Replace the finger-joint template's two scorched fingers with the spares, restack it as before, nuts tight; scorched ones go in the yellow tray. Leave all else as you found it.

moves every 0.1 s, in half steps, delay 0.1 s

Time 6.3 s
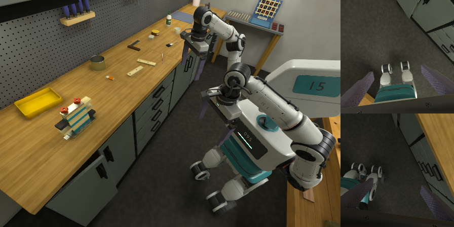C549 R539624433500600500457500590128e598592464 L555631346500600500457500590128e616592312

hold
L506504494
L515508481e510496463
L531514460e517496427
L547522440e533496402
L560528427e553494398
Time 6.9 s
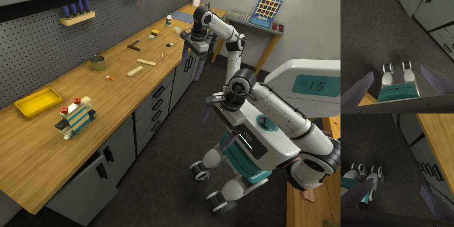C549 R539624433500600500457500590128e598592464 L558633342500600500457500590128e618591303

L566530421e563498405
L567530420e567504412
L567532417e567512417
L567532417e569520421
L567532420e568526425
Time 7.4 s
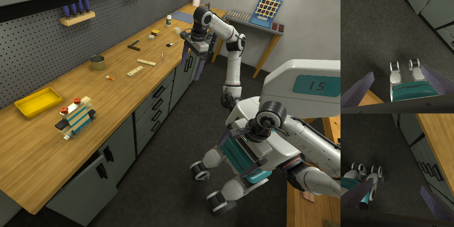C549 R539624433500600500457500590128e598592464 L577642318499600500457499590128e635592277

L567532420e569534431
L565532419e569540435
L565532419e568546440
L565532419e571552443
L565532419e570560448
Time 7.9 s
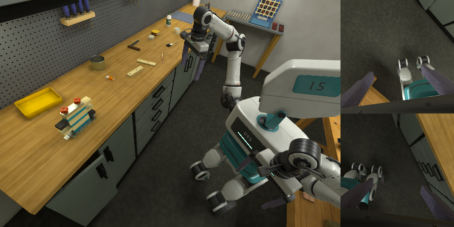C549 R539624433500600500457500590128e598592464 L595651296499600501457499590128e655602258

L568532418e568568454
L564530420e565572459
L562530424e553580463
L551524438e536572471
L533516457
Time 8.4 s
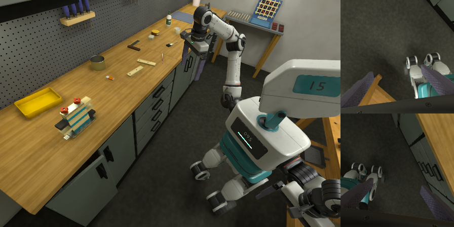C549 R539624433500600500457500590128e598592464 L613660275499600501457499590128e673622245

L517506478
hold
L501500498
hold
hold
R499500502
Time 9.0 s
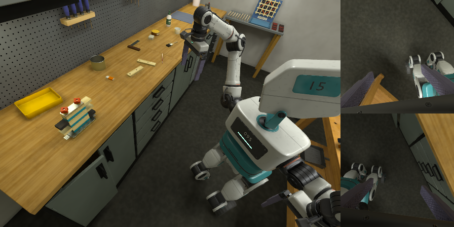C549 R539624433500600500457500590128e598592464 L616661271500600500457500590128e677629243

R497504508499502502500
R493508517496506502500
R491514528496510502500
R489520538495514504500
R484528547492518504500e506534542
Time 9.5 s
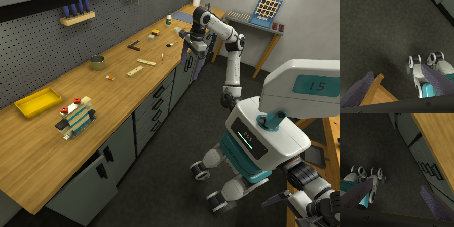C549 R538625437499600498461501592128e598594467 L616661271500600500457500590128e677629243

R479536553491520506500e503544550
R475546556491522506500e503552554
R472556553488524507500e501560556
R467568550487524506500e496568557
R463578542487522506500e490576556
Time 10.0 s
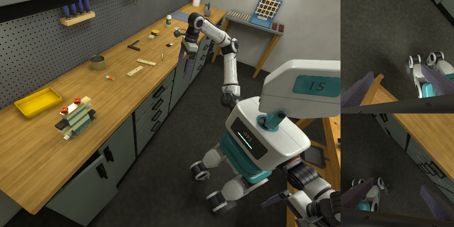C549 R531638452491599489482510598128e599606481 L616661270500600500457500590128e677629243

R455584528488520507500e481584550
R450590510488516507500e470590542
R443590489488512507500e461594534
R437588465489510510500e449594524
R433580442490506512500e440592511
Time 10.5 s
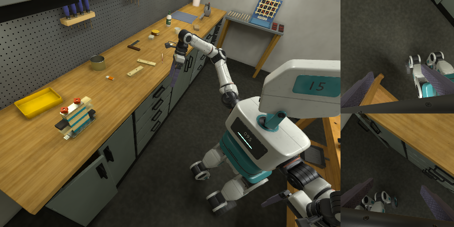C549 R518662455483596478496521598128e593630494 L616661271500600500457500590128e677629243

R431568416490500515500e430584497
R430552392491496518500e419580485
R433532370490494522500
R442512352491490525500e410550458
R455498346495490526500e409536445 Le502498501
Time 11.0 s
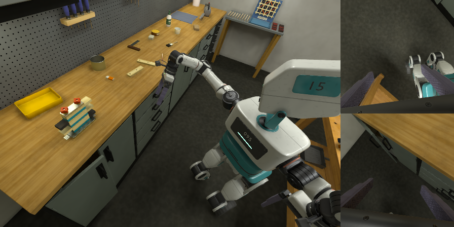C549 R499677427468590469490529595128e573652491 L616661271500600500457500590128e677629243

R467494357502494526500e414516441
R480496381509500523500e427496440 Le499498502
R488506416514508519500e442486445 Le500502500
R490504443517514521500e453480448
R492496454516514523500e461472453
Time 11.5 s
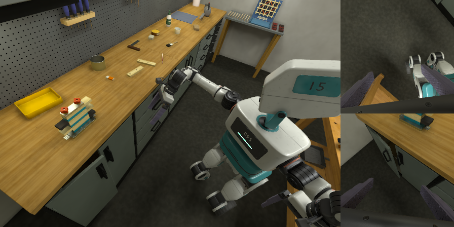C549 R492677396450584476485519597128e551656475 L616661270500600500457500590128e677628243

R493486460515514524500e465464451
R493478464513514528500e470464454
R492472468510512528500e477462459
R494468472507510529500e484460463
R497466476506508528500e489460469
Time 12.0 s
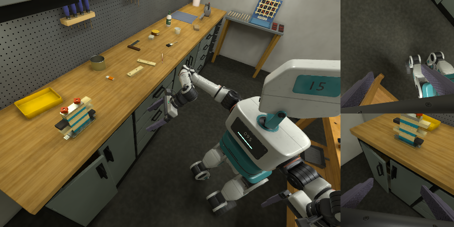C549 R490671385429570494495504600128e541646462 L616661271500600500457500590128e677628243

R497468479505506525500e491466473
R498470482502506523500e493472474
R499474487501504520500e498474482
R501478491500502514500e500480486
R500484493501502510500e498488492
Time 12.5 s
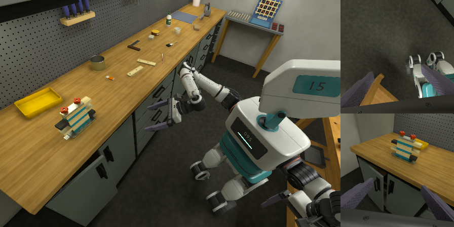C549 R490663381415553500500500600128e539637455 L616661270500600500457500590128e677628243

R501492496e500490493
R501498498501500503500e499498497
hold
hold
L500498500
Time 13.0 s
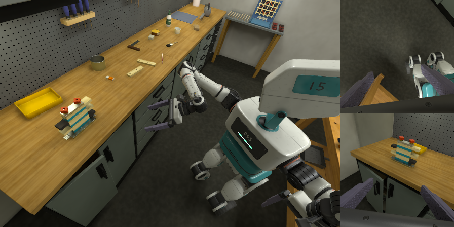C549 R490662380413550501501500600128e539635453 L616661271500600500457500590128e677628243

R500492500e500492500 L500492500e498494499
R500480500e500478500 L500480500e498480499
R500466500e500464500 L500466500e500466500
R500454500e500456500 L500454500e499456502
R500444500e501452498 L500444500e496450502
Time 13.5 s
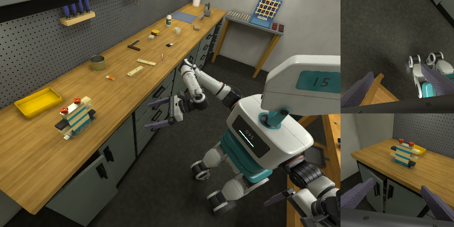C549 R490656380413550501501500600128e539631453 L616655271500600500457500590128e677624243

R500450500e500456500 L500450500e499454502
R500458500e500460500 L500460500e500460500
R500462500e500462500 L500462500e500462500
R500462500e500462500 L500462500e500462500
R500464500e500462500 L500462500e500462500
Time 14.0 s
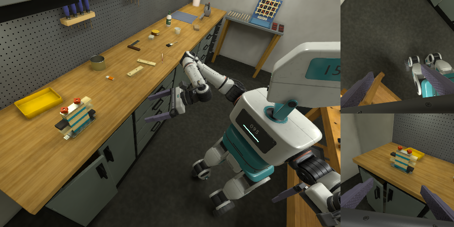C549 R490643380413550501501500600128e539619453 L616643271500600500457500590128e676612243

R500462500e500462500 L500464500e500462500
R500464500e500462500 L500464500e500462500
R500464500e500462500 L500464500e500462500
R499468502e499464502 L500468500e501464498
R499480502e499470502 L500480500e504474498
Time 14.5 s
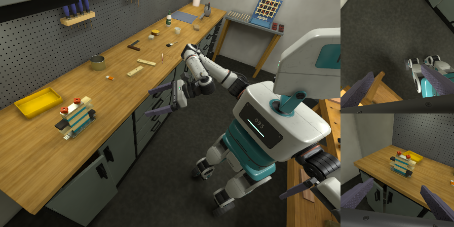C549 R490633380413550501501500600128e539609453 L616633271500600500457500590128e676602243

R500494500 L500492500
hold
hold
hold
hold
B502500498
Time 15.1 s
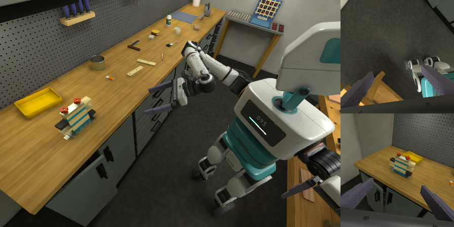C549 R490632380413550501501500600128e539605453 L616631271500600500457500590128e677598243

B509500489
B521500475
R494502501 B534499461
L491502499 B545498449
B552497439
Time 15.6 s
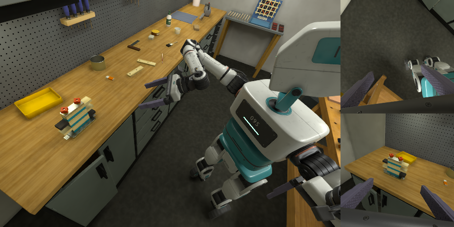C549 R484631387413549507508500600128e537605457 L602631269499600500463500593128e660598238

R499502502 B558496432
R501500503 B561496428
B562496428
B559496431
B554496437
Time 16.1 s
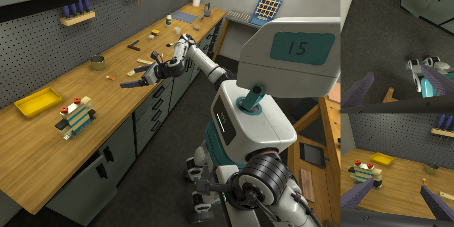C549 R460632421419550531535500594128e533605472 L541631275500600500490500600128e595598228

B546497445
B537498456
B526499469
R502498497 B514500483
L507498497 B506500496
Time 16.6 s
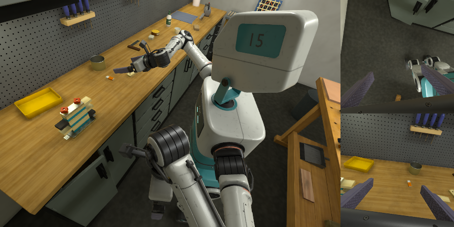C549 R451632445425550544551500586128e531605484 L506631287500600500507500600128e547598232

R502496497 B510500503
B522500505
B535501505
R492506502 B546501506
B554500508
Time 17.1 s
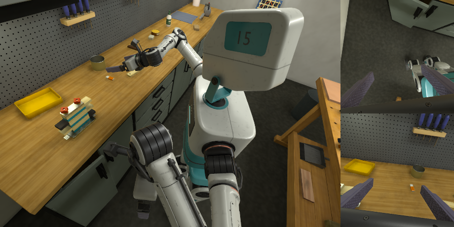C549 R439631444425550543550500587128e521605484 L496631287500600500506500600128e538598233

B560500509
B564501510
B565501510
L498502499 B563501510
B559500509
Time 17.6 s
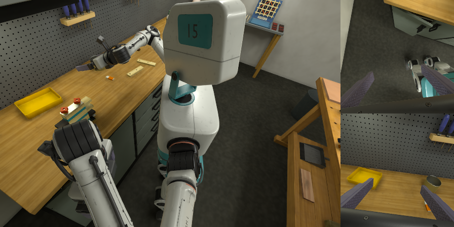C549 R402632441423550541547500588128e484605483 L465631285500600500503500600128e509598233

B554500508
B546500507
B536500506
B525500504
B513500502
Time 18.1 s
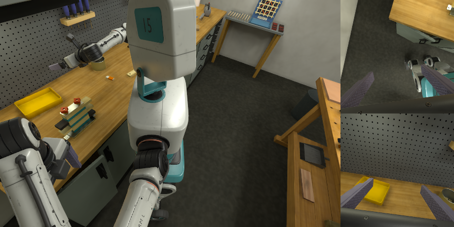C549 R375632437422550538544500590128e453605482 L441631284500600500500500600128e486598233

hold
hold
hold
hold
hold
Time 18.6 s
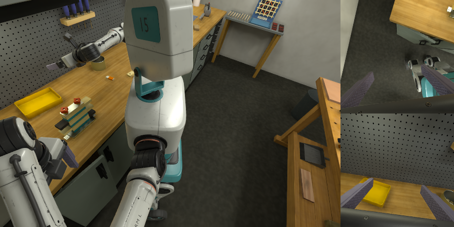C549 R373631437422550538544500590128e450605482 L440631284500600500500500600128e483598233

hold
hold
R507506490492504495460
R515516477482508488460
R529530457465516480460
R540540435452524471500e471482464
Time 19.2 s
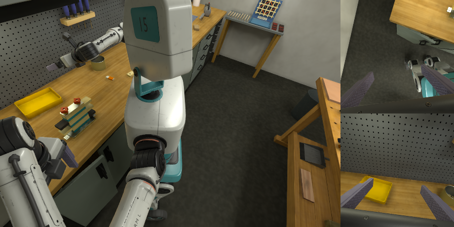C549 R375633435425555537547504588128e448605481 L440631284500600500500500600128e483598233

R551546423446532462500e479458460
R555546416445538457500e479464460
R559546414447542453500e470490459
R559546414451544451500e464510460
R557542420458544451460
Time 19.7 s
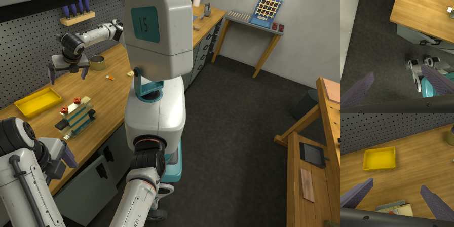C549 R388645414461590520576519562122e440599470 L440631284500600500500500600128e483598233

R552536429468542455460
R538526446477530466465
R523514465485518478500
R512506486494508491500
hold
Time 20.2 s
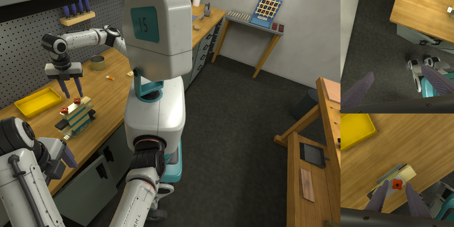C549 R399653398498600502595502531047e433603462 L440631284500600500500500600128e483598233

R500500500500500500500
hold
R500502500
R500508500
R499516502
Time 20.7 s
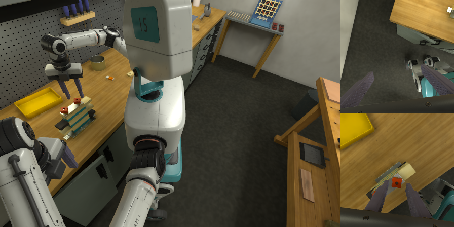C549 R400653397500600500596500529047e433604462 L440631284500600500500500600128e483598233

R497526501
R497534501
R498530499
R500520500
R500510500
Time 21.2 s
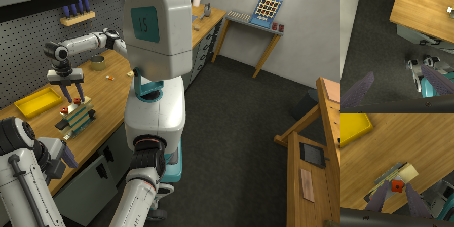C549 R400660397500600500596500529047e432607463 L440631284500600500500500600128e483598233

R500504500
hold
R500500500500500500460
R500500500500500500460
R500500500500500500460
hold
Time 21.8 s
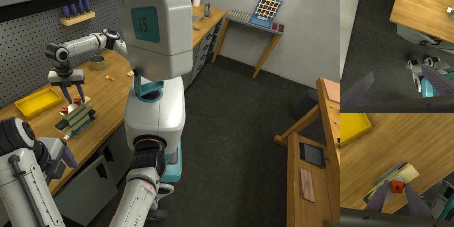C549 R400661397500600500596500529040e432608463 L440631284500600500500500600128e483598233

R500500500500500500470
hold
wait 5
R500500500500454500500
R500500500500408500500e499506502
R500500500500392500500
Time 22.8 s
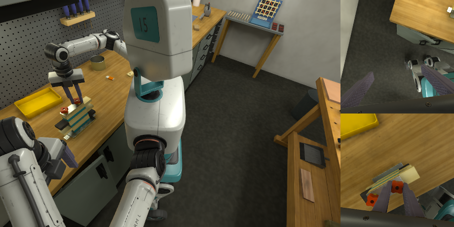C549 R400661397500600500587500550029e432608463 L440631284500600500500500600128e483598233

R500500500500390500500
R500500500500390500500
R500500500500390500500e497510498
R500500500500390500500
R500500500500388500500e500502500
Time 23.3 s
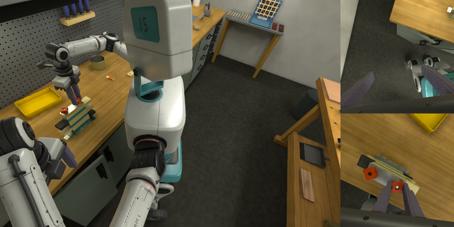C549 R400661397500600500502500600029e431611463 L440631284500600500500500600128e483598233

R500500500500388500500e503486499
R500500500500390500500
R500500500500390500500
R500500500500390500500e497510498
R500500500502390501500e500500500
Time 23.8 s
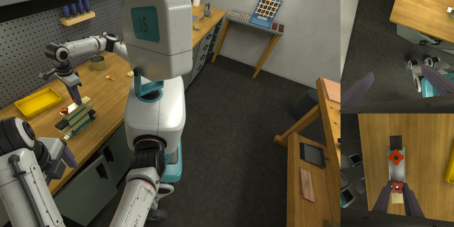C549 R400661397500600500415500552029e431612463 L440631284500600500500500600128e483598233

R500500500502390501500e505486503
R500500500500390500500
R500500500502390501500
R500500500502388501500e498506499
R500500500500388500500e503490502
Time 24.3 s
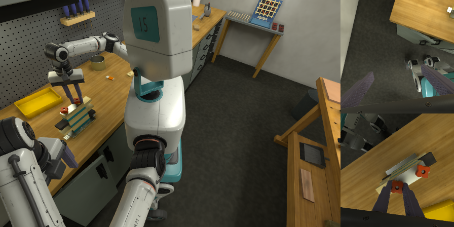C549 R400661397500600500411500454029e431612463 L440631284500600500500500600128e483598233

R500500500499390502500e505486503
R500500500499390502500
R500500500499390502500
R500500500499390502500e497510498
R500500500499390502500e502496501
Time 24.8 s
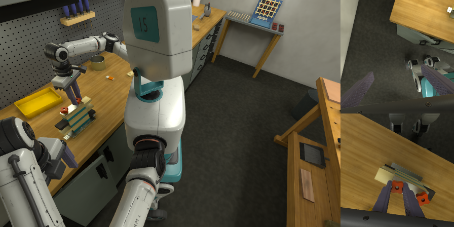C549 R400661397500600500495500400029e431612463 L440631284500600500500500600128e483598233

R500500500499390502500e505486503
R500500500499388502500
R500500500499396502517
R500500500499434502500
R500500500500474500500
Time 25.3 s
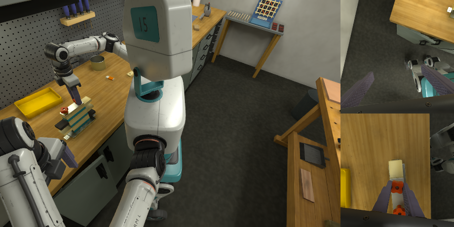C549 R400661397500600500580500440029e431612463 L440631284500600500500500600128e483598233

hold
hold
R500500500499500502500
hold
hold
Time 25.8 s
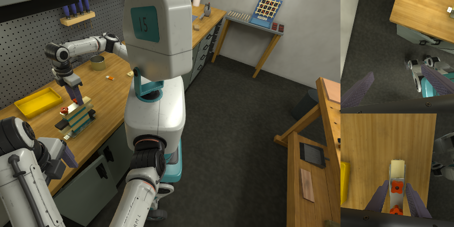C549 R400661397500600500583500444046e431612463 L440631284500600500500500600128e483598233

hold
R498500499500546500500e503488499
R500500500498594499500
R500498500498610499500
R499500502500610500500e503486499
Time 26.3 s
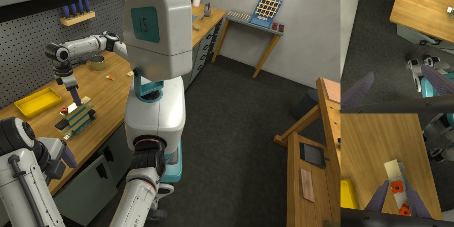C549 R400661397500600500551500414046e432611463 L440631284500600500500500600128e483598233

R500500500500612500500
R501500498500612500500
R500500500500610500500e504484501
R500500500500610500500
R500498500500612500500
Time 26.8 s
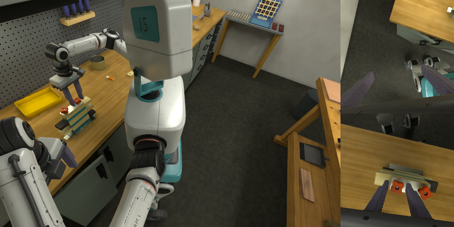C549 R400661397500600500461500408046e432607463 L440631284500600500500500600128e483598233

R500500500498612499500e506486502
R500500500500612500500
R500500500500610500500
R500500500500610500500e506482499
R499500502500612500500
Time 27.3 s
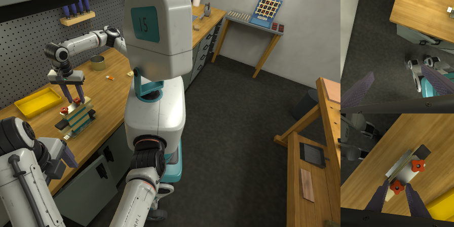C549 R400661397500600500400500498046e434604463 L440631284500600500500500600128e483598233

R500500500500612500500
R500500500500610500500e507482500
R500500500498610499500
R501500498498612499500
R500500500500612500500e508480498
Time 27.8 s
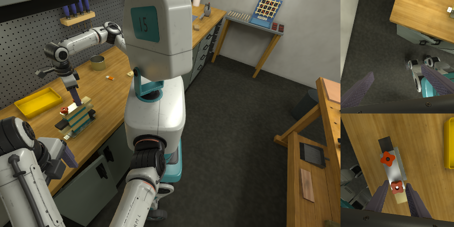C549 R400661397500600500448500585046e435599463 L440631284500600500500500600128e483598233

R500500500500610500500
R500500500500610500500
R500500500500612500500e509478497
R500500500500612500500
R500498500500610500500
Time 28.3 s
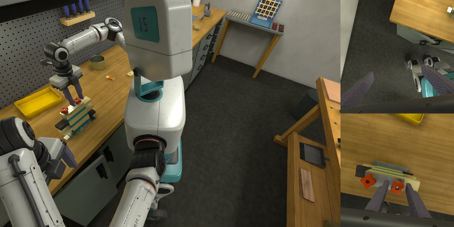C549 R400661397500600500548500588046e437594462 L440631284500600500500500600128e483598233

R500500500500610500500e511478495
R500500500499612502500
R500500500499612502500
R500500500498604499460e511478495
R500500500498566499460
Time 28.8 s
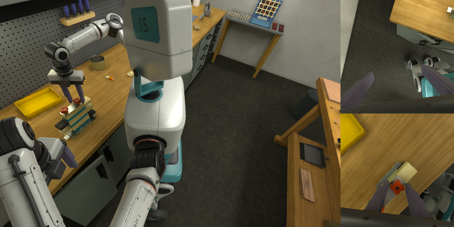C549 R400661397500600500600500503046e440588461 L440631284500600500500500600128e483598233

R500498500500518500460
R500500500500456500500
R500500500500406500460
R500500500500384500490e490522508
R500500500500380500490
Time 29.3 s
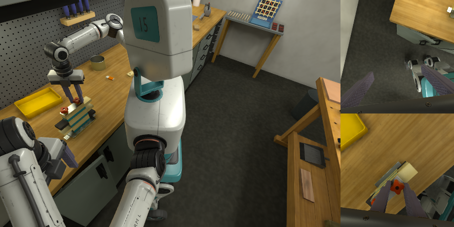C549 R400661397500600500596500529034e439589461 L440631284500600500500500600128e483598233

R500500500500380500490
R500500500500382500500e492520504
R500500500500382500500
R500500500500380500500
R500500500500380500500e494518506
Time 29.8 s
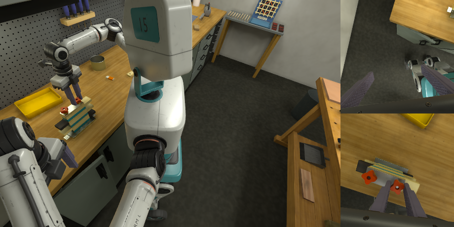C549 R400661397500600500516500599034e437595462 L440631284500600500500500600128e483598233

R500500500500380500500
R500500500500380500500
R500500500500380500500e495518504
R500500500500380500500
R500500500500382500500
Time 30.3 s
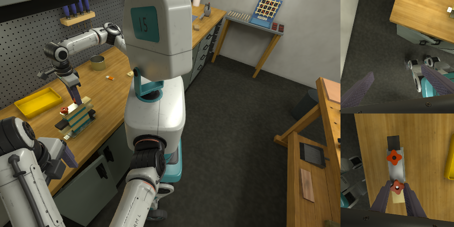C549 R400661397500600500418500557034e435600463 L440631284500600500500500600128e483598233

R500500500500382500500e496514502
R500500500500380500500
R500500500500380500500
R499500502500380500500e496514502
R499500502500380500500
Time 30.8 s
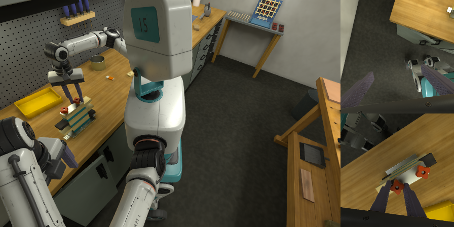C549 R400661397500600500413500451034e433605463 L440631284500600500500500600128e483598233

R499500502500380500500
R500500500500380500500e497512501
R500500500500382500500
R500500500500382500500
R500500500500380500500e497510501
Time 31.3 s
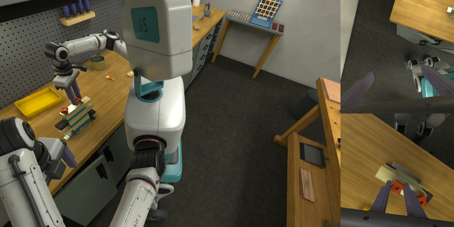C549 R400661397500600500506500400034e432609463 L440631284500600500500500600128e483598233

R500500500500380500500
R500500500500388500512
R500502500500428500500
R500502500500472500500
R500502500500494500500
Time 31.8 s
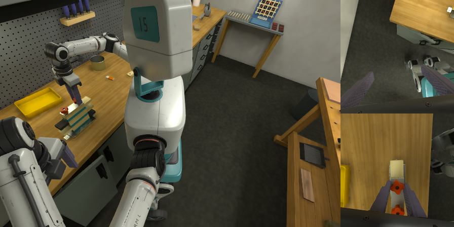C549 R400661397500600500581500441041e431612463 L440631284500600500500500600128e483598233

hold
hold
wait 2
R500500500500550500500e505486503
R500498500500600500500
R500498500500618500500
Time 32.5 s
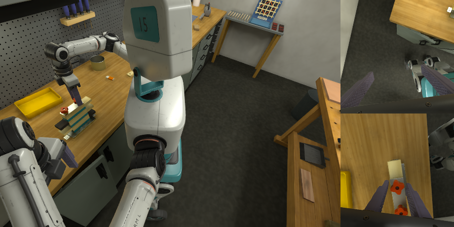C549 R400661397500600500572500431046e431611463 L440631284500600500500500600128e483598233

R500500500500618500500
R498500499500618500500e504484501
R500500500500620500500
R500500500500620500500
R500500500500620500500e506484502
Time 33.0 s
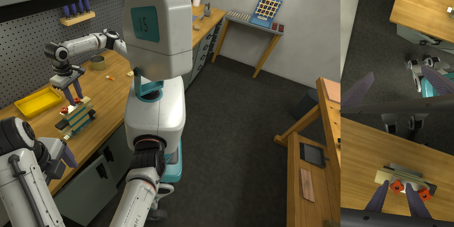C549 R400661397500600500460500409046e432608463 L440631284500600500500500600128e483598233

R500500500500620500500
R500500500500618500500
R500500500500618500500e506484502
R500500500500620500500
R500500500500620500500e507480500
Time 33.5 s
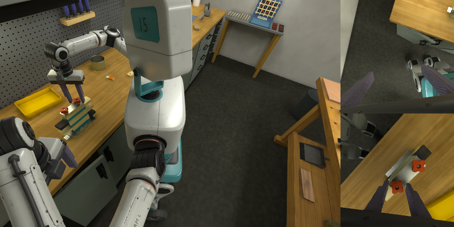C549 R400661397500600500401500485046e434604463 L440631284500600500500500600128e483598233

R500500500500620500500
R500498500500620500500
R500500500500618500500e508480498
R500500500500618500500
R500500500500620500500
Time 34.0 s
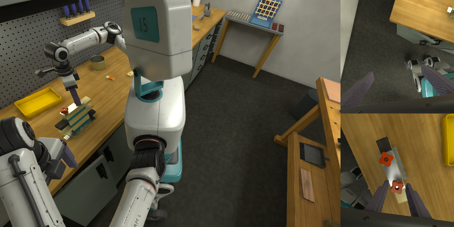C549 R400661397500600501453500588046e435599463 L440631284500600500500500600128e483598233

R500500500497620501500e508478498
R500500500497620501500
R500500500500620500500
R500500500500618500500e509478494
R498500499500618500500
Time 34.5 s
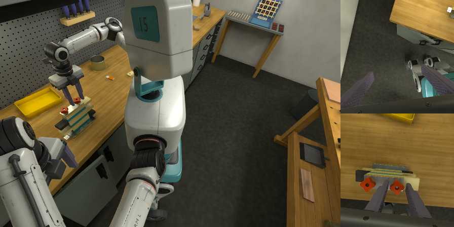C549 R400661397500600500560500580046e437594462 L440631284500600500500500600128e483598233

R501498498498620499500e512474493
R500500500497620501500
R500500500500612500460
R502500501500570500460
R500500500500520500460
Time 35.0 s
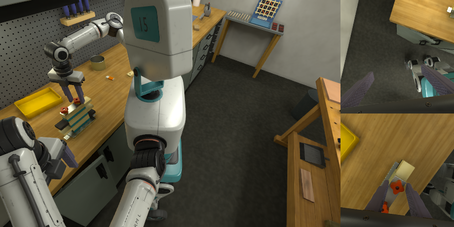C549 R400661397500600500599500488046e440587460 L440631284500600500500500600128e483598233

R500500500500456500500e499504502
R500500500500406500500
R500500500500384500464
R500500500500382500500e490522508
R500500500500382500500
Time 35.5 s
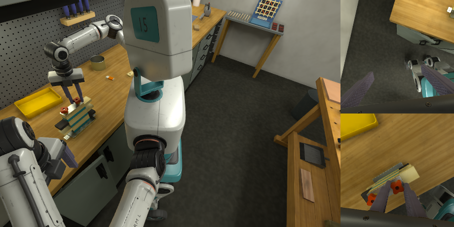C549 R400661397500600500587500550035e439590461 L440631284500600500500500600128e483598233

R500500500500380500500
R500500500500380500500e492520504
R500500500500380500500
R500500500500380500500
R500500500500380500500e493518503
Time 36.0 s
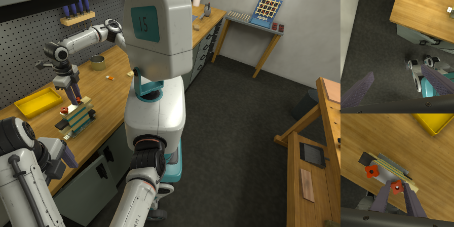C549 R400661397500600500493500600035e436596463 L440631284500600500500500600128e483598233

R500500500500382500500
R500500500500382500500
R500500500500380500500e494516501
R500500500500380500500
R500500500499380502500
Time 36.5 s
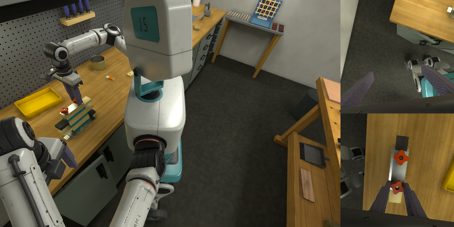C549 R400661397501600500407500537035e434601463 L440631284500600500500500600128e483598233

R500500500499380502500e496514502
R500500500500380500500
R500500500502380501500
R500500500502380501500e496512499
R500500500500380500500
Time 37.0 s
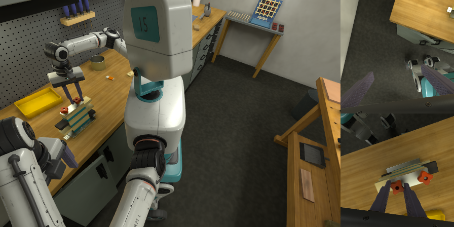C549 R400661397500600500426500433035e433606463 L440631284500600500500500600128e483598233

R500500500500382500500
R500500500500382500500e497512501
R500500500500380500500
R500500500500380500500
R500500500500380500500e497510498
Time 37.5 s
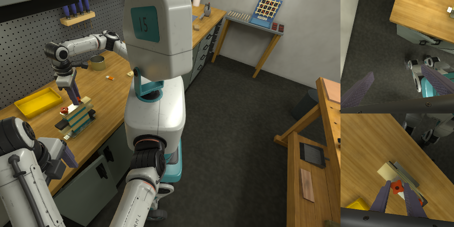C549 R400661397500600500528500404035e432609463 L440631284500600500500500600128e483598233

R500500500500388500511
R500500500500428500500
R500500500500472500500
R500500500500494500500
hold
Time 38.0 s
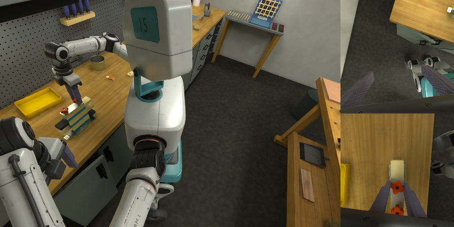C549 R400660397500600500581500442035e431612463 L440631284500600500500500600128e483598233

hold
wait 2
R500500500500550500500
R500500500500600500500e503486499
R500500500500618500500
R500500500500618500500e505486503
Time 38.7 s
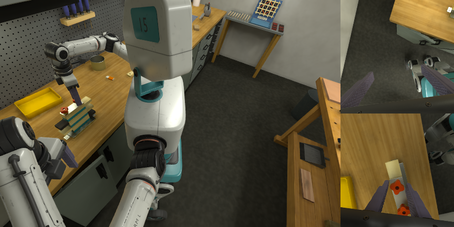C549 R400661397500600500564500423046e431611463 L440631284500600500500500600128e483598233

R500500500500620500500
R499500502500620500500e506482502
R500500500499620502500
R500498500500620500500
R500500500500618500500e504486501
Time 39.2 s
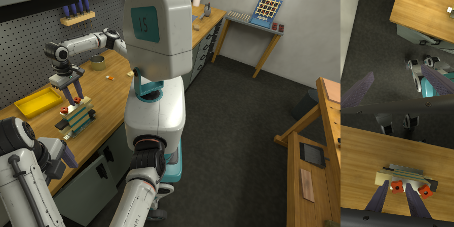C549 R400661397500600500449500414046e433607463 L440631284500600500500500600128e483598233

R498500499500618500500
R500500500500620500500e506482499
R500500500498620499500
R500500500500620500500
R500500500500620500500e507480500
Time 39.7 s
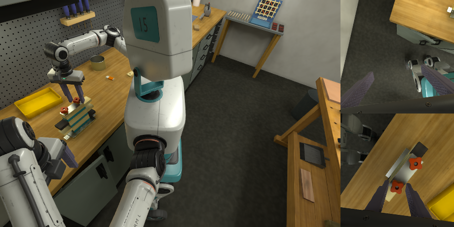C549 R400660397500600500400500508046e434603463 L440631284500600500500500600128e483598233

R500500500500618500500
R500500500500618500500
R500500500500620500500e508480498
R500500500500620500500
R500498500500620500500e510478499
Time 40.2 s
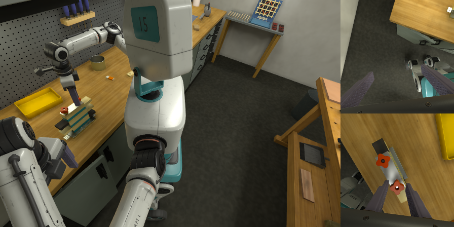C549 R400661397500600500464500593046e436598463 L440631284500600500500500600128e483598233

R500500500497620501500
R500500500499618502500e511478498
R500500500500618500500
R501500498498620499500
R501500498498620499500e511476495
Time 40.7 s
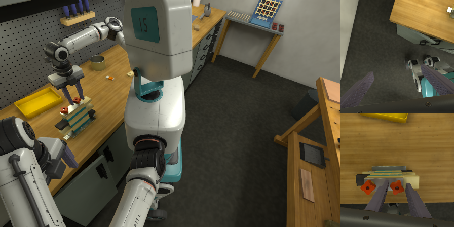C549 R400661397500600500568500573046e438592462 L440631284500600500500500600128e483598233

R499500502500618500500
R500498500500610500460
R500500500500572500460
R500500500500520500460e504492498
R500500500500456500500
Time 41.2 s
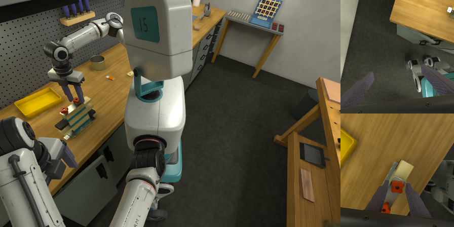C549 R400660397500600500599500485046e440587460 L440631284500600500500500600128e483598233

R500500500500406500460
R500500500500384500490e492522509
R500500500500382500490
R500500500500382500490
R500500500500380500500e491520506
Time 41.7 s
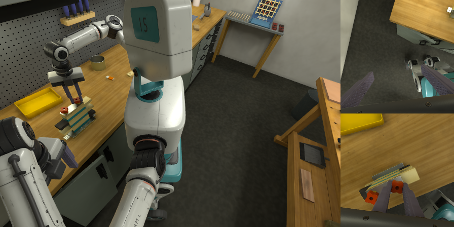C549 R400660397500600500581500559029e438591462 L440631284500600500500500600128e483598233

R500500500500380500500
R500500500500380500500
R500500500500380500500e493518503
R500500500500380500500
R500500500500380500500
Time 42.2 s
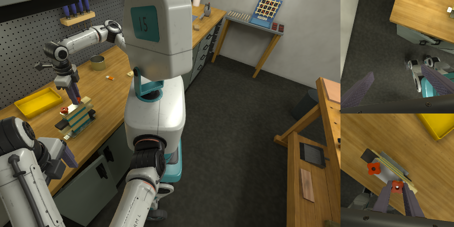C549 R400660397500600500493500600029e436597463 L440631284500600500500500600128e483598233

R500500500500380500500e494516501
R500500500500380500500
R500500500500382500500
R500500500500382500500e494516501
R500500500500380500500
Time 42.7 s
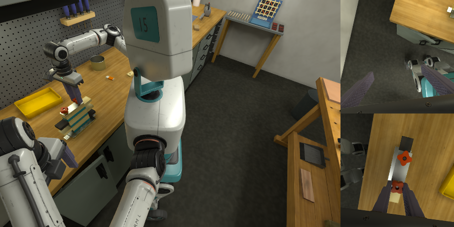C549 R400660397501600500404500527029e434602463 L440631284500600500500500600128e483598233

R500500500500380500500e496514502
R500500500499380502500
R500500500500380500500
R500500500500380500500e497512501
R500500500499380502500
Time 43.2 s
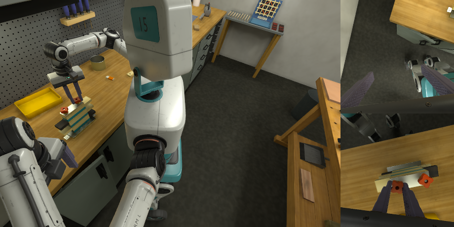C549 R400660397500600500426500433029e432607463 L440631284500600500500500600128e483598233

R500500500500380500500
R500498500500380500500e497512501
R500498500499380502500
R500496500500380500500
R500494500500388500500e497508498
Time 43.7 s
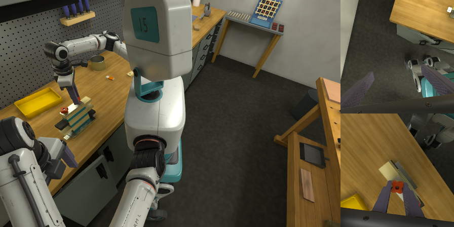C549 R400660397500600500539500408029e432610463 L440631284500600500500500600128e483598233

R500494500499430502500
hold
hold
R500494500500500500500
hold
hold
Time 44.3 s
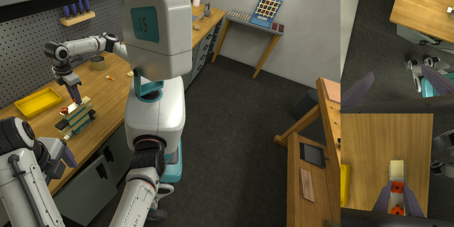C549 R400660397500600500581500441029e431612463 L440631284500600500500500600128e483598233

R500498500500500500517
R500500500
hold
hold
hold
R500502500
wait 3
R500500500500550500500
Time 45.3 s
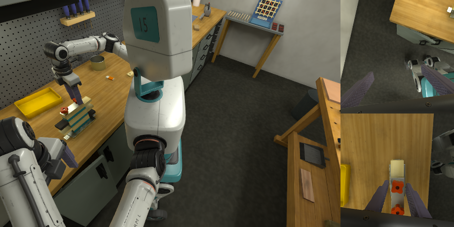C549 R400660397500600500581500441046e431612463 L440631284500600500500500600128e483598233

R500500500500600500500e505486503
R500500500500618500500
R500500500500618500500
R500500500499618502500e505486503
R500500500500620500500
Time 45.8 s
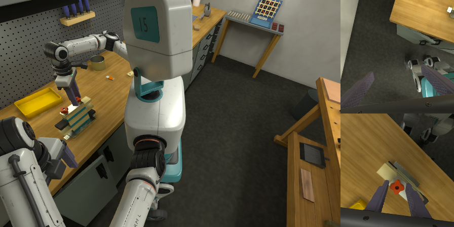C549 R400660397500600500502500400046e432610463 L440631284500600500500500600128e483598233

R500500500500620500500
R500500500500618500500e506484502
R500498500500618500500
R500498500500620500500e508482503
R500500500500620500500
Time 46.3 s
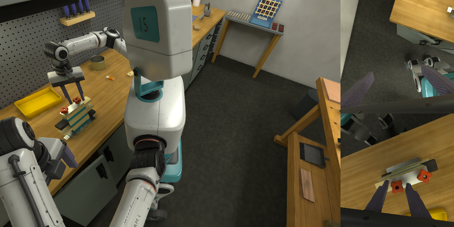C549 R400660397500600500411500454046e433605463 L440631284500600500500500600128e483598233

R500500500500620500500
R500500500500618500500e507482500
R500500500498618499500
R500500500500620500500
R500500500500620500500e507480500
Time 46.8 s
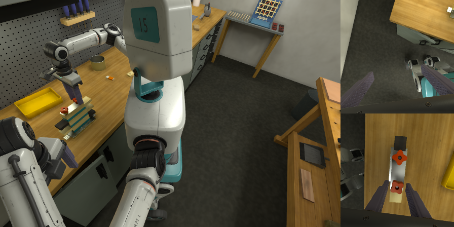C549 R400660397500600500414500551046e435601463 L440631284500600500500500600128e483598233

R500500500500618500500
R500500500500618500500e510478499
R500500500500620500500
R500500500499620502500
R500500500497618501500e510478499
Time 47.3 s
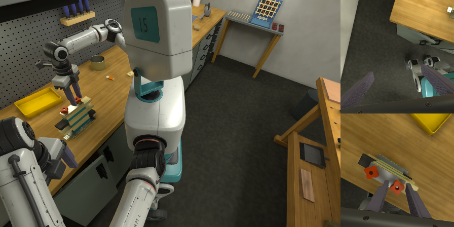C549 R400660397500600500520500598046e436596462 L440631284500600500500500600128e483598233

R500500500498618499500
R500500500500620500500
R501500498500620500500e512476493
R500500500500618500500
R500498500498610499460
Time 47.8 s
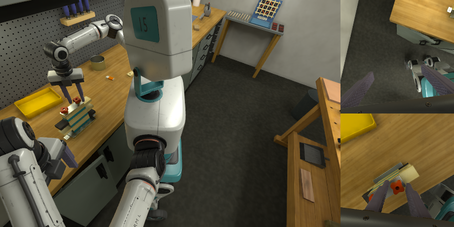C549 R400660397500600500593500536046e439590461 L440631284500600500500500600128e483598233

R500500500500572500460
R500500500499520502460
R500500500500456500500e499504504
R500500500500406500460
R499500502500384500490
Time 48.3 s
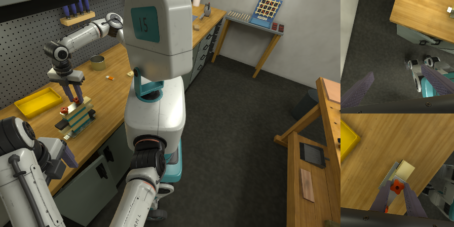C549 R400660397500600500600500497035e440588461 L440631284500600500500500600128e483598233

R499500502500380500490e491522506
R499500502502380501490
R499500502502382501500
R499498502500382500500e491520503
R499496502502380501500
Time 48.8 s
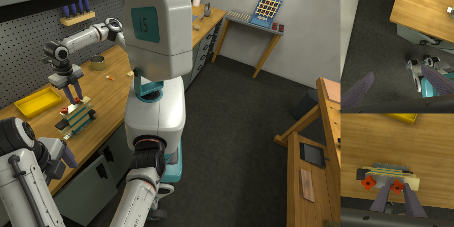C549 R400660397500600500538500593035e437594462 L440631284500600500500500600128e483598233

R499494502502380501500
R499494502502388501500e494512498
R500494500502430501500
hold
R498494499502496501500
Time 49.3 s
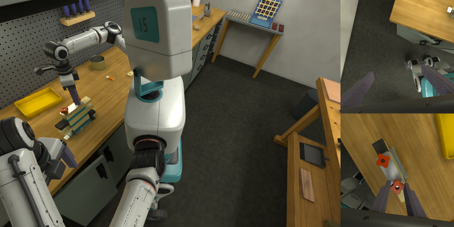C549 R400660397501600500454500589035e436599463 L440631284500600500500500600128e483598233

hold
hold
R500494500502450501500
R500494500502400501500
R500494500499382502500e496512502
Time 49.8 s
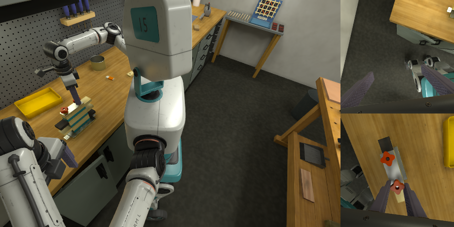C549 R400660397501600500432500574035e435600463 L440631284500600500500500600128e483598233

R498494499499382502500
R498494499501382503500
R498494499501380503500e496512499
R500494500499380502500
R500494500499388502500
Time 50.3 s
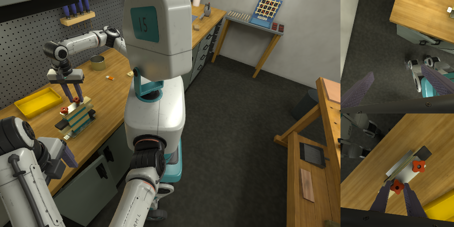C549 R400660397501600500402501483035e433604463 L440631284500600500500500600128e483598233

R500494500501430503500
R500494500499474502500
hold
hold
R500494500499452502500e502496501
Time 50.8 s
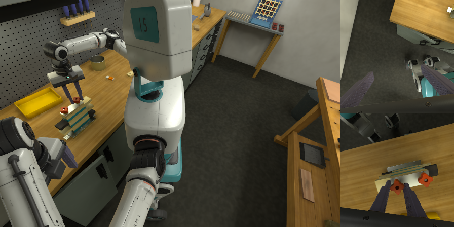C549 R400660397500600500425500434035e433607463 L440631284500600500500500600128e483598233

R500494500499402502500
R500494500500382500500
R500494500500380500500e497508498
R500494500499380502500
R500494500500380500500
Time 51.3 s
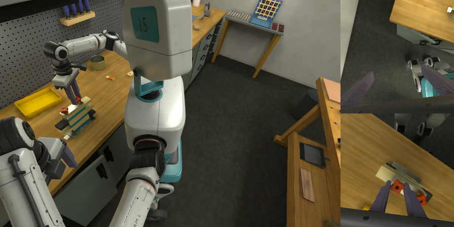C549 R400660397500600500506500400035e432609463 L440631284500600500500500600128e483598233

R500494500500380500500
R500494500500390500500e498504499
R500494500500430500500
hold
R500494500500496500500
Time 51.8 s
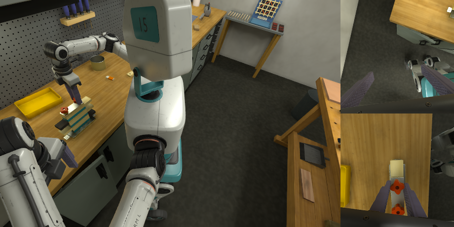C549 R400660397500600500580500441035e431611463 L440631284500600500500500600128e483598233

hold
R500494500500500500511
R500496500
R500500500
hold
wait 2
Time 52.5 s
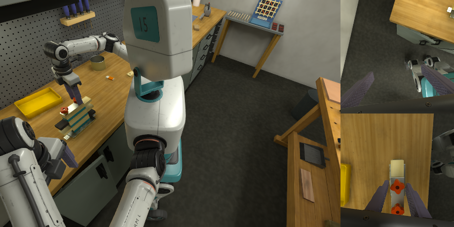C549 R400660397500600500581500441046e431612463 L440631284500600500500500600128e483598233

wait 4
R502502501
hold
hold
hold
R500500500500550500500
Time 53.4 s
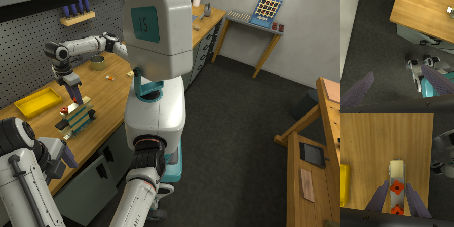C549 R400660397500600500581500441046e431612463 L440631284500600500500500600128e483598233

R500500500500600500500
R500498500500616500500e505486503
R500498500500618500500
R500500500500618500500
R500500500499618502500e505488503
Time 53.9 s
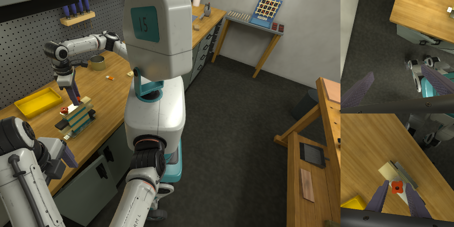C549 R400660397500600500513500401046e432610463 L440631284500600500500500600128e483598233

R500500500500618500500
R500500500500618500500e506482502
R500500500500618500500
R500498500500618500500
R500500500500618500500e506482499
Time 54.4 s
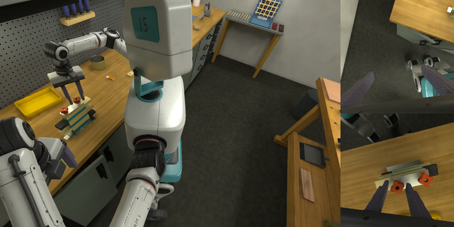C549 R400660397500600500417500444046e433606463 L440631284500600500500500600128e483598233

R500500500500618500500
R500500500500620500500
R500500500498612499460e506486502
R500500500500570500460
R500500500500520500460
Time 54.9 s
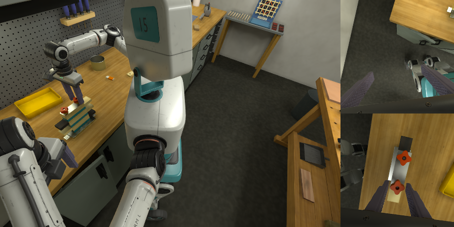C549 R400660397500600500412500548046e434602463 L440631284500600500500500600128e483598233

R501500498500456500461
R500500500500406500500e496512502
R500498500500386500500
R501496498500382500500
R501494498500380500500e496512499
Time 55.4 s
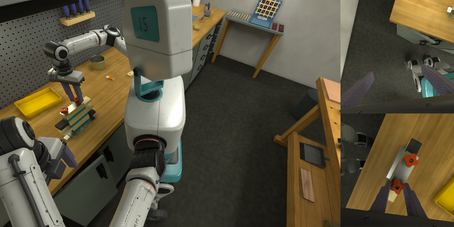C549 R400660397500600500401500515035e434603463 L440631284500600500500500600128e483598233

R500496500500390500500
R500498500500432500500
R500500500500474500500
hold
hold
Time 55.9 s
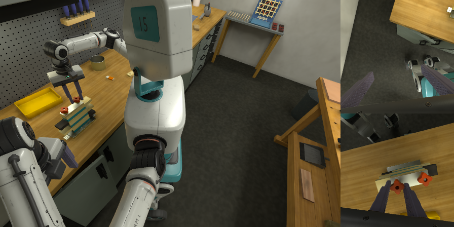C549 R400659397500600500425500434035e433606463 L440631284500600500500500600128e483598233

R500486500
R502472497500504500500
R503464481500512500500
R502464461500522500500e491470463
R503470430500532500500e484466441
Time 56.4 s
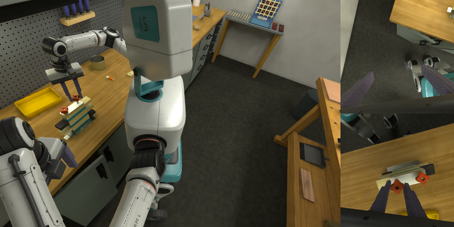C549 R400654396500600500422500437035e432604461 L440631284500600500500500600128e483598233

R505480405500542500500e478470421
R507502395500546500500e476480413
R506524396499548502500e478492416
R505548405499548502500e480506425
R504568417497548501500e482518436
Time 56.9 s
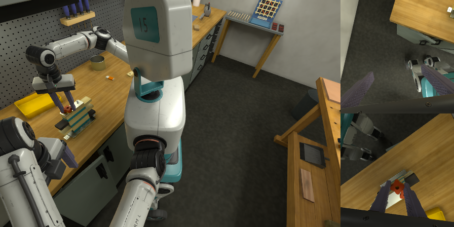C549 R401652372500600501404500471035e427597441 L440631284500600500500500600128e483598233

R503586433497548501500e484528451
R502596449497548501500e485536461
R501602465498548499500e485542471
R502604475498548499500e487546477
R501602484499546502500e489542483
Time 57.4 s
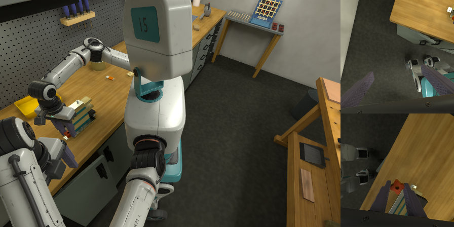C549 R402673355500600500401500511035e422605427 L440631284500600500500500600128e483598233

R499596490499542502500
R501572496499530502500
R501550498500518500500
R500530500500510500500
R500520500500504500511
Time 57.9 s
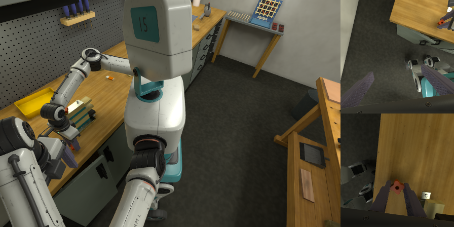C549 R403698352500600500412500547035e420615423 L440631284500600500500500600128e483598233

R500508500
hold
hold
hold
hold
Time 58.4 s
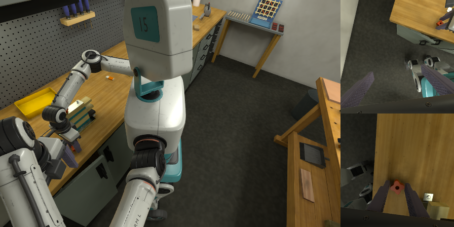C549 R403700352500600500413500549046e420617423 L440631284500600500500500600128e483598233

hold
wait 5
R497484501
R497468501500504500500
R500446500500522500500e505466503
R501428503500544500500e508452505
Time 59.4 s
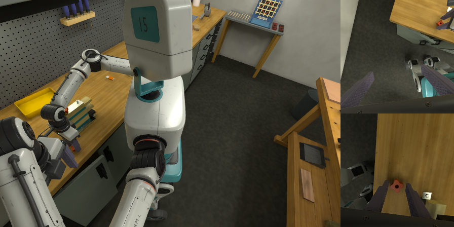C549 R402697352500600500413500550046e420615424 L440631284500600500500500600128e483598233

R497414508500566500500e512446508
R495406516500580500500e514446512
R492406523500586500500e517444518
R487408530498588499500e519446522
R483414541499590497500e520452528
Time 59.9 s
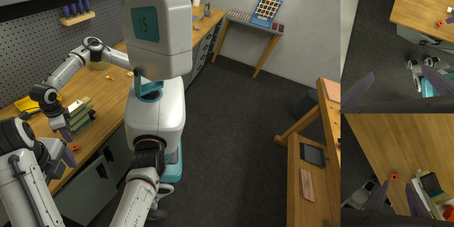C549 R401674355499600500458500591046e424601427 L440631284500600500500500600128e483598233

R480420552501590498500e522454531
R477432561500588500500e524458540
R473444571500586500500e524466544
R471466574501582498500e521478545
R472492568500574500500e516490541
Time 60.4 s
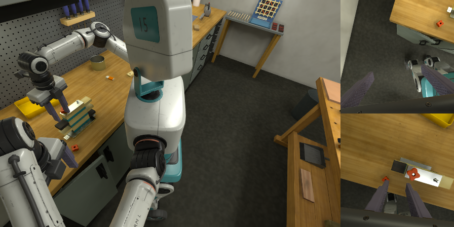C549 R396655368500600500532500595046e430589437 L440631284500600500500500600128e483598233

R482522546500552500500e506504530
R491542521500532500500e498512518
R496544507
R500534500500504500460
R500518500500500500460
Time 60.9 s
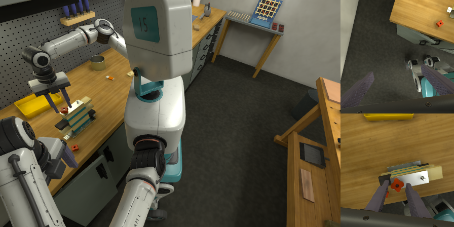C549 R391659381500600500574500567046e431590444 L440631284500600500500500600128e483598233

R500506500500500500460
R500502500500500500460
R500500500500500500490
R500500500500500500490
R500500500500500500490
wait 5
R500500500502454501500
R500500500502410501500e493514503
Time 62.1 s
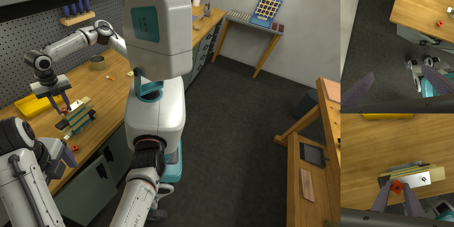C549 R391661381500600499575500566034e431591445 L440631284500600500500500600128e483598233

R500500500500394500500
R500500500500392500500
R500500500502392501500e493516500
R502500501502392501500
R502500501502392501500
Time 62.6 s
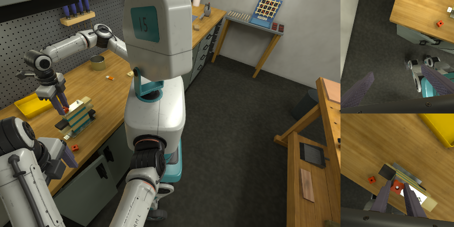C549 R391661380500600499501501600034e429596446 L440631284500600500500500600128e483598233

R502500501502392501500e494514498
R502500501502392501500
R502500501502392501500e496512499
R502500501502394501500
R500500500502394501500
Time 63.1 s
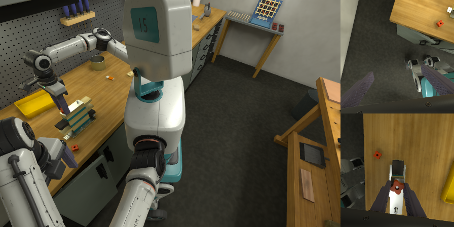C549 R391661380501600499416501554034e427601446 L440631284500600500500500600128e483598233

R499500502501392503500e496512502
R499500502501392503500
R499500502501392503500e498508503
R499500502501392503500
R499500502499394502500
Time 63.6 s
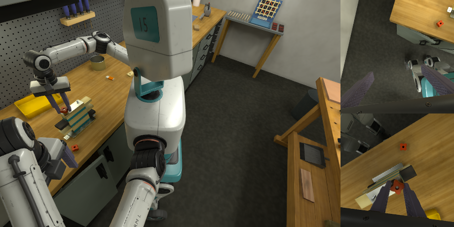C549 R391661380501600500414501449034e426604446 L440631284500600500500500600128e483598233

R499500502499394502500e497510501
R499500502499392502500
R500500500499392502500
R500500500499392502500e499508504
R500500500499392502500
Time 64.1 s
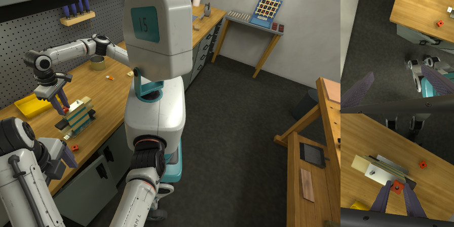C549 R391661380500600501497501400034e425608446 L440631284500600500500500600128e483598233

R500500500500394500500
R500500500500400500512e499508502
R500500500500434500500
R500502500500474500500
hold
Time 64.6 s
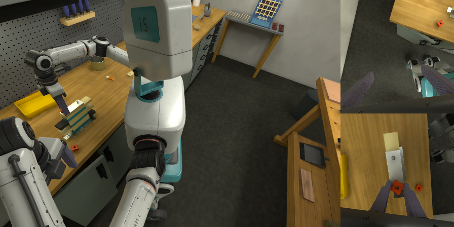C549 R391661381500600500575500434038e424609446 L440631284500600500500500600128e483598233

R500500500
hold
R500500500500500500500
hold
R500500500
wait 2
R500500500500550500500
R500500500500598500500e503490502
R500500500500616500500
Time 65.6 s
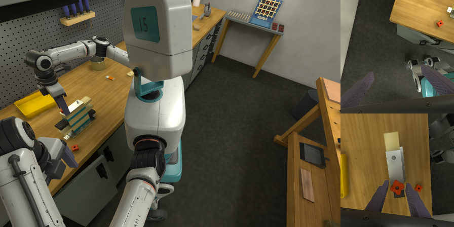C549 R391661381500600500574500432046e424610446 L440631284500600500500500600128e483598233

R500500500500618500500
R498500499500618500500e504486501
R498500499500618500500
R501498498500618500500
R500500500499618502500e505486503
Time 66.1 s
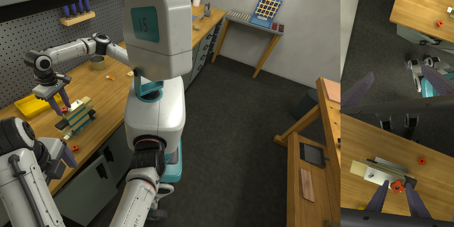C549 R391661381500600500464500407046e425606446 L440631284500600500500500600128e483598233

R500500500499616502500
R502500501498616499500e504484501
R500500500498618499500
R499500502500618500500
R500500500500618500500e505482496
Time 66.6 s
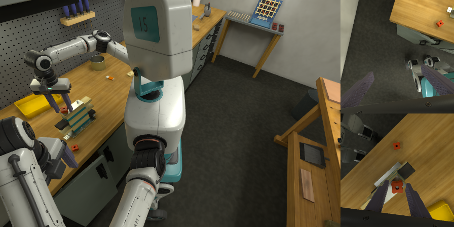C549 R391661380500600500400500490046e426603446 L440631284500600500500500600128e483598233

R500500500500618500500
R500498500498618499500
R500500500498618499500e507480497
R500500500500618500500
R501500498500618500500
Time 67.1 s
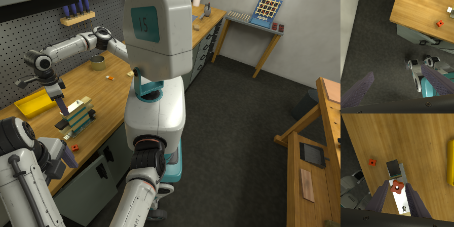C549 R391661381500600500447500585046e428598446 L440631284500600500500500600128e483598233

R501500498498618499500e508480498
R499500502500618500500
R500498500500616500500
R500500500500616500500e511478495
R500500500498618499500
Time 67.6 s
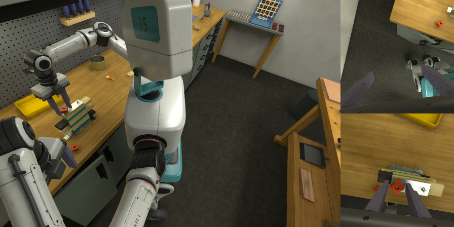C549 R391661380500600500552500586046e430593445 L440631284500600500500500600128e483598233

R500500500498610499460
R500500500500570500460e508484496
R500500500500520500460
R501500498500456500500
R500500500500406500500
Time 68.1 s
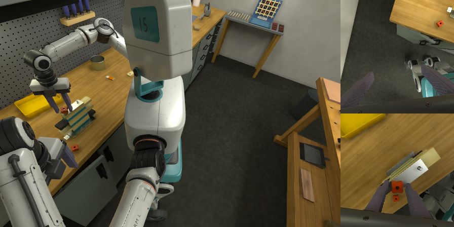C549 R391661380500600500596500527046e432588443 L440631284500600500500500600128e483598233

R499500502500386500470e492520509
R499500502500382500500
R499500502500380500500
R499500502500380500500e492520504
R500500500500382500500
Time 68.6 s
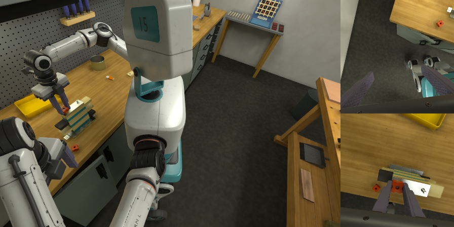C549 R391661380500600500527500596029e429595445 L440631284500600500500500600128e483598233

R500500500500382500500
R500500500500380500500e495516504
R500500500500380500500
R500500500500382500500
R500500500500382500500e496514502
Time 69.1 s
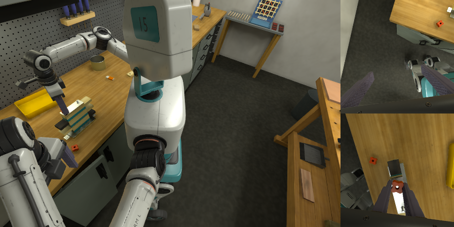C549 R391661381500600500426500567029e427599446 L440631284500600500500500600128e483598233

R500500500500380500500
R500500500500380500500
R500500500500380500500e498512503
R500500500500380500500
R500500500500380500500
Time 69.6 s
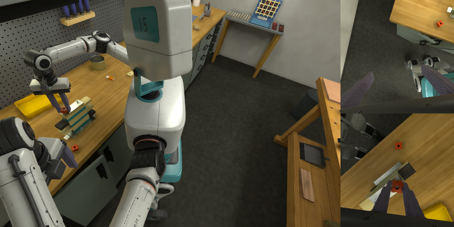C549 R391661381500600500404500473029e426604446 L440631284500600500500500600128e483598233

R500500500500382500500e497512501
R500500500500382500500
R500500500500380500500
R500500500500380500500e497510501
R500500500500380500500
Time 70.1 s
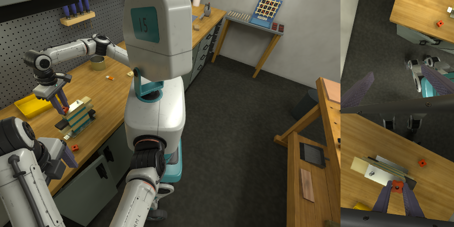C549 R391661380500600500493500400029e425608446 L440631284500600500500500600128e483598233

R502500501500380500500
R502500501500390500517e499508502
R502500501500430500500
R502500501500472500500
R502500501500492500500
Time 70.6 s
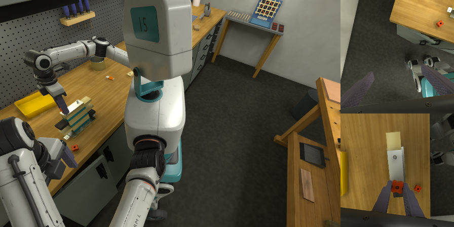C549 R391661380500600500576500435029e424610446 L440631284500600500500500600128e483598233

R500500500
hold
hold
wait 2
R500500500500550500500
R500500500500600500500e503490502
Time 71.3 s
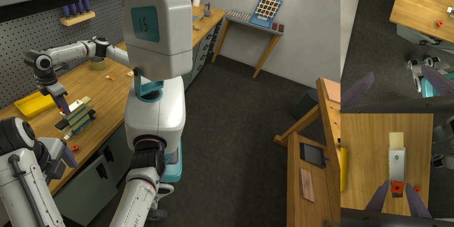C549 R391661381500600500580500441046e424610446 L440631284500600500500500600128e483598233

R500500500500618500500
R500500500500620500500
R498500499500620500500e504484501
R500500500500620500500
R500498500500618500500
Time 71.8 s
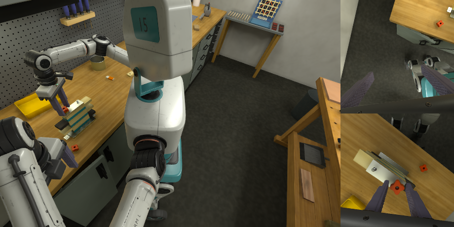C549 R391661380500600500490500401046e425607446 L440631284500600500500500600128e483598233

R500500500500618500500e504486501
R500500500500620500500
R500500500500620500500
R500500500500620500500e506484502
R500500500500618500500
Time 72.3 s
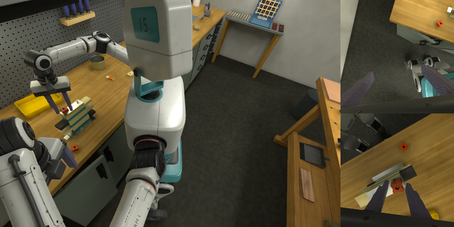C549 R391661380500600500410500456046e426604446 L440631284500600500500500600128e483598233

R500500500500618500500
R500500500500620500500e506482499
R500500500498620499500
R500500500500618500500e509480501
R500500500500618500500
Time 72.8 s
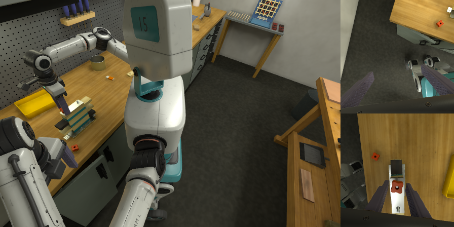C549 R391661380500600500428500570046e427599446 L440631284500600500500500600128e483598233

R501500498500620500500
R500500500498620499500e508480498
R500500500498620499500
R500498500500620500500
R500500500500618500500e511476495
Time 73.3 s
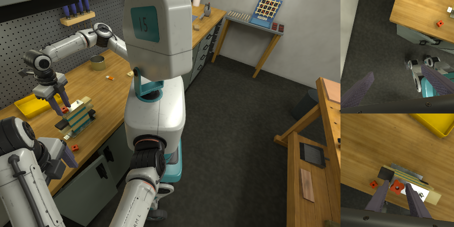C549 R391661380500600500532500595046e429594445 L440631284500600500500500600128e483598233

R500500500499618502500
R502500501500612500460
R500500500500572500460
R498500499500520500460
R500500500500456500500e499504502
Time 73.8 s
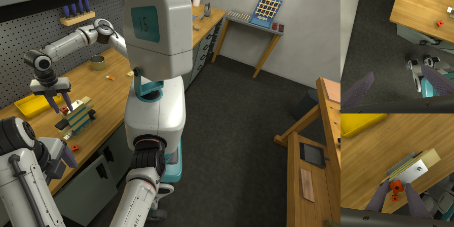C549 R391661380500600500596500527046e431589444 L440631284500600500500500600128e483598233

R500500500500406500464
R500500500500384500500
R500500500500382500500e491520506
R500500500500382500500
R500500500500380500500
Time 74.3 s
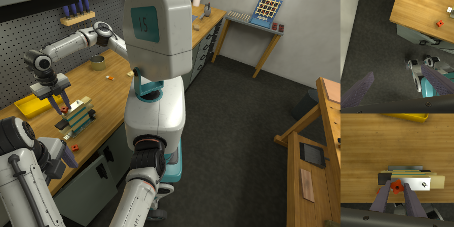C549 R391661380500600500558500581035e430593445 L440631284500600500500500600128e483598233

R500500500500380500500e493518503
R500500500500380500500
R500500500500380500500
R500500500500382500500e494514501
R500500500502382501500
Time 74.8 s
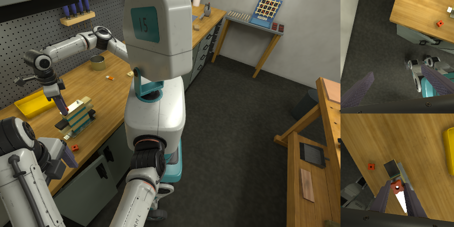C549 R391661380500600500443500582035e428599446 L440631284500600500500500600128e483598233

R500500500502380501500
R500500500502380501500e496514502
R500500500502380501500
R500500500502380501500
R500500500502382501500e497512501
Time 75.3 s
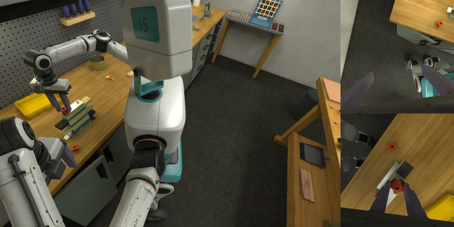C549 R391661380500600500401500485035e426603446 L440631284500600500500500600128e483598233

R500500500499382502500
R500500500499380502500e497510501
R500500500499380502500
R500500500499380502500
R500500500499380502500e496512499
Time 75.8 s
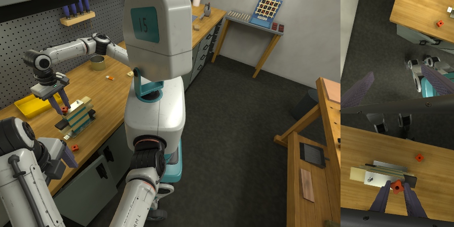C549 R391660380500600500460500408035e425607446 L440631284500600500500500600128e483599233

R500500500499382502500
R500500500499382502500e499506502
R500500500500388500511
R500500500500428500500
R500500500500472500500
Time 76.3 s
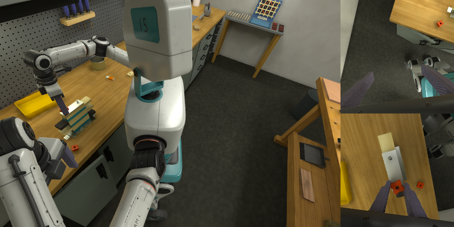C549 R391660380500600500564500423035e424610445 L440631284500600500500500600128e483599233

R500500500500494500500
hold
hold
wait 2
R500500500500550500500
R500500500500598500500e506486506
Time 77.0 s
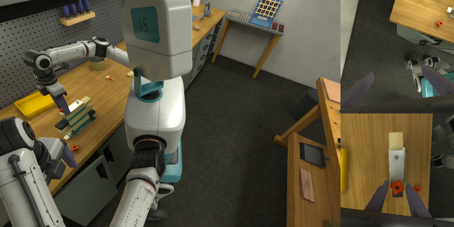C549 R391660380500600500580500440046e424610445 L440631284500600500500500600128e483598233

R500500500499616502500
R502500501500618500500
R500500500500620500500
R500500500500620500500e504486501
R500500500500620500500
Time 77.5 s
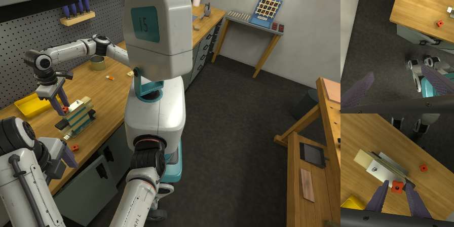C549 R391660381500600500490500401046e425608446 L440631284500600500500500600128e483598233

R500500500500618500500
R500500500500618500500e504484501
R500500500500620500500
R500500500500620500500
R500500500499618502500e506484502
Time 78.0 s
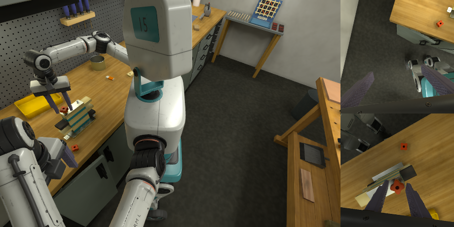C549 R391660381500600501406500466046e426604446 L440631284500600500500500600128e483598233

R500500500500618500500
R500498500498618499500e507480500
R501500498498618499500
R500500500500620500500
R500500500500620500500e507482497
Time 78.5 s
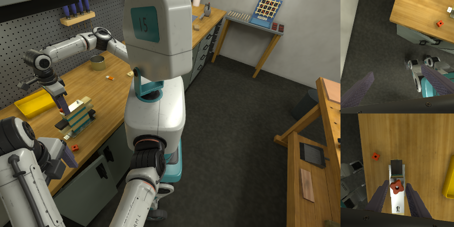C549 R391660380500600500428500569046e427599446 L440631284500600500500500600128e483598233

R500500500500618500500
R500500500500618500500e510478499
R500500500498620499500
R500498500498620499500
R499500502500610500460e509478497
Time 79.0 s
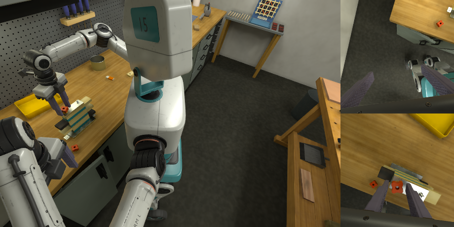C549 R391660380500600500531500595046e429594445 L440631284500600500500500600128e483598233

R500500500500570500460
R501500498500520500460
R500500500500458500500
R500500500500406500462
R500500500500384500500e494520506
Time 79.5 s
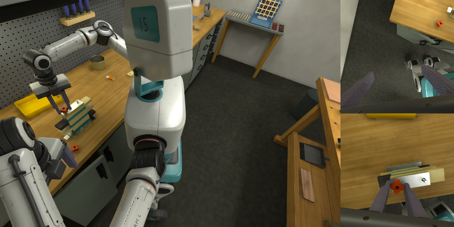C549 R391660380500600500566500576036e430592445 L440631284500600500500500600128e483598233

R500500500500382500500
R500500500500382500500
R500500500500380500500e493516503
R500500500500380500500
R500500500500380500500
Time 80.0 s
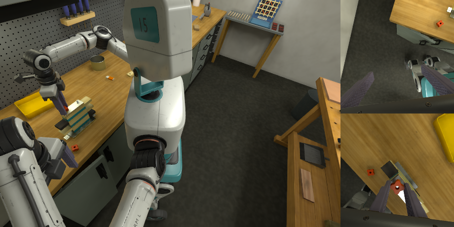C549 R391660380500600500462500593036e428598446 L440631284500600500500500600128e483598233

R500500500500380500500e494516501
R500500500500382500500
R500500500500382500500
R500500500500380500500e496512502
R500500500500380500500
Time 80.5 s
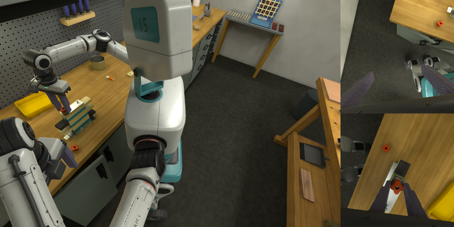C549 R391660381500600500400500507036e426603446 L440631284500600500500500600128e483598233

R500500500500380500500
R500500500500380500500e497512501
R500500500500382500500
R500500500500382500500
R500500500500380500500e497510501
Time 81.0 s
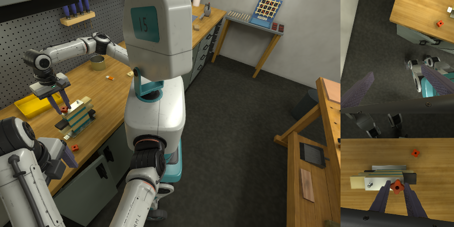C549 R391660381500600500450500413036e425606446 L440631284500600500500500600128e483598233

R500500500500380500500
R500500500500380500500
R500500500500382500500e498508499
R500500500500390500510
R500500500500428500500
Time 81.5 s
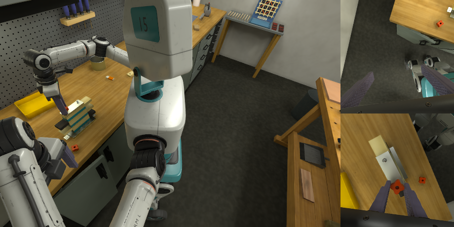C549 R391660380500600500556500417036e424609446 L440631284500600500500500600128e483598233

R500500500500470500500
hold
hold
hold
hold
R500500500500550500500
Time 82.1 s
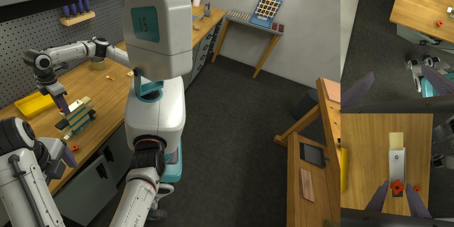C549 R391660380500600500580500440046e424610445 L440631284500600500500500600128e483598233

R500500500500600500500e503488502
R500500500500618500500
R502500501500618500500
R500500500500620500500e505488503
R500500500500620500500
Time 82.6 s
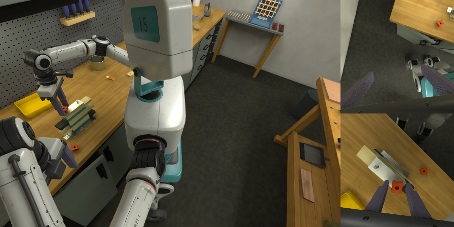C549 R391660380500600500501500400046e425608446 L440631284500600500500500600128e483598233

R500498500500620500500
R500500500500618500500e504484501
R500500500500618500500
R500500500500620500500
R500500500500620500500e506484502
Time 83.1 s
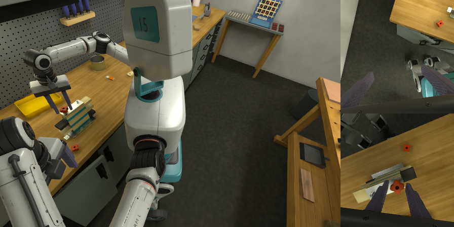C549 R391660380500600500410500455046e426604446 L440631284500600500500500600128e483598233

R500500500500618500500
R500500500500618500500
R500500500500620500500e506482499
R500500500500620500500
R500500500500618500500
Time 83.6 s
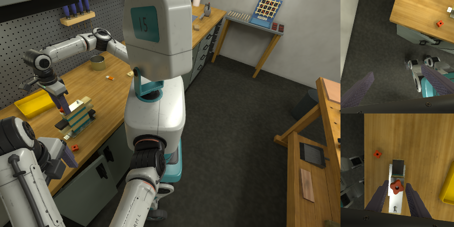C549 R391660380500600500421500561046e427600446 L440631284500600500500500600128e483598233

R500500500498618499500e508480498
R500500500498620499500
R500498500500620500500
R500500500500618500500e508480498
R500500500500618500500
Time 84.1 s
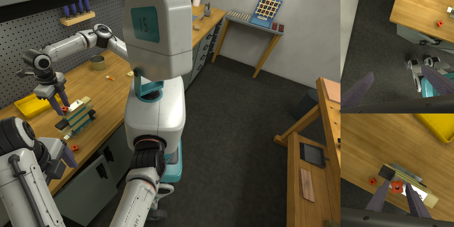C549 R391660380500600500520500598046e429596445 L440631284500600500500500600128e483598233

R500500500500612500460
R500500500500572500460
R500500500499520502460
R500500500500456500500e501502503
R500500500500406500464
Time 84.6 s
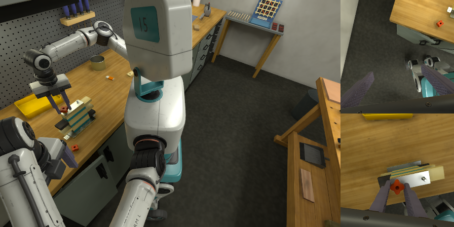C549 R391660380500600500572500570036e430592445 L440631284500600500500500600128e483598233

R500500500500386500500
R500500500500382500500e492518504
R500500500500380500500
R500500500500380500500
R500500500500382500500e494516501
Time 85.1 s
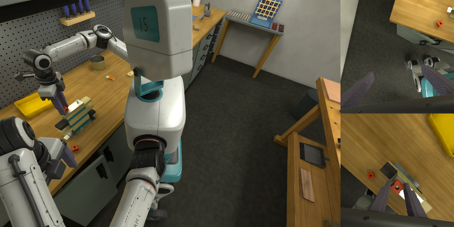C549 R391660380500600500484500599035e428597446 L440631284500600500500500600128e483598233

R500500500502382501500
R500500500500380500500
R500500500500380500500e494514501
R500500500502380501500
R500500500502380501500
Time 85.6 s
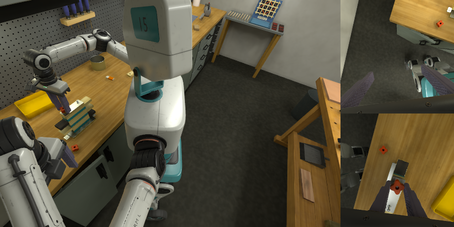C549 R391660380500600500402500518035e427602446 L440631284500600500500500600128e483598233

R500500500500380500500e497512501
R500500500500382500500
R500500500502382501500
R500500500500380500500e497512501
R500500500500380500500
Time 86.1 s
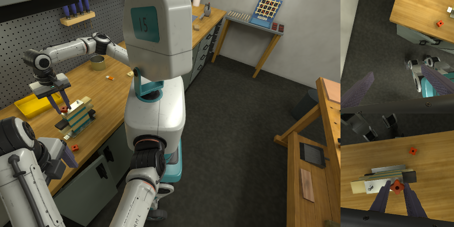C549 R391660380500600500441500420035e425606446 L440631284500600500500500600128e483598233

R500500500499380502500
R500500500499380502500e497508501
R500500500500382500500
R500500500500382500500
R500500500500388500511
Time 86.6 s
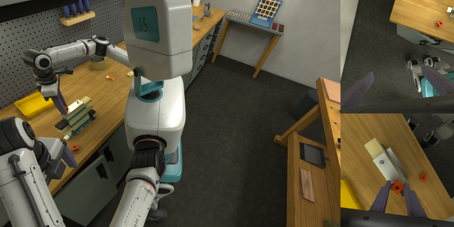C549 R391660380500600500536500407035e424608446 L440631284500600500500500600128e483598233

R500500500500428500500e501502503
R500500500499472502500
R500500500500494500500
hold
hold
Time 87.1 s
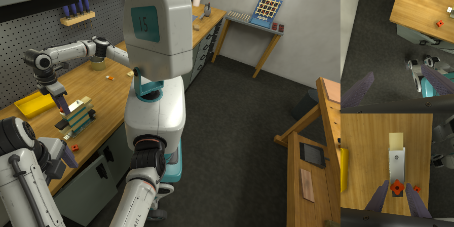C549 R391660380500600500580500440046e424610446 L440631284500600500500500600128e483598233

hold
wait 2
R500500500500550500500
R500500500500598500500
R500500500500616500500e503488502
R500500500500620500500
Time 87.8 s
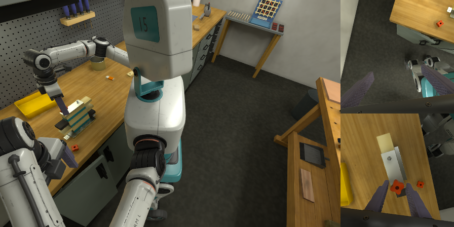C549 R391660380500600500554500416046e424610445 L440631284500600500500500600128e483598233

R500500500500620500500
R500500500500618500500e505488503
R500500500500618500500
R500498500500620500500e506484502
R500500500500620500500
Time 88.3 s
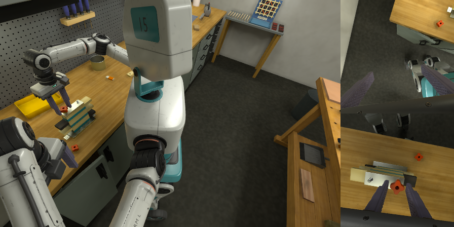C549 R391660380500600500448500415046e425606446 L440631284500600500500500600128e483598233

R500500500500620500500
R500500500500618500500e504484501
R500500500500618500500
R500500500500618500500e506482499
R502500501500620500500
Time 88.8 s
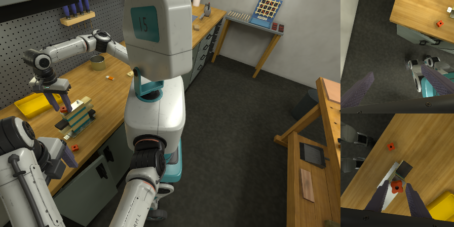C549 R391660380500600500400500499046e426602446 L440631284500600500500500600128e483598233

R500498500500620500500
R500500500498618499500e507482500
R500500500498618499500
R500500500500620500500
R500500500500620500500e508478496
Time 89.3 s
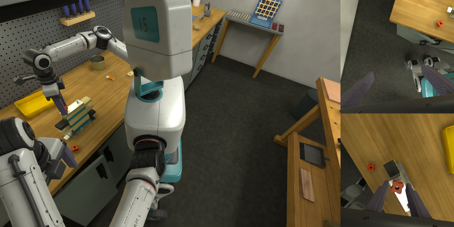C549 R391660380500600500465500594046e428598446 L440631284500600500500500600128e483598233

R500500500500618500500
R500500500500618500500
R500500500500612500460e509480497
R500498500499572502460
R500500500499520502460
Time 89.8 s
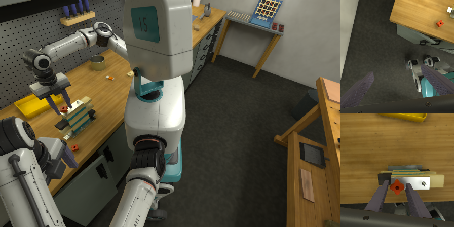C549 R391660381500600500568499574046e430592444 L440631284500600500500500600128e483598233

R500500500500456500462
R500500500501406498500e492518504
R500500500500384500500
R500500500500380500500e492520504
R500500500501380498500
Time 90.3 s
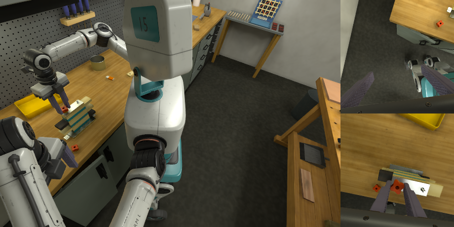C549 R391660380500600500528500596034e429595445 L440631284500600500500500600128e483598233

R500500500500382500500e493516500
R500500500500382500500
R500500500502380501500
R500500500502380501500e494516498
R500500500502380501500
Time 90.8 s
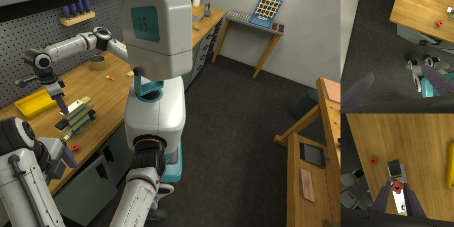C549 R391660380500600500426500567034e427600446 L440631284500600500500500600128e483598233

R500500500502380501500e496512499
R500500500502380501500
R500500500502380501500
R500500500501382503500e497510501
R500500500499382502500
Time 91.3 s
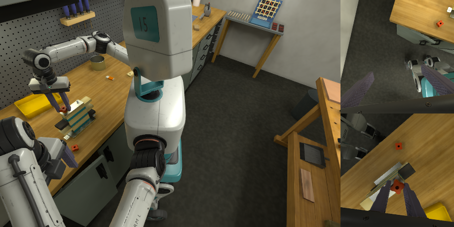C549 R391660380501600500404501473034e426605446 L440631284500600500500500600128e483598233

R500500500500380500500
R500500500500380500500e497510501
R500500500499380502500
R500500500500380500500
R500498500500382500500e498508499
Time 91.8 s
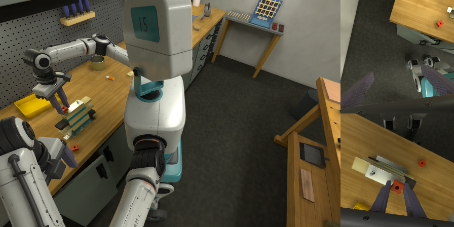C549 R391660380500600500482500402034e425608446 L440631284500600500500500600128e483598233

R500496500500382500500
R500494500500388500500
R500498500500430500500
R500500500500476500500
R500500500500496500500
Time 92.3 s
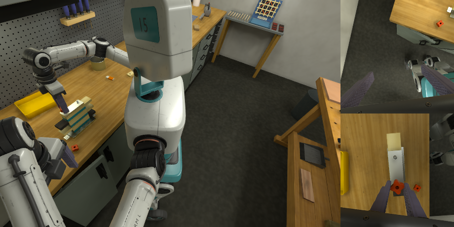C549 R391659380500600500578500438034e424610445 L440631284500600500500500600128e483598233

hold
hold
R500486500
R503474502500502500500e504478498
R513470509500512500500
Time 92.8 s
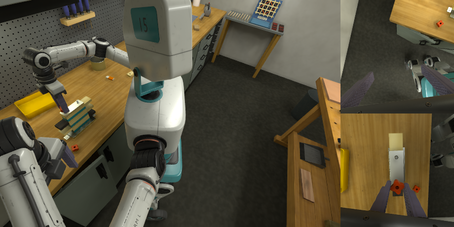C549 R391658381500600500579500439034e424610445 L440631284500600500500500600128e483598233

R530474520500524500500
R553484535500540500500e524480551
R575498549500554500500e537474572
R584514555498560499500e541486580
R584530555499562497500e540502574
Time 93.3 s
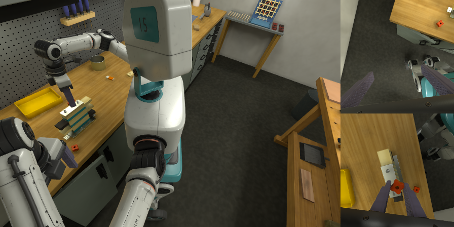C549 R402653388499600500559501419034e429604455 L440631284500600500500500600128e483598233

R579550552501562496500e537514567
R570564546499562497500
R560576540499562497500
R550586533501562498500
R538594525501562498500
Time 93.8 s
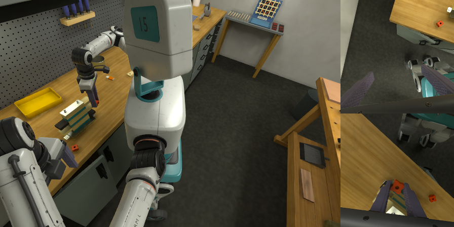C549 R422667401499600499505499400034e440608474 L440631284500600500500500600128e483598233

R528598519500562500500
R518596512500558500500
R512588508500552500500
R504566505500540500500
R501544503500524500500
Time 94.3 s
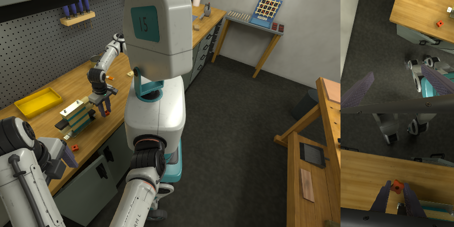C549 R429690405500600500456500410034e442620479 L440631284500600500500500600128e483598233

R500528500500510500500
R500518500500502500512
R500508500500500500500
hold
R500504500
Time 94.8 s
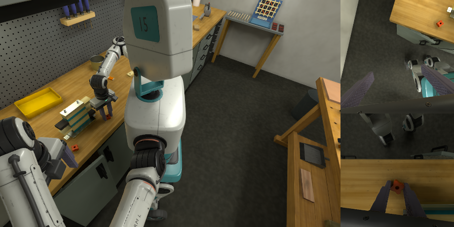C549 R430700406500600500442500418034e442623479 L440631284500600500500500600128e483598233

hold
hold
R500486500
R498468499500502500500
R498444499500516500500
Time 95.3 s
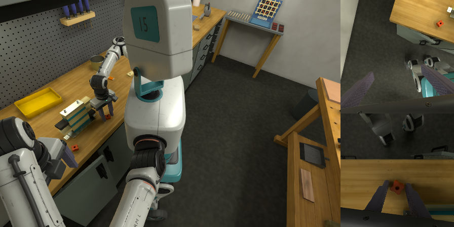C549 R430699406500600500442500418046e442623479 L440631284500600500500500600128e483598233

R497424498500534500509
R489410495500550500500
R481402490500560500500e497446486
R469402485500564500500e492442476
R457406479500566500500e488444468
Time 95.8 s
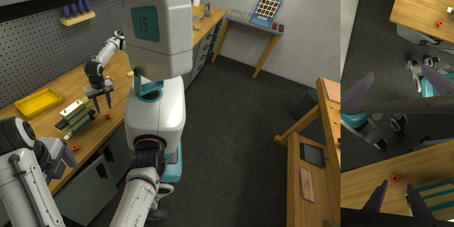C549 R427678404500600500417500444055e442613478 L440631284500600500500500600128e483598233

R445416474500566500500
R435426467500566500500
R426440463500566500500
R419454459500566500500
R418478458500562500500e473476439
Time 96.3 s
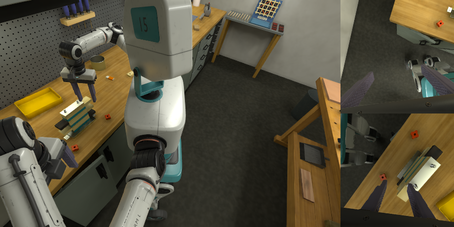C549 R413658398500600500400500496055e437600466 L440631284500600500500500600128e483598233

R423504464499554502500
R449534479499538502500
R478558490499522502500
R492574497501510503500
R497580501
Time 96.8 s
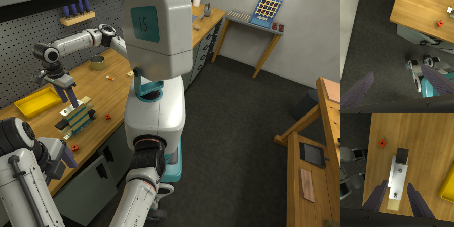C549 R396658389501600500410501543055e430600455 L440631284500600500500500600128e483598233

R500564500e496524507
R500542500500500500460e499512504
R500518500500500500460
R500506500500500500460
hold
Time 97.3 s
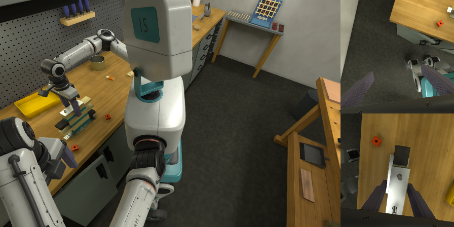C549 R395674389500600501411500546055e429605456 L440631284500600500500500600128e483599233

R500500500500500500460
R500500500500500500490
R500500500500500500490
R500500500500500500490
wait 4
R500484500
R500468500
R500446500
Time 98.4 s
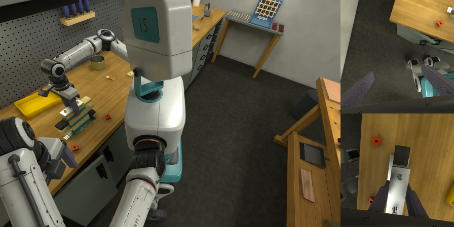C549 R395673389500600501411500546038e429605456 L440631284500600500500500600128e483599233

R502434501
R500430500
R501438503e509470497
R505454522e516478515
R510472547e522492539
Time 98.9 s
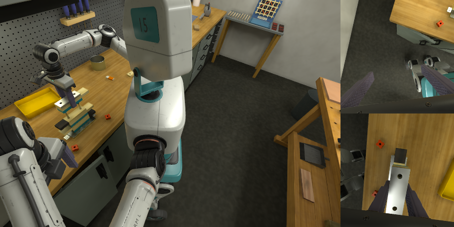C549 R395657389500600500411500546038e431599454 L440631284500600500500500600128e483598233

R514488576e531506561
R516500596e543510576
R517516605
R517528602
R517544595
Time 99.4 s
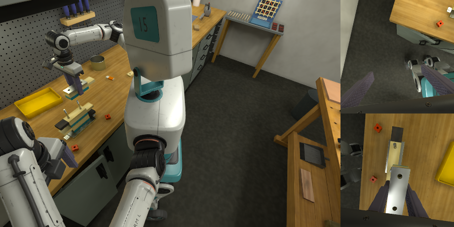C549 R399655410500600500411500546038e441600471 L440631284500600500500500600128e483598233

R517558588
R514572576
R511580567e544538543
R508590553e536534533
R506596538e525536524
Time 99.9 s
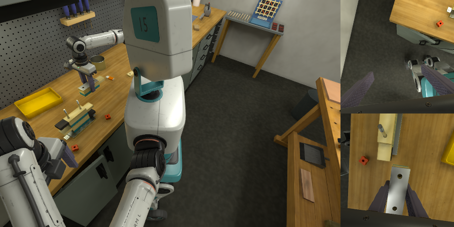C549 R403672433500600500411500546038e454612487 L440631284500600500500500600128e483599233

R505598525e515534514
R503590517
R502568508
R501544503
R500526500
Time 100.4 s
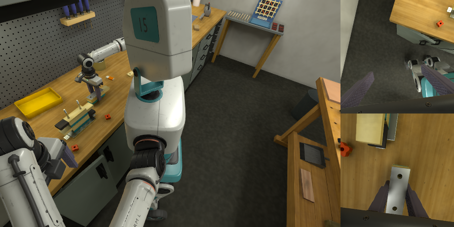C549 R404697439500600500411500546038e458620491 L440631284500600500500500600128e483598233

R501518498500500500517
R498510499
hold
R500500500
hold
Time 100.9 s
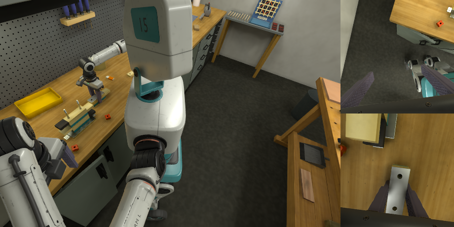C549 R404701439500600500411500546038e457622491 L440631284500600500500500600128e483598233

hold
hold
hold
hold
hold
R500488500
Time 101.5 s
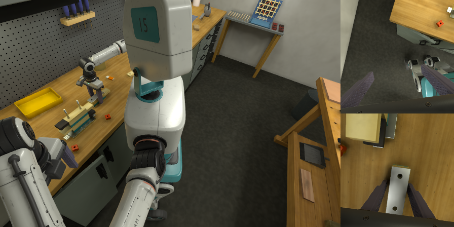C549 R404701439500600500411500546055e457622491 L440631284500600500500500600128e483598233

R500472500
R500452500
R501438498
R500428493496500502500e507472500
R498422484492500504500
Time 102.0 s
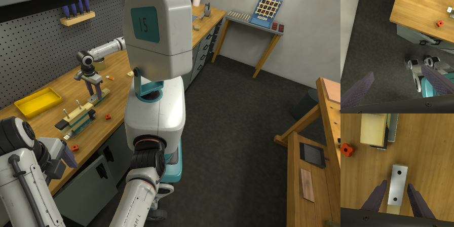C549 R404690439500600500411500546055e458619491 L440631284500600500500500600128e483598233

R493416467489500505500
R491418448487500506500
R487426429486498507500
R486434419486500507500
R485442414484500506500
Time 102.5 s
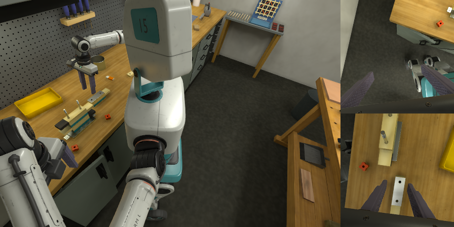C549 R402668426493599489411499545055e457613489 L440631284500600500500500600128e483599233

R484448408484500506500e464472467
R484456404486500507500e462472463
R483464402486500507500e461476460
R483474405486500507500
R485484414487500506500
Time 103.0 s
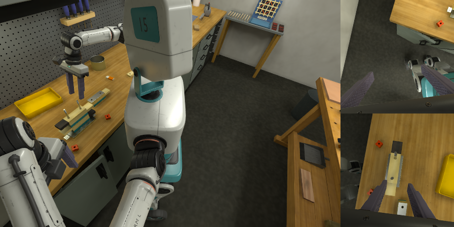C549 R397656400487596476411500546055e447606480 L440631284500600500500500600128e483598233

R489500440489500505500
R493518467
R499542487496500502500
R499564497
R500576500e501526510
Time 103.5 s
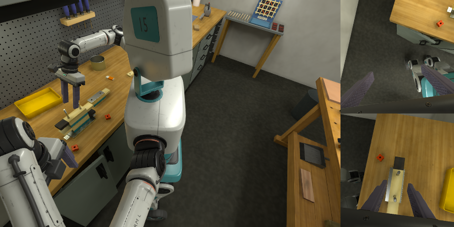C549 R395659389484594470411500546055e441606474 L440631284500600500500500600128e483598233

R500576500
R502558501
R501538503
R500518500
R500506500
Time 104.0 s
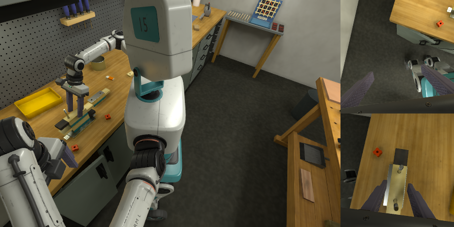C549 R396677389484594470411500546055e441613476 L440631284500600500500500600128e483598233

hold
R500500500500500500460
R500500500500500500460
R500500500500500500460
hold
R500500500500500500460
R500500500500500500490
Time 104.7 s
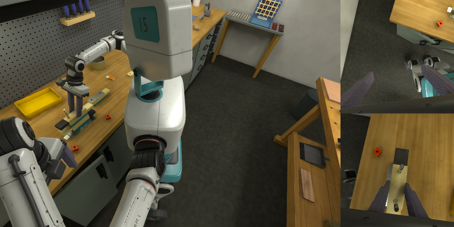C549 R396677389484594470411500546038e441613476 L440631284500600500500500600128e483598233

R500500500500500500490
R500500500500500500490
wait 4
R500484500
R500466500
R500446500
R500434500
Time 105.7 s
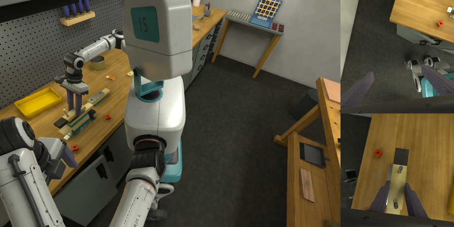C549 R396672389484594470411500546037e441612476 L440631284500600500500500600128e483598233

R500428500e504466493
R498430499
R496446502
R486468510
R462492525500504500500
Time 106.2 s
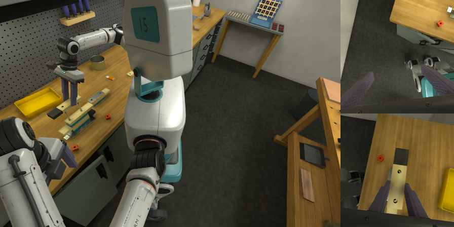C549 R395655389484594470411500546037e442605474 L440631284500600500500500600128e483598233

R439512539500506500500
R421526551500508500500
R414534558500510500500e492516497
R414538558502510501500
R412538557501510503500
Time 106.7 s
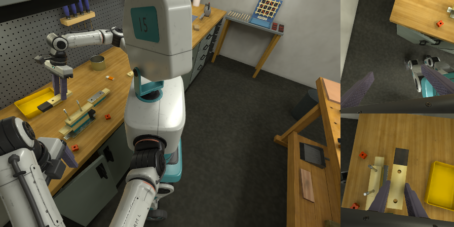C549 R376660402484594470414501551037e440608474 L440631284500600500500500600128e483598233

R412540557501510503500
R412542557501510503500
R413542556501510503500
R414544554501510503500e471518464
R418546552501510503500
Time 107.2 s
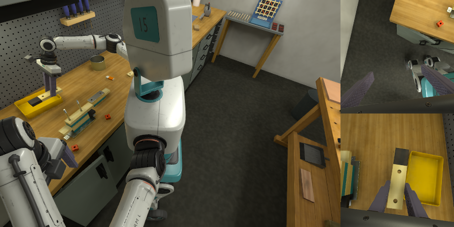C549 R355671416481594472418501558037e434615469 L440631284500600500500500600128e483598233

R426544547501508503500
R446536534502506501500
R469526518502504501500
R487514506
hold
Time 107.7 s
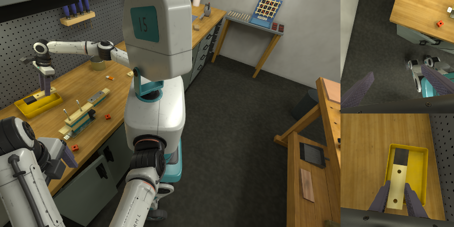C549 R339682427479594474422500563037e427621458 L440631284500600500500500600128e483598233

hold
hold
R491506492
R483514482
R484530477500498500500
R488542482
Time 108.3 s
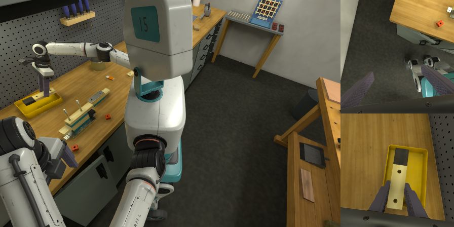C549 R337683425479594473422500563037e425622454 L440631284500600500500500600128e483598233

R493542493499498502500
R498538499
R500534500
R500534500
R500530500
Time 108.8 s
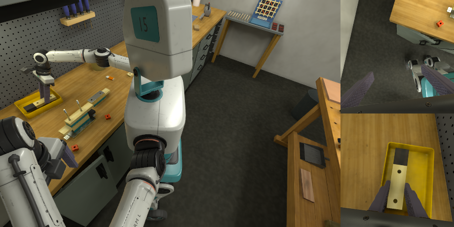C549 R335694423479594473421500562037e424628451 L440631284500600500500500600128e483598233

R501526498500500500510
R500512500500500500508
R500504500
hold
hold
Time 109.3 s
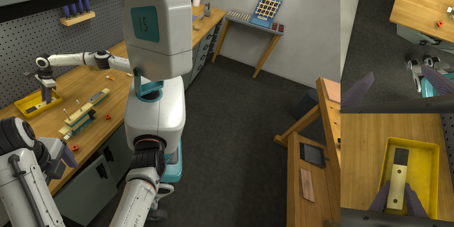C549 R335699423479594473421500562037e424630450 L440631284500600500500500600128e483598233

hold
hold
hold
R500486500
R500468500
R500450500e498470503
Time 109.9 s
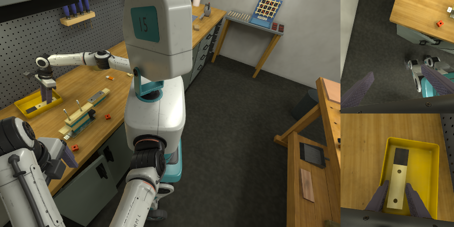C549 R335698423479594473421500562045e424630450 L440631284500600500500500600128e483598233

R501436498502500501510e499458504
R514424493504498498500
R530420486508494496500
R548424474511494495500
R565432464512494493500
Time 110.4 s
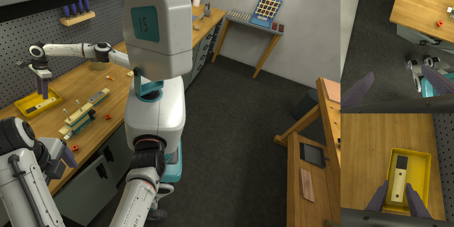C549 R338681421480595475420499560045e425620453 L440631284500600500500500600128e483598233

R575440458513492492500
R582448456511492490500
R583454454510492492500e516460513
R584456452510492492500e513462506
R588460450511494490500e512466500
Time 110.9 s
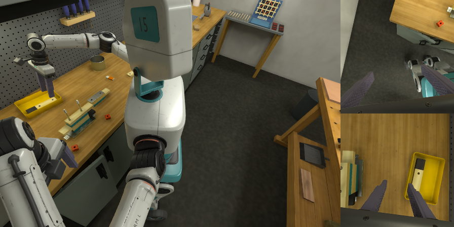C549 R356666411486598484417497556055e430608459 L440631284500600500500500600128e483598233

R589464448509494489500e507466493
R589470448509492489500e505470489
R590476447509492489500e502472482
R589484448511492490500
R583494454510492492500
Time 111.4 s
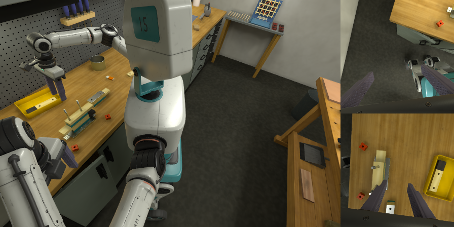C549 R379656398494600494413498550055e432599458 L440631284500600500500500600128e483598233

R558512466505496492500
R533534483503498495500
R513560494
R503578499e491530506
R498586499e489534505
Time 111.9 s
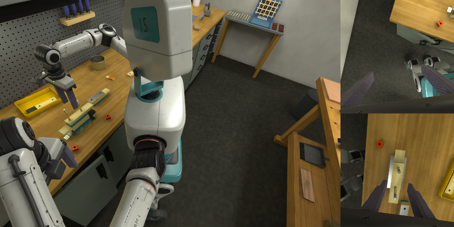C549 R395659389499600500411499546055e431600455 L440631284500600500500500600128e483598233

R498586499e489536505
R500586500e491536503
R500580500
R500562500
R500540500
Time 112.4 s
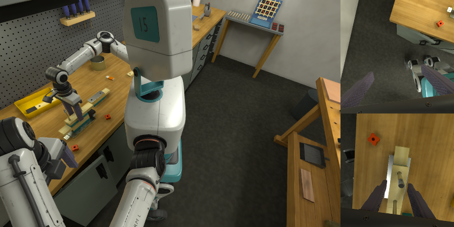C549 R395685389500600500411500546055e428609456 L440631284500600500500500600128e483598233

R500518500
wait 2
R500500500500500500460
R500500500500500500460
R500500500500500500460
hold
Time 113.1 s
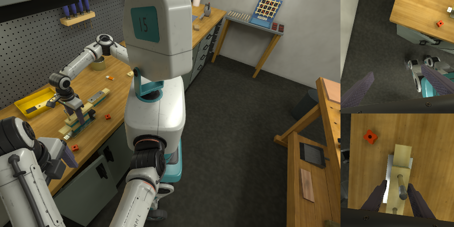C549 R396690389499600500411499546055e428612456 L440631284500600500500500600128e483598233

R500500500500500500460
R500500500500500500490
R500500500500500500490
R500500500500500500490
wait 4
R500484500
R500466500
R499446502
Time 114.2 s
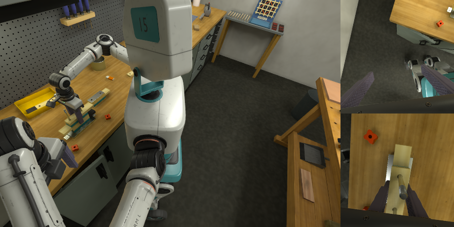C549 R396689389500600500411500546038e428612456 L440631284500600500500500600128e483598233

R500432500
R500424500e508464496
R500424500e509460494
R500426500e509464494
R501428498e508468491
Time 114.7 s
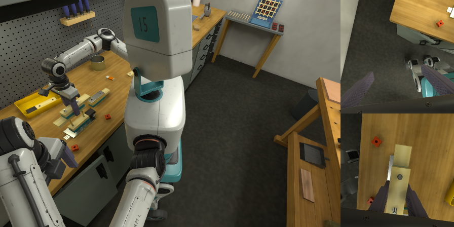C549 R395671389499600500411499546038e430603456 L440631284500600500500500600128e483598233

R500430500e508470491
R496436502e507474490
R478462512e502488494
R457496522e496504495
R440534530e489522498
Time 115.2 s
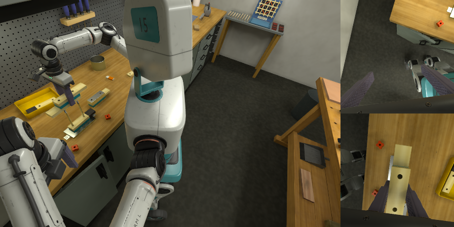C549 R395655389499600500411499546038e432597454 L440631284500600500500500600128e483598233

R431562536e486536500
R434580535e484544502
R441588531e484548499
R449594526e484544495
R457598522
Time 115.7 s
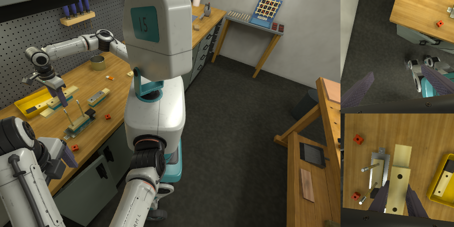C549 R377671399500600500411500546038e428606454 L440631284500600500500500600128e483598233

R468600515
R479596510
R488574504
R496548502
R500528500
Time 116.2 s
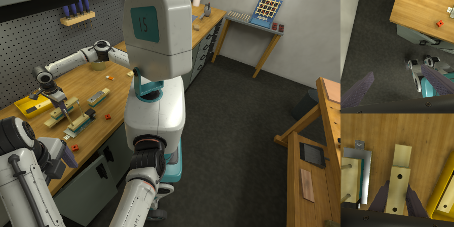C549 R369697402500600500411500546038e425619452 L440631284500600500500500600128e483598233

R500520500500500500517
R500510500
hold
hold
hold
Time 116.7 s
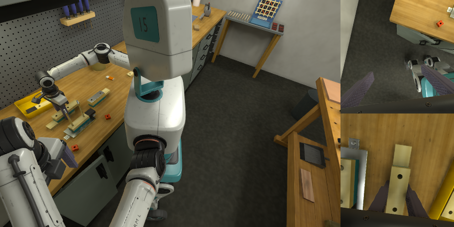C549 R369701402500600500411500546038e425622452 L440631284500600500500500600128e483598233

hold
hold
hold
R500486500e502488501
R500468500e503478502
R500448500e505472503
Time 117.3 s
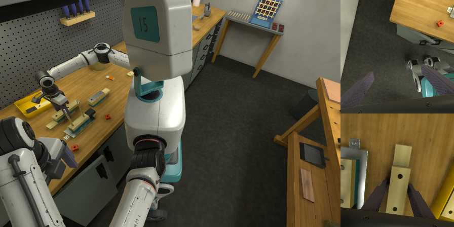C549 R369700402500600500411500546055e425621452 L440631284500600500500500600128e483598233

R500434500e504468501
R501418498495500504500e510464514
R505410496489500505500e517462525
R516402494484500506500e524462537
R528400494483500508500e529462543
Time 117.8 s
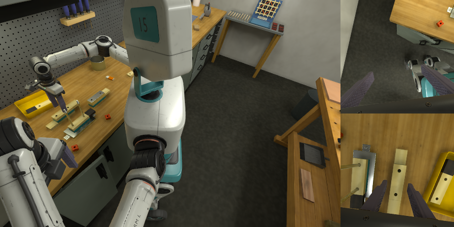C549 R370681402497600496411499546055e427612455 L440631284500600500500500600128e483598233

R546406492483500508500
R562414490483500508500
R579430489483500508500
R590450490481498507500
R590476490484498506500e553502561
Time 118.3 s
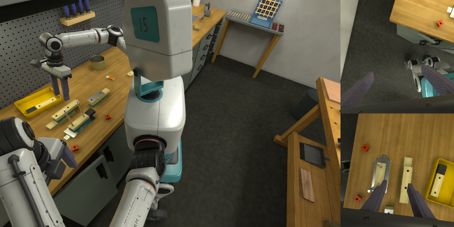C549 R381659400489598482411499546055e438604470 L440631284500600500500500600128e483598233

R579500489485500505500e548506551
R550526492490500501500
R521548497496500499500
R503570499
R500584500
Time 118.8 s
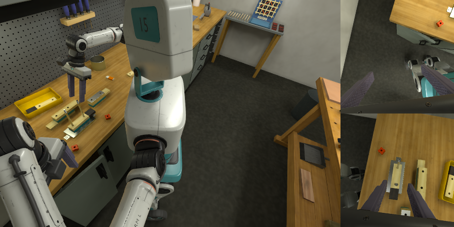C549 R400659398484594470411499546055e448607482 L440631284500600500500500600128e483598233

R500590500
R500590500e498532506
R500590500e496532502
R500584500e496532502
R500566500e498526503
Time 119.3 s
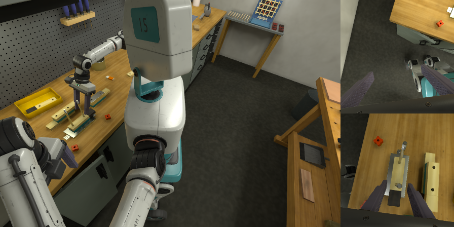C549 R400683398485594470411500546055e447617483 L440631284500600500500500600128e483598233

R500542500e499514502
R500520500
hold
hold
R500500500500500500460
R500500500500500500460
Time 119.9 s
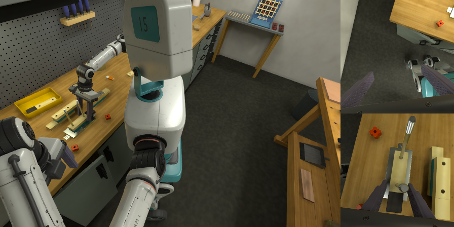C549 R400693398484594470411500546055e447621483 L440631284500600500500500600128e483598233

R500500500500500500460
R500500500500500500460
R500500500500500500490
R500500500500500500490
R500500500500500500490
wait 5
R500484500
R500466500
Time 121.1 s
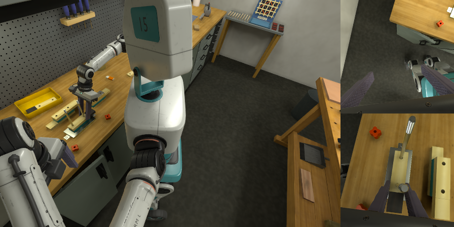C549 R400693398484594470411500546038e447621483 L440631284500600500500500600128e483598233

R500446500
R500434500
R500428500
R500426500e506466499
R500426500
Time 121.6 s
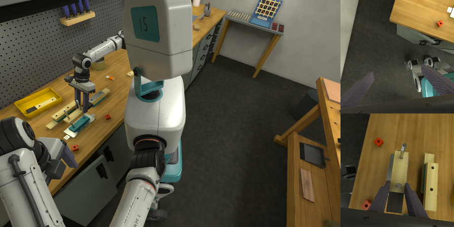C549 R400676398484594470411500546038e448616483 L440631284500600500500500600128e483598233

R500428500
R500428500
R500432500
R494446501
R484466506
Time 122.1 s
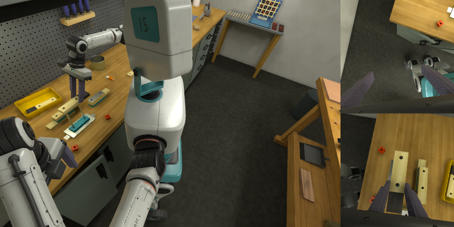C549 R400657398484594470411500546038e448608482 L440631284500600500500500600128e483598233

R459492519500504500500
R433512530500506500500e492504495
R415526538500508500500e487510491
R406534541499508502500e480518487
R405538543501508503500e476518482
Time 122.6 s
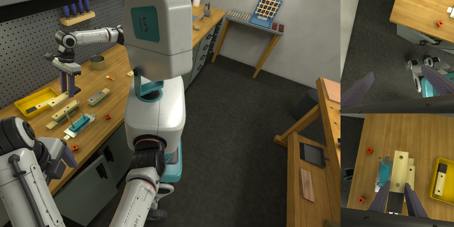C549 R384658405484594470413501550038e446608480 L440631284500600500500500600128e483598233

R405540543502510501500e474518478
R403540542501510503500e468520472
R403542542501508503500e467520466
R405544543502508501500e464518457
R406546541502510501500
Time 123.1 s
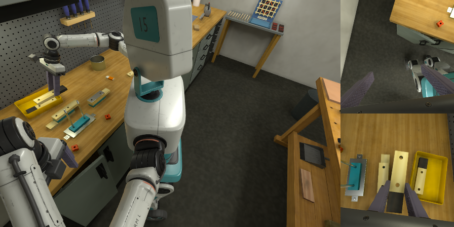C549 R358669416482594472417501556038e437613472 L440631284500600500500500600128e483598233

R411546537501510503500
R419546533501508503500
R440538525501506503500
R464528515
R484514506501502503500
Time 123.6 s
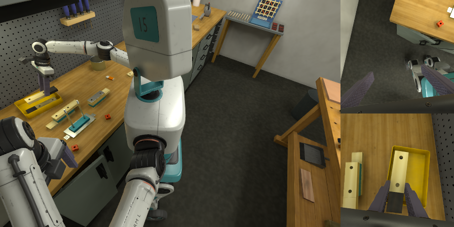C549 R339681425480594473421501561038e427620457 L440631284500600500500500600128e483598233

hold
hold
R492504490
R484512480500502500500
R483528475
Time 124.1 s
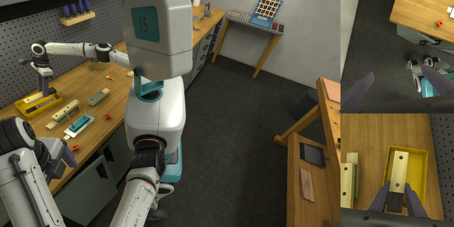C549 R336683424479594473421500562038e425621453 L440631284500600500500500600128e483598233

R486540481
R492542490
R497538498
R499530502
R500524500500500500510
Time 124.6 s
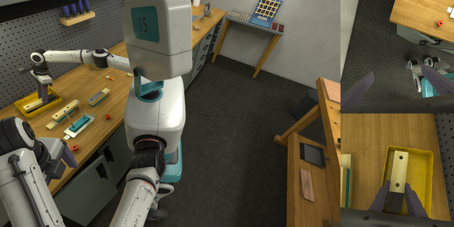C549 R334693421479594473422500562038e423627447 L440631284500600500500500600128e483598233

R500514500500500500507
hold
hold
hold
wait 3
R500488500
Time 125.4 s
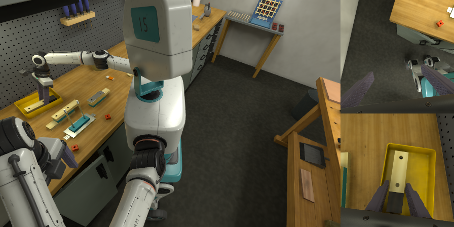C549 R334695421479594473422500562045e423628447 L440631284500600500500500600128e483598233

R500474500
R500456500
R500444500
R500450500
R500468500e499476494
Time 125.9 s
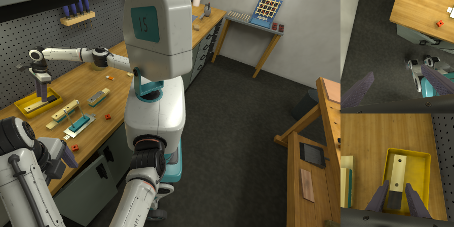C549 R334687421479594473422500562045e423624447 L440631284500600500500500600128e483598233

R500486500
hold
R501500498
hold
B500500499
B500500489
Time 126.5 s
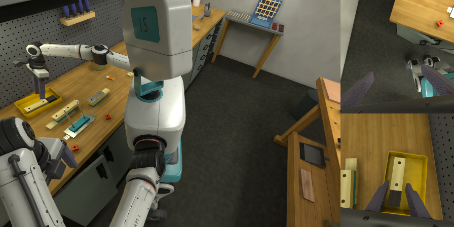C549 R334682421479594473422500562045e423621446 L440631284500600500500500600128e483598233

B500500472
R499502504 B500500455
R501502506 L498500503 B500500445
R502500504 B500500445
B500500455
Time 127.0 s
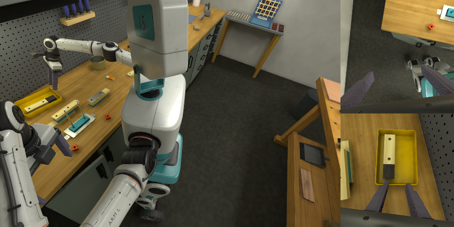C549 R344682446475594477431500573045e433621457 L429631295500600500514500599128e467598237

B500500472
R499500494 L501500498
L502500497
R498500496
hold
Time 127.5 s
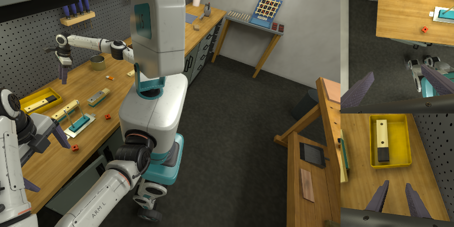C549 R350682457474594478436500577045e442621463 L425631301500600500521500598128e456598241

hold
hold
hold
R512502508501500498510
R528502516505498496500
R552504534509496494500
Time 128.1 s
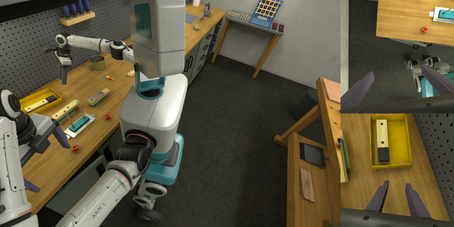C549 R350682457474594479436500577045e442621464 L425631300500600500521500598128e456598241

R573506546513494492500
R587508553514494490500
R591510555513494487500
R592508556514492485500e555484551
R594508554514492485500
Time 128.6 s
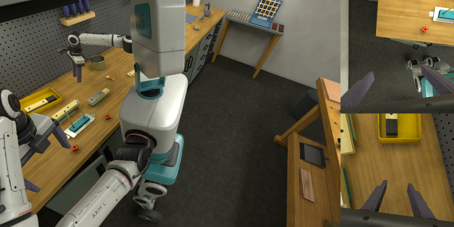C549 R370684469483598489433497574055e457619482 L425631300500600500521500598128e456598241

R594508554514494485500
R594510557514494485500
R592508556514492485500
R592508556514492485500
R592508556515492484500e559494527
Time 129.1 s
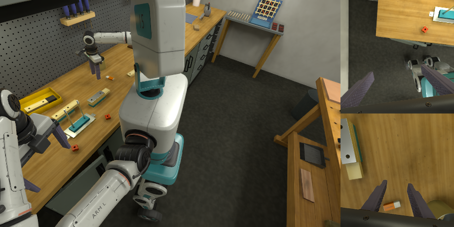C549 R395686484495600502427495569055e473617494 L425631300500600500521500598128e456598241

R592506556515494484500
R592506556513494484500
R594508557513494484500
R594508557514492485500
R591506555514492485500
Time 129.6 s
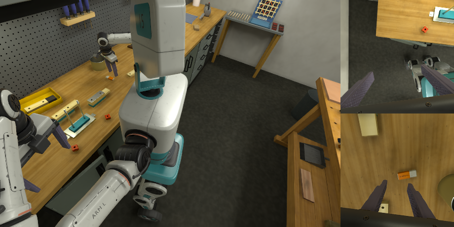C549 R421688500508599515423496563055e490618500 L425631300500600500521500598128e456598241

R587506553513494484500
R581506548511496483500
R560504537508496488500
R536502521504498493500
R515500510
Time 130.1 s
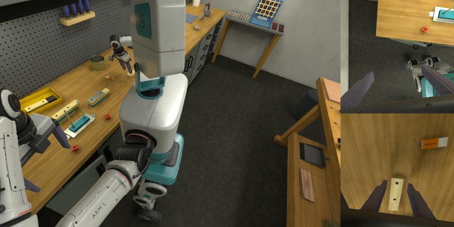C549 R443690513518595526419500558055e505621503 L425631300500600500521500598128e456598241

R505500503501500498500
hold
hold
R496508502
R494520506501498498500
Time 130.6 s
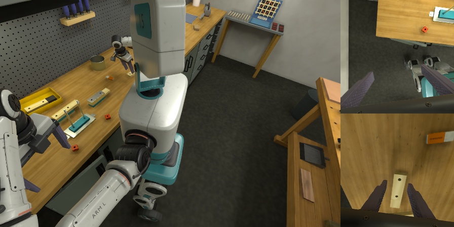C549 R445690514520594528418500558055e506622503 L425631300500600500521500598128e456598241

R494534506
R495542504
R497538501
R500528500
R500514500e503498499
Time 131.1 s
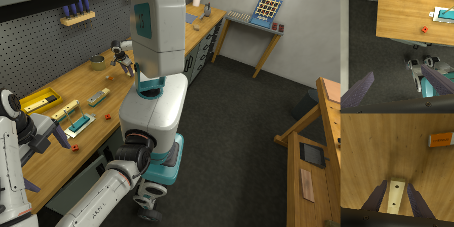C549 R444699515520594528418501557055e504623503 L425631300500600500521500598128e456598241

Re503492499
hold
R500500500500498500460
R500500500500498500460
R500500500500500500460
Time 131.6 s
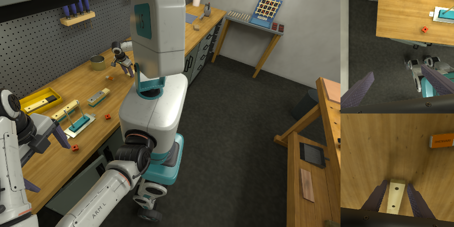C549 R444700515520594528417500556053e504622503 L425631300500600500521500598128e456598241

R501500498500500500460
R501500498500500500490
R500500500500500500490
R500500500500500500490
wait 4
R500488500
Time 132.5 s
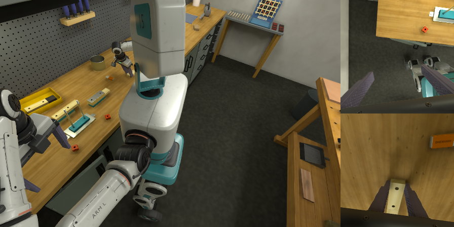C549 R444700515520594528417500556038e504622503 L425631300500600500521500598128e456598241

R500476500
R500458500
R500446500
R500452500
R499468502
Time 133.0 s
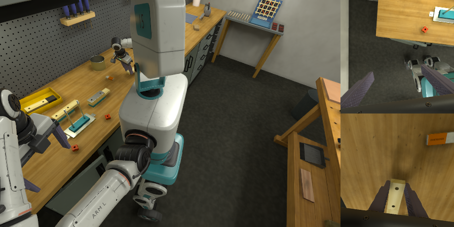C549 R444692515519594528417500556038e505621503 L425631300500600500521500598128e456598241

R499484502
hold
hold
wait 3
R498502499
hold
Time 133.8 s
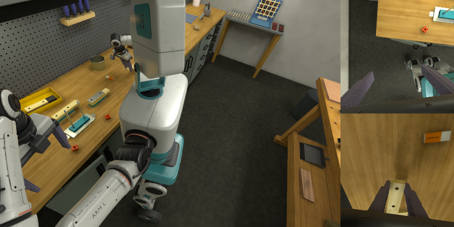C549 R444688515520594528417500556038e505621503 L425631300500600500521500598128e456598241

hold
hold
B500500505
B500500519
L501500498 B500500537
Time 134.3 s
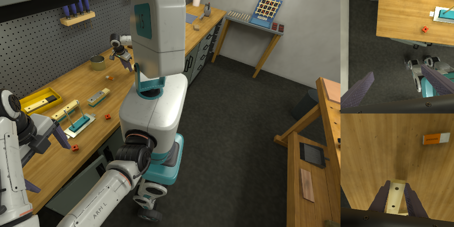C549 R443688515519594528417500556038e504621503 L425631300500600500520500598128e457598241

R497498498 B500500551
B500500557
B500500553
B500500541
R502500501 B500500522
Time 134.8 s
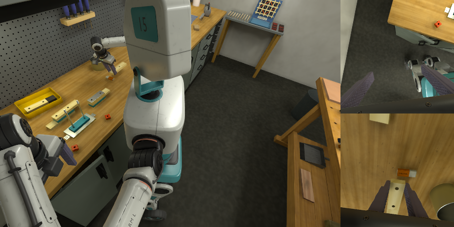C549 R415688499514594532408500539038e479620500 L439631285500600500501500600128e479599234

hold
R503500502 L499500502
hold
hold
hold
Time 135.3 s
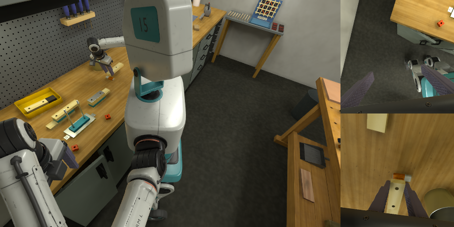C549 R412688497513594532407500537038e475621499 L441631283500600500499500600128e484599233

hold
hold
R496496488
R491490470
R484482444
R477476422500502500500
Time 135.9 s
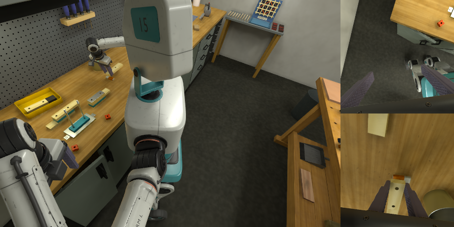C549 R411687494513594532407500537038e473620498 L441631283500600500499500600128e484599233

R474472409
R472470405500502500500
R471470402500504500500e434468459
R471470402
R471468402498502499500
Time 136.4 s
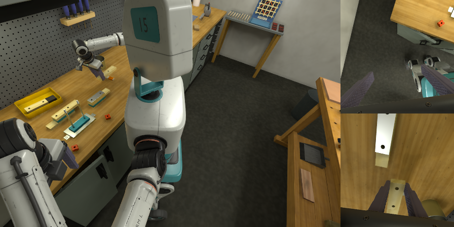C549 R404679470513594532408500539038e457614490 L441631283500600500499500600128e484599233

R471470402498502499500e437466442
R471470402e442456435
R470468404500502500500e449448428
R470470404e451460425
R470470404499502502500e455468423
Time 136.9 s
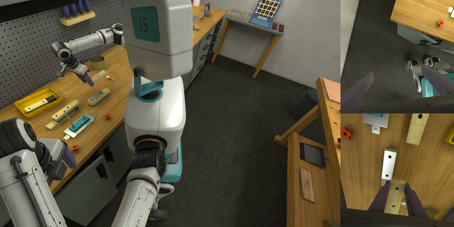C549 R396671443515594532409501541038e441604473 L441631283500600500499500600128e484598233

R473470403499502502500e461466417
R473468403500502500500e466468410
R471468402500502500500e468480407
R468470403499502502500e471490406
R470472404499502502500e479486400
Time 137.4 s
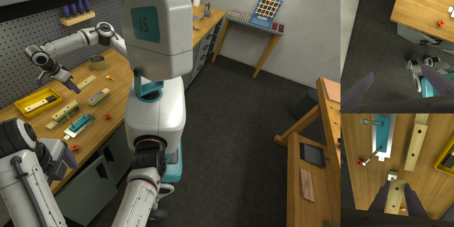C549 R389663419516594531410501543038e430596449 L441631283500600500499500600128e484599233

R472470405500502500500e486484390
R472470408e490498391
R475474414501502503500e493510397
R481482437e499512421
R488488463
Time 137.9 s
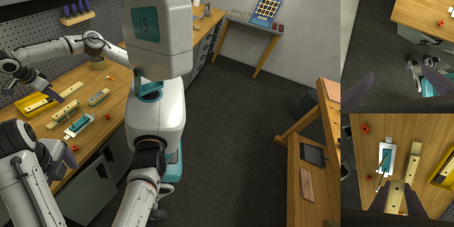C549 R381655393516594531410501544038e426595420 L441631283500600500499500600128e484598233

R494494484500500500500
hold
hold
hold
hold
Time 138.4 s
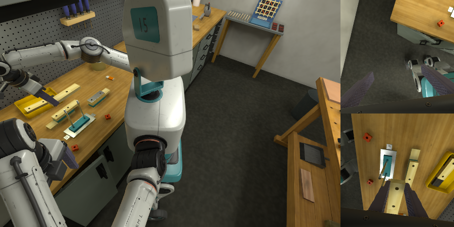C549 R379653386516594531411500545038e426596413 L441631283500600500499500600128e484599233

hold
R499498502
hold
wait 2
R513498494
R529498485
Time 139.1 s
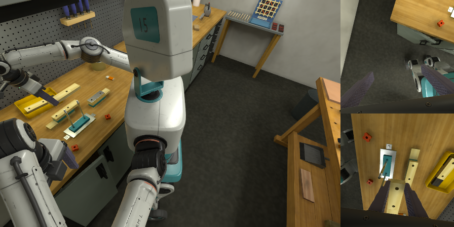C549 R379653386516594531411500545038e426596413 L441631283500600500499500600128e484599233

R549500477
R560504470
R546512478
R525518488e502496508
R509514497e501498503
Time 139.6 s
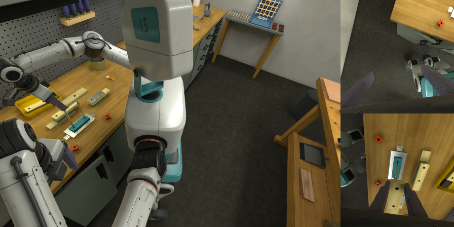C549 R391654380515594531411499545038e427593418 L441631283500600500499500600128e484599233

hold
hold
R501500498
R499504497
R498508499
R499510502
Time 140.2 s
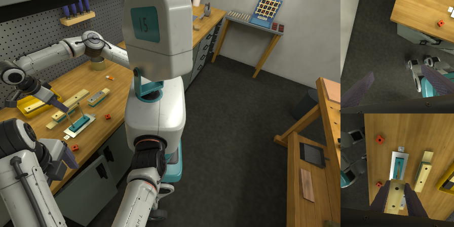C549 R391656380516594531411500545038e427593418 L441631283500600500499500600128e484599233

R500510500
R500510500
R500512500
R500512500
R500512500
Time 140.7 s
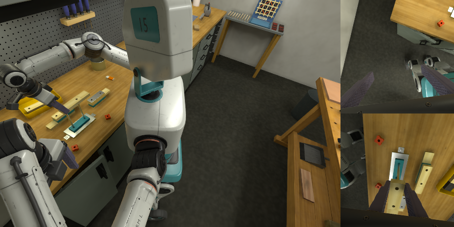C549 R391659380516594531411500545038e426594419 L441631283500600500499500600128e484599233

R500512500
R500510500
R500510500
R500510500
R500510500
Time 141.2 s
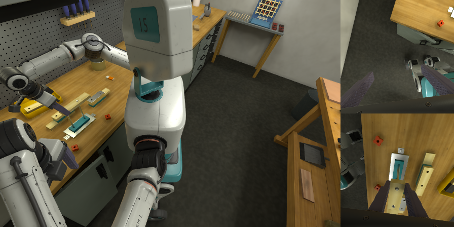C549 R391662380516594531411500545038e425595419 L441631283500600500499500600128e484599233

R500508500
R500506500
hold
hold
hold
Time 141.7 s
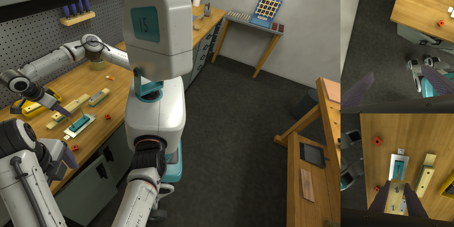C549 R391664380516594531411500545038e425596419 L441631283500600500499500600128e484599233

R500512500
R500524500
R500536500e496512502
R500542500e496512502
R500546500e494516501
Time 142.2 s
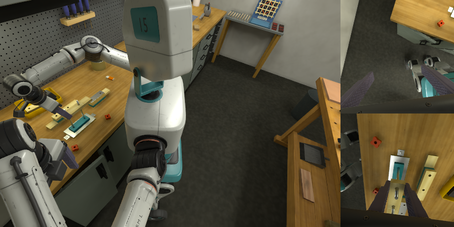C549 R391670380516594531411500545038e424598419 L441631283500600500499500600128e484599233

R500546500
R500546500
R500546500
R500546500
R500544500
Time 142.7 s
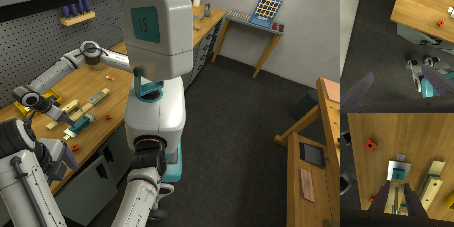C549 R391681380516594531411500545038e422604420 L441631283500600500499500600128e484599232

R500542500
R500538500e497516498
R500526500e499508497
R500516500e499504497
R501508498
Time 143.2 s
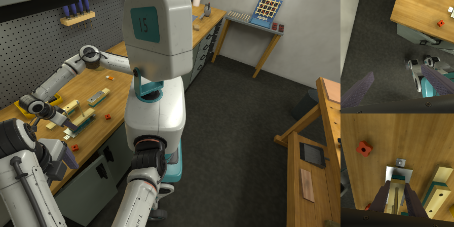C549 R391692380516594531411500545038e421609419 L441631283500600500499500600128e484599233

hold
R500502500
hold
R500502500500500500517
hold
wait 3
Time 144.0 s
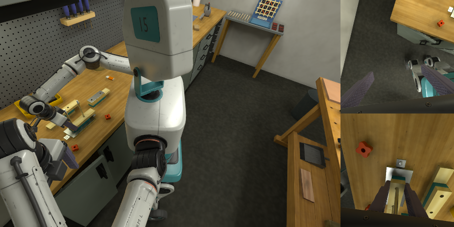C549 R391693380516594531411500545044e421609419 L441631283500600500499500600128e484598232

hold
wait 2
R500484500
R500468500
R500450500
R500436500
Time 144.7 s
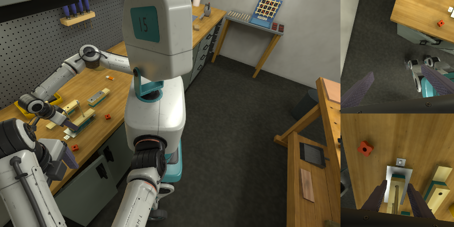C549 R391690380516594531411500545055e421608419 L441631283500600500499500600128e484598232

R499428502
R501428503500500500500e512462500
R502430501e514462497
R500430500e513468494
R501430498e512472493
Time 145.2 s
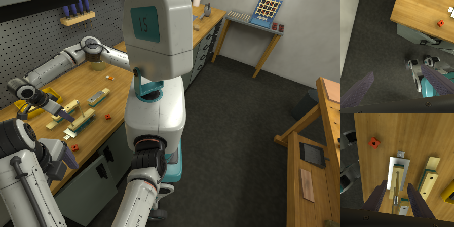C549 R391671380515594531411500545055e424598420 L441631283500600500499500600128e484599232

R500430500e512472493
R495434504497500501500e513472499
R487442513493500503500
R469470532489500505500
R454504551486500507500
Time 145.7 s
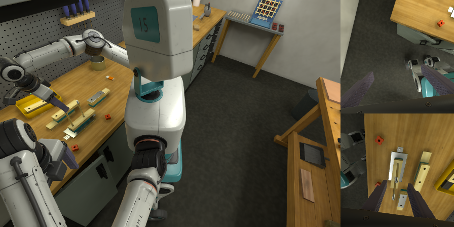C549 R390653381514595528411500545055e427591420 L441631283500600500499500600128e484599232

R446538560485500509500
R443558561483500508500
R447572556482500510500e494534570
R451580549482502510500e499536567
R459584540482502510500e501538560
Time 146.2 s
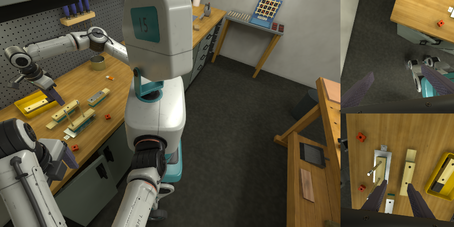C549 R377661394508599515411501545055e426597438 L441631283500600500499500600128e484599232

R469584530483500511500
R481564514487500508500
R492542504492500504500
R497518501
hold
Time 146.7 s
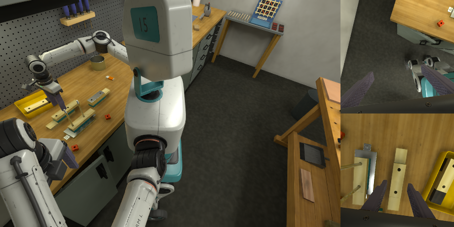C549 R369681403501600501411500546055e426606450 L441631283500600500499500600128e484599232

hold
hold
hold
R500512500
R500526500
R500542500
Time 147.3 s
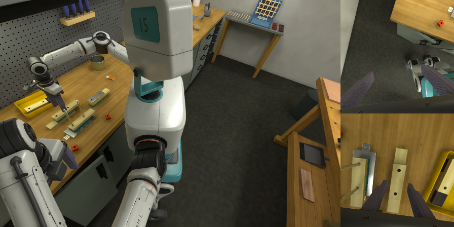C549 R369684402500600500411500545055e426607450 L441631283500600500499500600128e484599233

R500552500
R502558501
R500556500e497522501
R500544500e497516498
R500530500e497514498
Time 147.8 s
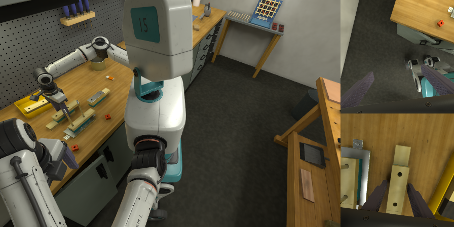C549 R369697403500600500411500546055e425613450 L441631283500600500499500600128e484599233

R500516500e498508499
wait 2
R500500500500500500460
R500500500500500500460
R500500500500500500460
hold
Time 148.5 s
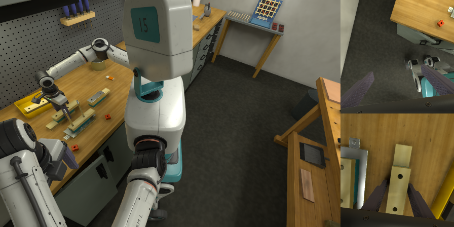C549 R369701403500600500411500545055e424615450 L441631283500600500499500600128e484599233

R500500500500500500460
R500500500500500500490
R500500500500500500490
R500500500500500500490
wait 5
R500486500
R500470500
R501442498
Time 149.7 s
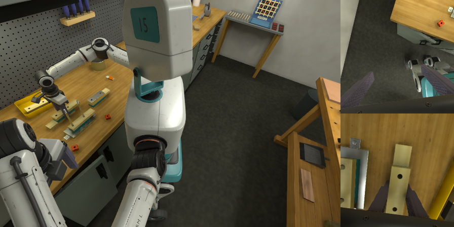C549 R369699403500600500411500545038e424614450 L441631283500600500499500600128e484599233

R504420498e511460505
R507404497e513450502
R511400495e514452500
R514400493e514456500
R517400492e513454494
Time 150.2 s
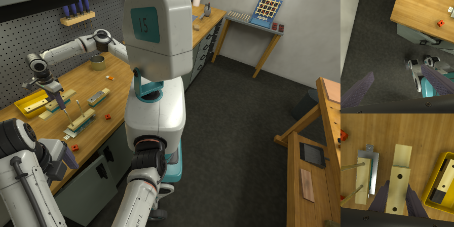C549 R370679402500600500411500545038e427604451 L441631283500600500499500600128e484599233

R518406490e516456494
R519416489e514462493
R515438491
R511462495
R505484496
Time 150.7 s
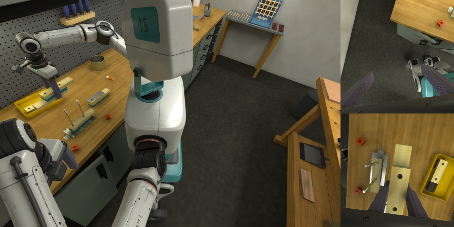C549 R375656399500600500411500545038e431594450 L441631283500600500499500600128e484599233

hold
hold
hold
R511498495
R525496488
R547492476
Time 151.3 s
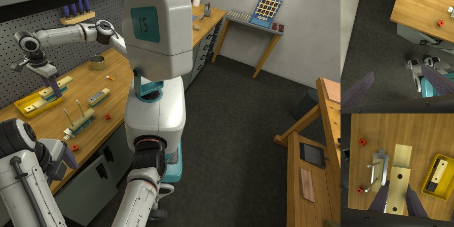C549 R377654399500600500411500545038e431593450 L441631283500600500499500600128e484599233

R567494467e516482515
R575502463e516482513
R569510464e511488509
R546516478e504496505
R521518490e501502503
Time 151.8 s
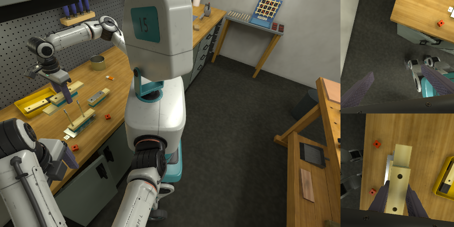C549 R391654391499600501411499546038e434589453 L441631283500600500499500600128e484598232

R507514497
hold
hold
hold
R500500500
R500504500
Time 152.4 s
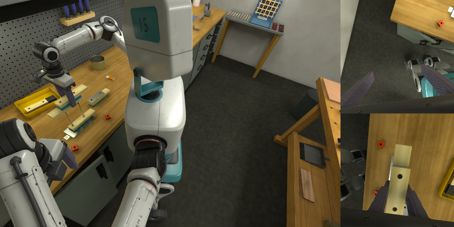C549 R396657389500600500411500545038e434589453 L441631283500600500499500600128e484599233

R500508500
R500510500
R500510500
R500510500
R500510500
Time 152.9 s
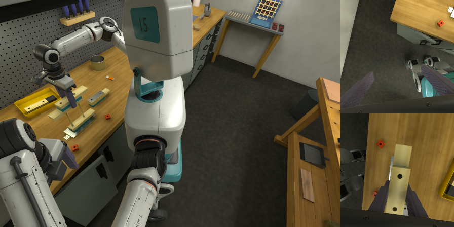C549 R396659389500600500411500545038e434590453 L441631283500600500499500600128e484599233

R500510500
R500510500
R500510500
R500510500
R500510500
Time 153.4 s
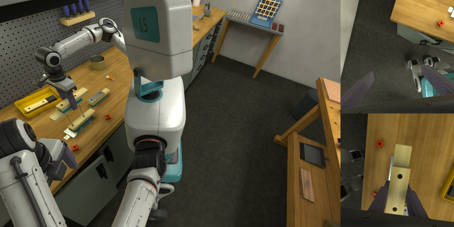C549 R396662389500600500411500545038e433592454 L441631283500600500499500600128e484599233

R500510500
R500510500
R500510500
R500510500
R500510500
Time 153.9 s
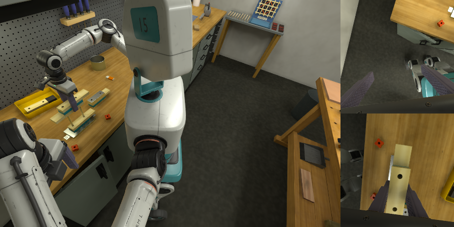C549 R396665389500600500411500545038e433593454 L441631283500600500499500600128e484599233

R500510500
R500508500
R500508500
R500510500
R500510500
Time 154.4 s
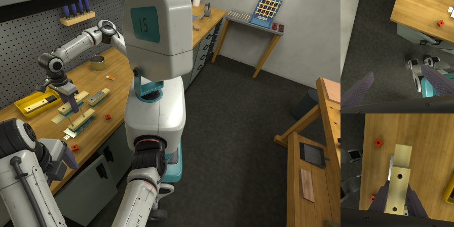C549 R396668389500600500411500545038e432594454 L441631283500600500499500600128e484599233

R500510500e500500500
R500510500e502498501
R501510498
R503510499
R500510500
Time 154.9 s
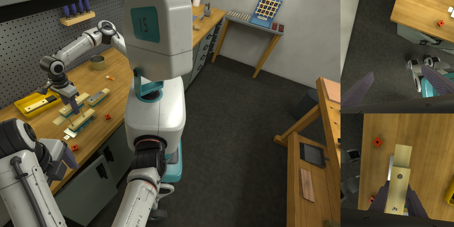C549 R396671389500600500411500545038e432595454 L441631283500600500499500600128e484599233

R500508500
R500506500
hold
hold
hold
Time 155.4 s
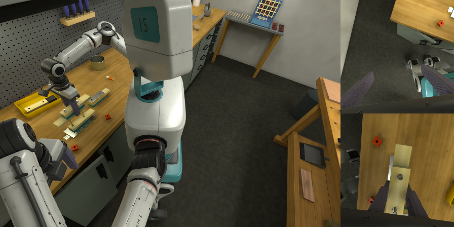C549 R396673389500600500411500545038e431596454 L441631283500600500499500600128e484599233

R500508500
R500520500
R500532500
R500540500
R500542500
R500542500e494512498
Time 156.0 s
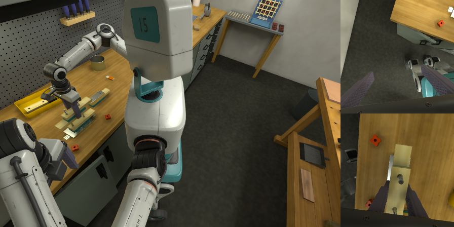C549 R396680389500600500411500545038e430599454 L441631283500600500499500600128e484599233

R500536500
R500530500
R500524500
R500516500
hold
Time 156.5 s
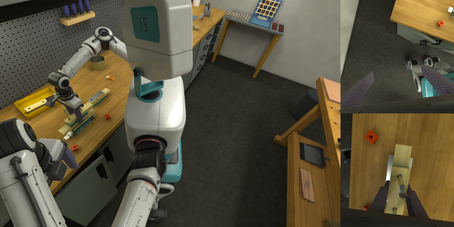C549 R396689389500600500411500545038e428603453 L441631283500600500499500600128e484598232

hold
R500502500
hold
R500502500500500500517
hold
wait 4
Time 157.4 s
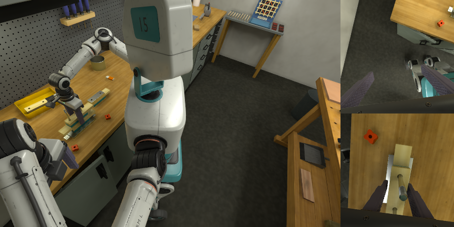C549 R396690389500600500411500545055e428603453 L441631283500600500499500600128e484598232

hold
hold
R500486500
R500468500
R500448500
R500436500e514470504
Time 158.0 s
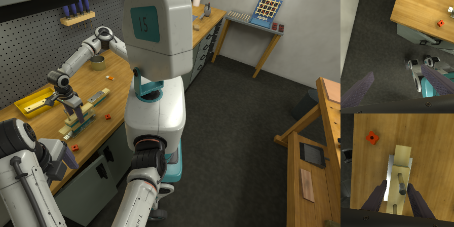C549 R396686389500600500411500545055e429602454 L441631283500600500499500600128e484598232

R500430500e516464501
R500428500
R500430500
R500430500500500500500
R500430500
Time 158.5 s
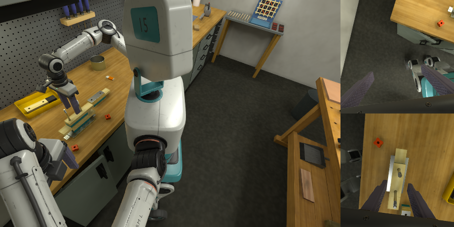C549 R396667389500600500411500545055e432594454 L441631283500600500499500600128e484599233

R500432500e513470494
R500444500
R500460500
R500482500
R500496500
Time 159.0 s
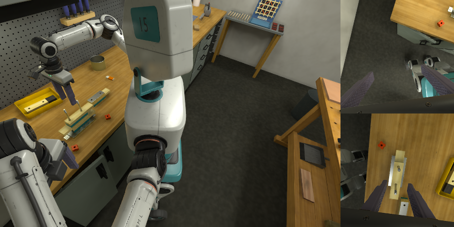C549 R396652389500600500411500545055e435588453 L441631283500600500499500600128e484598232

hold
hold
B500500495
B500500481
L499500502 B500500464
R499500504 B500500455
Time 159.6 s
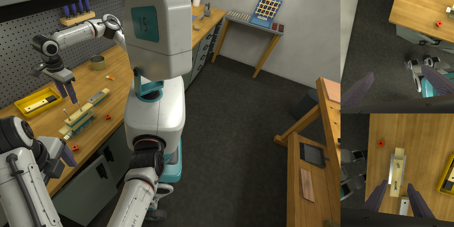C549 R396652391500600500412500547055e437587454 L439631285500600500501500600128e481598233

B500500459
B500500473
hold
R501500496
L501500498
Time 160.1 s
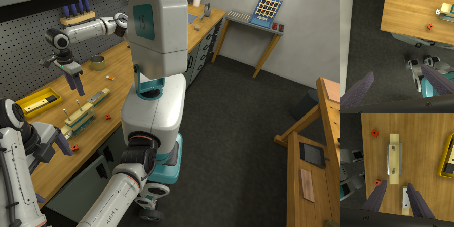C549 R400652405500600500418500558055e449588463 L430631294500600500513500599128e466598237

hold
hold
R492502512500510500500
R486502529500524500500
R486508558499542497500
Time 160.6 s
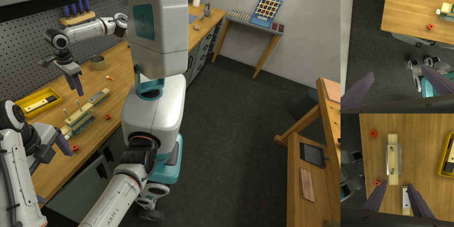C549 R399652406500600500421500562055e448588462 L431631293500600500513500599128e466598237

R490514584499558497500
R499520600499568497500e539508554
R510520605499572497500e546506557
R518520603502574497500e549510556
R521522602502574497500e549514553
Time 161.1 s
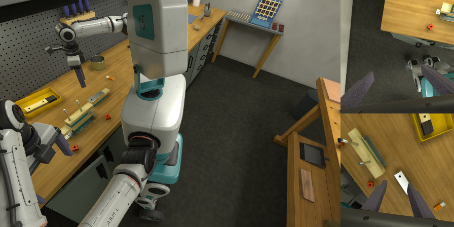C549 R399656430502600499469502595055e456590474 L430631294500600500513500599128e466598237

R523522604502574497500e551516550
R526524603503574495500e551518546
R530524601503574495500e552520541
R531522602505574496500e551520538
R532522600505574496500e550528537
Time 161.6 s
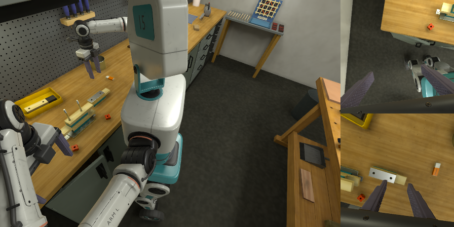C549 R405662455505600498531500595055e470595488 L430631294500600500513500599128e466599237

R535524600505574496500e547542538
R535524600505574496500e546540532
R535524600505574496500e546530525
R536524598505572496500e541532522
R539524597506572494500e537538520
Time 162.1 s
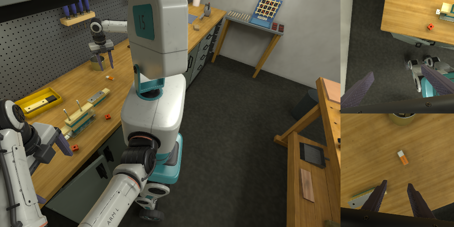C549 R416669485507600498589495546055e484604497 L430631294500600500513500599128e466598237

R541524598506574494500
R541524598508574496500
R542524597508572496500
R543524595509572494500
R544524596509574494500
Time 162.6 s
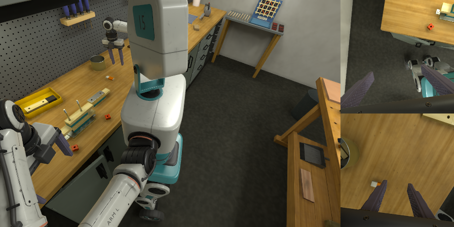C549 R427676512510599497597489478055e493613501 L430631294500600500513500599128e466598237

R546524595509574494500
R548524594509572494500
R549524592511572495500
R549524592512572496500
R552524592511572495500
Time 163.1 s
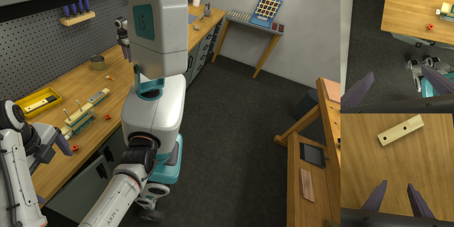C549 R440682537514599496559489420055e496617502 L430631294500600500513500599128e466598237

R557526588511572495500
R559526584512572493500
R566524574512568493500
R567520558513562494500
R554514531509546497500
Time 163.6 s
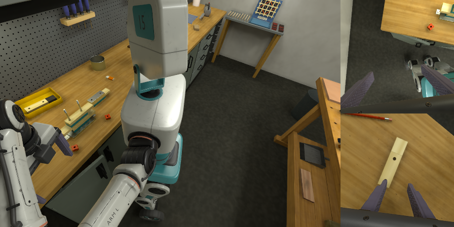C549 R455689558516599495501495400055e490619502 L430631294500600500513500599128e466598237

R537506505506530499500
R518502498503514499500
hold
hold
hold
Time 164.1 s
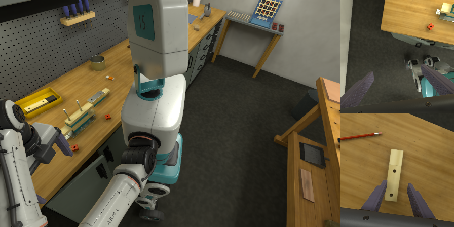C549 R464690561516599495475500403055e496621503 L430631294500600500513500599128e466598237

hold
hold
R501500498
hold
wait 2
R500506507
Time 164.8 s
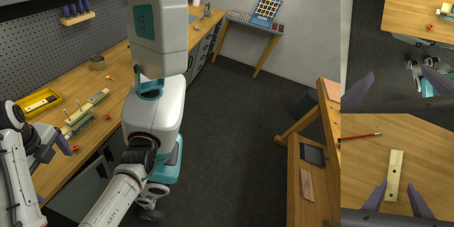C549 R465690561517599496476500403055e496621503 L430631294500600500513500599128e466598237

R502514516
R503532517501498498500
R502544511
R503540507
R501528503
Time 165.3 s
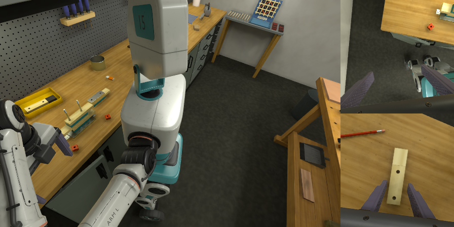C549 R465697564517598496477500403055e491623502 L430631294500600500513500599128e466598237

R499516502
hold
hold
R500498500500500500460
R500500500500500500460
R500500500500500500460
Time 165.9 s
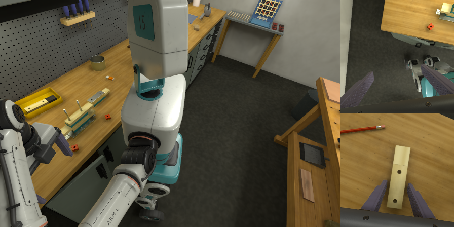C549 R465701564517598496477500403055e489625502 L430631294500600500513500599128e466598237

hold
R500500500500500500462
hold
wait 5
R497488501500498500500
R494474501499496502500
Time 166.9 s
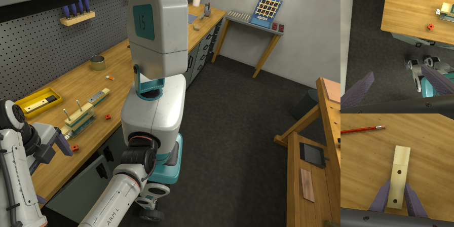C549 R465700565517598496477500403037e489625502 L430631294500600500513500599128e466598237

R487468501497488501500
R479468503496480502500
R474468502496476502500e436506482
R473470497496474502500e425512475
R472468489494472501500e464494486
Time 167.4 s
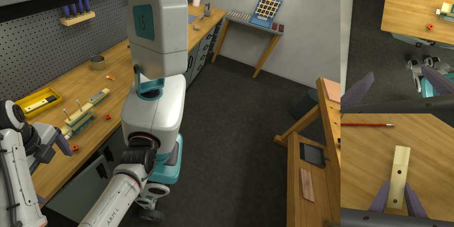C549 R460692565515599496493497400037e481624499 L430631294500600500513500599128e466598237

R470466480494470501500e529466510
R472466477495470504500
R470466473495468504500
R463464459492460504500
R455460442489452505500
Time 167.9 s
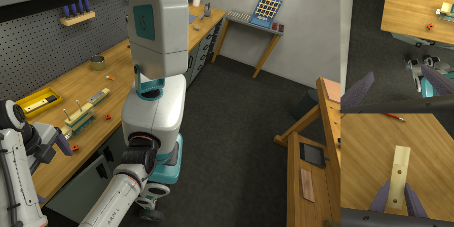C549 R453684560514599496519493402037e483618500 L431631294500600500513500599128e466598237

R453458429491446506500
R453458419490440508500
R454462410488436507500
R454466405488436507500
R456468404490436508500e512488500
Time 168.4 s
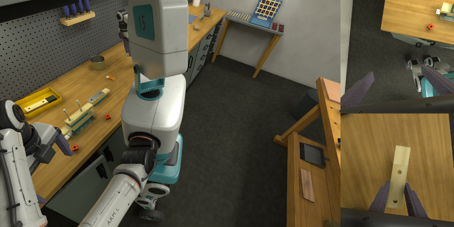C549 R439672538511599494571488430037e494616502 L430631294500600500513500599128e466598237

R458470400490436508500e506486499
R459472399490436508500
R460474400490436508500
R462476398490434508500
R463478397490434508500e484482495
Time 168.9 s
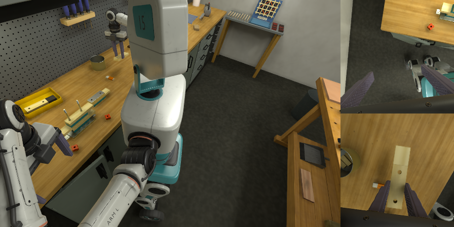C549 R429665515508599493597491478037e495613502 L430631294500600500513500599128e466598237

R465480396492436509500e480482494
R465480396493436510500e478482493
R468482395493436510500e471480490
R468482395493436510500e467478488
R470482396493436510500e468478486
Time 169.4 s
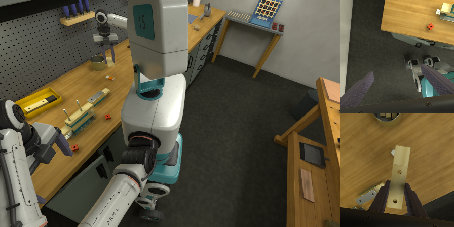C549 R419659484504599491590500544037e489609500 L430631294500600500513500599128e466598237

R473484396496436509500
R474484394496436509500
R474486394495436511500
R474488394495436511500
R478488395497436512500e452478471
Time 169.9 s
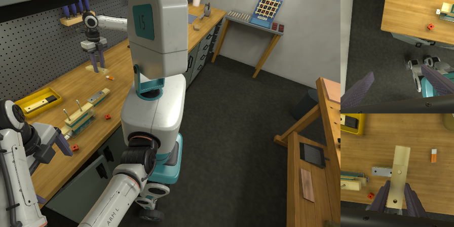C549 R412655458501599489552509585037e478603495 L430631294500600500513500599128e466598237

R479488393497436512500e453474466
R479488393498436513500e448484463
R482490393500436512500e444490461
R485494392500436512500e445490457
R488494391498436513500e449488454
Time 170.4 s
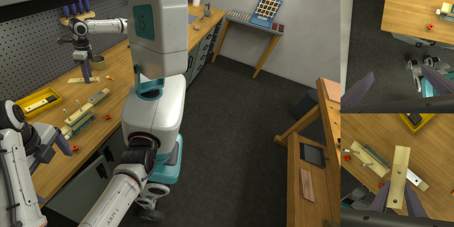C549 R406652429498599488492512599037e464598485 L430631294500600500513500599128e466598237

R492496392498436513500e451490451
R497496392501436513500e451490447
R501500393501436513500e452492442
R509504396501438513500e460494445
R519508402501442513500e466496449
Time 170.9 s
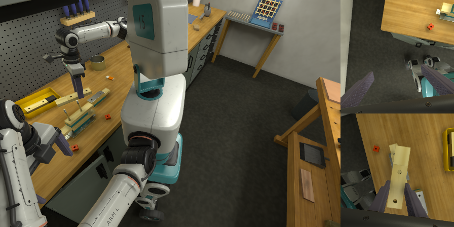C549 R405651396494599486431506572037e450595470 L430631294500600500513500599128e466598237

R524510423500452512500
R525510452500466507500
R517506478499480504500
R508502491
hold
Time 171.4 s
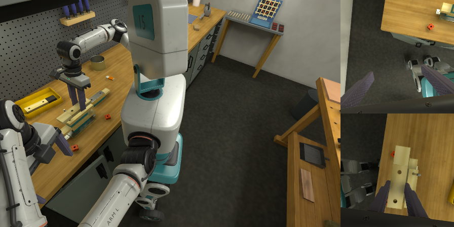C549 R410653381492598484411500545037e443594461 L430631294500600500513500599128e466598237

hold
R491498506
R481498511
R464498519
R450498525
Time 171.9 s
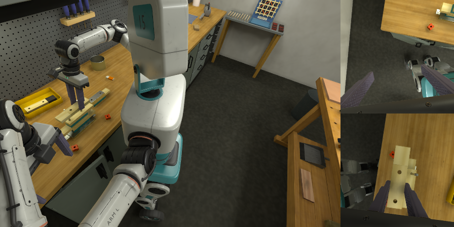C549 R407653383492598484411500545037e443595461 L430631294500600500513500599128e466598237

R445504529
R449512526e496508499
R467518517
R487516506
R496510502
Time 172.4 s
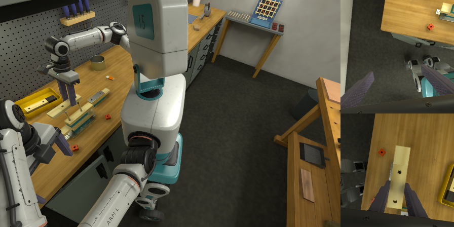C549 R396656389492598484411500545037e442598462 L430631294500600500513500599128e466598237

hold
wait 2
R501502498
R501504498
R500508500
R500510500
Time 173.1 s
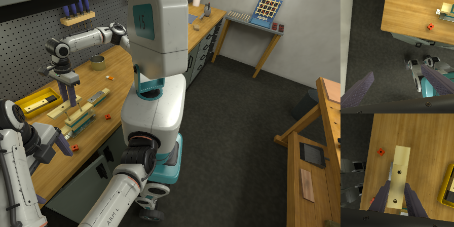C549 R395657389492598484411500545037e442599462 L430631294500600500513500599128e466598237

R500512500
R500512500
R500512500
R500510500
R500510500
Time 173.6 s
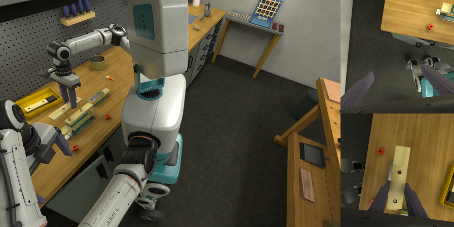C549 R395660389492598484411500545037e441600462 L430631294500600500513500599128e466598237

R500510500
R500512500
R500512500
R500510500
R502514501
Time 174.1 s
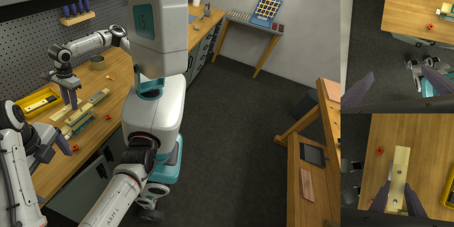C549 R395663389492598484411500545037e441602463 L430631294500600500513500599128e466598237

R500500500
hold
hold
hold
hold
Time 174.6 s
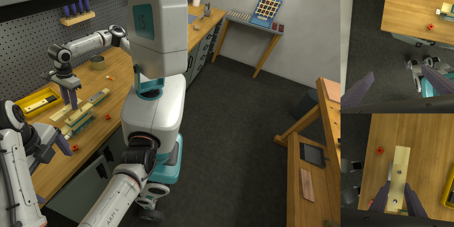C549 R395663389492598484411500545037e441602463 L430631294500600500513500599128e466598237

hold
hold
R502498501
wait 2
R500504500
R500506500
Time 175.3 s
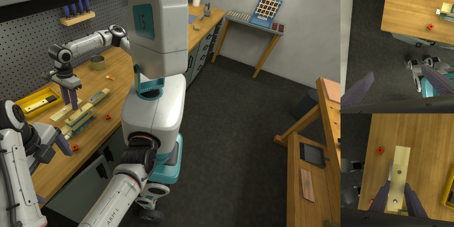C549 R396663389492598484411500545037e441602463 L430631294500600500513500599128e466598237

R500508500
R500508500
R500506500
hold
hold
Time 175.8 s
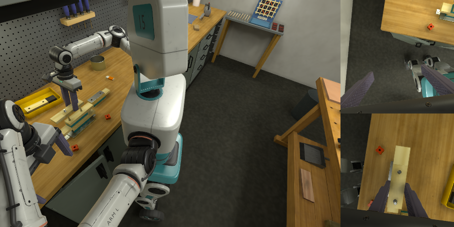C549 R396665389492598484411500545037e441603463 L430631294500600500513500599128e466598237

R500512500
R500524500
R500534500
R500540500
R500540500
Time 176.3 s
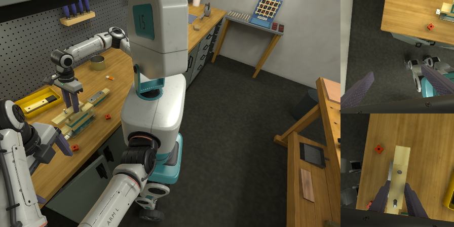C549 R396669389492598484411500545037e440605463 L430631294500600500513500599128e466598237

R500534500
R500524500
R500516500
R500508500
R500504500
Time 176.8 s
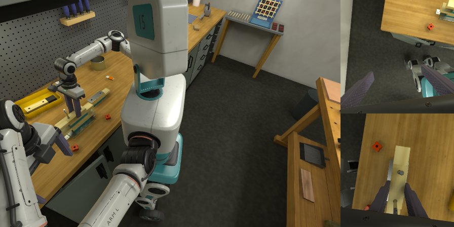C549 R396677389492598484411500545037e439609464 L430631294500600500513500599128e466598237

hold
hold
R500500500
hold
hold
hold
R500500500500500500518
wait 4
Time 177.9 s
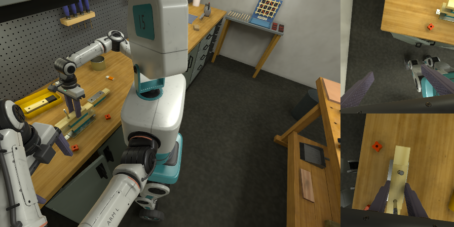C549 R396677389492598484411500545048e439609464 L430631294500600500513500599128e466598237

hold
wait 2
R500488500
R500474500
R500452500
R500438500
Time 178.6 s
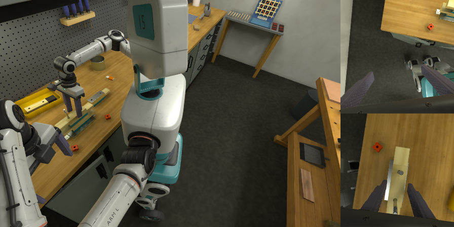C549 R396675389492598484411500545055e440608464 L430631294500600500513500599128e466598237

R500432500
R502432501
R501436506501500498500e507466490
R502448518504500498500
R507476548506500499500
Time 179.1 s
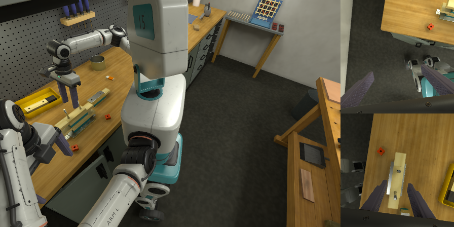C549 R396657389492598484411500545055e441600462 L430631294500600500513500599128e466598237

R513506575507500497500
R514532591508500496500
R515546594508500496500e535522556
R516552592508500496500e538524556
R514556591508500496500e536526550
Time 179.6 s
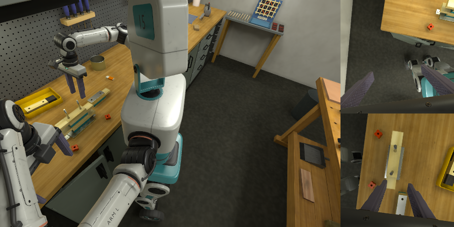C549 R398658406495599489411500545055e448602474 L430631294500600500513500599128e466598237

R514560588508502496500
R513562585508502496500
R515564579509500497500
R513562571509500497500
R509548549
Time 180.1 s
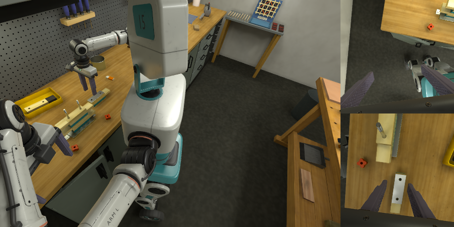C549 R403676432498600497411500546055e458611486 L430631294500600500513500599128e466598237

R504530527504500498500
R501516510
R499504502
hold
hold
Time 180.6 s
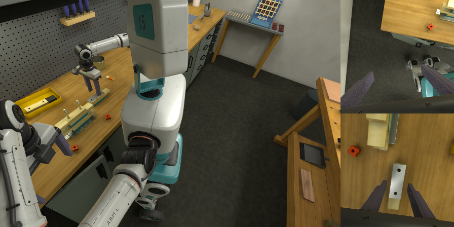C549 R404683439500600500411500546055e461614488 L430631294500600500513500599128e466598237

R500510500
R500524500e500500500
R500540500
R500550500
R500556500
R500552500
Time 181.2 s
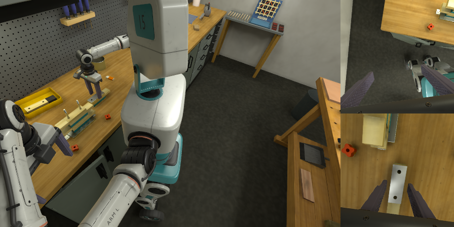C549 R404691439500600500411500546055e460616488 L430631294500600500513500599128e466598237

R500542500
R500530500
R500516500
hold
hold
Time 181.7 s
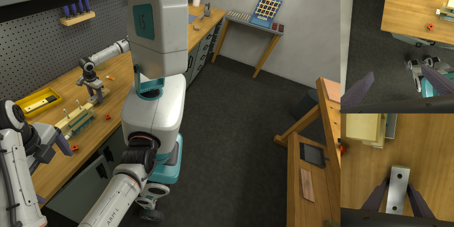C549 R404701439500600500411500546055e459621488 L430631294500600500513500599128e466598237

R500498500500500500460
R500498500500500500460
R500500500500500500460
R500500500
R500500500500500500460
R500500500500500500490
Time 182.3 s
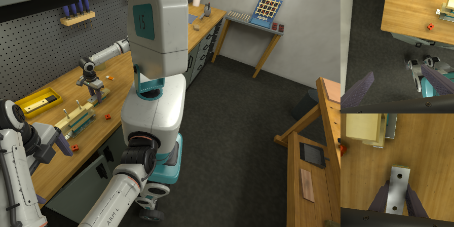C549 R404701439500600500411500546038e459621488 L430631294500600500513500599128e466598237

R500500500500500500490
R500500500500500500490
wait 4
R500486500
R498470499
R498442496
R501418491e504462498
R504406483
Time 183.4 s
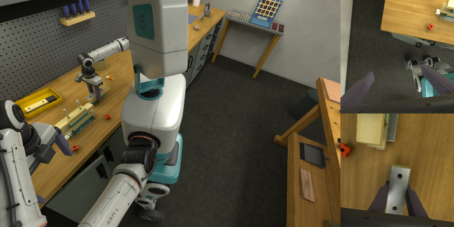C549 R404693439500600500411500546038e460619488 L430631294500600500513500599128e466598237

R505404474
R504406464
R505410453
R508418441e476458467
R509424432e473456461
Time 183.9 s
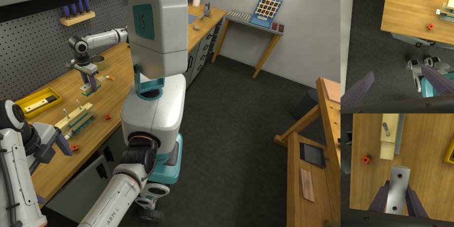C549 R405670431500600500411500546038e457608484 L430631294500600500513500599128e466598237

R509434424e470458454
R509444417e467460448
R510454411e466464442
R511464407e467468438
R512476402e467474433
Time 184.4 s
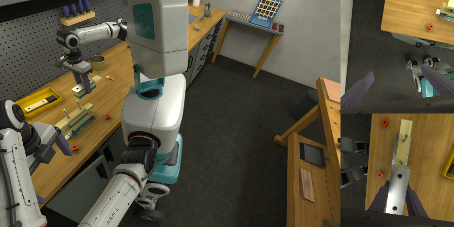C549 R408653410500600501411500546038e449597471 L430631294500600500513500599128e466598237

R513486401e468480429
R511500407e470488433
R509512417e475494440
R506520444e482502462
R504522472e490506482
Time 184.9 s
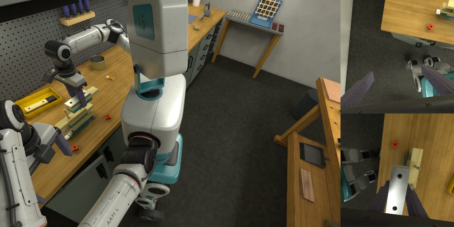C549 R411652383500600501411500546038e440592452 L430631294500600500513500599128e466598237

R503514492
hold
R499498502
hold
R499498502
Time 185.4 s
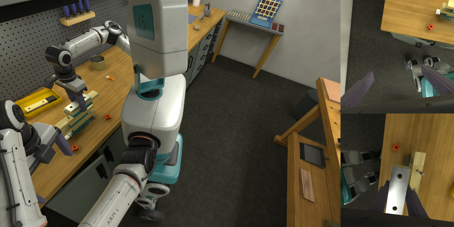C549 R411654381500600500411500546038e439593450 L430631294500600500513500599128e466598237

R492496504
R482496510
R464494519
R446494527
R440502530
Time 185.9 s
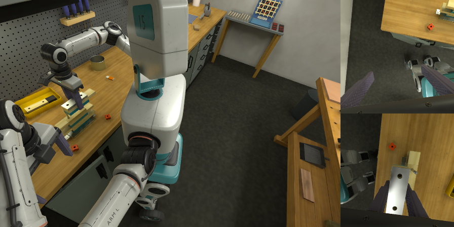C549 R405653384500600500411500546038e439594450 L430631294500600500513500599128e466598237

R445510529
R465514517e497506501
R486514507
R497508501
hold
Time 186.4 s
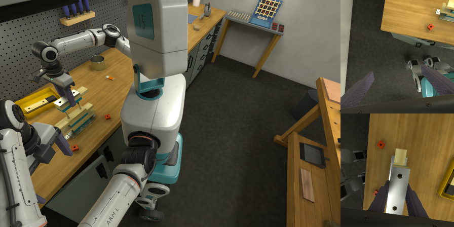C549 R395657389500600500411500546038e437597450 L430631294500600500513500599128e466598237

hold
R500498500
hold
R500502500
R500506500
R500508500
R500508500
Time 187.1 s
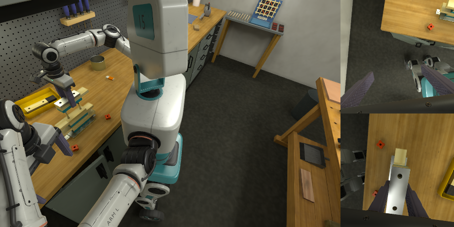C549 R395658389500600500411500546038e437597450 L430631294500600500513500599128e466598237

R500510500
R500510500
R500510500
R500510500
R502508501
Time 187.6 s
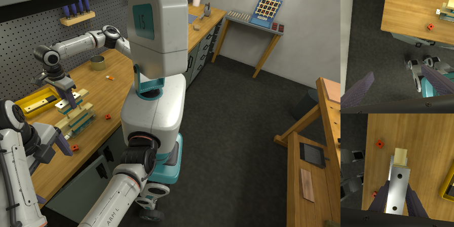C549 R395661389500600500411500546038e437599451 L430631294500600500513500599128e466598237

R502508501
R501510498
R501510498
R500510500
R500508500
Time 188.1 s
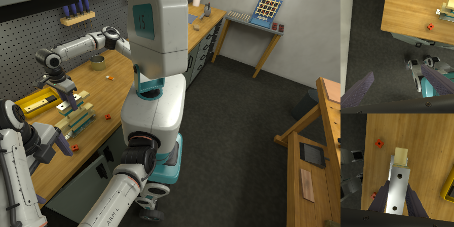C549 R395664389500600500411500546038e436600451 L430631294500600500513500599128e466598237

R500508500
R500510500
R500510500
R500508500
R500508500
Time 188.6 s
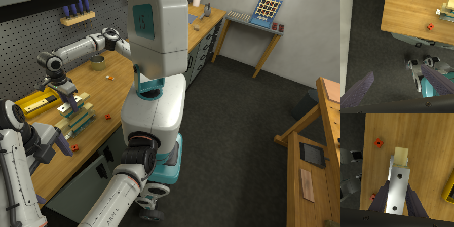C549 R395667389500600500411500546038e436602452 L430631294500600500513500599128e466598237

R500510500
R500510500
R500508500
R500508500
R500510500
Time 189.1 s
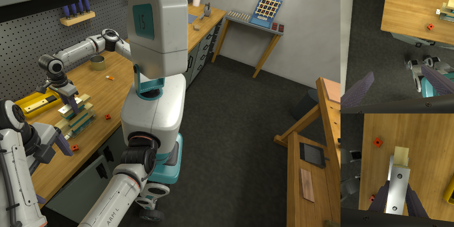C549 R395670389500600500411500546038e435603452 L430631294500600500513500599128e466598237

R500510500
R502508501e500498500
R502508501e502496501
R500506500
hold
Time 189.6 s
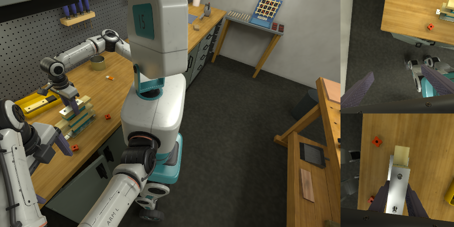C549 R395673389500600500411500546038e435604452 L430631294500600500513500599128e466598237

hold
hold
R501502498
R501506498
hold
hold
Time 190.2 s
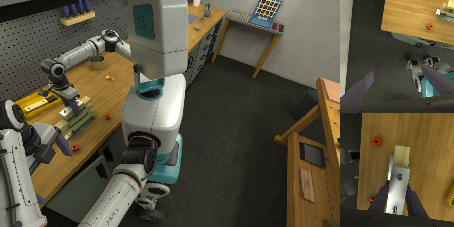C549 R395674389500600500411500546038e435604452 L430631294500600500513500599128e466598237

hold
hold
R500502500500500500517
hold
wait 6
R500484500
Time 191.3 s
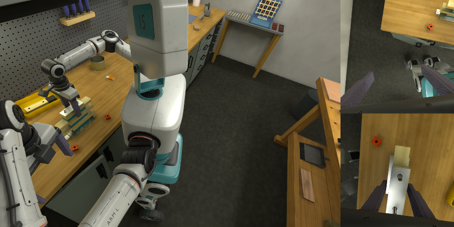C549 R395674389500600500411500546055e435604452 L430631294500600500513500599128e466598237

R500466500
R500446500
R500436500
R500436500500498500500
R502444494500494500500e507470486
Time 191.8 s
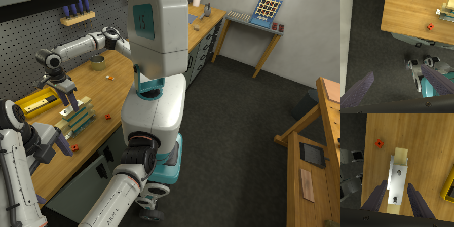C549 R395662389500600500411500546055e436600451 L430631294500600500513500599128e466598237

R506458468500482500500
R512476438500468500500
R517498413500456500500
R517520401500450500500
R519542402500448500500e480518425
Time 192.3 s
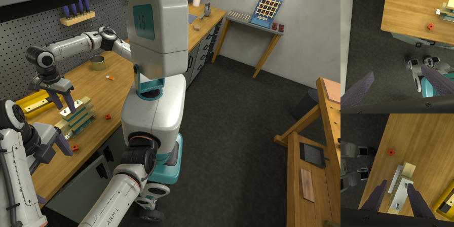C549 R398655374500600500402500520055e435596441 L430631294500600500513500599128e466598237

R518560411500446500500e483526431
R514578428500446500500e485540447
R510592444499448502500e485550461
R505598463497450501500e487554477
R504594476497452501500e488552485
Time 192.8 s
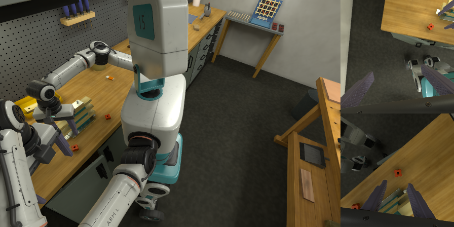C549 R402675354500600501405500470055e430605424 L430631294500600500513500599128e466598237

R502572489499464502500
R501544496500478500500
R500520500500490500500
R500506500
hold
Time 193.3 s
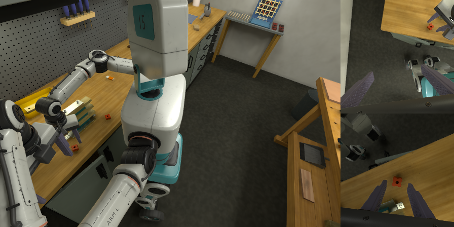C549 R403689352500600500415500448055e428615422 L430631294500600500513500599128e466598237

hold
R500510500
R500524500
R500538500
R500546500
R500540500
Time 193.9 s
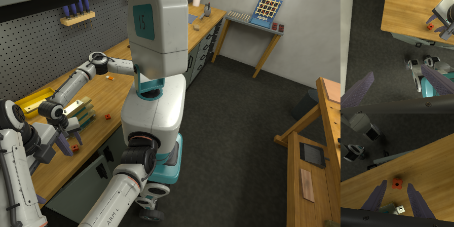C549 R402695352500600500414500448055e428617422 L430631294500600500513500599128e466598237

R499528502
R500514500
hold
hold
R500500500500498500460
R500500500500498500460
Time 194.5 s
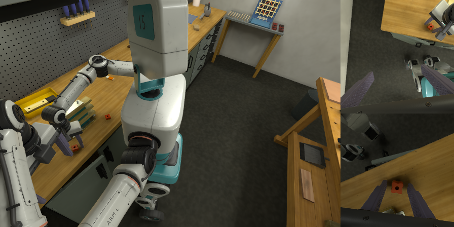C549 R402700352500600500414500448055e428621421 L430631294500600500513500599128e466598237

R500500500500500500460
hold
hold
R500500500500500500462
hold
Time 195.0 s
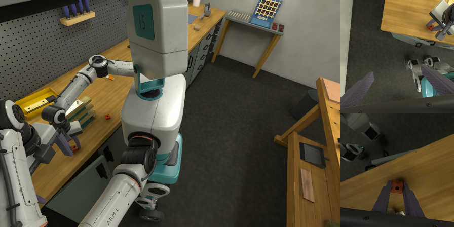C549 R402700352500600500415500448029e428621421 L430631294500600500513500599128e466598237

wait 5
R500488500500498500500
R502470501500492500500e502476504
R501444506500474500500
R501424513500452500500
R501412524500440500500
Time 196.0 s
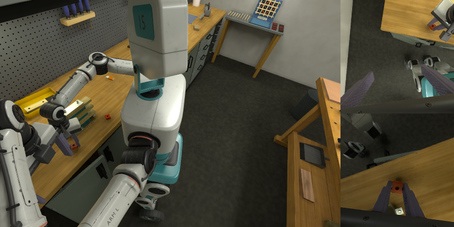C549 R403696352500600500418500443029e428617422 L430631294500600500513500599128e466598237

R500410536500436500500
R503414547501434498500e509462544
R503418557501432498500e511462548
R503424564501432498500e514468555
R503430572500432500500
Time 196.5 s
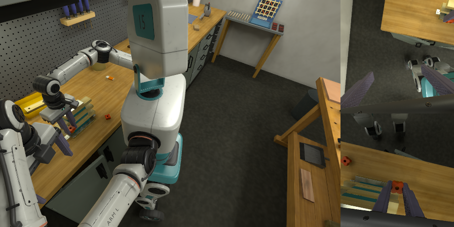C549 R403670363500600500468500405029e430607433 L430631294500600500513500599128e466598237

R503436576500432500500
R503442583503434499500
R503452586503434499500
R504460589501434498500e525494567
R504472589501436498500e528500566
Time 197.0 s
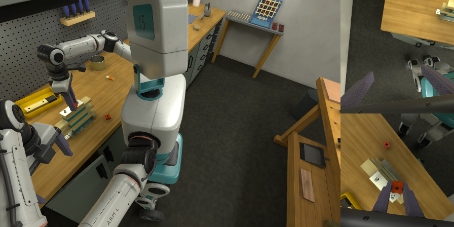C549 R404653384500600500530500405029e435603451 L430631294500600500513500599128e466598237

R504484582500442500500e527508561
R501502556502458501500
R500514529503474499500
R501514510501486498500
hold
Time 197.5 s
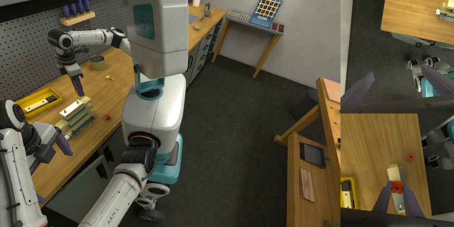C549 R405651402500600500569500428029e441605464 L431631294500600500513500599128e466598237

hold
hold
R494500494
R487502487500496500500
R480510480502492501500
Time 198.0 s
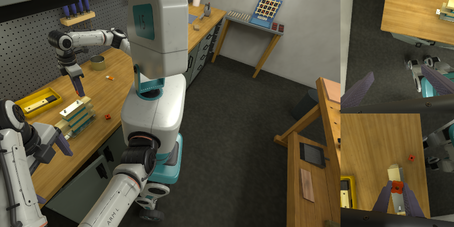C549 R405651402500600500571500429029e440606464 L430631294500600500513500599128e466598237

R476516475502492501500
R483518482500494500500
R493518493
R498510499499498502500
hold
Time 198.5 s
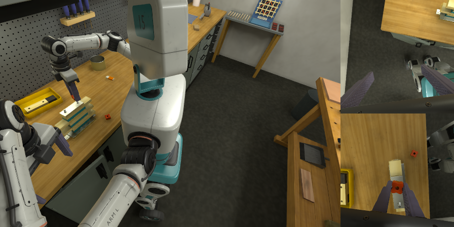C549 R400655397500600500575500433029e437607459 L430631294500600500513500599128e466598237

hold
hold
R500502500
R500504500
R500508500
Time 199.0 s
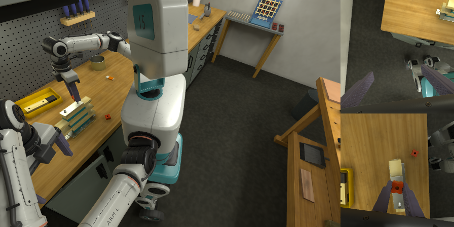C549 R400656397500600500575500434029e437608459 L430631294500600500513500599128e466598237

R500508500
R500510500
R500510500
R500510500
R500510500
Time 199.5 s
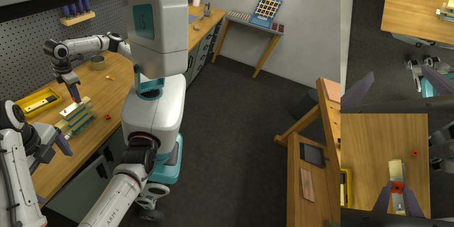C549 R400658397500600500575500434029e437609460 L430631294500600500513500599128e466598237

R500508500
R500508500
R500506500
hold
hold
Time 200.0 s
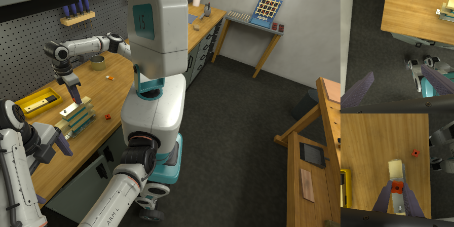C549 R400660397500600500575500434029e437610460 L430631294500600500513500599128e466598237

R500502500500546500500e501490498
R500502500500592500500
R500502500500610500500
R500502500500610500500e504486501
R500502500500610500500
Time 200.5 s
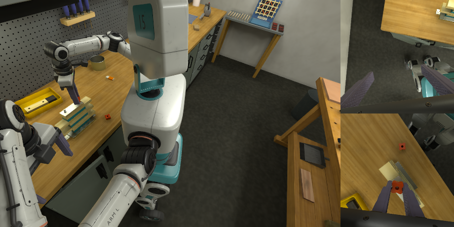C549 R400660397500600500520500402029e437609460 L430631294500600500513500599128e466598237

R500502500500610500500
R500502500500610500500e504486501
R500502500500610500500
R500502500500612500500
R500502500499612502500e506484502
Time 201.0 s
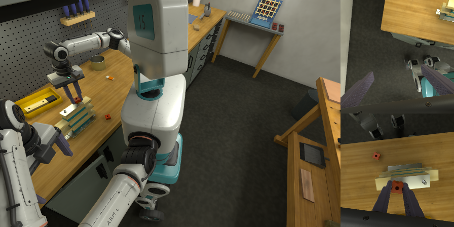C549 R400660397500600500426500433029e439605460 L430631294500600500513500599128e466598237

R500502500499610502500
R500502500499610502500e508482503
R500500500499610502500
R500500500499610502500
R500500500499610502500e507482500
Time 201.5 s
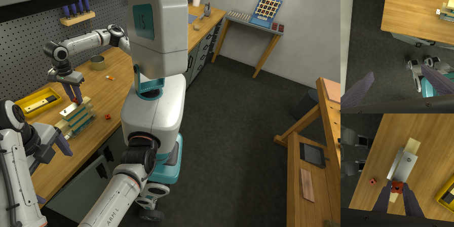C549 R400660397500600500404500529029e440600460 L430631294500600500513500599128e466598237

R500500500499612502500
R500500500499612502500e508478498
R500500500499610502500
R500500500499610502500
R500500500500610500500e509478497
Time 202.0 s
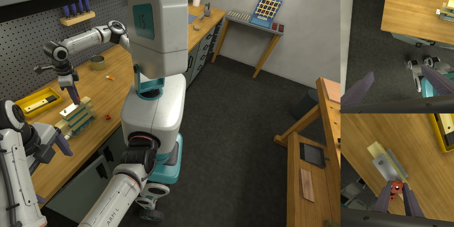C549 R400660397500600500477500597029e442596459 L430631294500600500513500599128e466598237

R500500500500610500500
R500500500500610500500
R500500500500612500500e512476493
R500500500500612500500
R500500500500610500500
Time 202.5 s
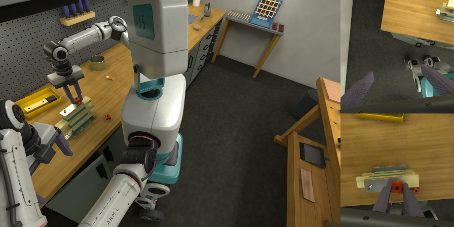C549 R400660397500600500572500569029e444590458 L430631294500600500513500599128e466598237

R500500500500610500500e511474490
R500500500500610500500
R500500500500604500517
R500500500500566500500
R500500500500526500500
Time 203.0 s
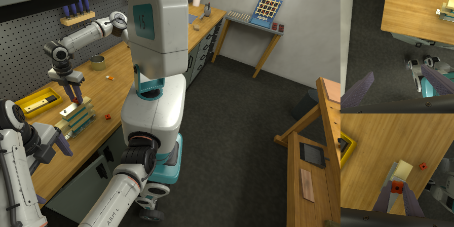C549 R400660397500600500598500479029e447584455 L430631294500600500513500599128e466598237

R500500500500506500500
hold
hold
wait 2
R500500500500454500500e497504501
R500500500500406500500
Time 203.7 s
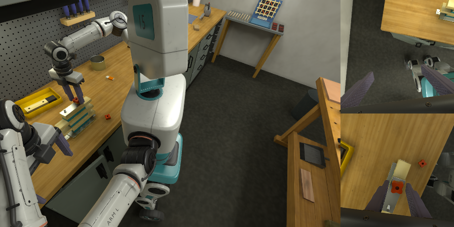C549 R400660397500600500596500474046e447583455 L430631294500600500513500599128e466598237

R500500500500388500500
R500500500500386500500e489524510
R500500500502386501500
R500500500502388501500
R498500499500388500500e491522506
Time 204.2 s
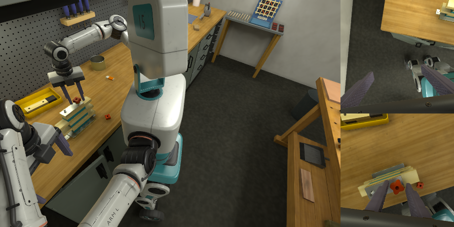C549 R400660397500600500575500566046e445589458 L430631294500600500513500599128e466598237

R498500499500386500500
R500500500500386500500
R502500501501388498500e492518504
R500500500502388501500
R500502500502386501500
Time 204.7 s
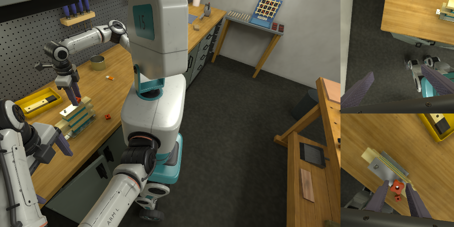C549 R400660397500600500490500599046e442595459 L430631294500600500513500599128e466598237

R500502500500386500500e493518503
R500500500500388500500
R500498500500388500500
R500500500500386500500e492516497
R500500500502386501500
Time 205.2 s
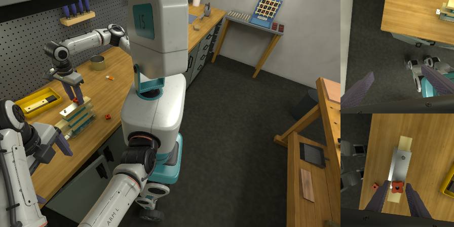C549 R400660397500600499405500530046e440601460 L430631294500600500513500599128e466598237

R500500500502386501500
R501500498500388500500e496514499
R500502500500388500500
R500500500500386500500
R500500500500386500500e496510499
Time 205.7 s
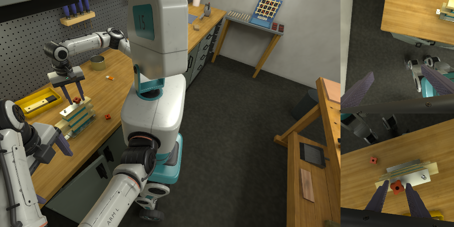C549 R400660397500600500428500431046e439605460 L430631294500600500513500599128e466598237

R500500500500388500500
R500500500500388500500
R500502500500386500500e497510498
R498500499499394502460
R500500500499432502460
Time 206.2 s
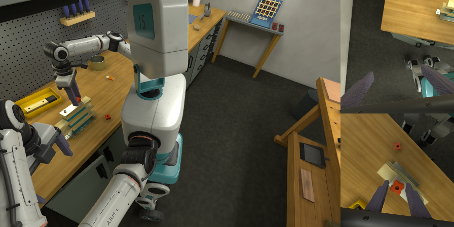C549 R400660397501600500525500403046e438608460 L430631294500600500513500599128e466598237

R502500501500480500460
R500500500500542500460
R500500500500592500490e503488499
R500500500500612500490
R500500500500616500490
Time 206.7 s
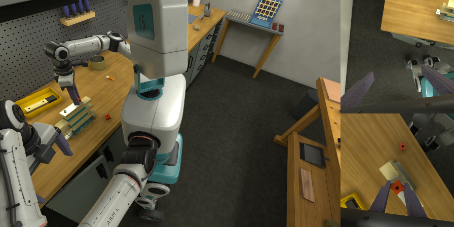C549 R400660397500600500522500402036e438608460 L430631294500600500513500599128e466598237

R500500500500616500500e502484497
R500500500500616500500
R500500500500616500500e506482499
R500500500498616499500
R500500500498616499500
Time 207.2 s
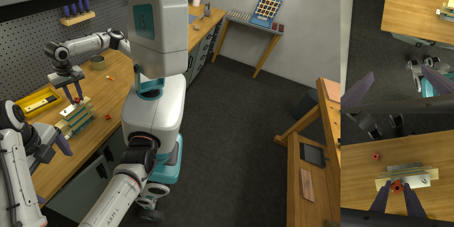C549 R400660397500600500431500427036e439604460 L430631294500600500513500599128e466598237

R500500500500616500500e506482499
R500500500500616500500
R500500500498616499500e507480500
R500500500499616502500
R500500500499616502500
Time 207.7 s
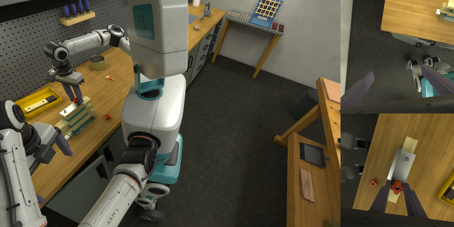C549 R400660397500600500407500537036e440600460 L430631294500600500513500599128e466598237

R500500500499616502500e508480498
R500500500499616502500
R500500500499616502500
R500500500499616502500e509478497
R500500500499616502500
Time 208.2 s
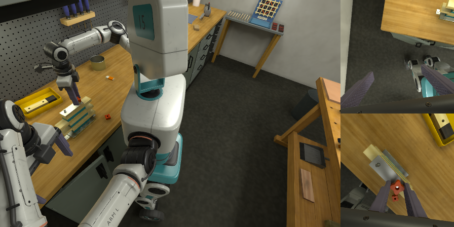C549 R400661397500600500490500600036e442595459 L430631294500600500513500599128e466598237

R500500500499616502500e511474495
R500500500499616502500
R500500500499616502500
R500500500499616502500e511474490
R500500500499616502500
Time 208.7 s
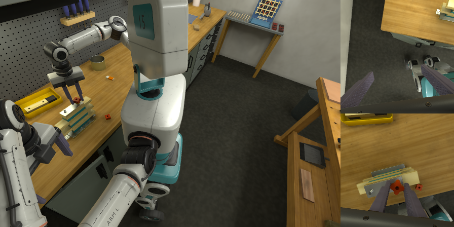C549 R400661397500600500584500555036e444589457 L430631294500600500513500599128e466598237

R500500500500616500500
R500500500500608500511e513472487
R500500500499570502500
R500500500502528501500
hold
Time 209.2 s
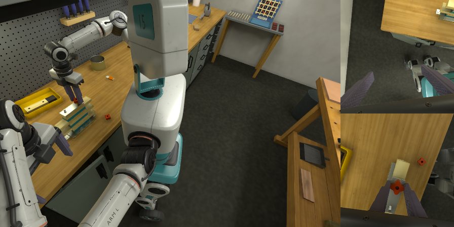C549 R400661397500600500593500464036e447582454 L430631294500600500513500599128e466598237

hold
hold
hold
hold
R500500500500452500500
R500500500500406500500
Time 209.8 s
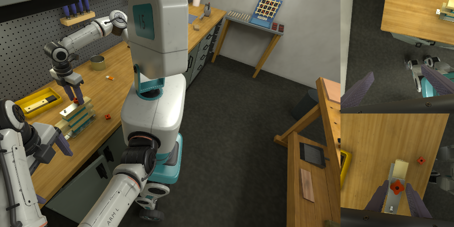C549 R400661397500600501592500462047e447582454 L430631294500600500513500599128e466598237

R500500500500390500500e490526515
R500500500500388500500
R500500500500388500500e492522509
R500500500501388498500
R500500500501388498500
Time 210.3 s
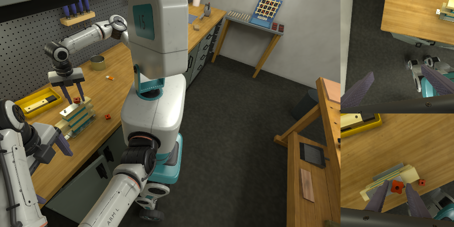C549 R400661397500600500589500546047e445589458 L430631294500600500513500599128e466598237

R500502500500388500500e491520506
R500500500500388500500
R500500500500388500500
R500500500500388500500e492520504
R500500500500388500500
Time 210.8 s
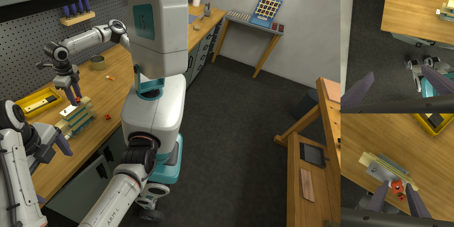C549 R400661397500600500493500600047e442595459 L431631294500600500513500599128e466598237

R500500500502388501500
R500502500502388501500e494514501
R500500500500388500500
R500500500500388500500
R500500500500388500500e494516501
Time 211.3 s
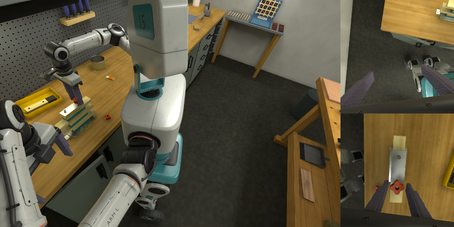C549 R400661397500600500415500553047e440600460 L430631294500600500513500599128e466598237

R500500500502388501500
R501500498502388501500
R500502500500388500500e496512499
R500500500500388500500
R500500500500388500500
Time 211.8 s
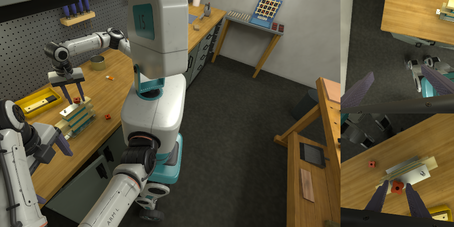C549 R400661397500600500418500443047e439604460 L430631294500600500513500599128e466598237

R500500500500388500500e496514499
R500500500500396500460
R500500500500432500460
R500500500500480500460
R498500499500542500465
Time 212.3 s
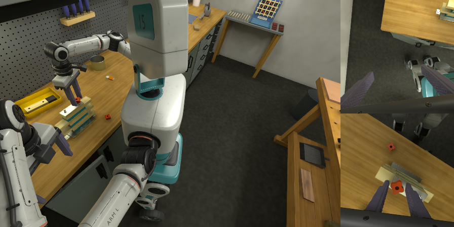C549 R400661397500600500492500400044e438608460 L430631294500600500513500599128e466598237

R500500500500590500500e504484501
R500500500500608500500
R500500500500612500500
R500500500500612500500e504484498
R500500500500612500500
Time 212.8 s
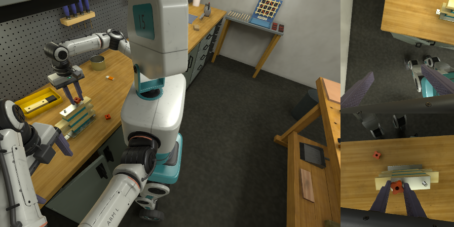C549 R400661397500600500429500429034e438605460 L430631294500600500513500599128e466598237

R500500500500612500500
R500500500500612500500e506482499
R500500500500614500500
R500500500500614500500e507480497
R500500500500612500500
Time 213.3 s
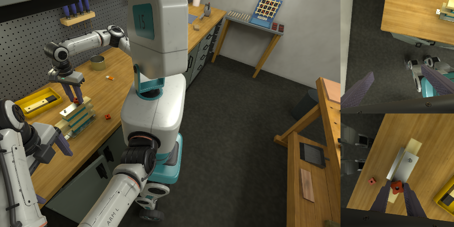C549 R400661397500600500404500527034e440601460 L430631294500600500513500599128e466598237

R500500500500612500500
R500500500500612500500e508480498
R502500501500612500500
R502500501500612500500
R500500500500612500500e509478497
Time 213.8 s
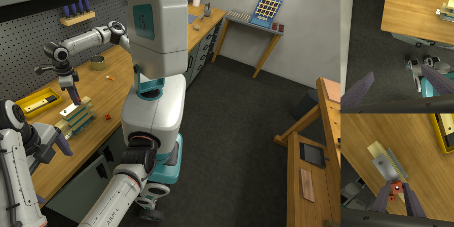C549 R400661397500600500466500594034e442596459 L430631294500600500513500599128e466598237

R500500500500612500500
R500500500500612500500
R501500498500612500500e511476495
R501500498500612500500
R501500498499612502500e513472492
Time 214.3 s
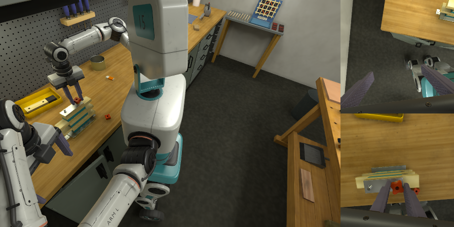C549 R400661397500600500572500569034e444590458 L430631294500600500513500599128e466598237

R501500498499612502500
R501500498499614502500
R500500500499606502512e512474489
R500500500499568502500
R498500499499526502500
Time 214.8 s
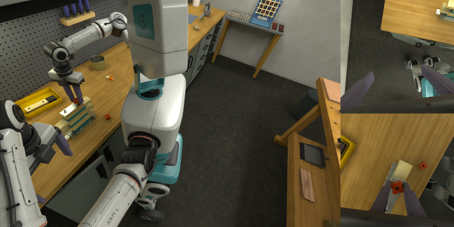C549 R400661397501600500596499473034e447584455 L430631294500600500513500599128e466598237

hold
hold
R500498500500500500500
hold
R500500500
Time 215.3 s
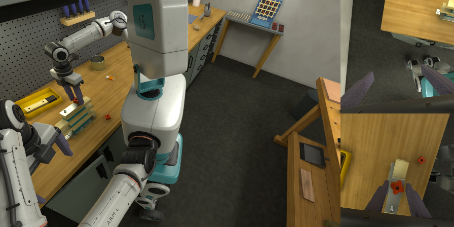C549 R400661397500600500592500462046e447583455 L430631294500600500513500599128e466598237

hold
hold
R500500500500452500500
R500500500502406501500
R500500500502390501500e489522510
R500500500500388500500
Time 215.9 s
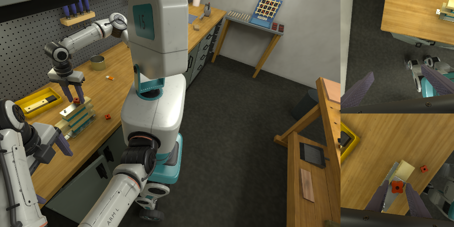C549 R400661397500600500600500505046e446586456 L430631294500600500513500599128e466598237

R500500500501388498500
R500502500501388498500e491522506
R500500500500388500500
R500500500500388500500
R500500500500388500500e492520504
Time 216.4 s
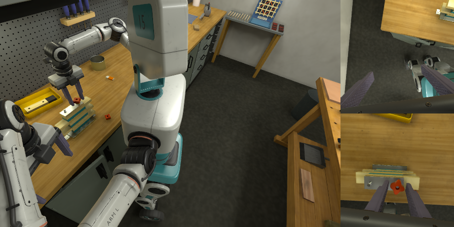C549 R400661397500600500545500589046e443592458 L430631294500600500513500599128e466598237

R500500500500388500500
R500500500502388501500
R500502500502388501500e493516503
R500500500500388500500
R500500500500388500500
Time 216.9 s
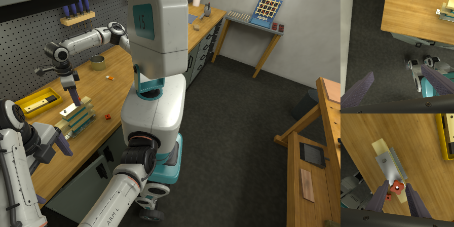C549 R400661397500600500444500583046e441597460 L430631294500600500513500599128e466598237

R500500500500388500500e494516501
R500500500502388501500
R500500500502388501500
R503500499500388500500e496514502
R500500500500388500500
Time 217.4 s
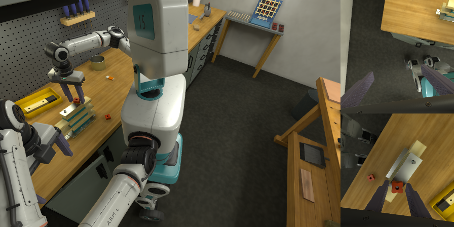C549 R400661397500600500400500493046e439603460 L430631294500600500513500599128e466598237

R500500500500388500500
R500500500500388500500e496512499
R500500500502388501500
R500500500502388501500
R500502500500394500460e497510498
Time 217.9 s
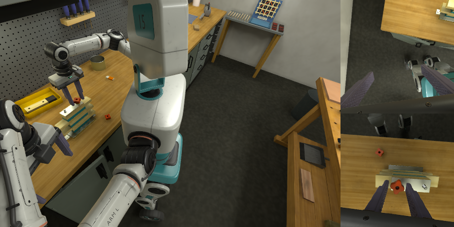C549 R400661397500600500457500410046e438606460 L430631294500600500513500599128e466598237

R500502500500432500460
R500498500500482500460
R500498500500542500467
R500500500500588500500
R500500500500608500500e504484501
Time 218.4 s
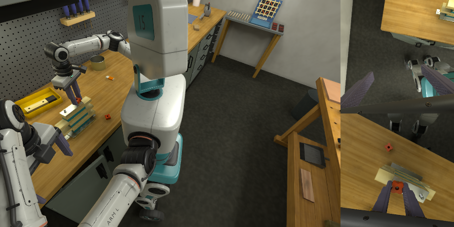C549 R400661397500600500474500404029e438608460 L430631294500600500513500599128e466598237

R500500500500612500500
R500500500500614500500
R500500500500612500500e506484502
R500500500500612500500
R500500500500612500500
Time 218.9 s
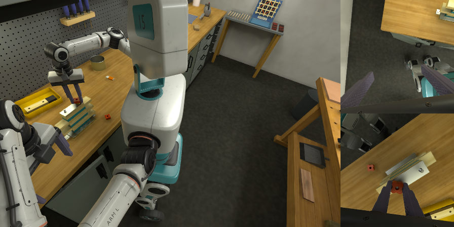C549 R400661397500600500406500465029e439604460 L430631294500600500513500599128e466598237

R500500500500612500500e507482500
R500500500499612502500
R500500500499614502500
R500498500500612500500e509480501
R500498500500612500500
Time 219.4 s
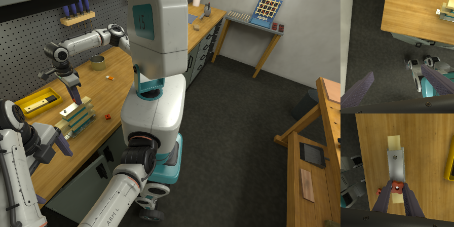C549 R400661397500600500423500564029e440600460 L430631294500600500513500599128e466598237

R500498500500612500500
R500498500500612500500e509478497
R500498500500612500500
R500498500500614500500
R500498500500614500500e511476495
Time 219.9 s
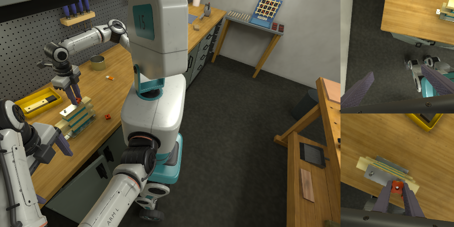C549 R400661397500600500528500596029e442594459 L430631294500600500513500599128e466598237

R500498500500612500500
R500500500500612500500
R500500500500612500500e510474492
R500500500500612500500
R500500500500612500500
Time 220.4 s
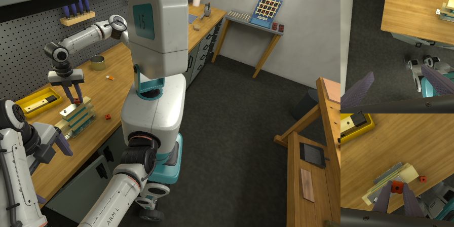C549 R400661397500600500594500533029e445588457 L430631294500600500513500599128e466598237

R500500500500606500517e512476489
R500498500500568500500
R500498500500526500500
hold
hold
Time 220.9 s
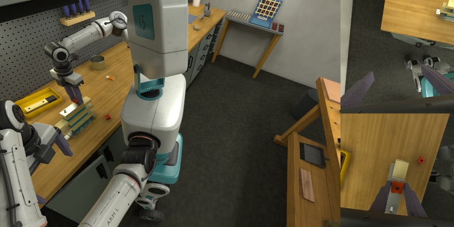C549 R400661397500600500592500462045e447583455 L430631294500600500513500599128e466598237

R500500500500500500500
hold
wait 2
R501502498500454500500
R501500498502406501500
R499500502502388501500e491522511
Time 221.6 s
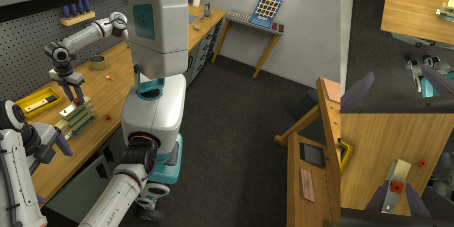C549 R400661397500600500599500484046e446584455 L430631294500600500513500599128e466598237

R499500502500388500500
R500500500500388500500
R500500500500388500500e491522506
R500502500501388498500
R500500500500388500500
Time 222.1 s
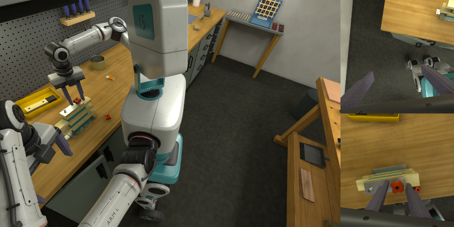C549 R400661397500600500562500578046e444591458 L430631294500600500513500599128e466598237

R500500500500388500500e492518504
R500500500502388501500
R500500500502388501500
R500502500500388500500e493518503
R500500500500388500500
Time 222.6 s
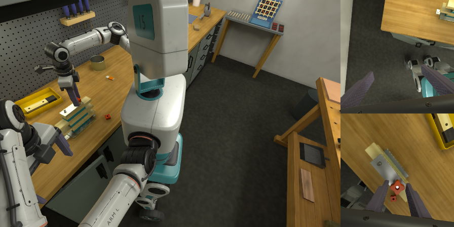C549 R400661397500600500463500593046e441597460 L430631294500600500513500599128e466598237

R500498500500388500500
R500500500502388501500e494514501
R500502500502388501500
R500500500500388500500
R500500500500388500500e496512499
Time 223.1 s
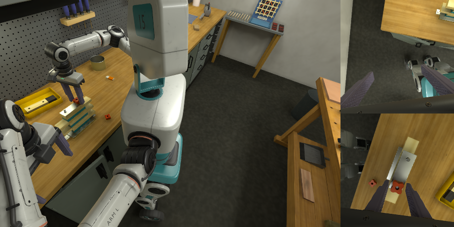C549 R400661397500600500401500514046e440602460 L430631294500600500513500599128e466598237

R500500500500388500500
R501500498502388501500
R500500500502388501500e496514499
R500500500500388500500
R500500500500388500500
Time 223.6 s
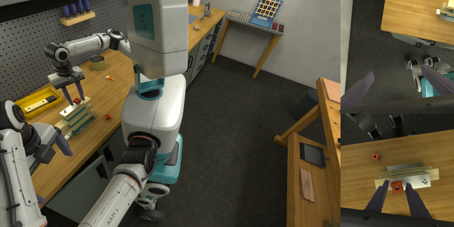C549 R400661397500600500431500427046e438606460 L430631294500600500513500599128e466598237

R500502500500388500500e497510501
R500502500500388500500
R500498500500394500460
R500500500500432500460
R500500500500474500460
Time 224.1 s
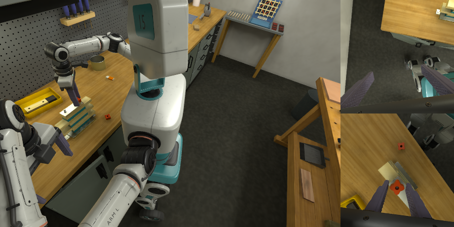C549 R400661397500600500533500406046e437610460 L430631294500600500513500599128e466598237

R500500500500494500500
R500500500500500500460
R500500500500500500500
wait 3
R500500500500544500500e503488499
R500500500500588500500
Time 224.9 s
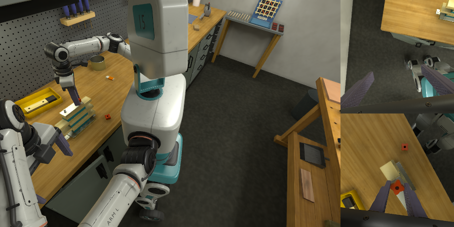C549 R400661397500600500535500406036e437610460 L430631294500600500513500599128e466598237

R500500500500604500500
R500500500500604500500e504484501
R500500500500604500500
R500500500500604500500
R500500500500604500500
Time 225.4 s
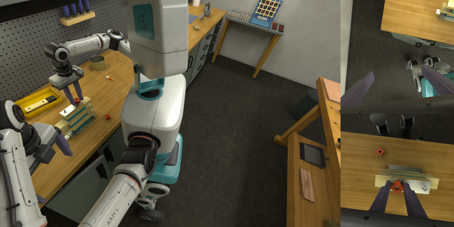C549 R400661397500600500443500418036e438606460 L430631294500600500513500599128e466598237

R500500500500604500500e504486501
R500500500500604500500
R500500500500604500500
R500500500500604500500e506482499
R500500500500604500500
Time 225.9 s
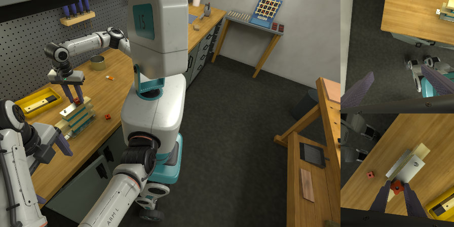C549 R400661397500600500400500501036e439604460 L430631294500600500513500599128e466598237

R500500500500604500500
R500500500500604500500e507484500
R500500500500604500500
R500500500500604500500
R500500500499604502500e507480497
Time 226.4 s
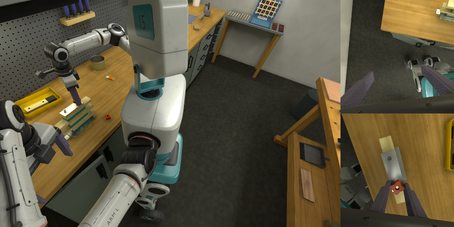C549 R400661397500600500437500578036e441599460 L430631294500600500513500599128e466598237

R500500500499604502500
R500500500499604502500
R500500500500604500500e509478497
R500500500499604502500
R500500500499604502500
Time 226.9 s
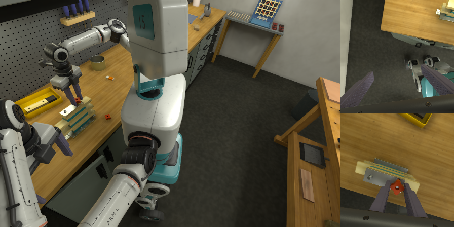C549 R400661397500600500539500592036e442594459 L430631294500600500513500599128e466598237

R500500500500604500500e509478494
R500500500499604502500
R500500500499606502500
R500500500499606502500e510478492
R500500500499604502500
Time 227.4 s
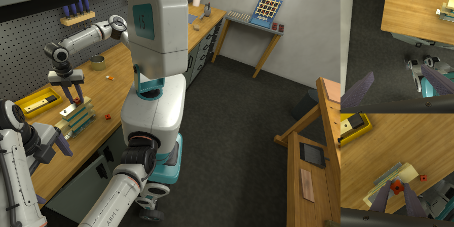C549 R400661397500600500598500519036e444589457 L430631294500600500513500599128e466598237

R500500500499596502511
R500500500499562502500e507482493
R500500500499526502500
hold
hold
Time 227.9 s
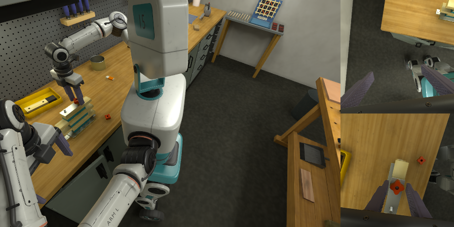C549 R400661397500600500592500462047e446584455 L430631294500600500513500599128e466598237

hold
hold
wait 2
R500500500500452500500
R500500500501404498500
R500500500501388498500e488524507
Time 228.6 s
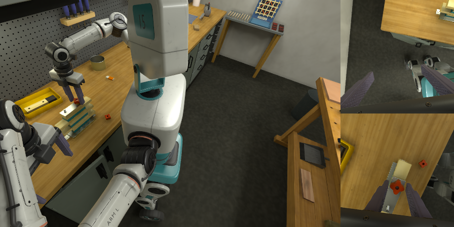C549 R400661397500600500599500486047e446585456 L431631294500600500513500599128e466598237

R500500500500386500500
R500500500500386500500
R500502500500386500500e491522506
R500500500500386500500
R500500500502386501500
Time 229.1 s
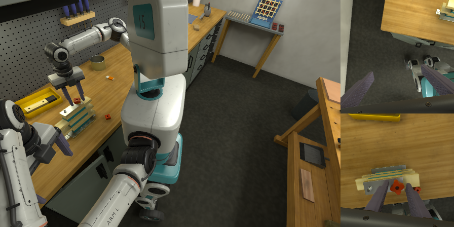C549 R400662397500600500560500580047e443592458 L430631294500600500513500599128e466598237

R500500500502386501500e492518504
R500500500500386500500
R500500500500386500500
R500502500500386500500e493520503
R500500500500386500500
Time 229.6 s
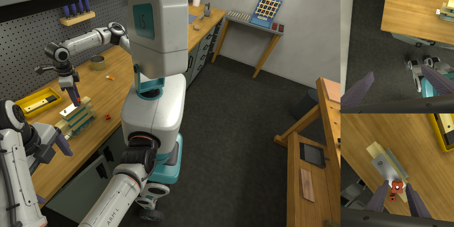C549 R400661397500600500459500591047e441598460 L430631294500600500513500599128e466598237

R500500500502386501500e494516501
R500500500502386501500
R500500500500386500500e496512499
R500500500500386500500
R500500500502386501500
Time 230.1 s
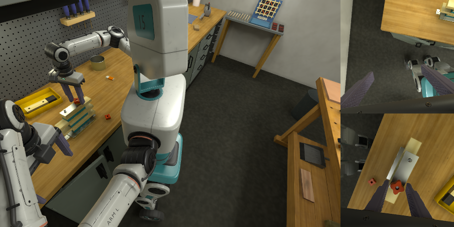C549 R400661397500600500400500507047e440602460 L430631294500600500513500599128e466598237

R500500500502386501500e494514498
R500500500500386500500
R500500500500386500500e496512499
R500500500500392500460
R500500500500430500460
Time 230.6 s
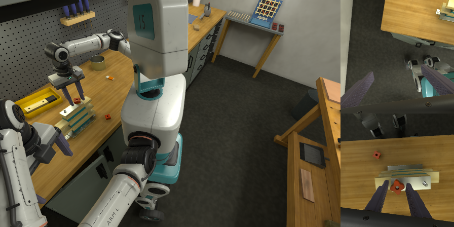C549 R400661397500600500445500416047e438606461 L430631294500600500513500599128e466598237

R500502500500472500460
R500500500500494500460
R500500500500500500490
R500500500502502501490
R500500500500500500490
R500500500500500500500
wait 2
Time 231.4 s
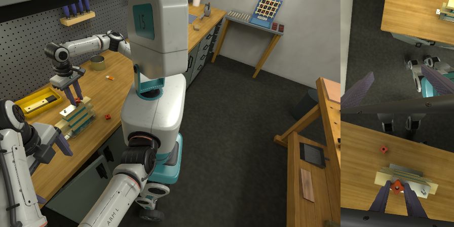C549 R400661397500600500465500406036e438608461 L430631294500600500513500599128e466598237

R500500500500546500500e503490499
R500500500500590500500
R500500500500606500500
R500500500500606500500e504484501
R500500500500608500500
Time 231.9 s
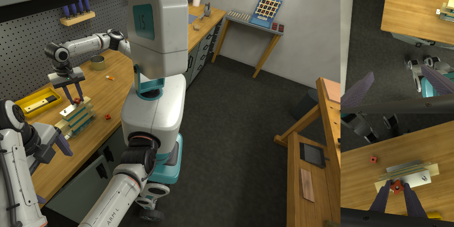C549 R400661397500600500417500445036e438606461 L430631294500600500513500599128e466598237

R500500500500608500500
R500500500500608500500e506484499
R500500500500608500500
R500500500500608500500e507482500
R500500500500606500500
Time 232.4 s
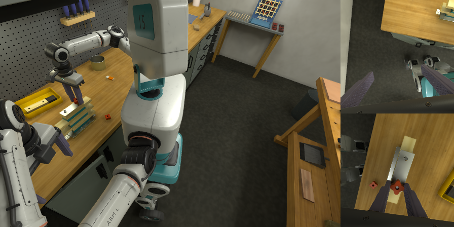C549 R400661397500600500409500541036e440602460 L430631294500600500513500599128e466598237

R500500500500588500500
R500500500500570500500
R500500500500562500500e506486499
R500500500499562502500
R500500500499562502500
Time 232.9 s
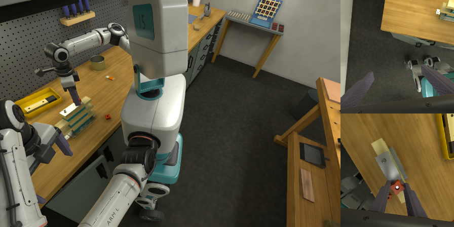C549 R400661397500600500454500589036e441598460 L430631294500600500513500599128e466598237

R500500500500560500500
R500500500500560500500e503486495
R500500500500562500500
R500500500500562500500
R500500500500560500500
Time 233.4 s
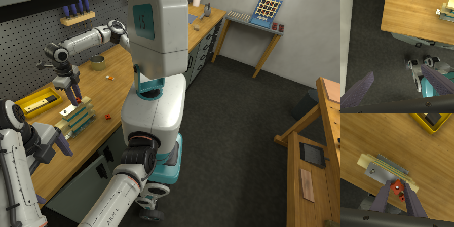C549 R400662397500600500515500599036e442595459 L430631294500600500513500599128e466598237

R500500500500560500500
R500500500499562502500e507484497
R500500500499562502500
R500500500499560502500
R500500500499562502500
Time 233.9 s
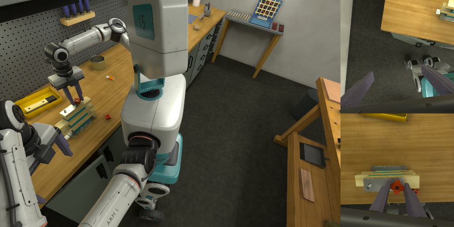C549 R400662397500600500560500580036e443592458 L430631294500600500513500599128e466598237

R500500500499560502500
R500500500500546500500e505486496
R500500500500530500500
R500500500500522500500
R500500500500520500500
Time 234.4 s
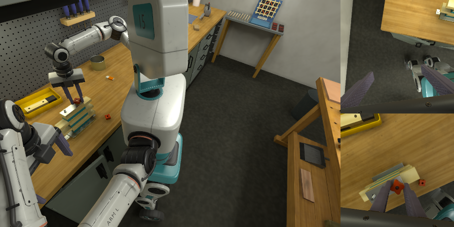C549 R400662397500600500590500544034e444590458 L430631294500600500513500599128e466598237

R500500500500520500500
R500500500500524500500
R500500500500538500490
R500500500500552500500
R500500500500556500500e509484494
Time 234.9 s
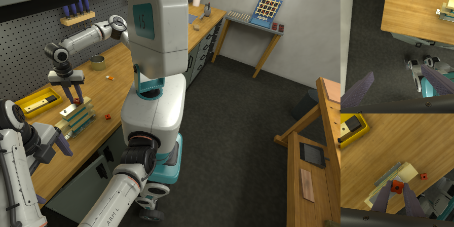C549 R400662397500600500598500518031e444589457 L430631294500600500513500599128e466598237

R500500500500558500490
R500500500500560500490
R500500500500490500490 L500500500
R500500500500468500490
R500500500500488500490
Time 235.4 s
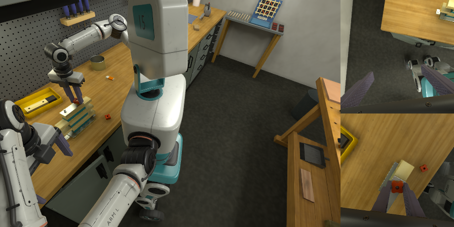C549 R400662397500600501600500497030e445587456 L430631294500600500513500599128e466598237

R500500500500504500490
R500500500500504500490
R500500500500504500517
hold
hold
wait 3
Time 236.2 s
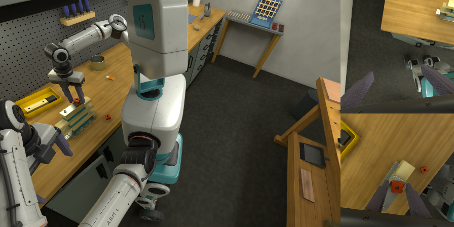C549 R400662397500600500600500497046e445587456 L430631294500600500513500599128e466598237

hold
hold
R500486500
R502472501500496500500e509484497
R508456503500484500500
R517450504500468500509
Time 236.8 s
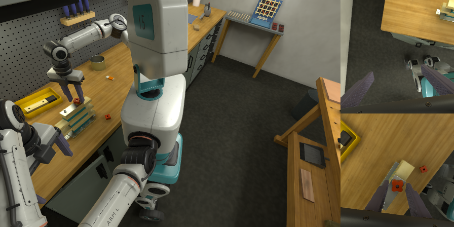C549 R400659397500600500600500497046e446586456 L430631294500600500513500599128e466599237

R541464510500444500500
R563486517500424500500
R571510523500416500500e524512551
R569532522501416498500e519520548
R563548517501416498500e510532543
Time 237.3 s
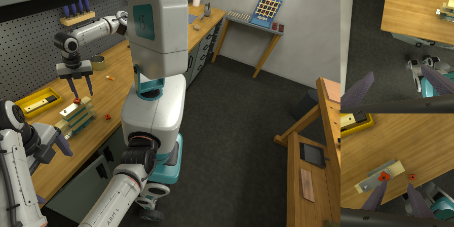C549 R412652401499600500586501551055e451586465 L431631294500600500513500599128e466598237

R554558516501414498500e506538538
R546566514501414498500
R537570510499414497500
R528574509499414497500
R520578506500416500500e490544512
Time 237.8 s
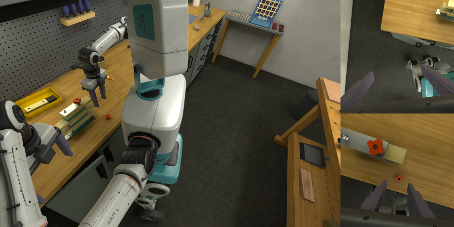C549 R426668405500600500523500597055e453596475 L431631294500600500513500599128e466599237

R514576504500420500500e488540507
R509570501500426500500e488538504
R504552501500446500500
R502532501500466500500
R500514500500484500500
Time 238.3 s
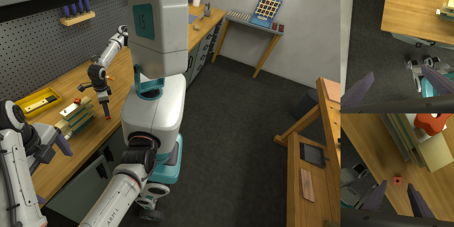C549 R430687406500600500455500590055e450607477 L430631294500600500513500599128e466598237

hold
hold
R500510500500500500500
R500522500
R500538500500498500500
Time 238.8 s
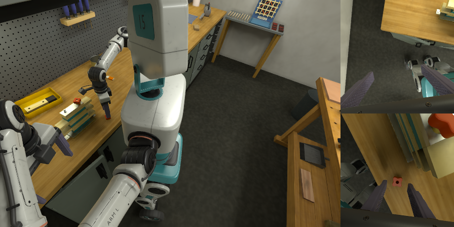C549 R430690406500600500449500586055e449609477 L430631294500600500513500599128e466598237

R500546500
R498540499
R497528501
R500514500
hold
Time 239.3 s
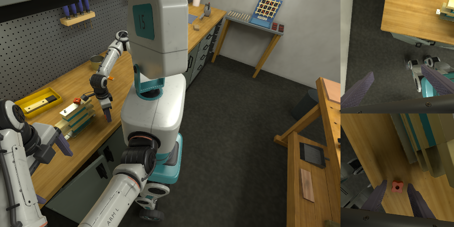C549 R429700406500600500448500585055e447614476 L430631294500600500513500599128e466598237

R500500500
R499500502502500501460
R500500500502500501460
R500500500500500500460
R500500500500500500460
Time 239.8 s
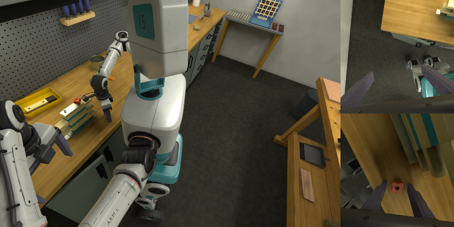C549 R430700406500600501448500586049e447614476 L430631294500600500513500599128e466598237

R500500500500500500470
hold
hold
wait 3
R500486500500496500500
R500472500500488500500
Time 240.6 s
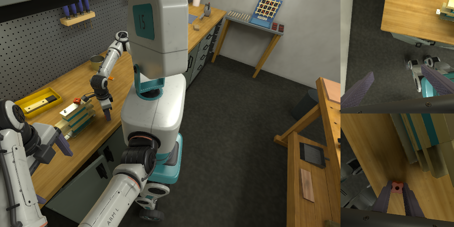C549 R430700406500600500448500586029e447614476 L430631294500600500513500599128e466598237

R500458500500462500500
R498446499500436500500e509472501
R497438498500422500500e511470502
R497434498500416500500e511472502
R495434497501414498500
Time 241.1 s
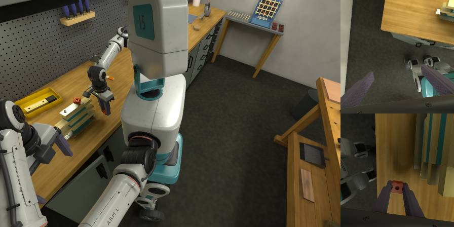C549 R429686405500600500413500550029e449609477 L430631294500600500513500599128e466599237

R492434495501414498500
R488434492500412500500
R487434491500412500500
R483438489502412501500e492482483
R478440486502412501500e490482482
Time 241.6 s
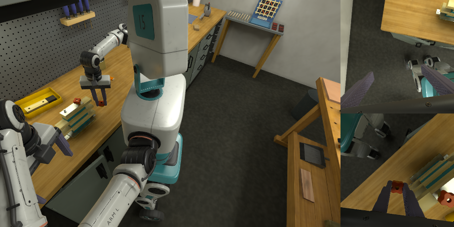C549 R426668404500600500405500470029e449604475 L430631294500600500513500599128e466598237

R473440482500412500500e487486477
R469444482500414500500e483490472
R464452479500414500500e477494466
R457458474500412500500e473498461
R450468470499412502500e472500455
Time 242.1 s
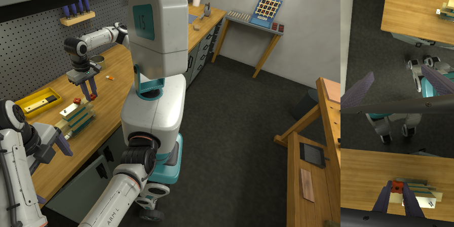C549 R418653398501600500457500410029e445600468 L431631294500600500513500599128e466598237

R447478468499412502500e476492453
R445488467501412503500e479488452
R444496465501414503500e479496452
R445506467499418502500e476510453
R450512470500424500500e478516457
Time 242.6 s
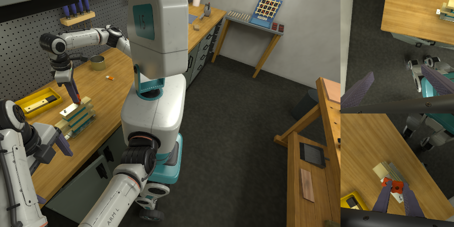C549 R403649389501600500536500407029e438599455 L431631294500600500513500599128e466598237

R464512479499442502500
R480510487499464502500
R492506495499482502500
hold
hold
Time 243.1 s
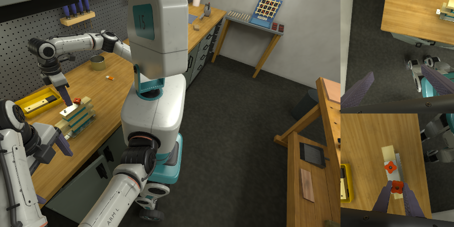C549 R396651385500600500568500427029e434602447 L430631294500600500513500599128e466598237

hold
R494500494500500500500
R486502488500496500500
R478510479502492501500
R475516476502490501500
R482518483500492500500
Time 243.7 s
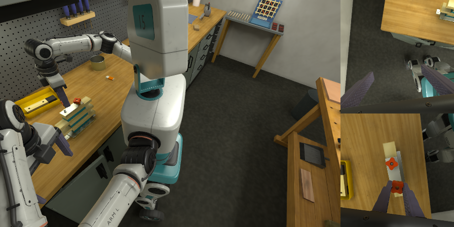C549 R394652383500600500571500429029e433603444 L430631294500600500513500599128e466598237

R491518492
R498510499499498502500
R500502500
hold
hold
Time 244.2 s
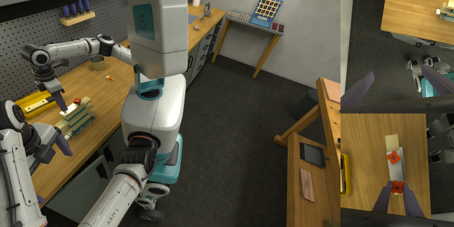C549 R391656380500600500573500432029e432605441 L430631294500600500513500599128e466598237

hold
R500504500
R500506500
R500508500501500498500
R500510500
R500510500
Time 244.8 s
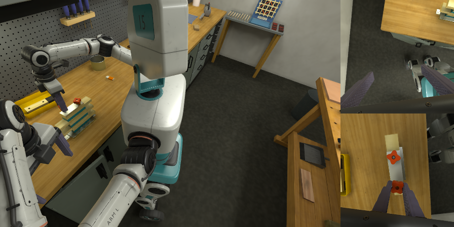C549 R391656380500600500573500432029e432605441 L430631294500600500513500599128e466598237

R500510500
R502510501
R500508500
R500508500
R500508500
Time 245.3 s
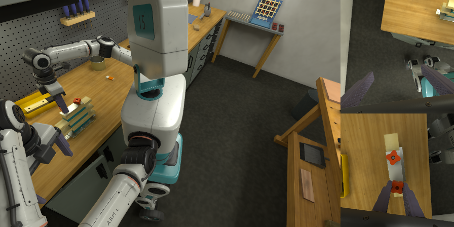C549 R391659380500600500573500432029e431607442 L430631294500600500513500599128e466598237

R500504500
hold
hold
R500502500500546500500e503490502
R500502500499592502500
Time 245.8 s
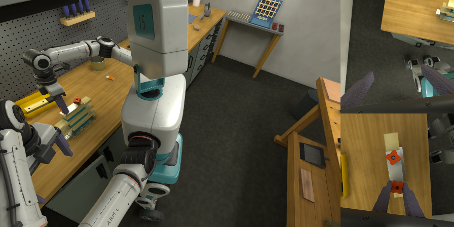C549 R391660380500600500573500432029e431607442 L430631294500600500513500599128e466598237

R500502500500610500500
R500502500500610500500e504486501
R500502500499610502500
R500502500500612500500
R500502500500612500500e504488501
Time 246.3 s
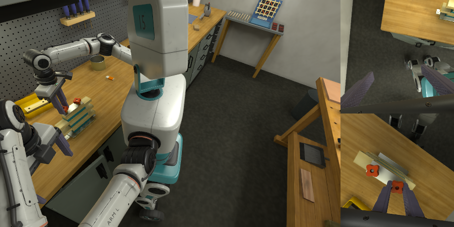C549 R391660380500600500487500401029e432604442 L431631294500600500513500599128e466599237

R500502500499610502500
R500502500500610500500
R500502500500612500500e504484498
R500502500500612500500
R500502500500612500500
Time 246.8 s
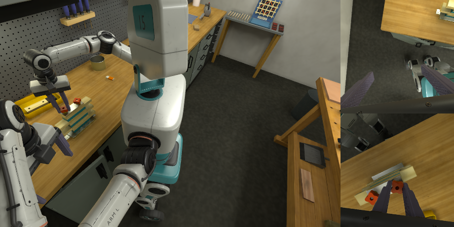C549 R391660380500600500408500462029e433601442 L431631294500600500513500599128e466598237

R500500500500610500500e506484499
R500500500500610500500
R500500500500612500500e506482494
R500500500500612500500
R500500500500610500500e508482496
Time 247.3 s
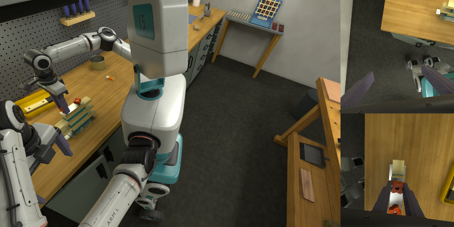C549 R391660380500600500420500560029e435596441 L430631294500600500513500599128e466599237

R500500500500610500500
R500500500500610500500e509478494
R500500500500612500500
R500500500500612500500
R500500500500610500500e510480492
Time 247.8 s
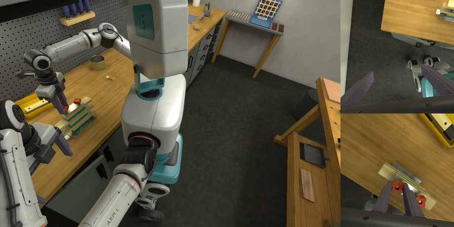C549 R391660380500600500512500599029e437591440 L430631294500600500513500599128e466598237

R500500500500610500500
R500500500500612500500e511476490
R500500500500612500500
R500500500500610500500
R500500500500610500500e514476485
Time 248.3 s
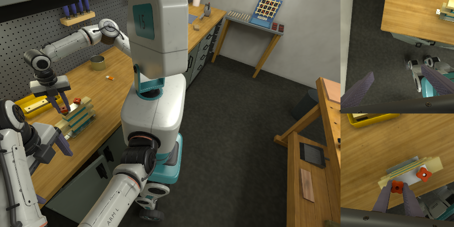C549 R391660380500600500592500540029e439586437 L430631294500600500513500599128e466598237

R500500500500604500517
R500500500500568500500
R500500500500528500500
hold
hold
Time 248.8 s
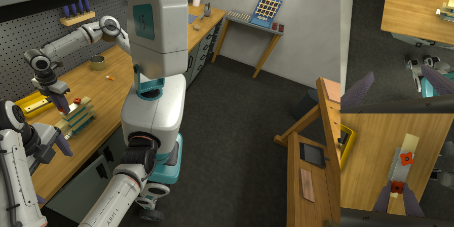C549 R391660380501600500595500470029e442582435 L430631294500600500513500599128e466598237

hold
hold
hold
R500500500500454500500
R500500500500406500500e491516513
R500500500500390500500
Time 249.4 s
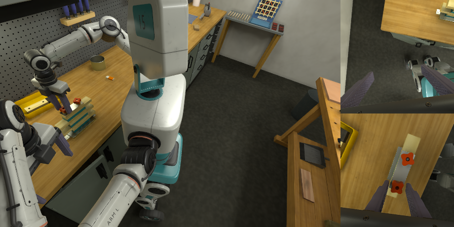C549 R391660380500600500598500482046e441583435 L431631293500600500513500599128e466598237

R500500500500388500500
R500500500500388500500e490522512
R500500500500388500500
R500500500500388500500e492518509
R500502500500388500500
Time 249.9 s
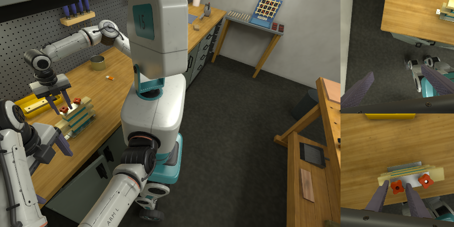C549 R391660380500600500565500576046e438589439 L430631294500600500513500599128e466598237

R500500500500390500500
R500500500502390501500e492518504
R500500500502388501500
R503500499500388500500e493516503
R500500500500388500500
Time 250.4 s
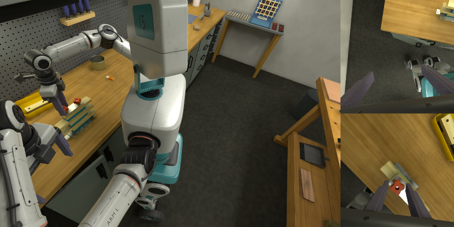C549 R391660380500600500466500594046e436594441 L430631294500600500513500599128e466598237

R500500500502388501500
R500502500502388501500e493514500
R500500500500388500500
R500500500500388500500
R499502502502390501500e496512499
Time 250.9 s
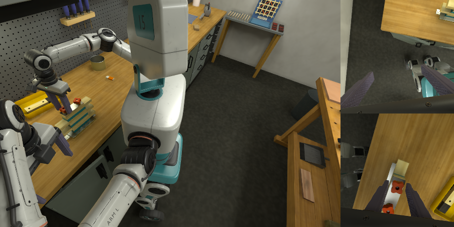C549 R391660380500600500404500528046e434599442 L430631294500600500513500599128e466598237

R500500500502390501500
R501498498500388500500
R500500500500388500500e494512498
R499502502500388500500
R500500500500388500500
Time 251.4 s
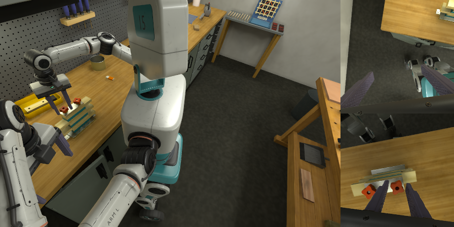C549 R391660380500600500436500424046e433603442 L430631294500600500513500599128e466598237

R500500500500388500500e497508498
R500500500502388501500
R500500500502396501460
R501500498500434500460
R500500500498474499460
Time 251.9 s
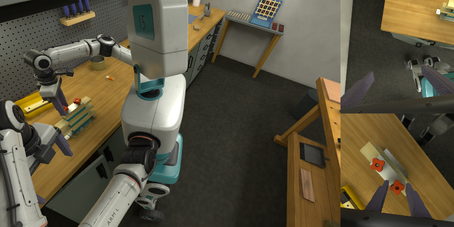C549 R391660381500600500533500405046e432606442 L431631294500600500513500599128e466599237

R500500500500492500463
R500500500500504500500
R500500500500546500500e503490502
R500500500500590500500
R500500500498610499500e504484501
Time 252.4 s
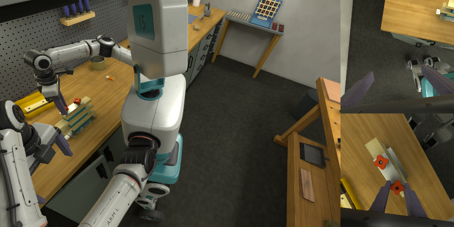C549 R391660380500600500531500405036e432606442 L430631294500600500513500599128e466598237

R500500500500614500500
R500500500500616500500
R500500500499616502500
R500500500499616502500e504484501
R500500500499614502500
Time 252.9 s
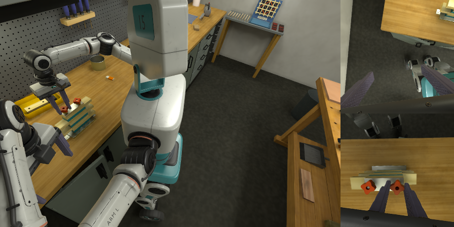C549 R391661380500600500432500427036e433603442 L430631294500600500513500599128e466598237

R500500500499614502500e506484502
R500500500499616502500
R500500500499616502500e507482500
R500500500499616502500
R500500500499614502500e507480500
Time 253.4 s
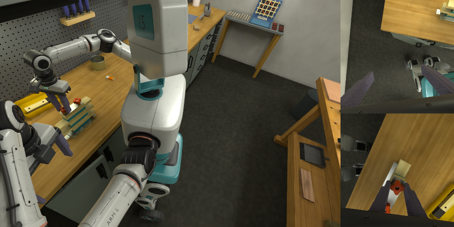C549 R391661380500600500403500525036e434599442 L430631294500600500513500599128e466599237

R500500500500614500500
R500500500500616500500
R502500501500616500500e509478497
R502500501500614500500
R502500501500614500500
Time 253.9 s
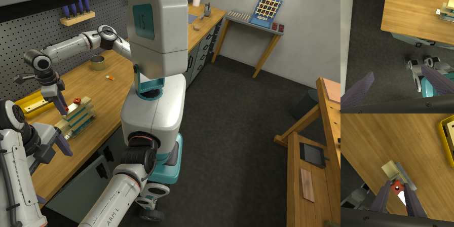C549 R391661380500600500477500597036e436594441 L430631294500600500513500599128e466598237

R500500500500616500500e510478492
R500500500500616500500
R501500498500616500500e512476489
R501500498500614500500
R501500498500614500500
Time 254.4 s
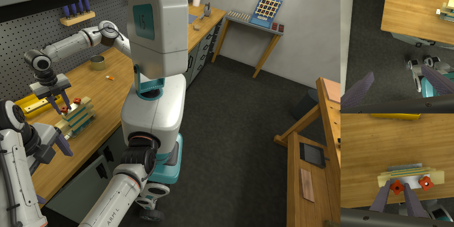C549 R391661381500600500575500566036e438588439 L430631294500600500513500599128e466599237

R501500498500616500500e513476487
R501500498500616500500
R500500500500608500510e513476484
R500500500500568500500
R500500500500526500500
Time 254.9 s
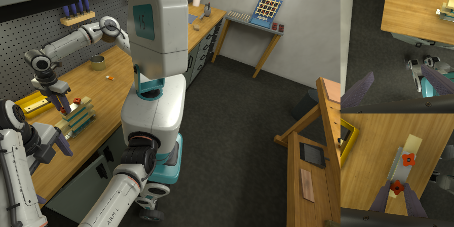C549 R391661381500600500594500467036e442582435 L430631294500600500513500599128e466598237

R500500500500506500500
hold
hold
hold
hold
R500500500500450500500
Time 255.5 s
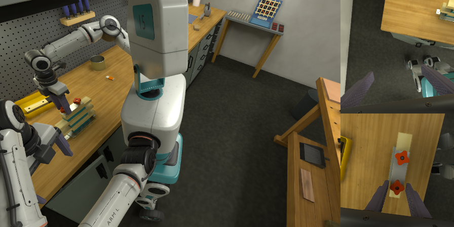C549 R391661381500600500590500456046e442581434 L430631294500600500513500599128e466598237

R500500500500402500500e488520514
R500500500500384500500
R500500500500382500500e488522514
R500502500500380500500
R500500500500380500500
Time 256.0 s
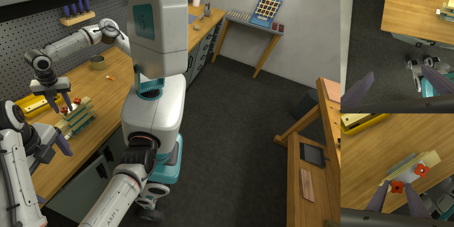C549 R391661380500600500590500544046e439586438 L430631294500600500513500599128e466598237

R500500500500382500500e490522508
R500500500502382501500
R500500500502382501500e492516504
R500500500501382498500
R500500500501382498500
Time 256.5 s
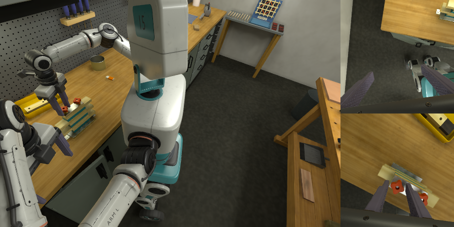C549 R391661380500600500500500600046e437592440 L430631294500600500513500599128e466599237

R500500500500382500500e492518504
R500500500500380500500
R500500500500380500500
R500502500500382500500e495516504
R500502500500382500500
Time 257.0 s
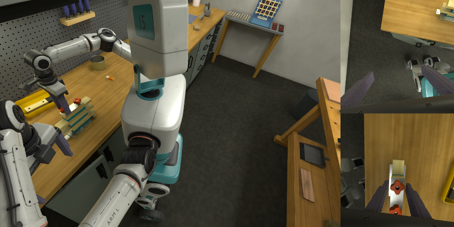C549 R391661380500600500410501543046e434598442 L430631294500600500513500599128e466599237

R500500500502382501500
R500500500499382502500e494512501
R500500500500380500500
R500500500500380500500
R500500500500382500500e496512499
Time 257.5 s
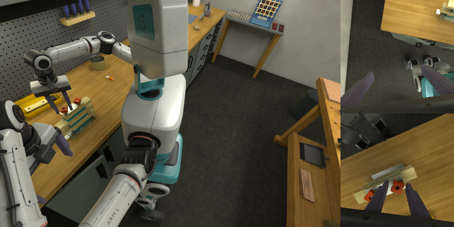C549 R391661380500600500421500438046e433602442 L430631294500600500513500599128e466599237

R500500500500382500500
R500500500499382502500e497508501
R500502500499390502460
R500500500502428501460
R500500500500470500460
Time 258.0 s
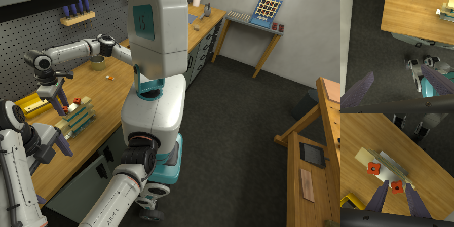C549 R391661380500600500514500401046e432605443 L430631294500600500513500599128e466599237

R500500500500492500500
R500500500500504500490
R500500500500548500490
R500500500500594500490e504486501
R500500500500616500490
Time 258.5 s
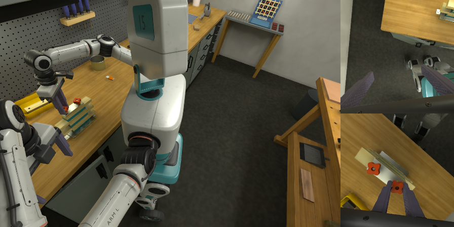C549 R391661380500600500507500400029e432606442 L430631294500600500513500599128e466599237

R500500500500620500500
R500500500500620500500e504486501
R500500500500618500500
R500500500500618500500e506482499
R500500500500620500500
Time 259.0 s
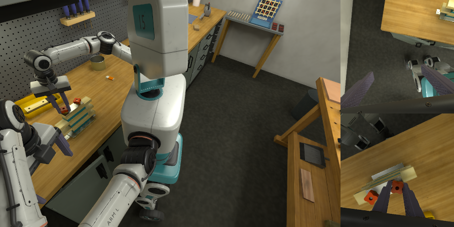C549 R391661380500600500409500459029e433602442 L430631293500600500513500599128e466598237

R500500500500620500500
R500500500499620502500e507482500
R500500500499620502500
R500500500500620500500e508480498
R500500500499618502500
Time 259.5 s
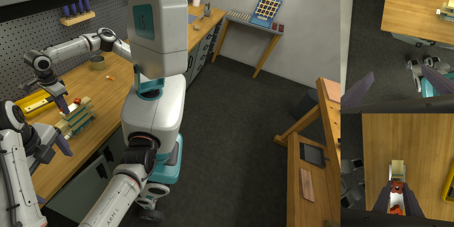C549 R391661380500600500424500564029e434598442 L430631293500600500513500599128e466599237

R500500500499618502500e509478497
R500500500500620500500
R500500500500620500500
R500500500500620500500e509478494
R500500500500620500500
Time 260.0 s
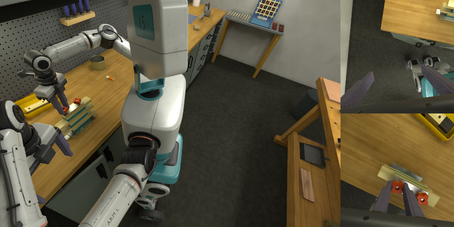C549 R391661380500600500525500597029e436593440 L430631294500600500513500599128e466599237

R500500500500620500500e511474490
R500500500500618500500
R500500500500618500500
R500500500500620500500e514474485
R500500500500620500500
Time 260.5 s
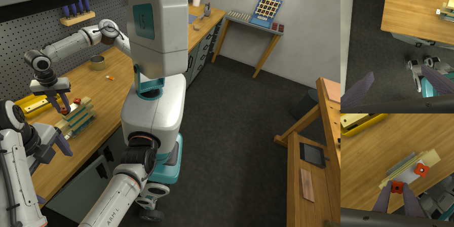C549 R391661380500600500598500520029e439587438 L430631294500600500513500599128e466598237

R500500500500612500517
R500500500500572500500
R500500500500528500500
hold
hold
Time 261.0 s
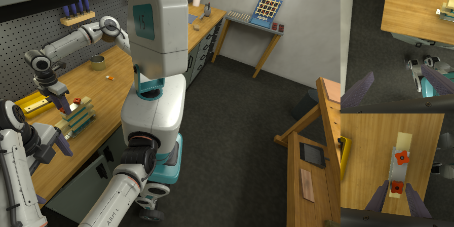C549 R391661380501600500589499455046e441582435 L430631294500600500513500599128e466598237

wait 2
R500500500500454500500e498504503
R500500500500406500500
R500500500500388500500
R500500500500388500500e490522512
R500500500500386500500
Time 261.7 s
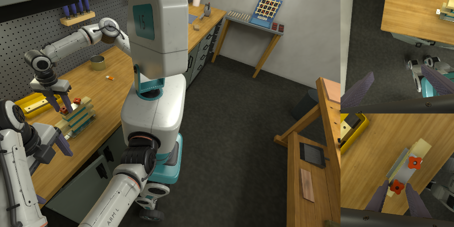C549 R391661380500600500600500509046e440585437 L430631294500600500513500599128e466598237

R500500500500386500500
R500500500500388500500e492518509
R500500500500388500500
R501500498502386501500
R500502500502388501500e491520506
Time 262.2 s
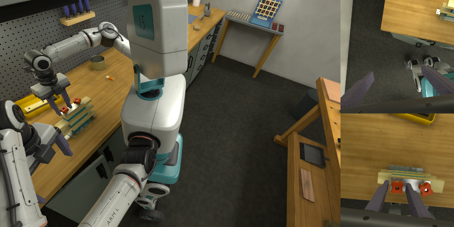C549 R391661380500600500540500591046e437591440 L430631294500600500513500599128e466599237

R500502500500388500500
R500500500500386500500e494516506
R500500500500386500500
R500500500502388501500e494514501
R500500500502388501500
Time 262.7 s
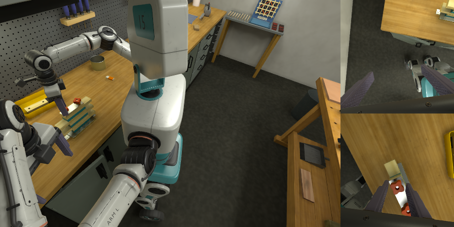C549 R391661380500600500439500580046e435597442 L430631294500600500513500599128e466599237

R500500500500386500500
R500500500500386500500e494514501
R500500500502388501500
R500500500502388501500
R500502500500386500500e494512498
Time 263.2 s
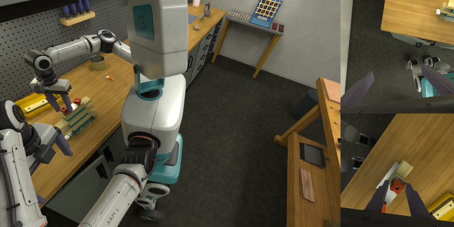C549 R391661380500600500401500486046e433601442 L430631294500600500513500599128e466599237

R500500500500386500500
R500500500500388500500
R500500500500388500500e497510501
R500500500500388500500
R500500500502386501500
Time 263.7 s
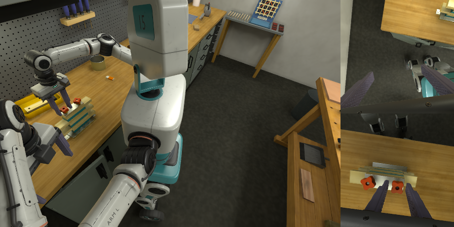C549 R391661380500600500464500407046e432605443 L430631294500600500513500599128e466598237

R500500500502394501460e498508499
R500500500500432500460
R501500498500480500460
R500500500500542500500
R500500500500590500500e503490502
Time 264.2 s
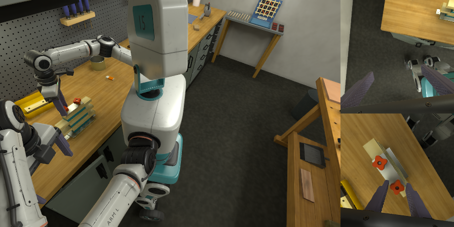C549 R391661380500600500534500406046e432606442 L430631294500600500513500599128e466599237

R500500500498610499490
R500500500498612499490
R500500500499612502490e504486501
R500500500499612502500
R500500500499614502500e504484501
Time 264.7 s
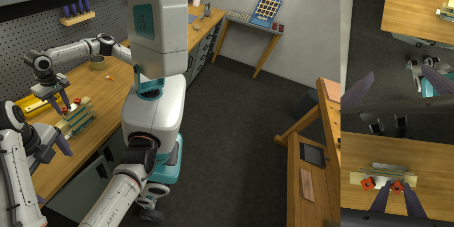C549 R391661380500600500443500418036e432604442 L430631294500600500513500599128e466599237

R500500500499614502500
R500500500499612502500e506484502
R500500500499612502500
R500500500499614502500
R500500500499614502500e506482502
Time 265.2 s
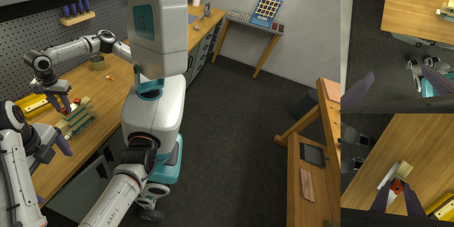C549 R391661380501600500400501510036e434600442 L430631293500600500513500599128e466599237

R500500500499612502500
R500500500499612502500e507480497
R500500500500614500500
R500500500500614500500e508480496
R500500500500612500500
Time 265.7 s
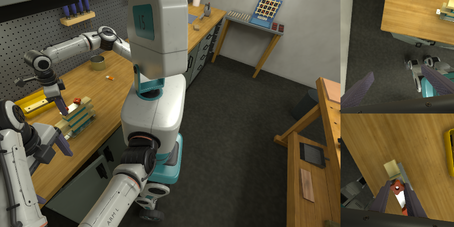C549 R391661380500600500460500592036e435596441 L430631294500600500513500599128e466599237

R500500500500612500500
R500500500500614500500e510478492
R500500500500614500500
R500500500500612500500
R500500500500612500500e509476489
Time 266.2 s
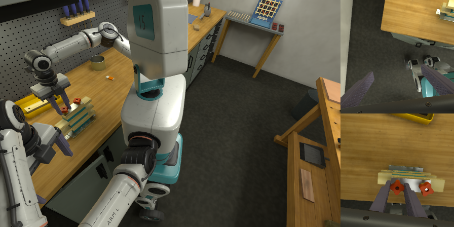C549 R391661380500600500552500585036e437590440 L430631294500600500513500599128e466599237

R501500498500614500500
R501500498500614500500e512476486
R501500498500612500500
R500500500500604500511e513478484
R500500500500568500500
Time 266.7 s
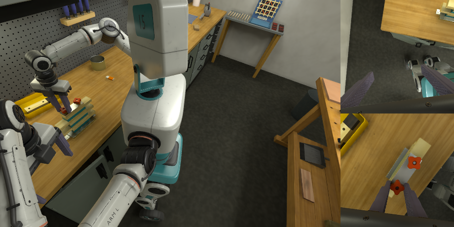C549 R391661381500600500599500486036e440584437 L430631294500600500513500599128e466598237

R500500500500528500500
hold
hold
R500500500
hold
hold
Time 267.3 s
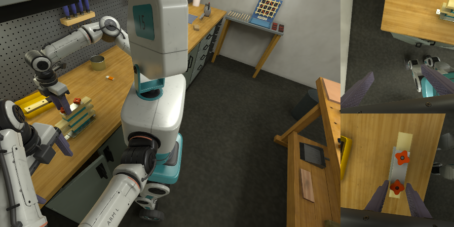C549 R391661380500600500590500456047e441582435 L430631294500600500513500599128e466598237

hold
R500500500500452500500
R500500500500404500500e488520514
R499500502500386500500
R500500500500384500500e490522512
R500500500500384500500
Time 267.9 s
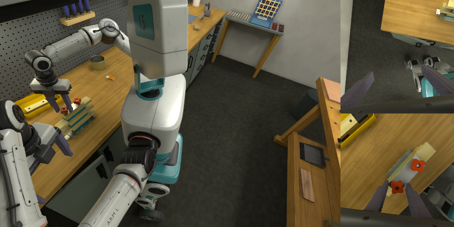C549 R391661380500600500597500522047e439586438 L430631294500600500513500599128e466598237

R500500500500384500500
R500502500500384500500e490520508
R500502500502384501500
R500500500502384501500
R500500500500384500500e492516504
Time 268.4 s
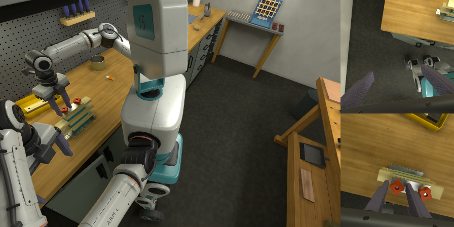C549 R391661380500600500525500597047e437592440 L430631294500600500513500599128e466599237

R500500500500384500500
R500500500502384501500
R500500500502384501500e492518502
R500500500501384498500
R500500500500384500500
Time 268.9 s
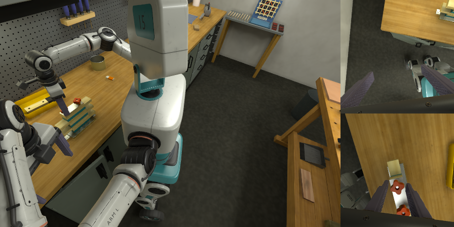C549 R391661380500600500426500567047e435597442 L430631294500600500513500599128e466598237

R501502498500384500500e494514501
R500500500502384501500
R500500500502384501500
R500500500500384500500e497512501
R500500500500384500500
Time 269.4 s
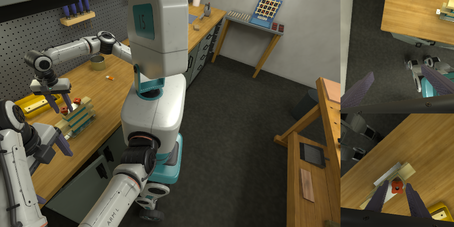C549 R391661380500600500406500465047e433602442 L430631293500600500513500599128e466598237

R500498500500384500500
R500500500500384500500e496510499
R500502500500384500500
R500502500500390500460
R500500500500430500460
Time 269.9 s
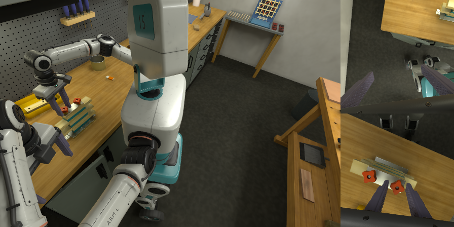C549 R391661380501600500487500401047e432605442 L430631294500600500513500599128e466598237

R500500500500472500460
hold
hold
R500500500500500500466
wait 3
R500500500500546500500e503488499
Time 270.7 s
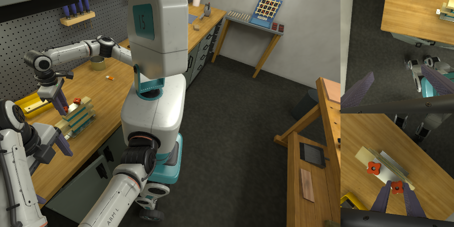C549 R391661380501600500510500400033e432607442 L430631294500600500513500599128e466598237

R500500500500590500500
R500500500500606500500
R500500500500606500500e504486501
R500500500500608500500
R500500500500608500500
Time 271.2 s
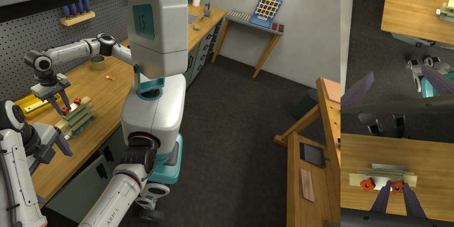C549 R391661380500600500441500419033e432604442 L430631294500600500513500599128e466598237

R500500500500608500500e504488501
R500500500500608500500
R500500500500606500500e506482499
R500500500500606500500
R500500500500608500500
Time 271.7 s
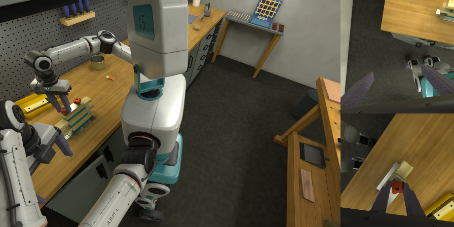C549 R391662380500600500400500507033e433600442 L430631294500600500513500599128e466598237

R500500500500608500500e507484497
R500500500500606500500
R500500500500606500500
R500500500500608500500e508480496
R500500500500608500500
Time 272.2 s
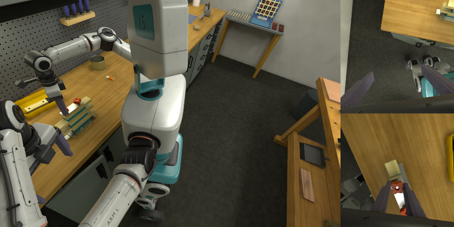C549 R391662380500600500452500588033e435597442 L430631294500600500513500599128e466599237

R500500500500608500500
R500500500500608500500e509480494
R500500500500606500500
R500500500500606500500
R501500498500608500500e510478492
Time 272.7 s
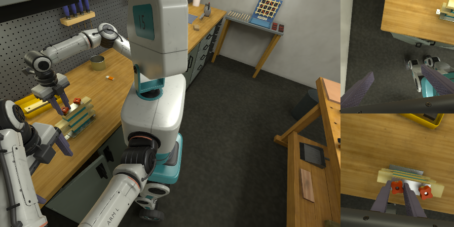C549 R391662380500600500549500587033e437591440 L430631294500600500513500599128e466599237

R501500498499608502500
R501500498499606502500e513476492
R500500500499606502500
R500500500500608500500
R500500500500600500513e513478487
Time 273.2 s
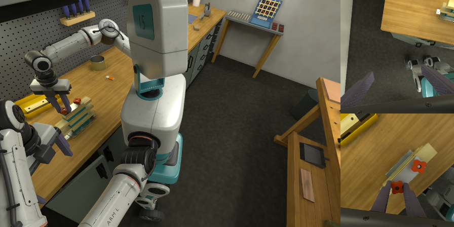C549 R391662381500600500600500505033e439586437 L430631294500600500513500599128e466599237

R500500500500564500500
R500498500500526500500
hold
hold
R500500500
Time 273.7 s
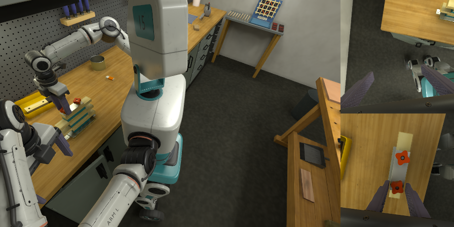C549 R391662380500600500590500457046e441583435 L430631294500600500513500599128e466599237

hold
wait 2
R500500500500452500500
R500500500500402500500e488520514
R500500500500384500500
R500500500500382500500e490522512
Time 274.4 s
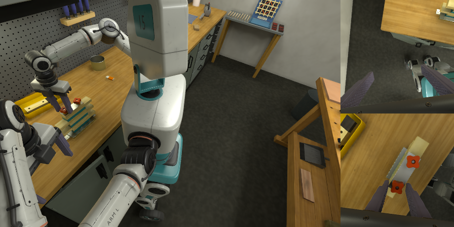C549 R391662380500600500600500502046e440585437 L430631294500600500513500599128e466599237

R500502500500382500500
R500500500500382500500
R500500500502382501500e490520508
R500500500502382501500
R500500500501382498500e492518504
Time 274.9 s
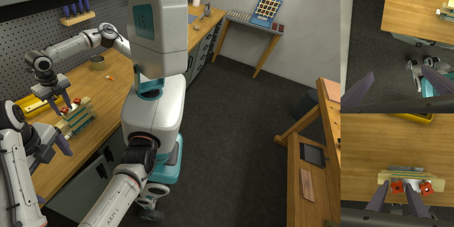C549 R391661380499600500543500590046e437592440 L430631294500600500513500599128e466598237

R500502500501382498500
R500502500500382500500e494518506
R500500500500384500500
R500500500500384500500
R500500500500382500500e495514504
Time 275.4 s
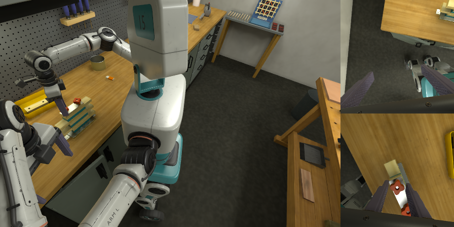C549 R391662380500600500439500579046e435597442 L431631294500600500513500599128e466599237

R500500500502382501500
R500500500502382501500
R503502499500382500500e496514502
R500500500500382500500
R500498500500382500500
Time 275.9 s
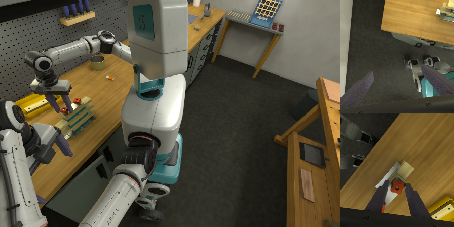C549 R391662380500600500400500491046e433601442 L430631294500600500513500599128e466599237

R500500500500382500500e496512499
R500500500500382500500
R500500500502382501500
R500502500500382500500e497510501
R500500500500382500500
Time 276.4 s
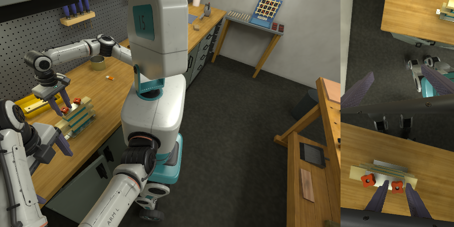C549 R391662380500600500463500407046e432605442 L430631294500600500513500599128e466599237

R500500500500382500500
R501500498500390500460e499508502
R498500499500430500460
R500500500500472500460
R500500500500494500463
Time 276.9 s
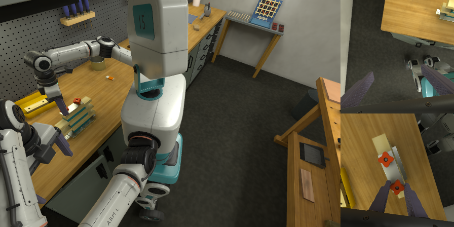C549 R391662380500600500557500418036e431607442 L430631294500600500513500599128e466598237

hold
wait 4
R500500500500542500500
R500500500500584500500
R500500500500598500500e503490502
R500500500500600500500
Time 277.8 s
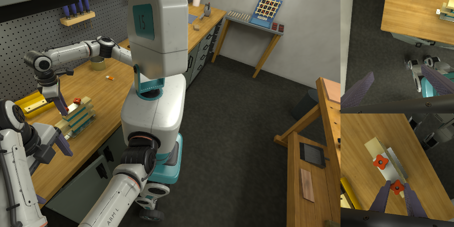C549 R391662380500600500530500405036e431607442 L430631294500600500513500599128e466598237

R500500500500600500500
R500500500499600502500e503488502
R500500500499602502500
R500500500500602500500e504486501
R500500500500600500500
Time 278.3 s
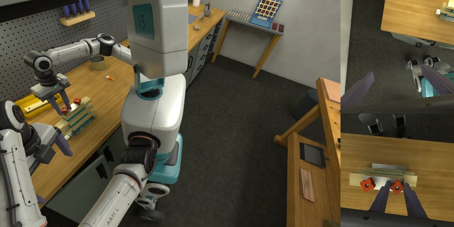C549 R391662380500600500441500419036e432604442 L430631293500600500513500599128e466598237

R500500500499600502500
R500500500499602502500e504486501
R500500500499602502500
R500500500499600502500
R500500500500600500500e506484499
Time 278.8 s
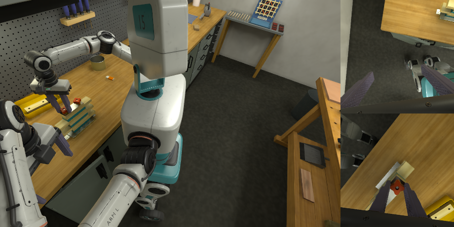C549 R391662380500600500400500500036e433601442 L430631293500600500513500599128e466599237

R500500500500602500500
R500500500500602500500
R500500500500602500500e507482497
R500500500500598500500
R500500500500586500500
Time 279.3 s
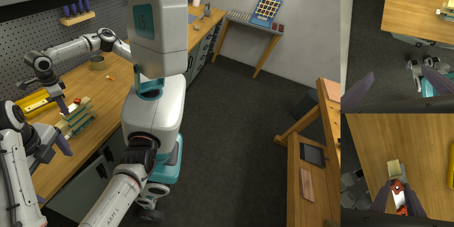C549 R391662380500600500434500575036e435597442 L430631294500600500513500599128e466598237

R500500500500570500500
R500500500500550500500
R500500500500534500500
R500500500500526500500e504490498
R500500500500522500500
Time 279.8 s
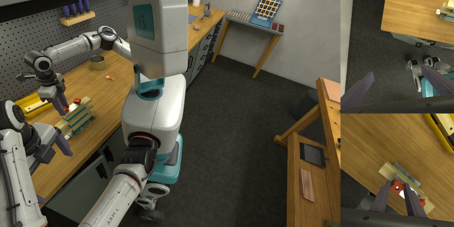C549 R391662380500600500491500600036e435595441 L430631294500600500513500599128e466598237

R500500500500520500500
R500500500500524500500
R500500500500540500500
R500500500500556500500
R500500500500562500500e505488496
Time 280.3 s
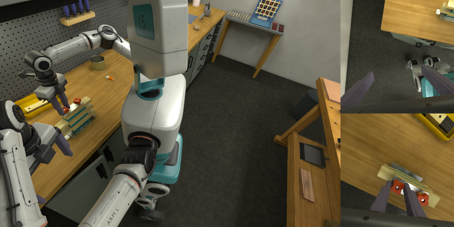C549 R391662380500600500518500598034e436594441 L430631294500600500513500599128e466598237

R500500500500562500500
R500500500500562500500
R500500500500562500500e508486496
R500500500500490500500
hold
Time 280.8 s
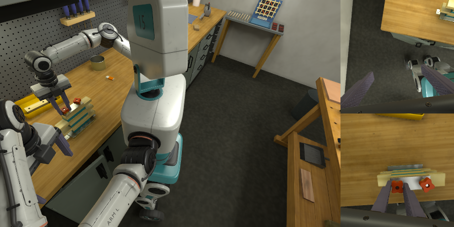C549 R391662380500600500564500577031e437591440 L430631294500600500513500599128e466599237

hold
hold
hold
R500500500500504500517
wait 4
R500500500
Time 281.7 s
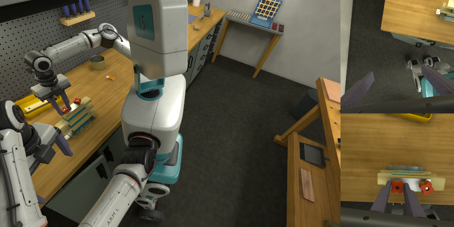C549 R391662380500600500555500584044e437592440 L430631294500600500513500599128e466599237

hold
hold
R500488500
R500474500
R501456498
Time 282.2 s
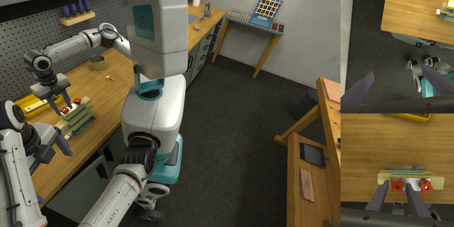C549 R391660380500600500556500583046e437592440 L430631294500600500513500599128e466599237

R504440501500500500540
R516424498500500500540
R531420496500500500540e524458497
R543428492500500500540
R549442494500500500540
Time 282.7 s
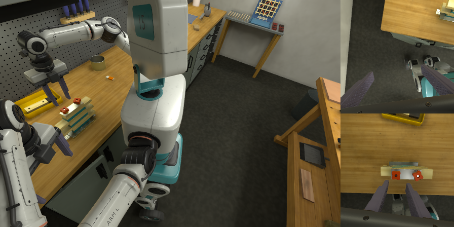C549 R395644380500600500556500583046e441584439 L430631294500600500513500599128e466599237

R541462496500500500540
R526478498500500500540
R513492499501500498540
R504498498501500498540
R501500498500500500540
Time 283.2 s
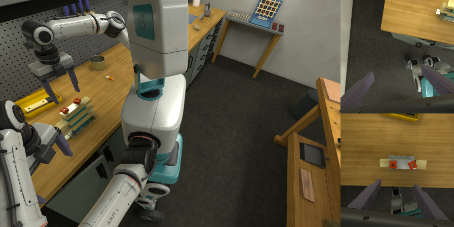C549 R404634379500600500556500583095e445579440 L430631294500600500513500599128e466599237

R500500500500500500522
hold
hold
hold
hold
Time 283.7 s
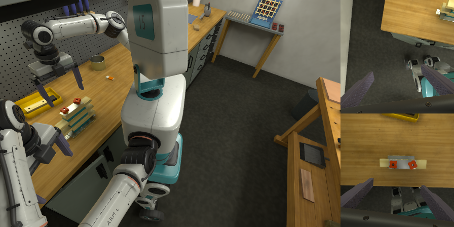C549 R404634379500600500556500583128e445579440 L430631294500600500513500599128e466599237

hold
hold
hold
hold
hold
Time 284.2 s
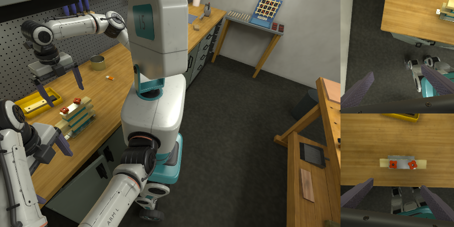C549 R404634379500600500556500583128e445579440 L430631294500600500513500599128e466599237

done
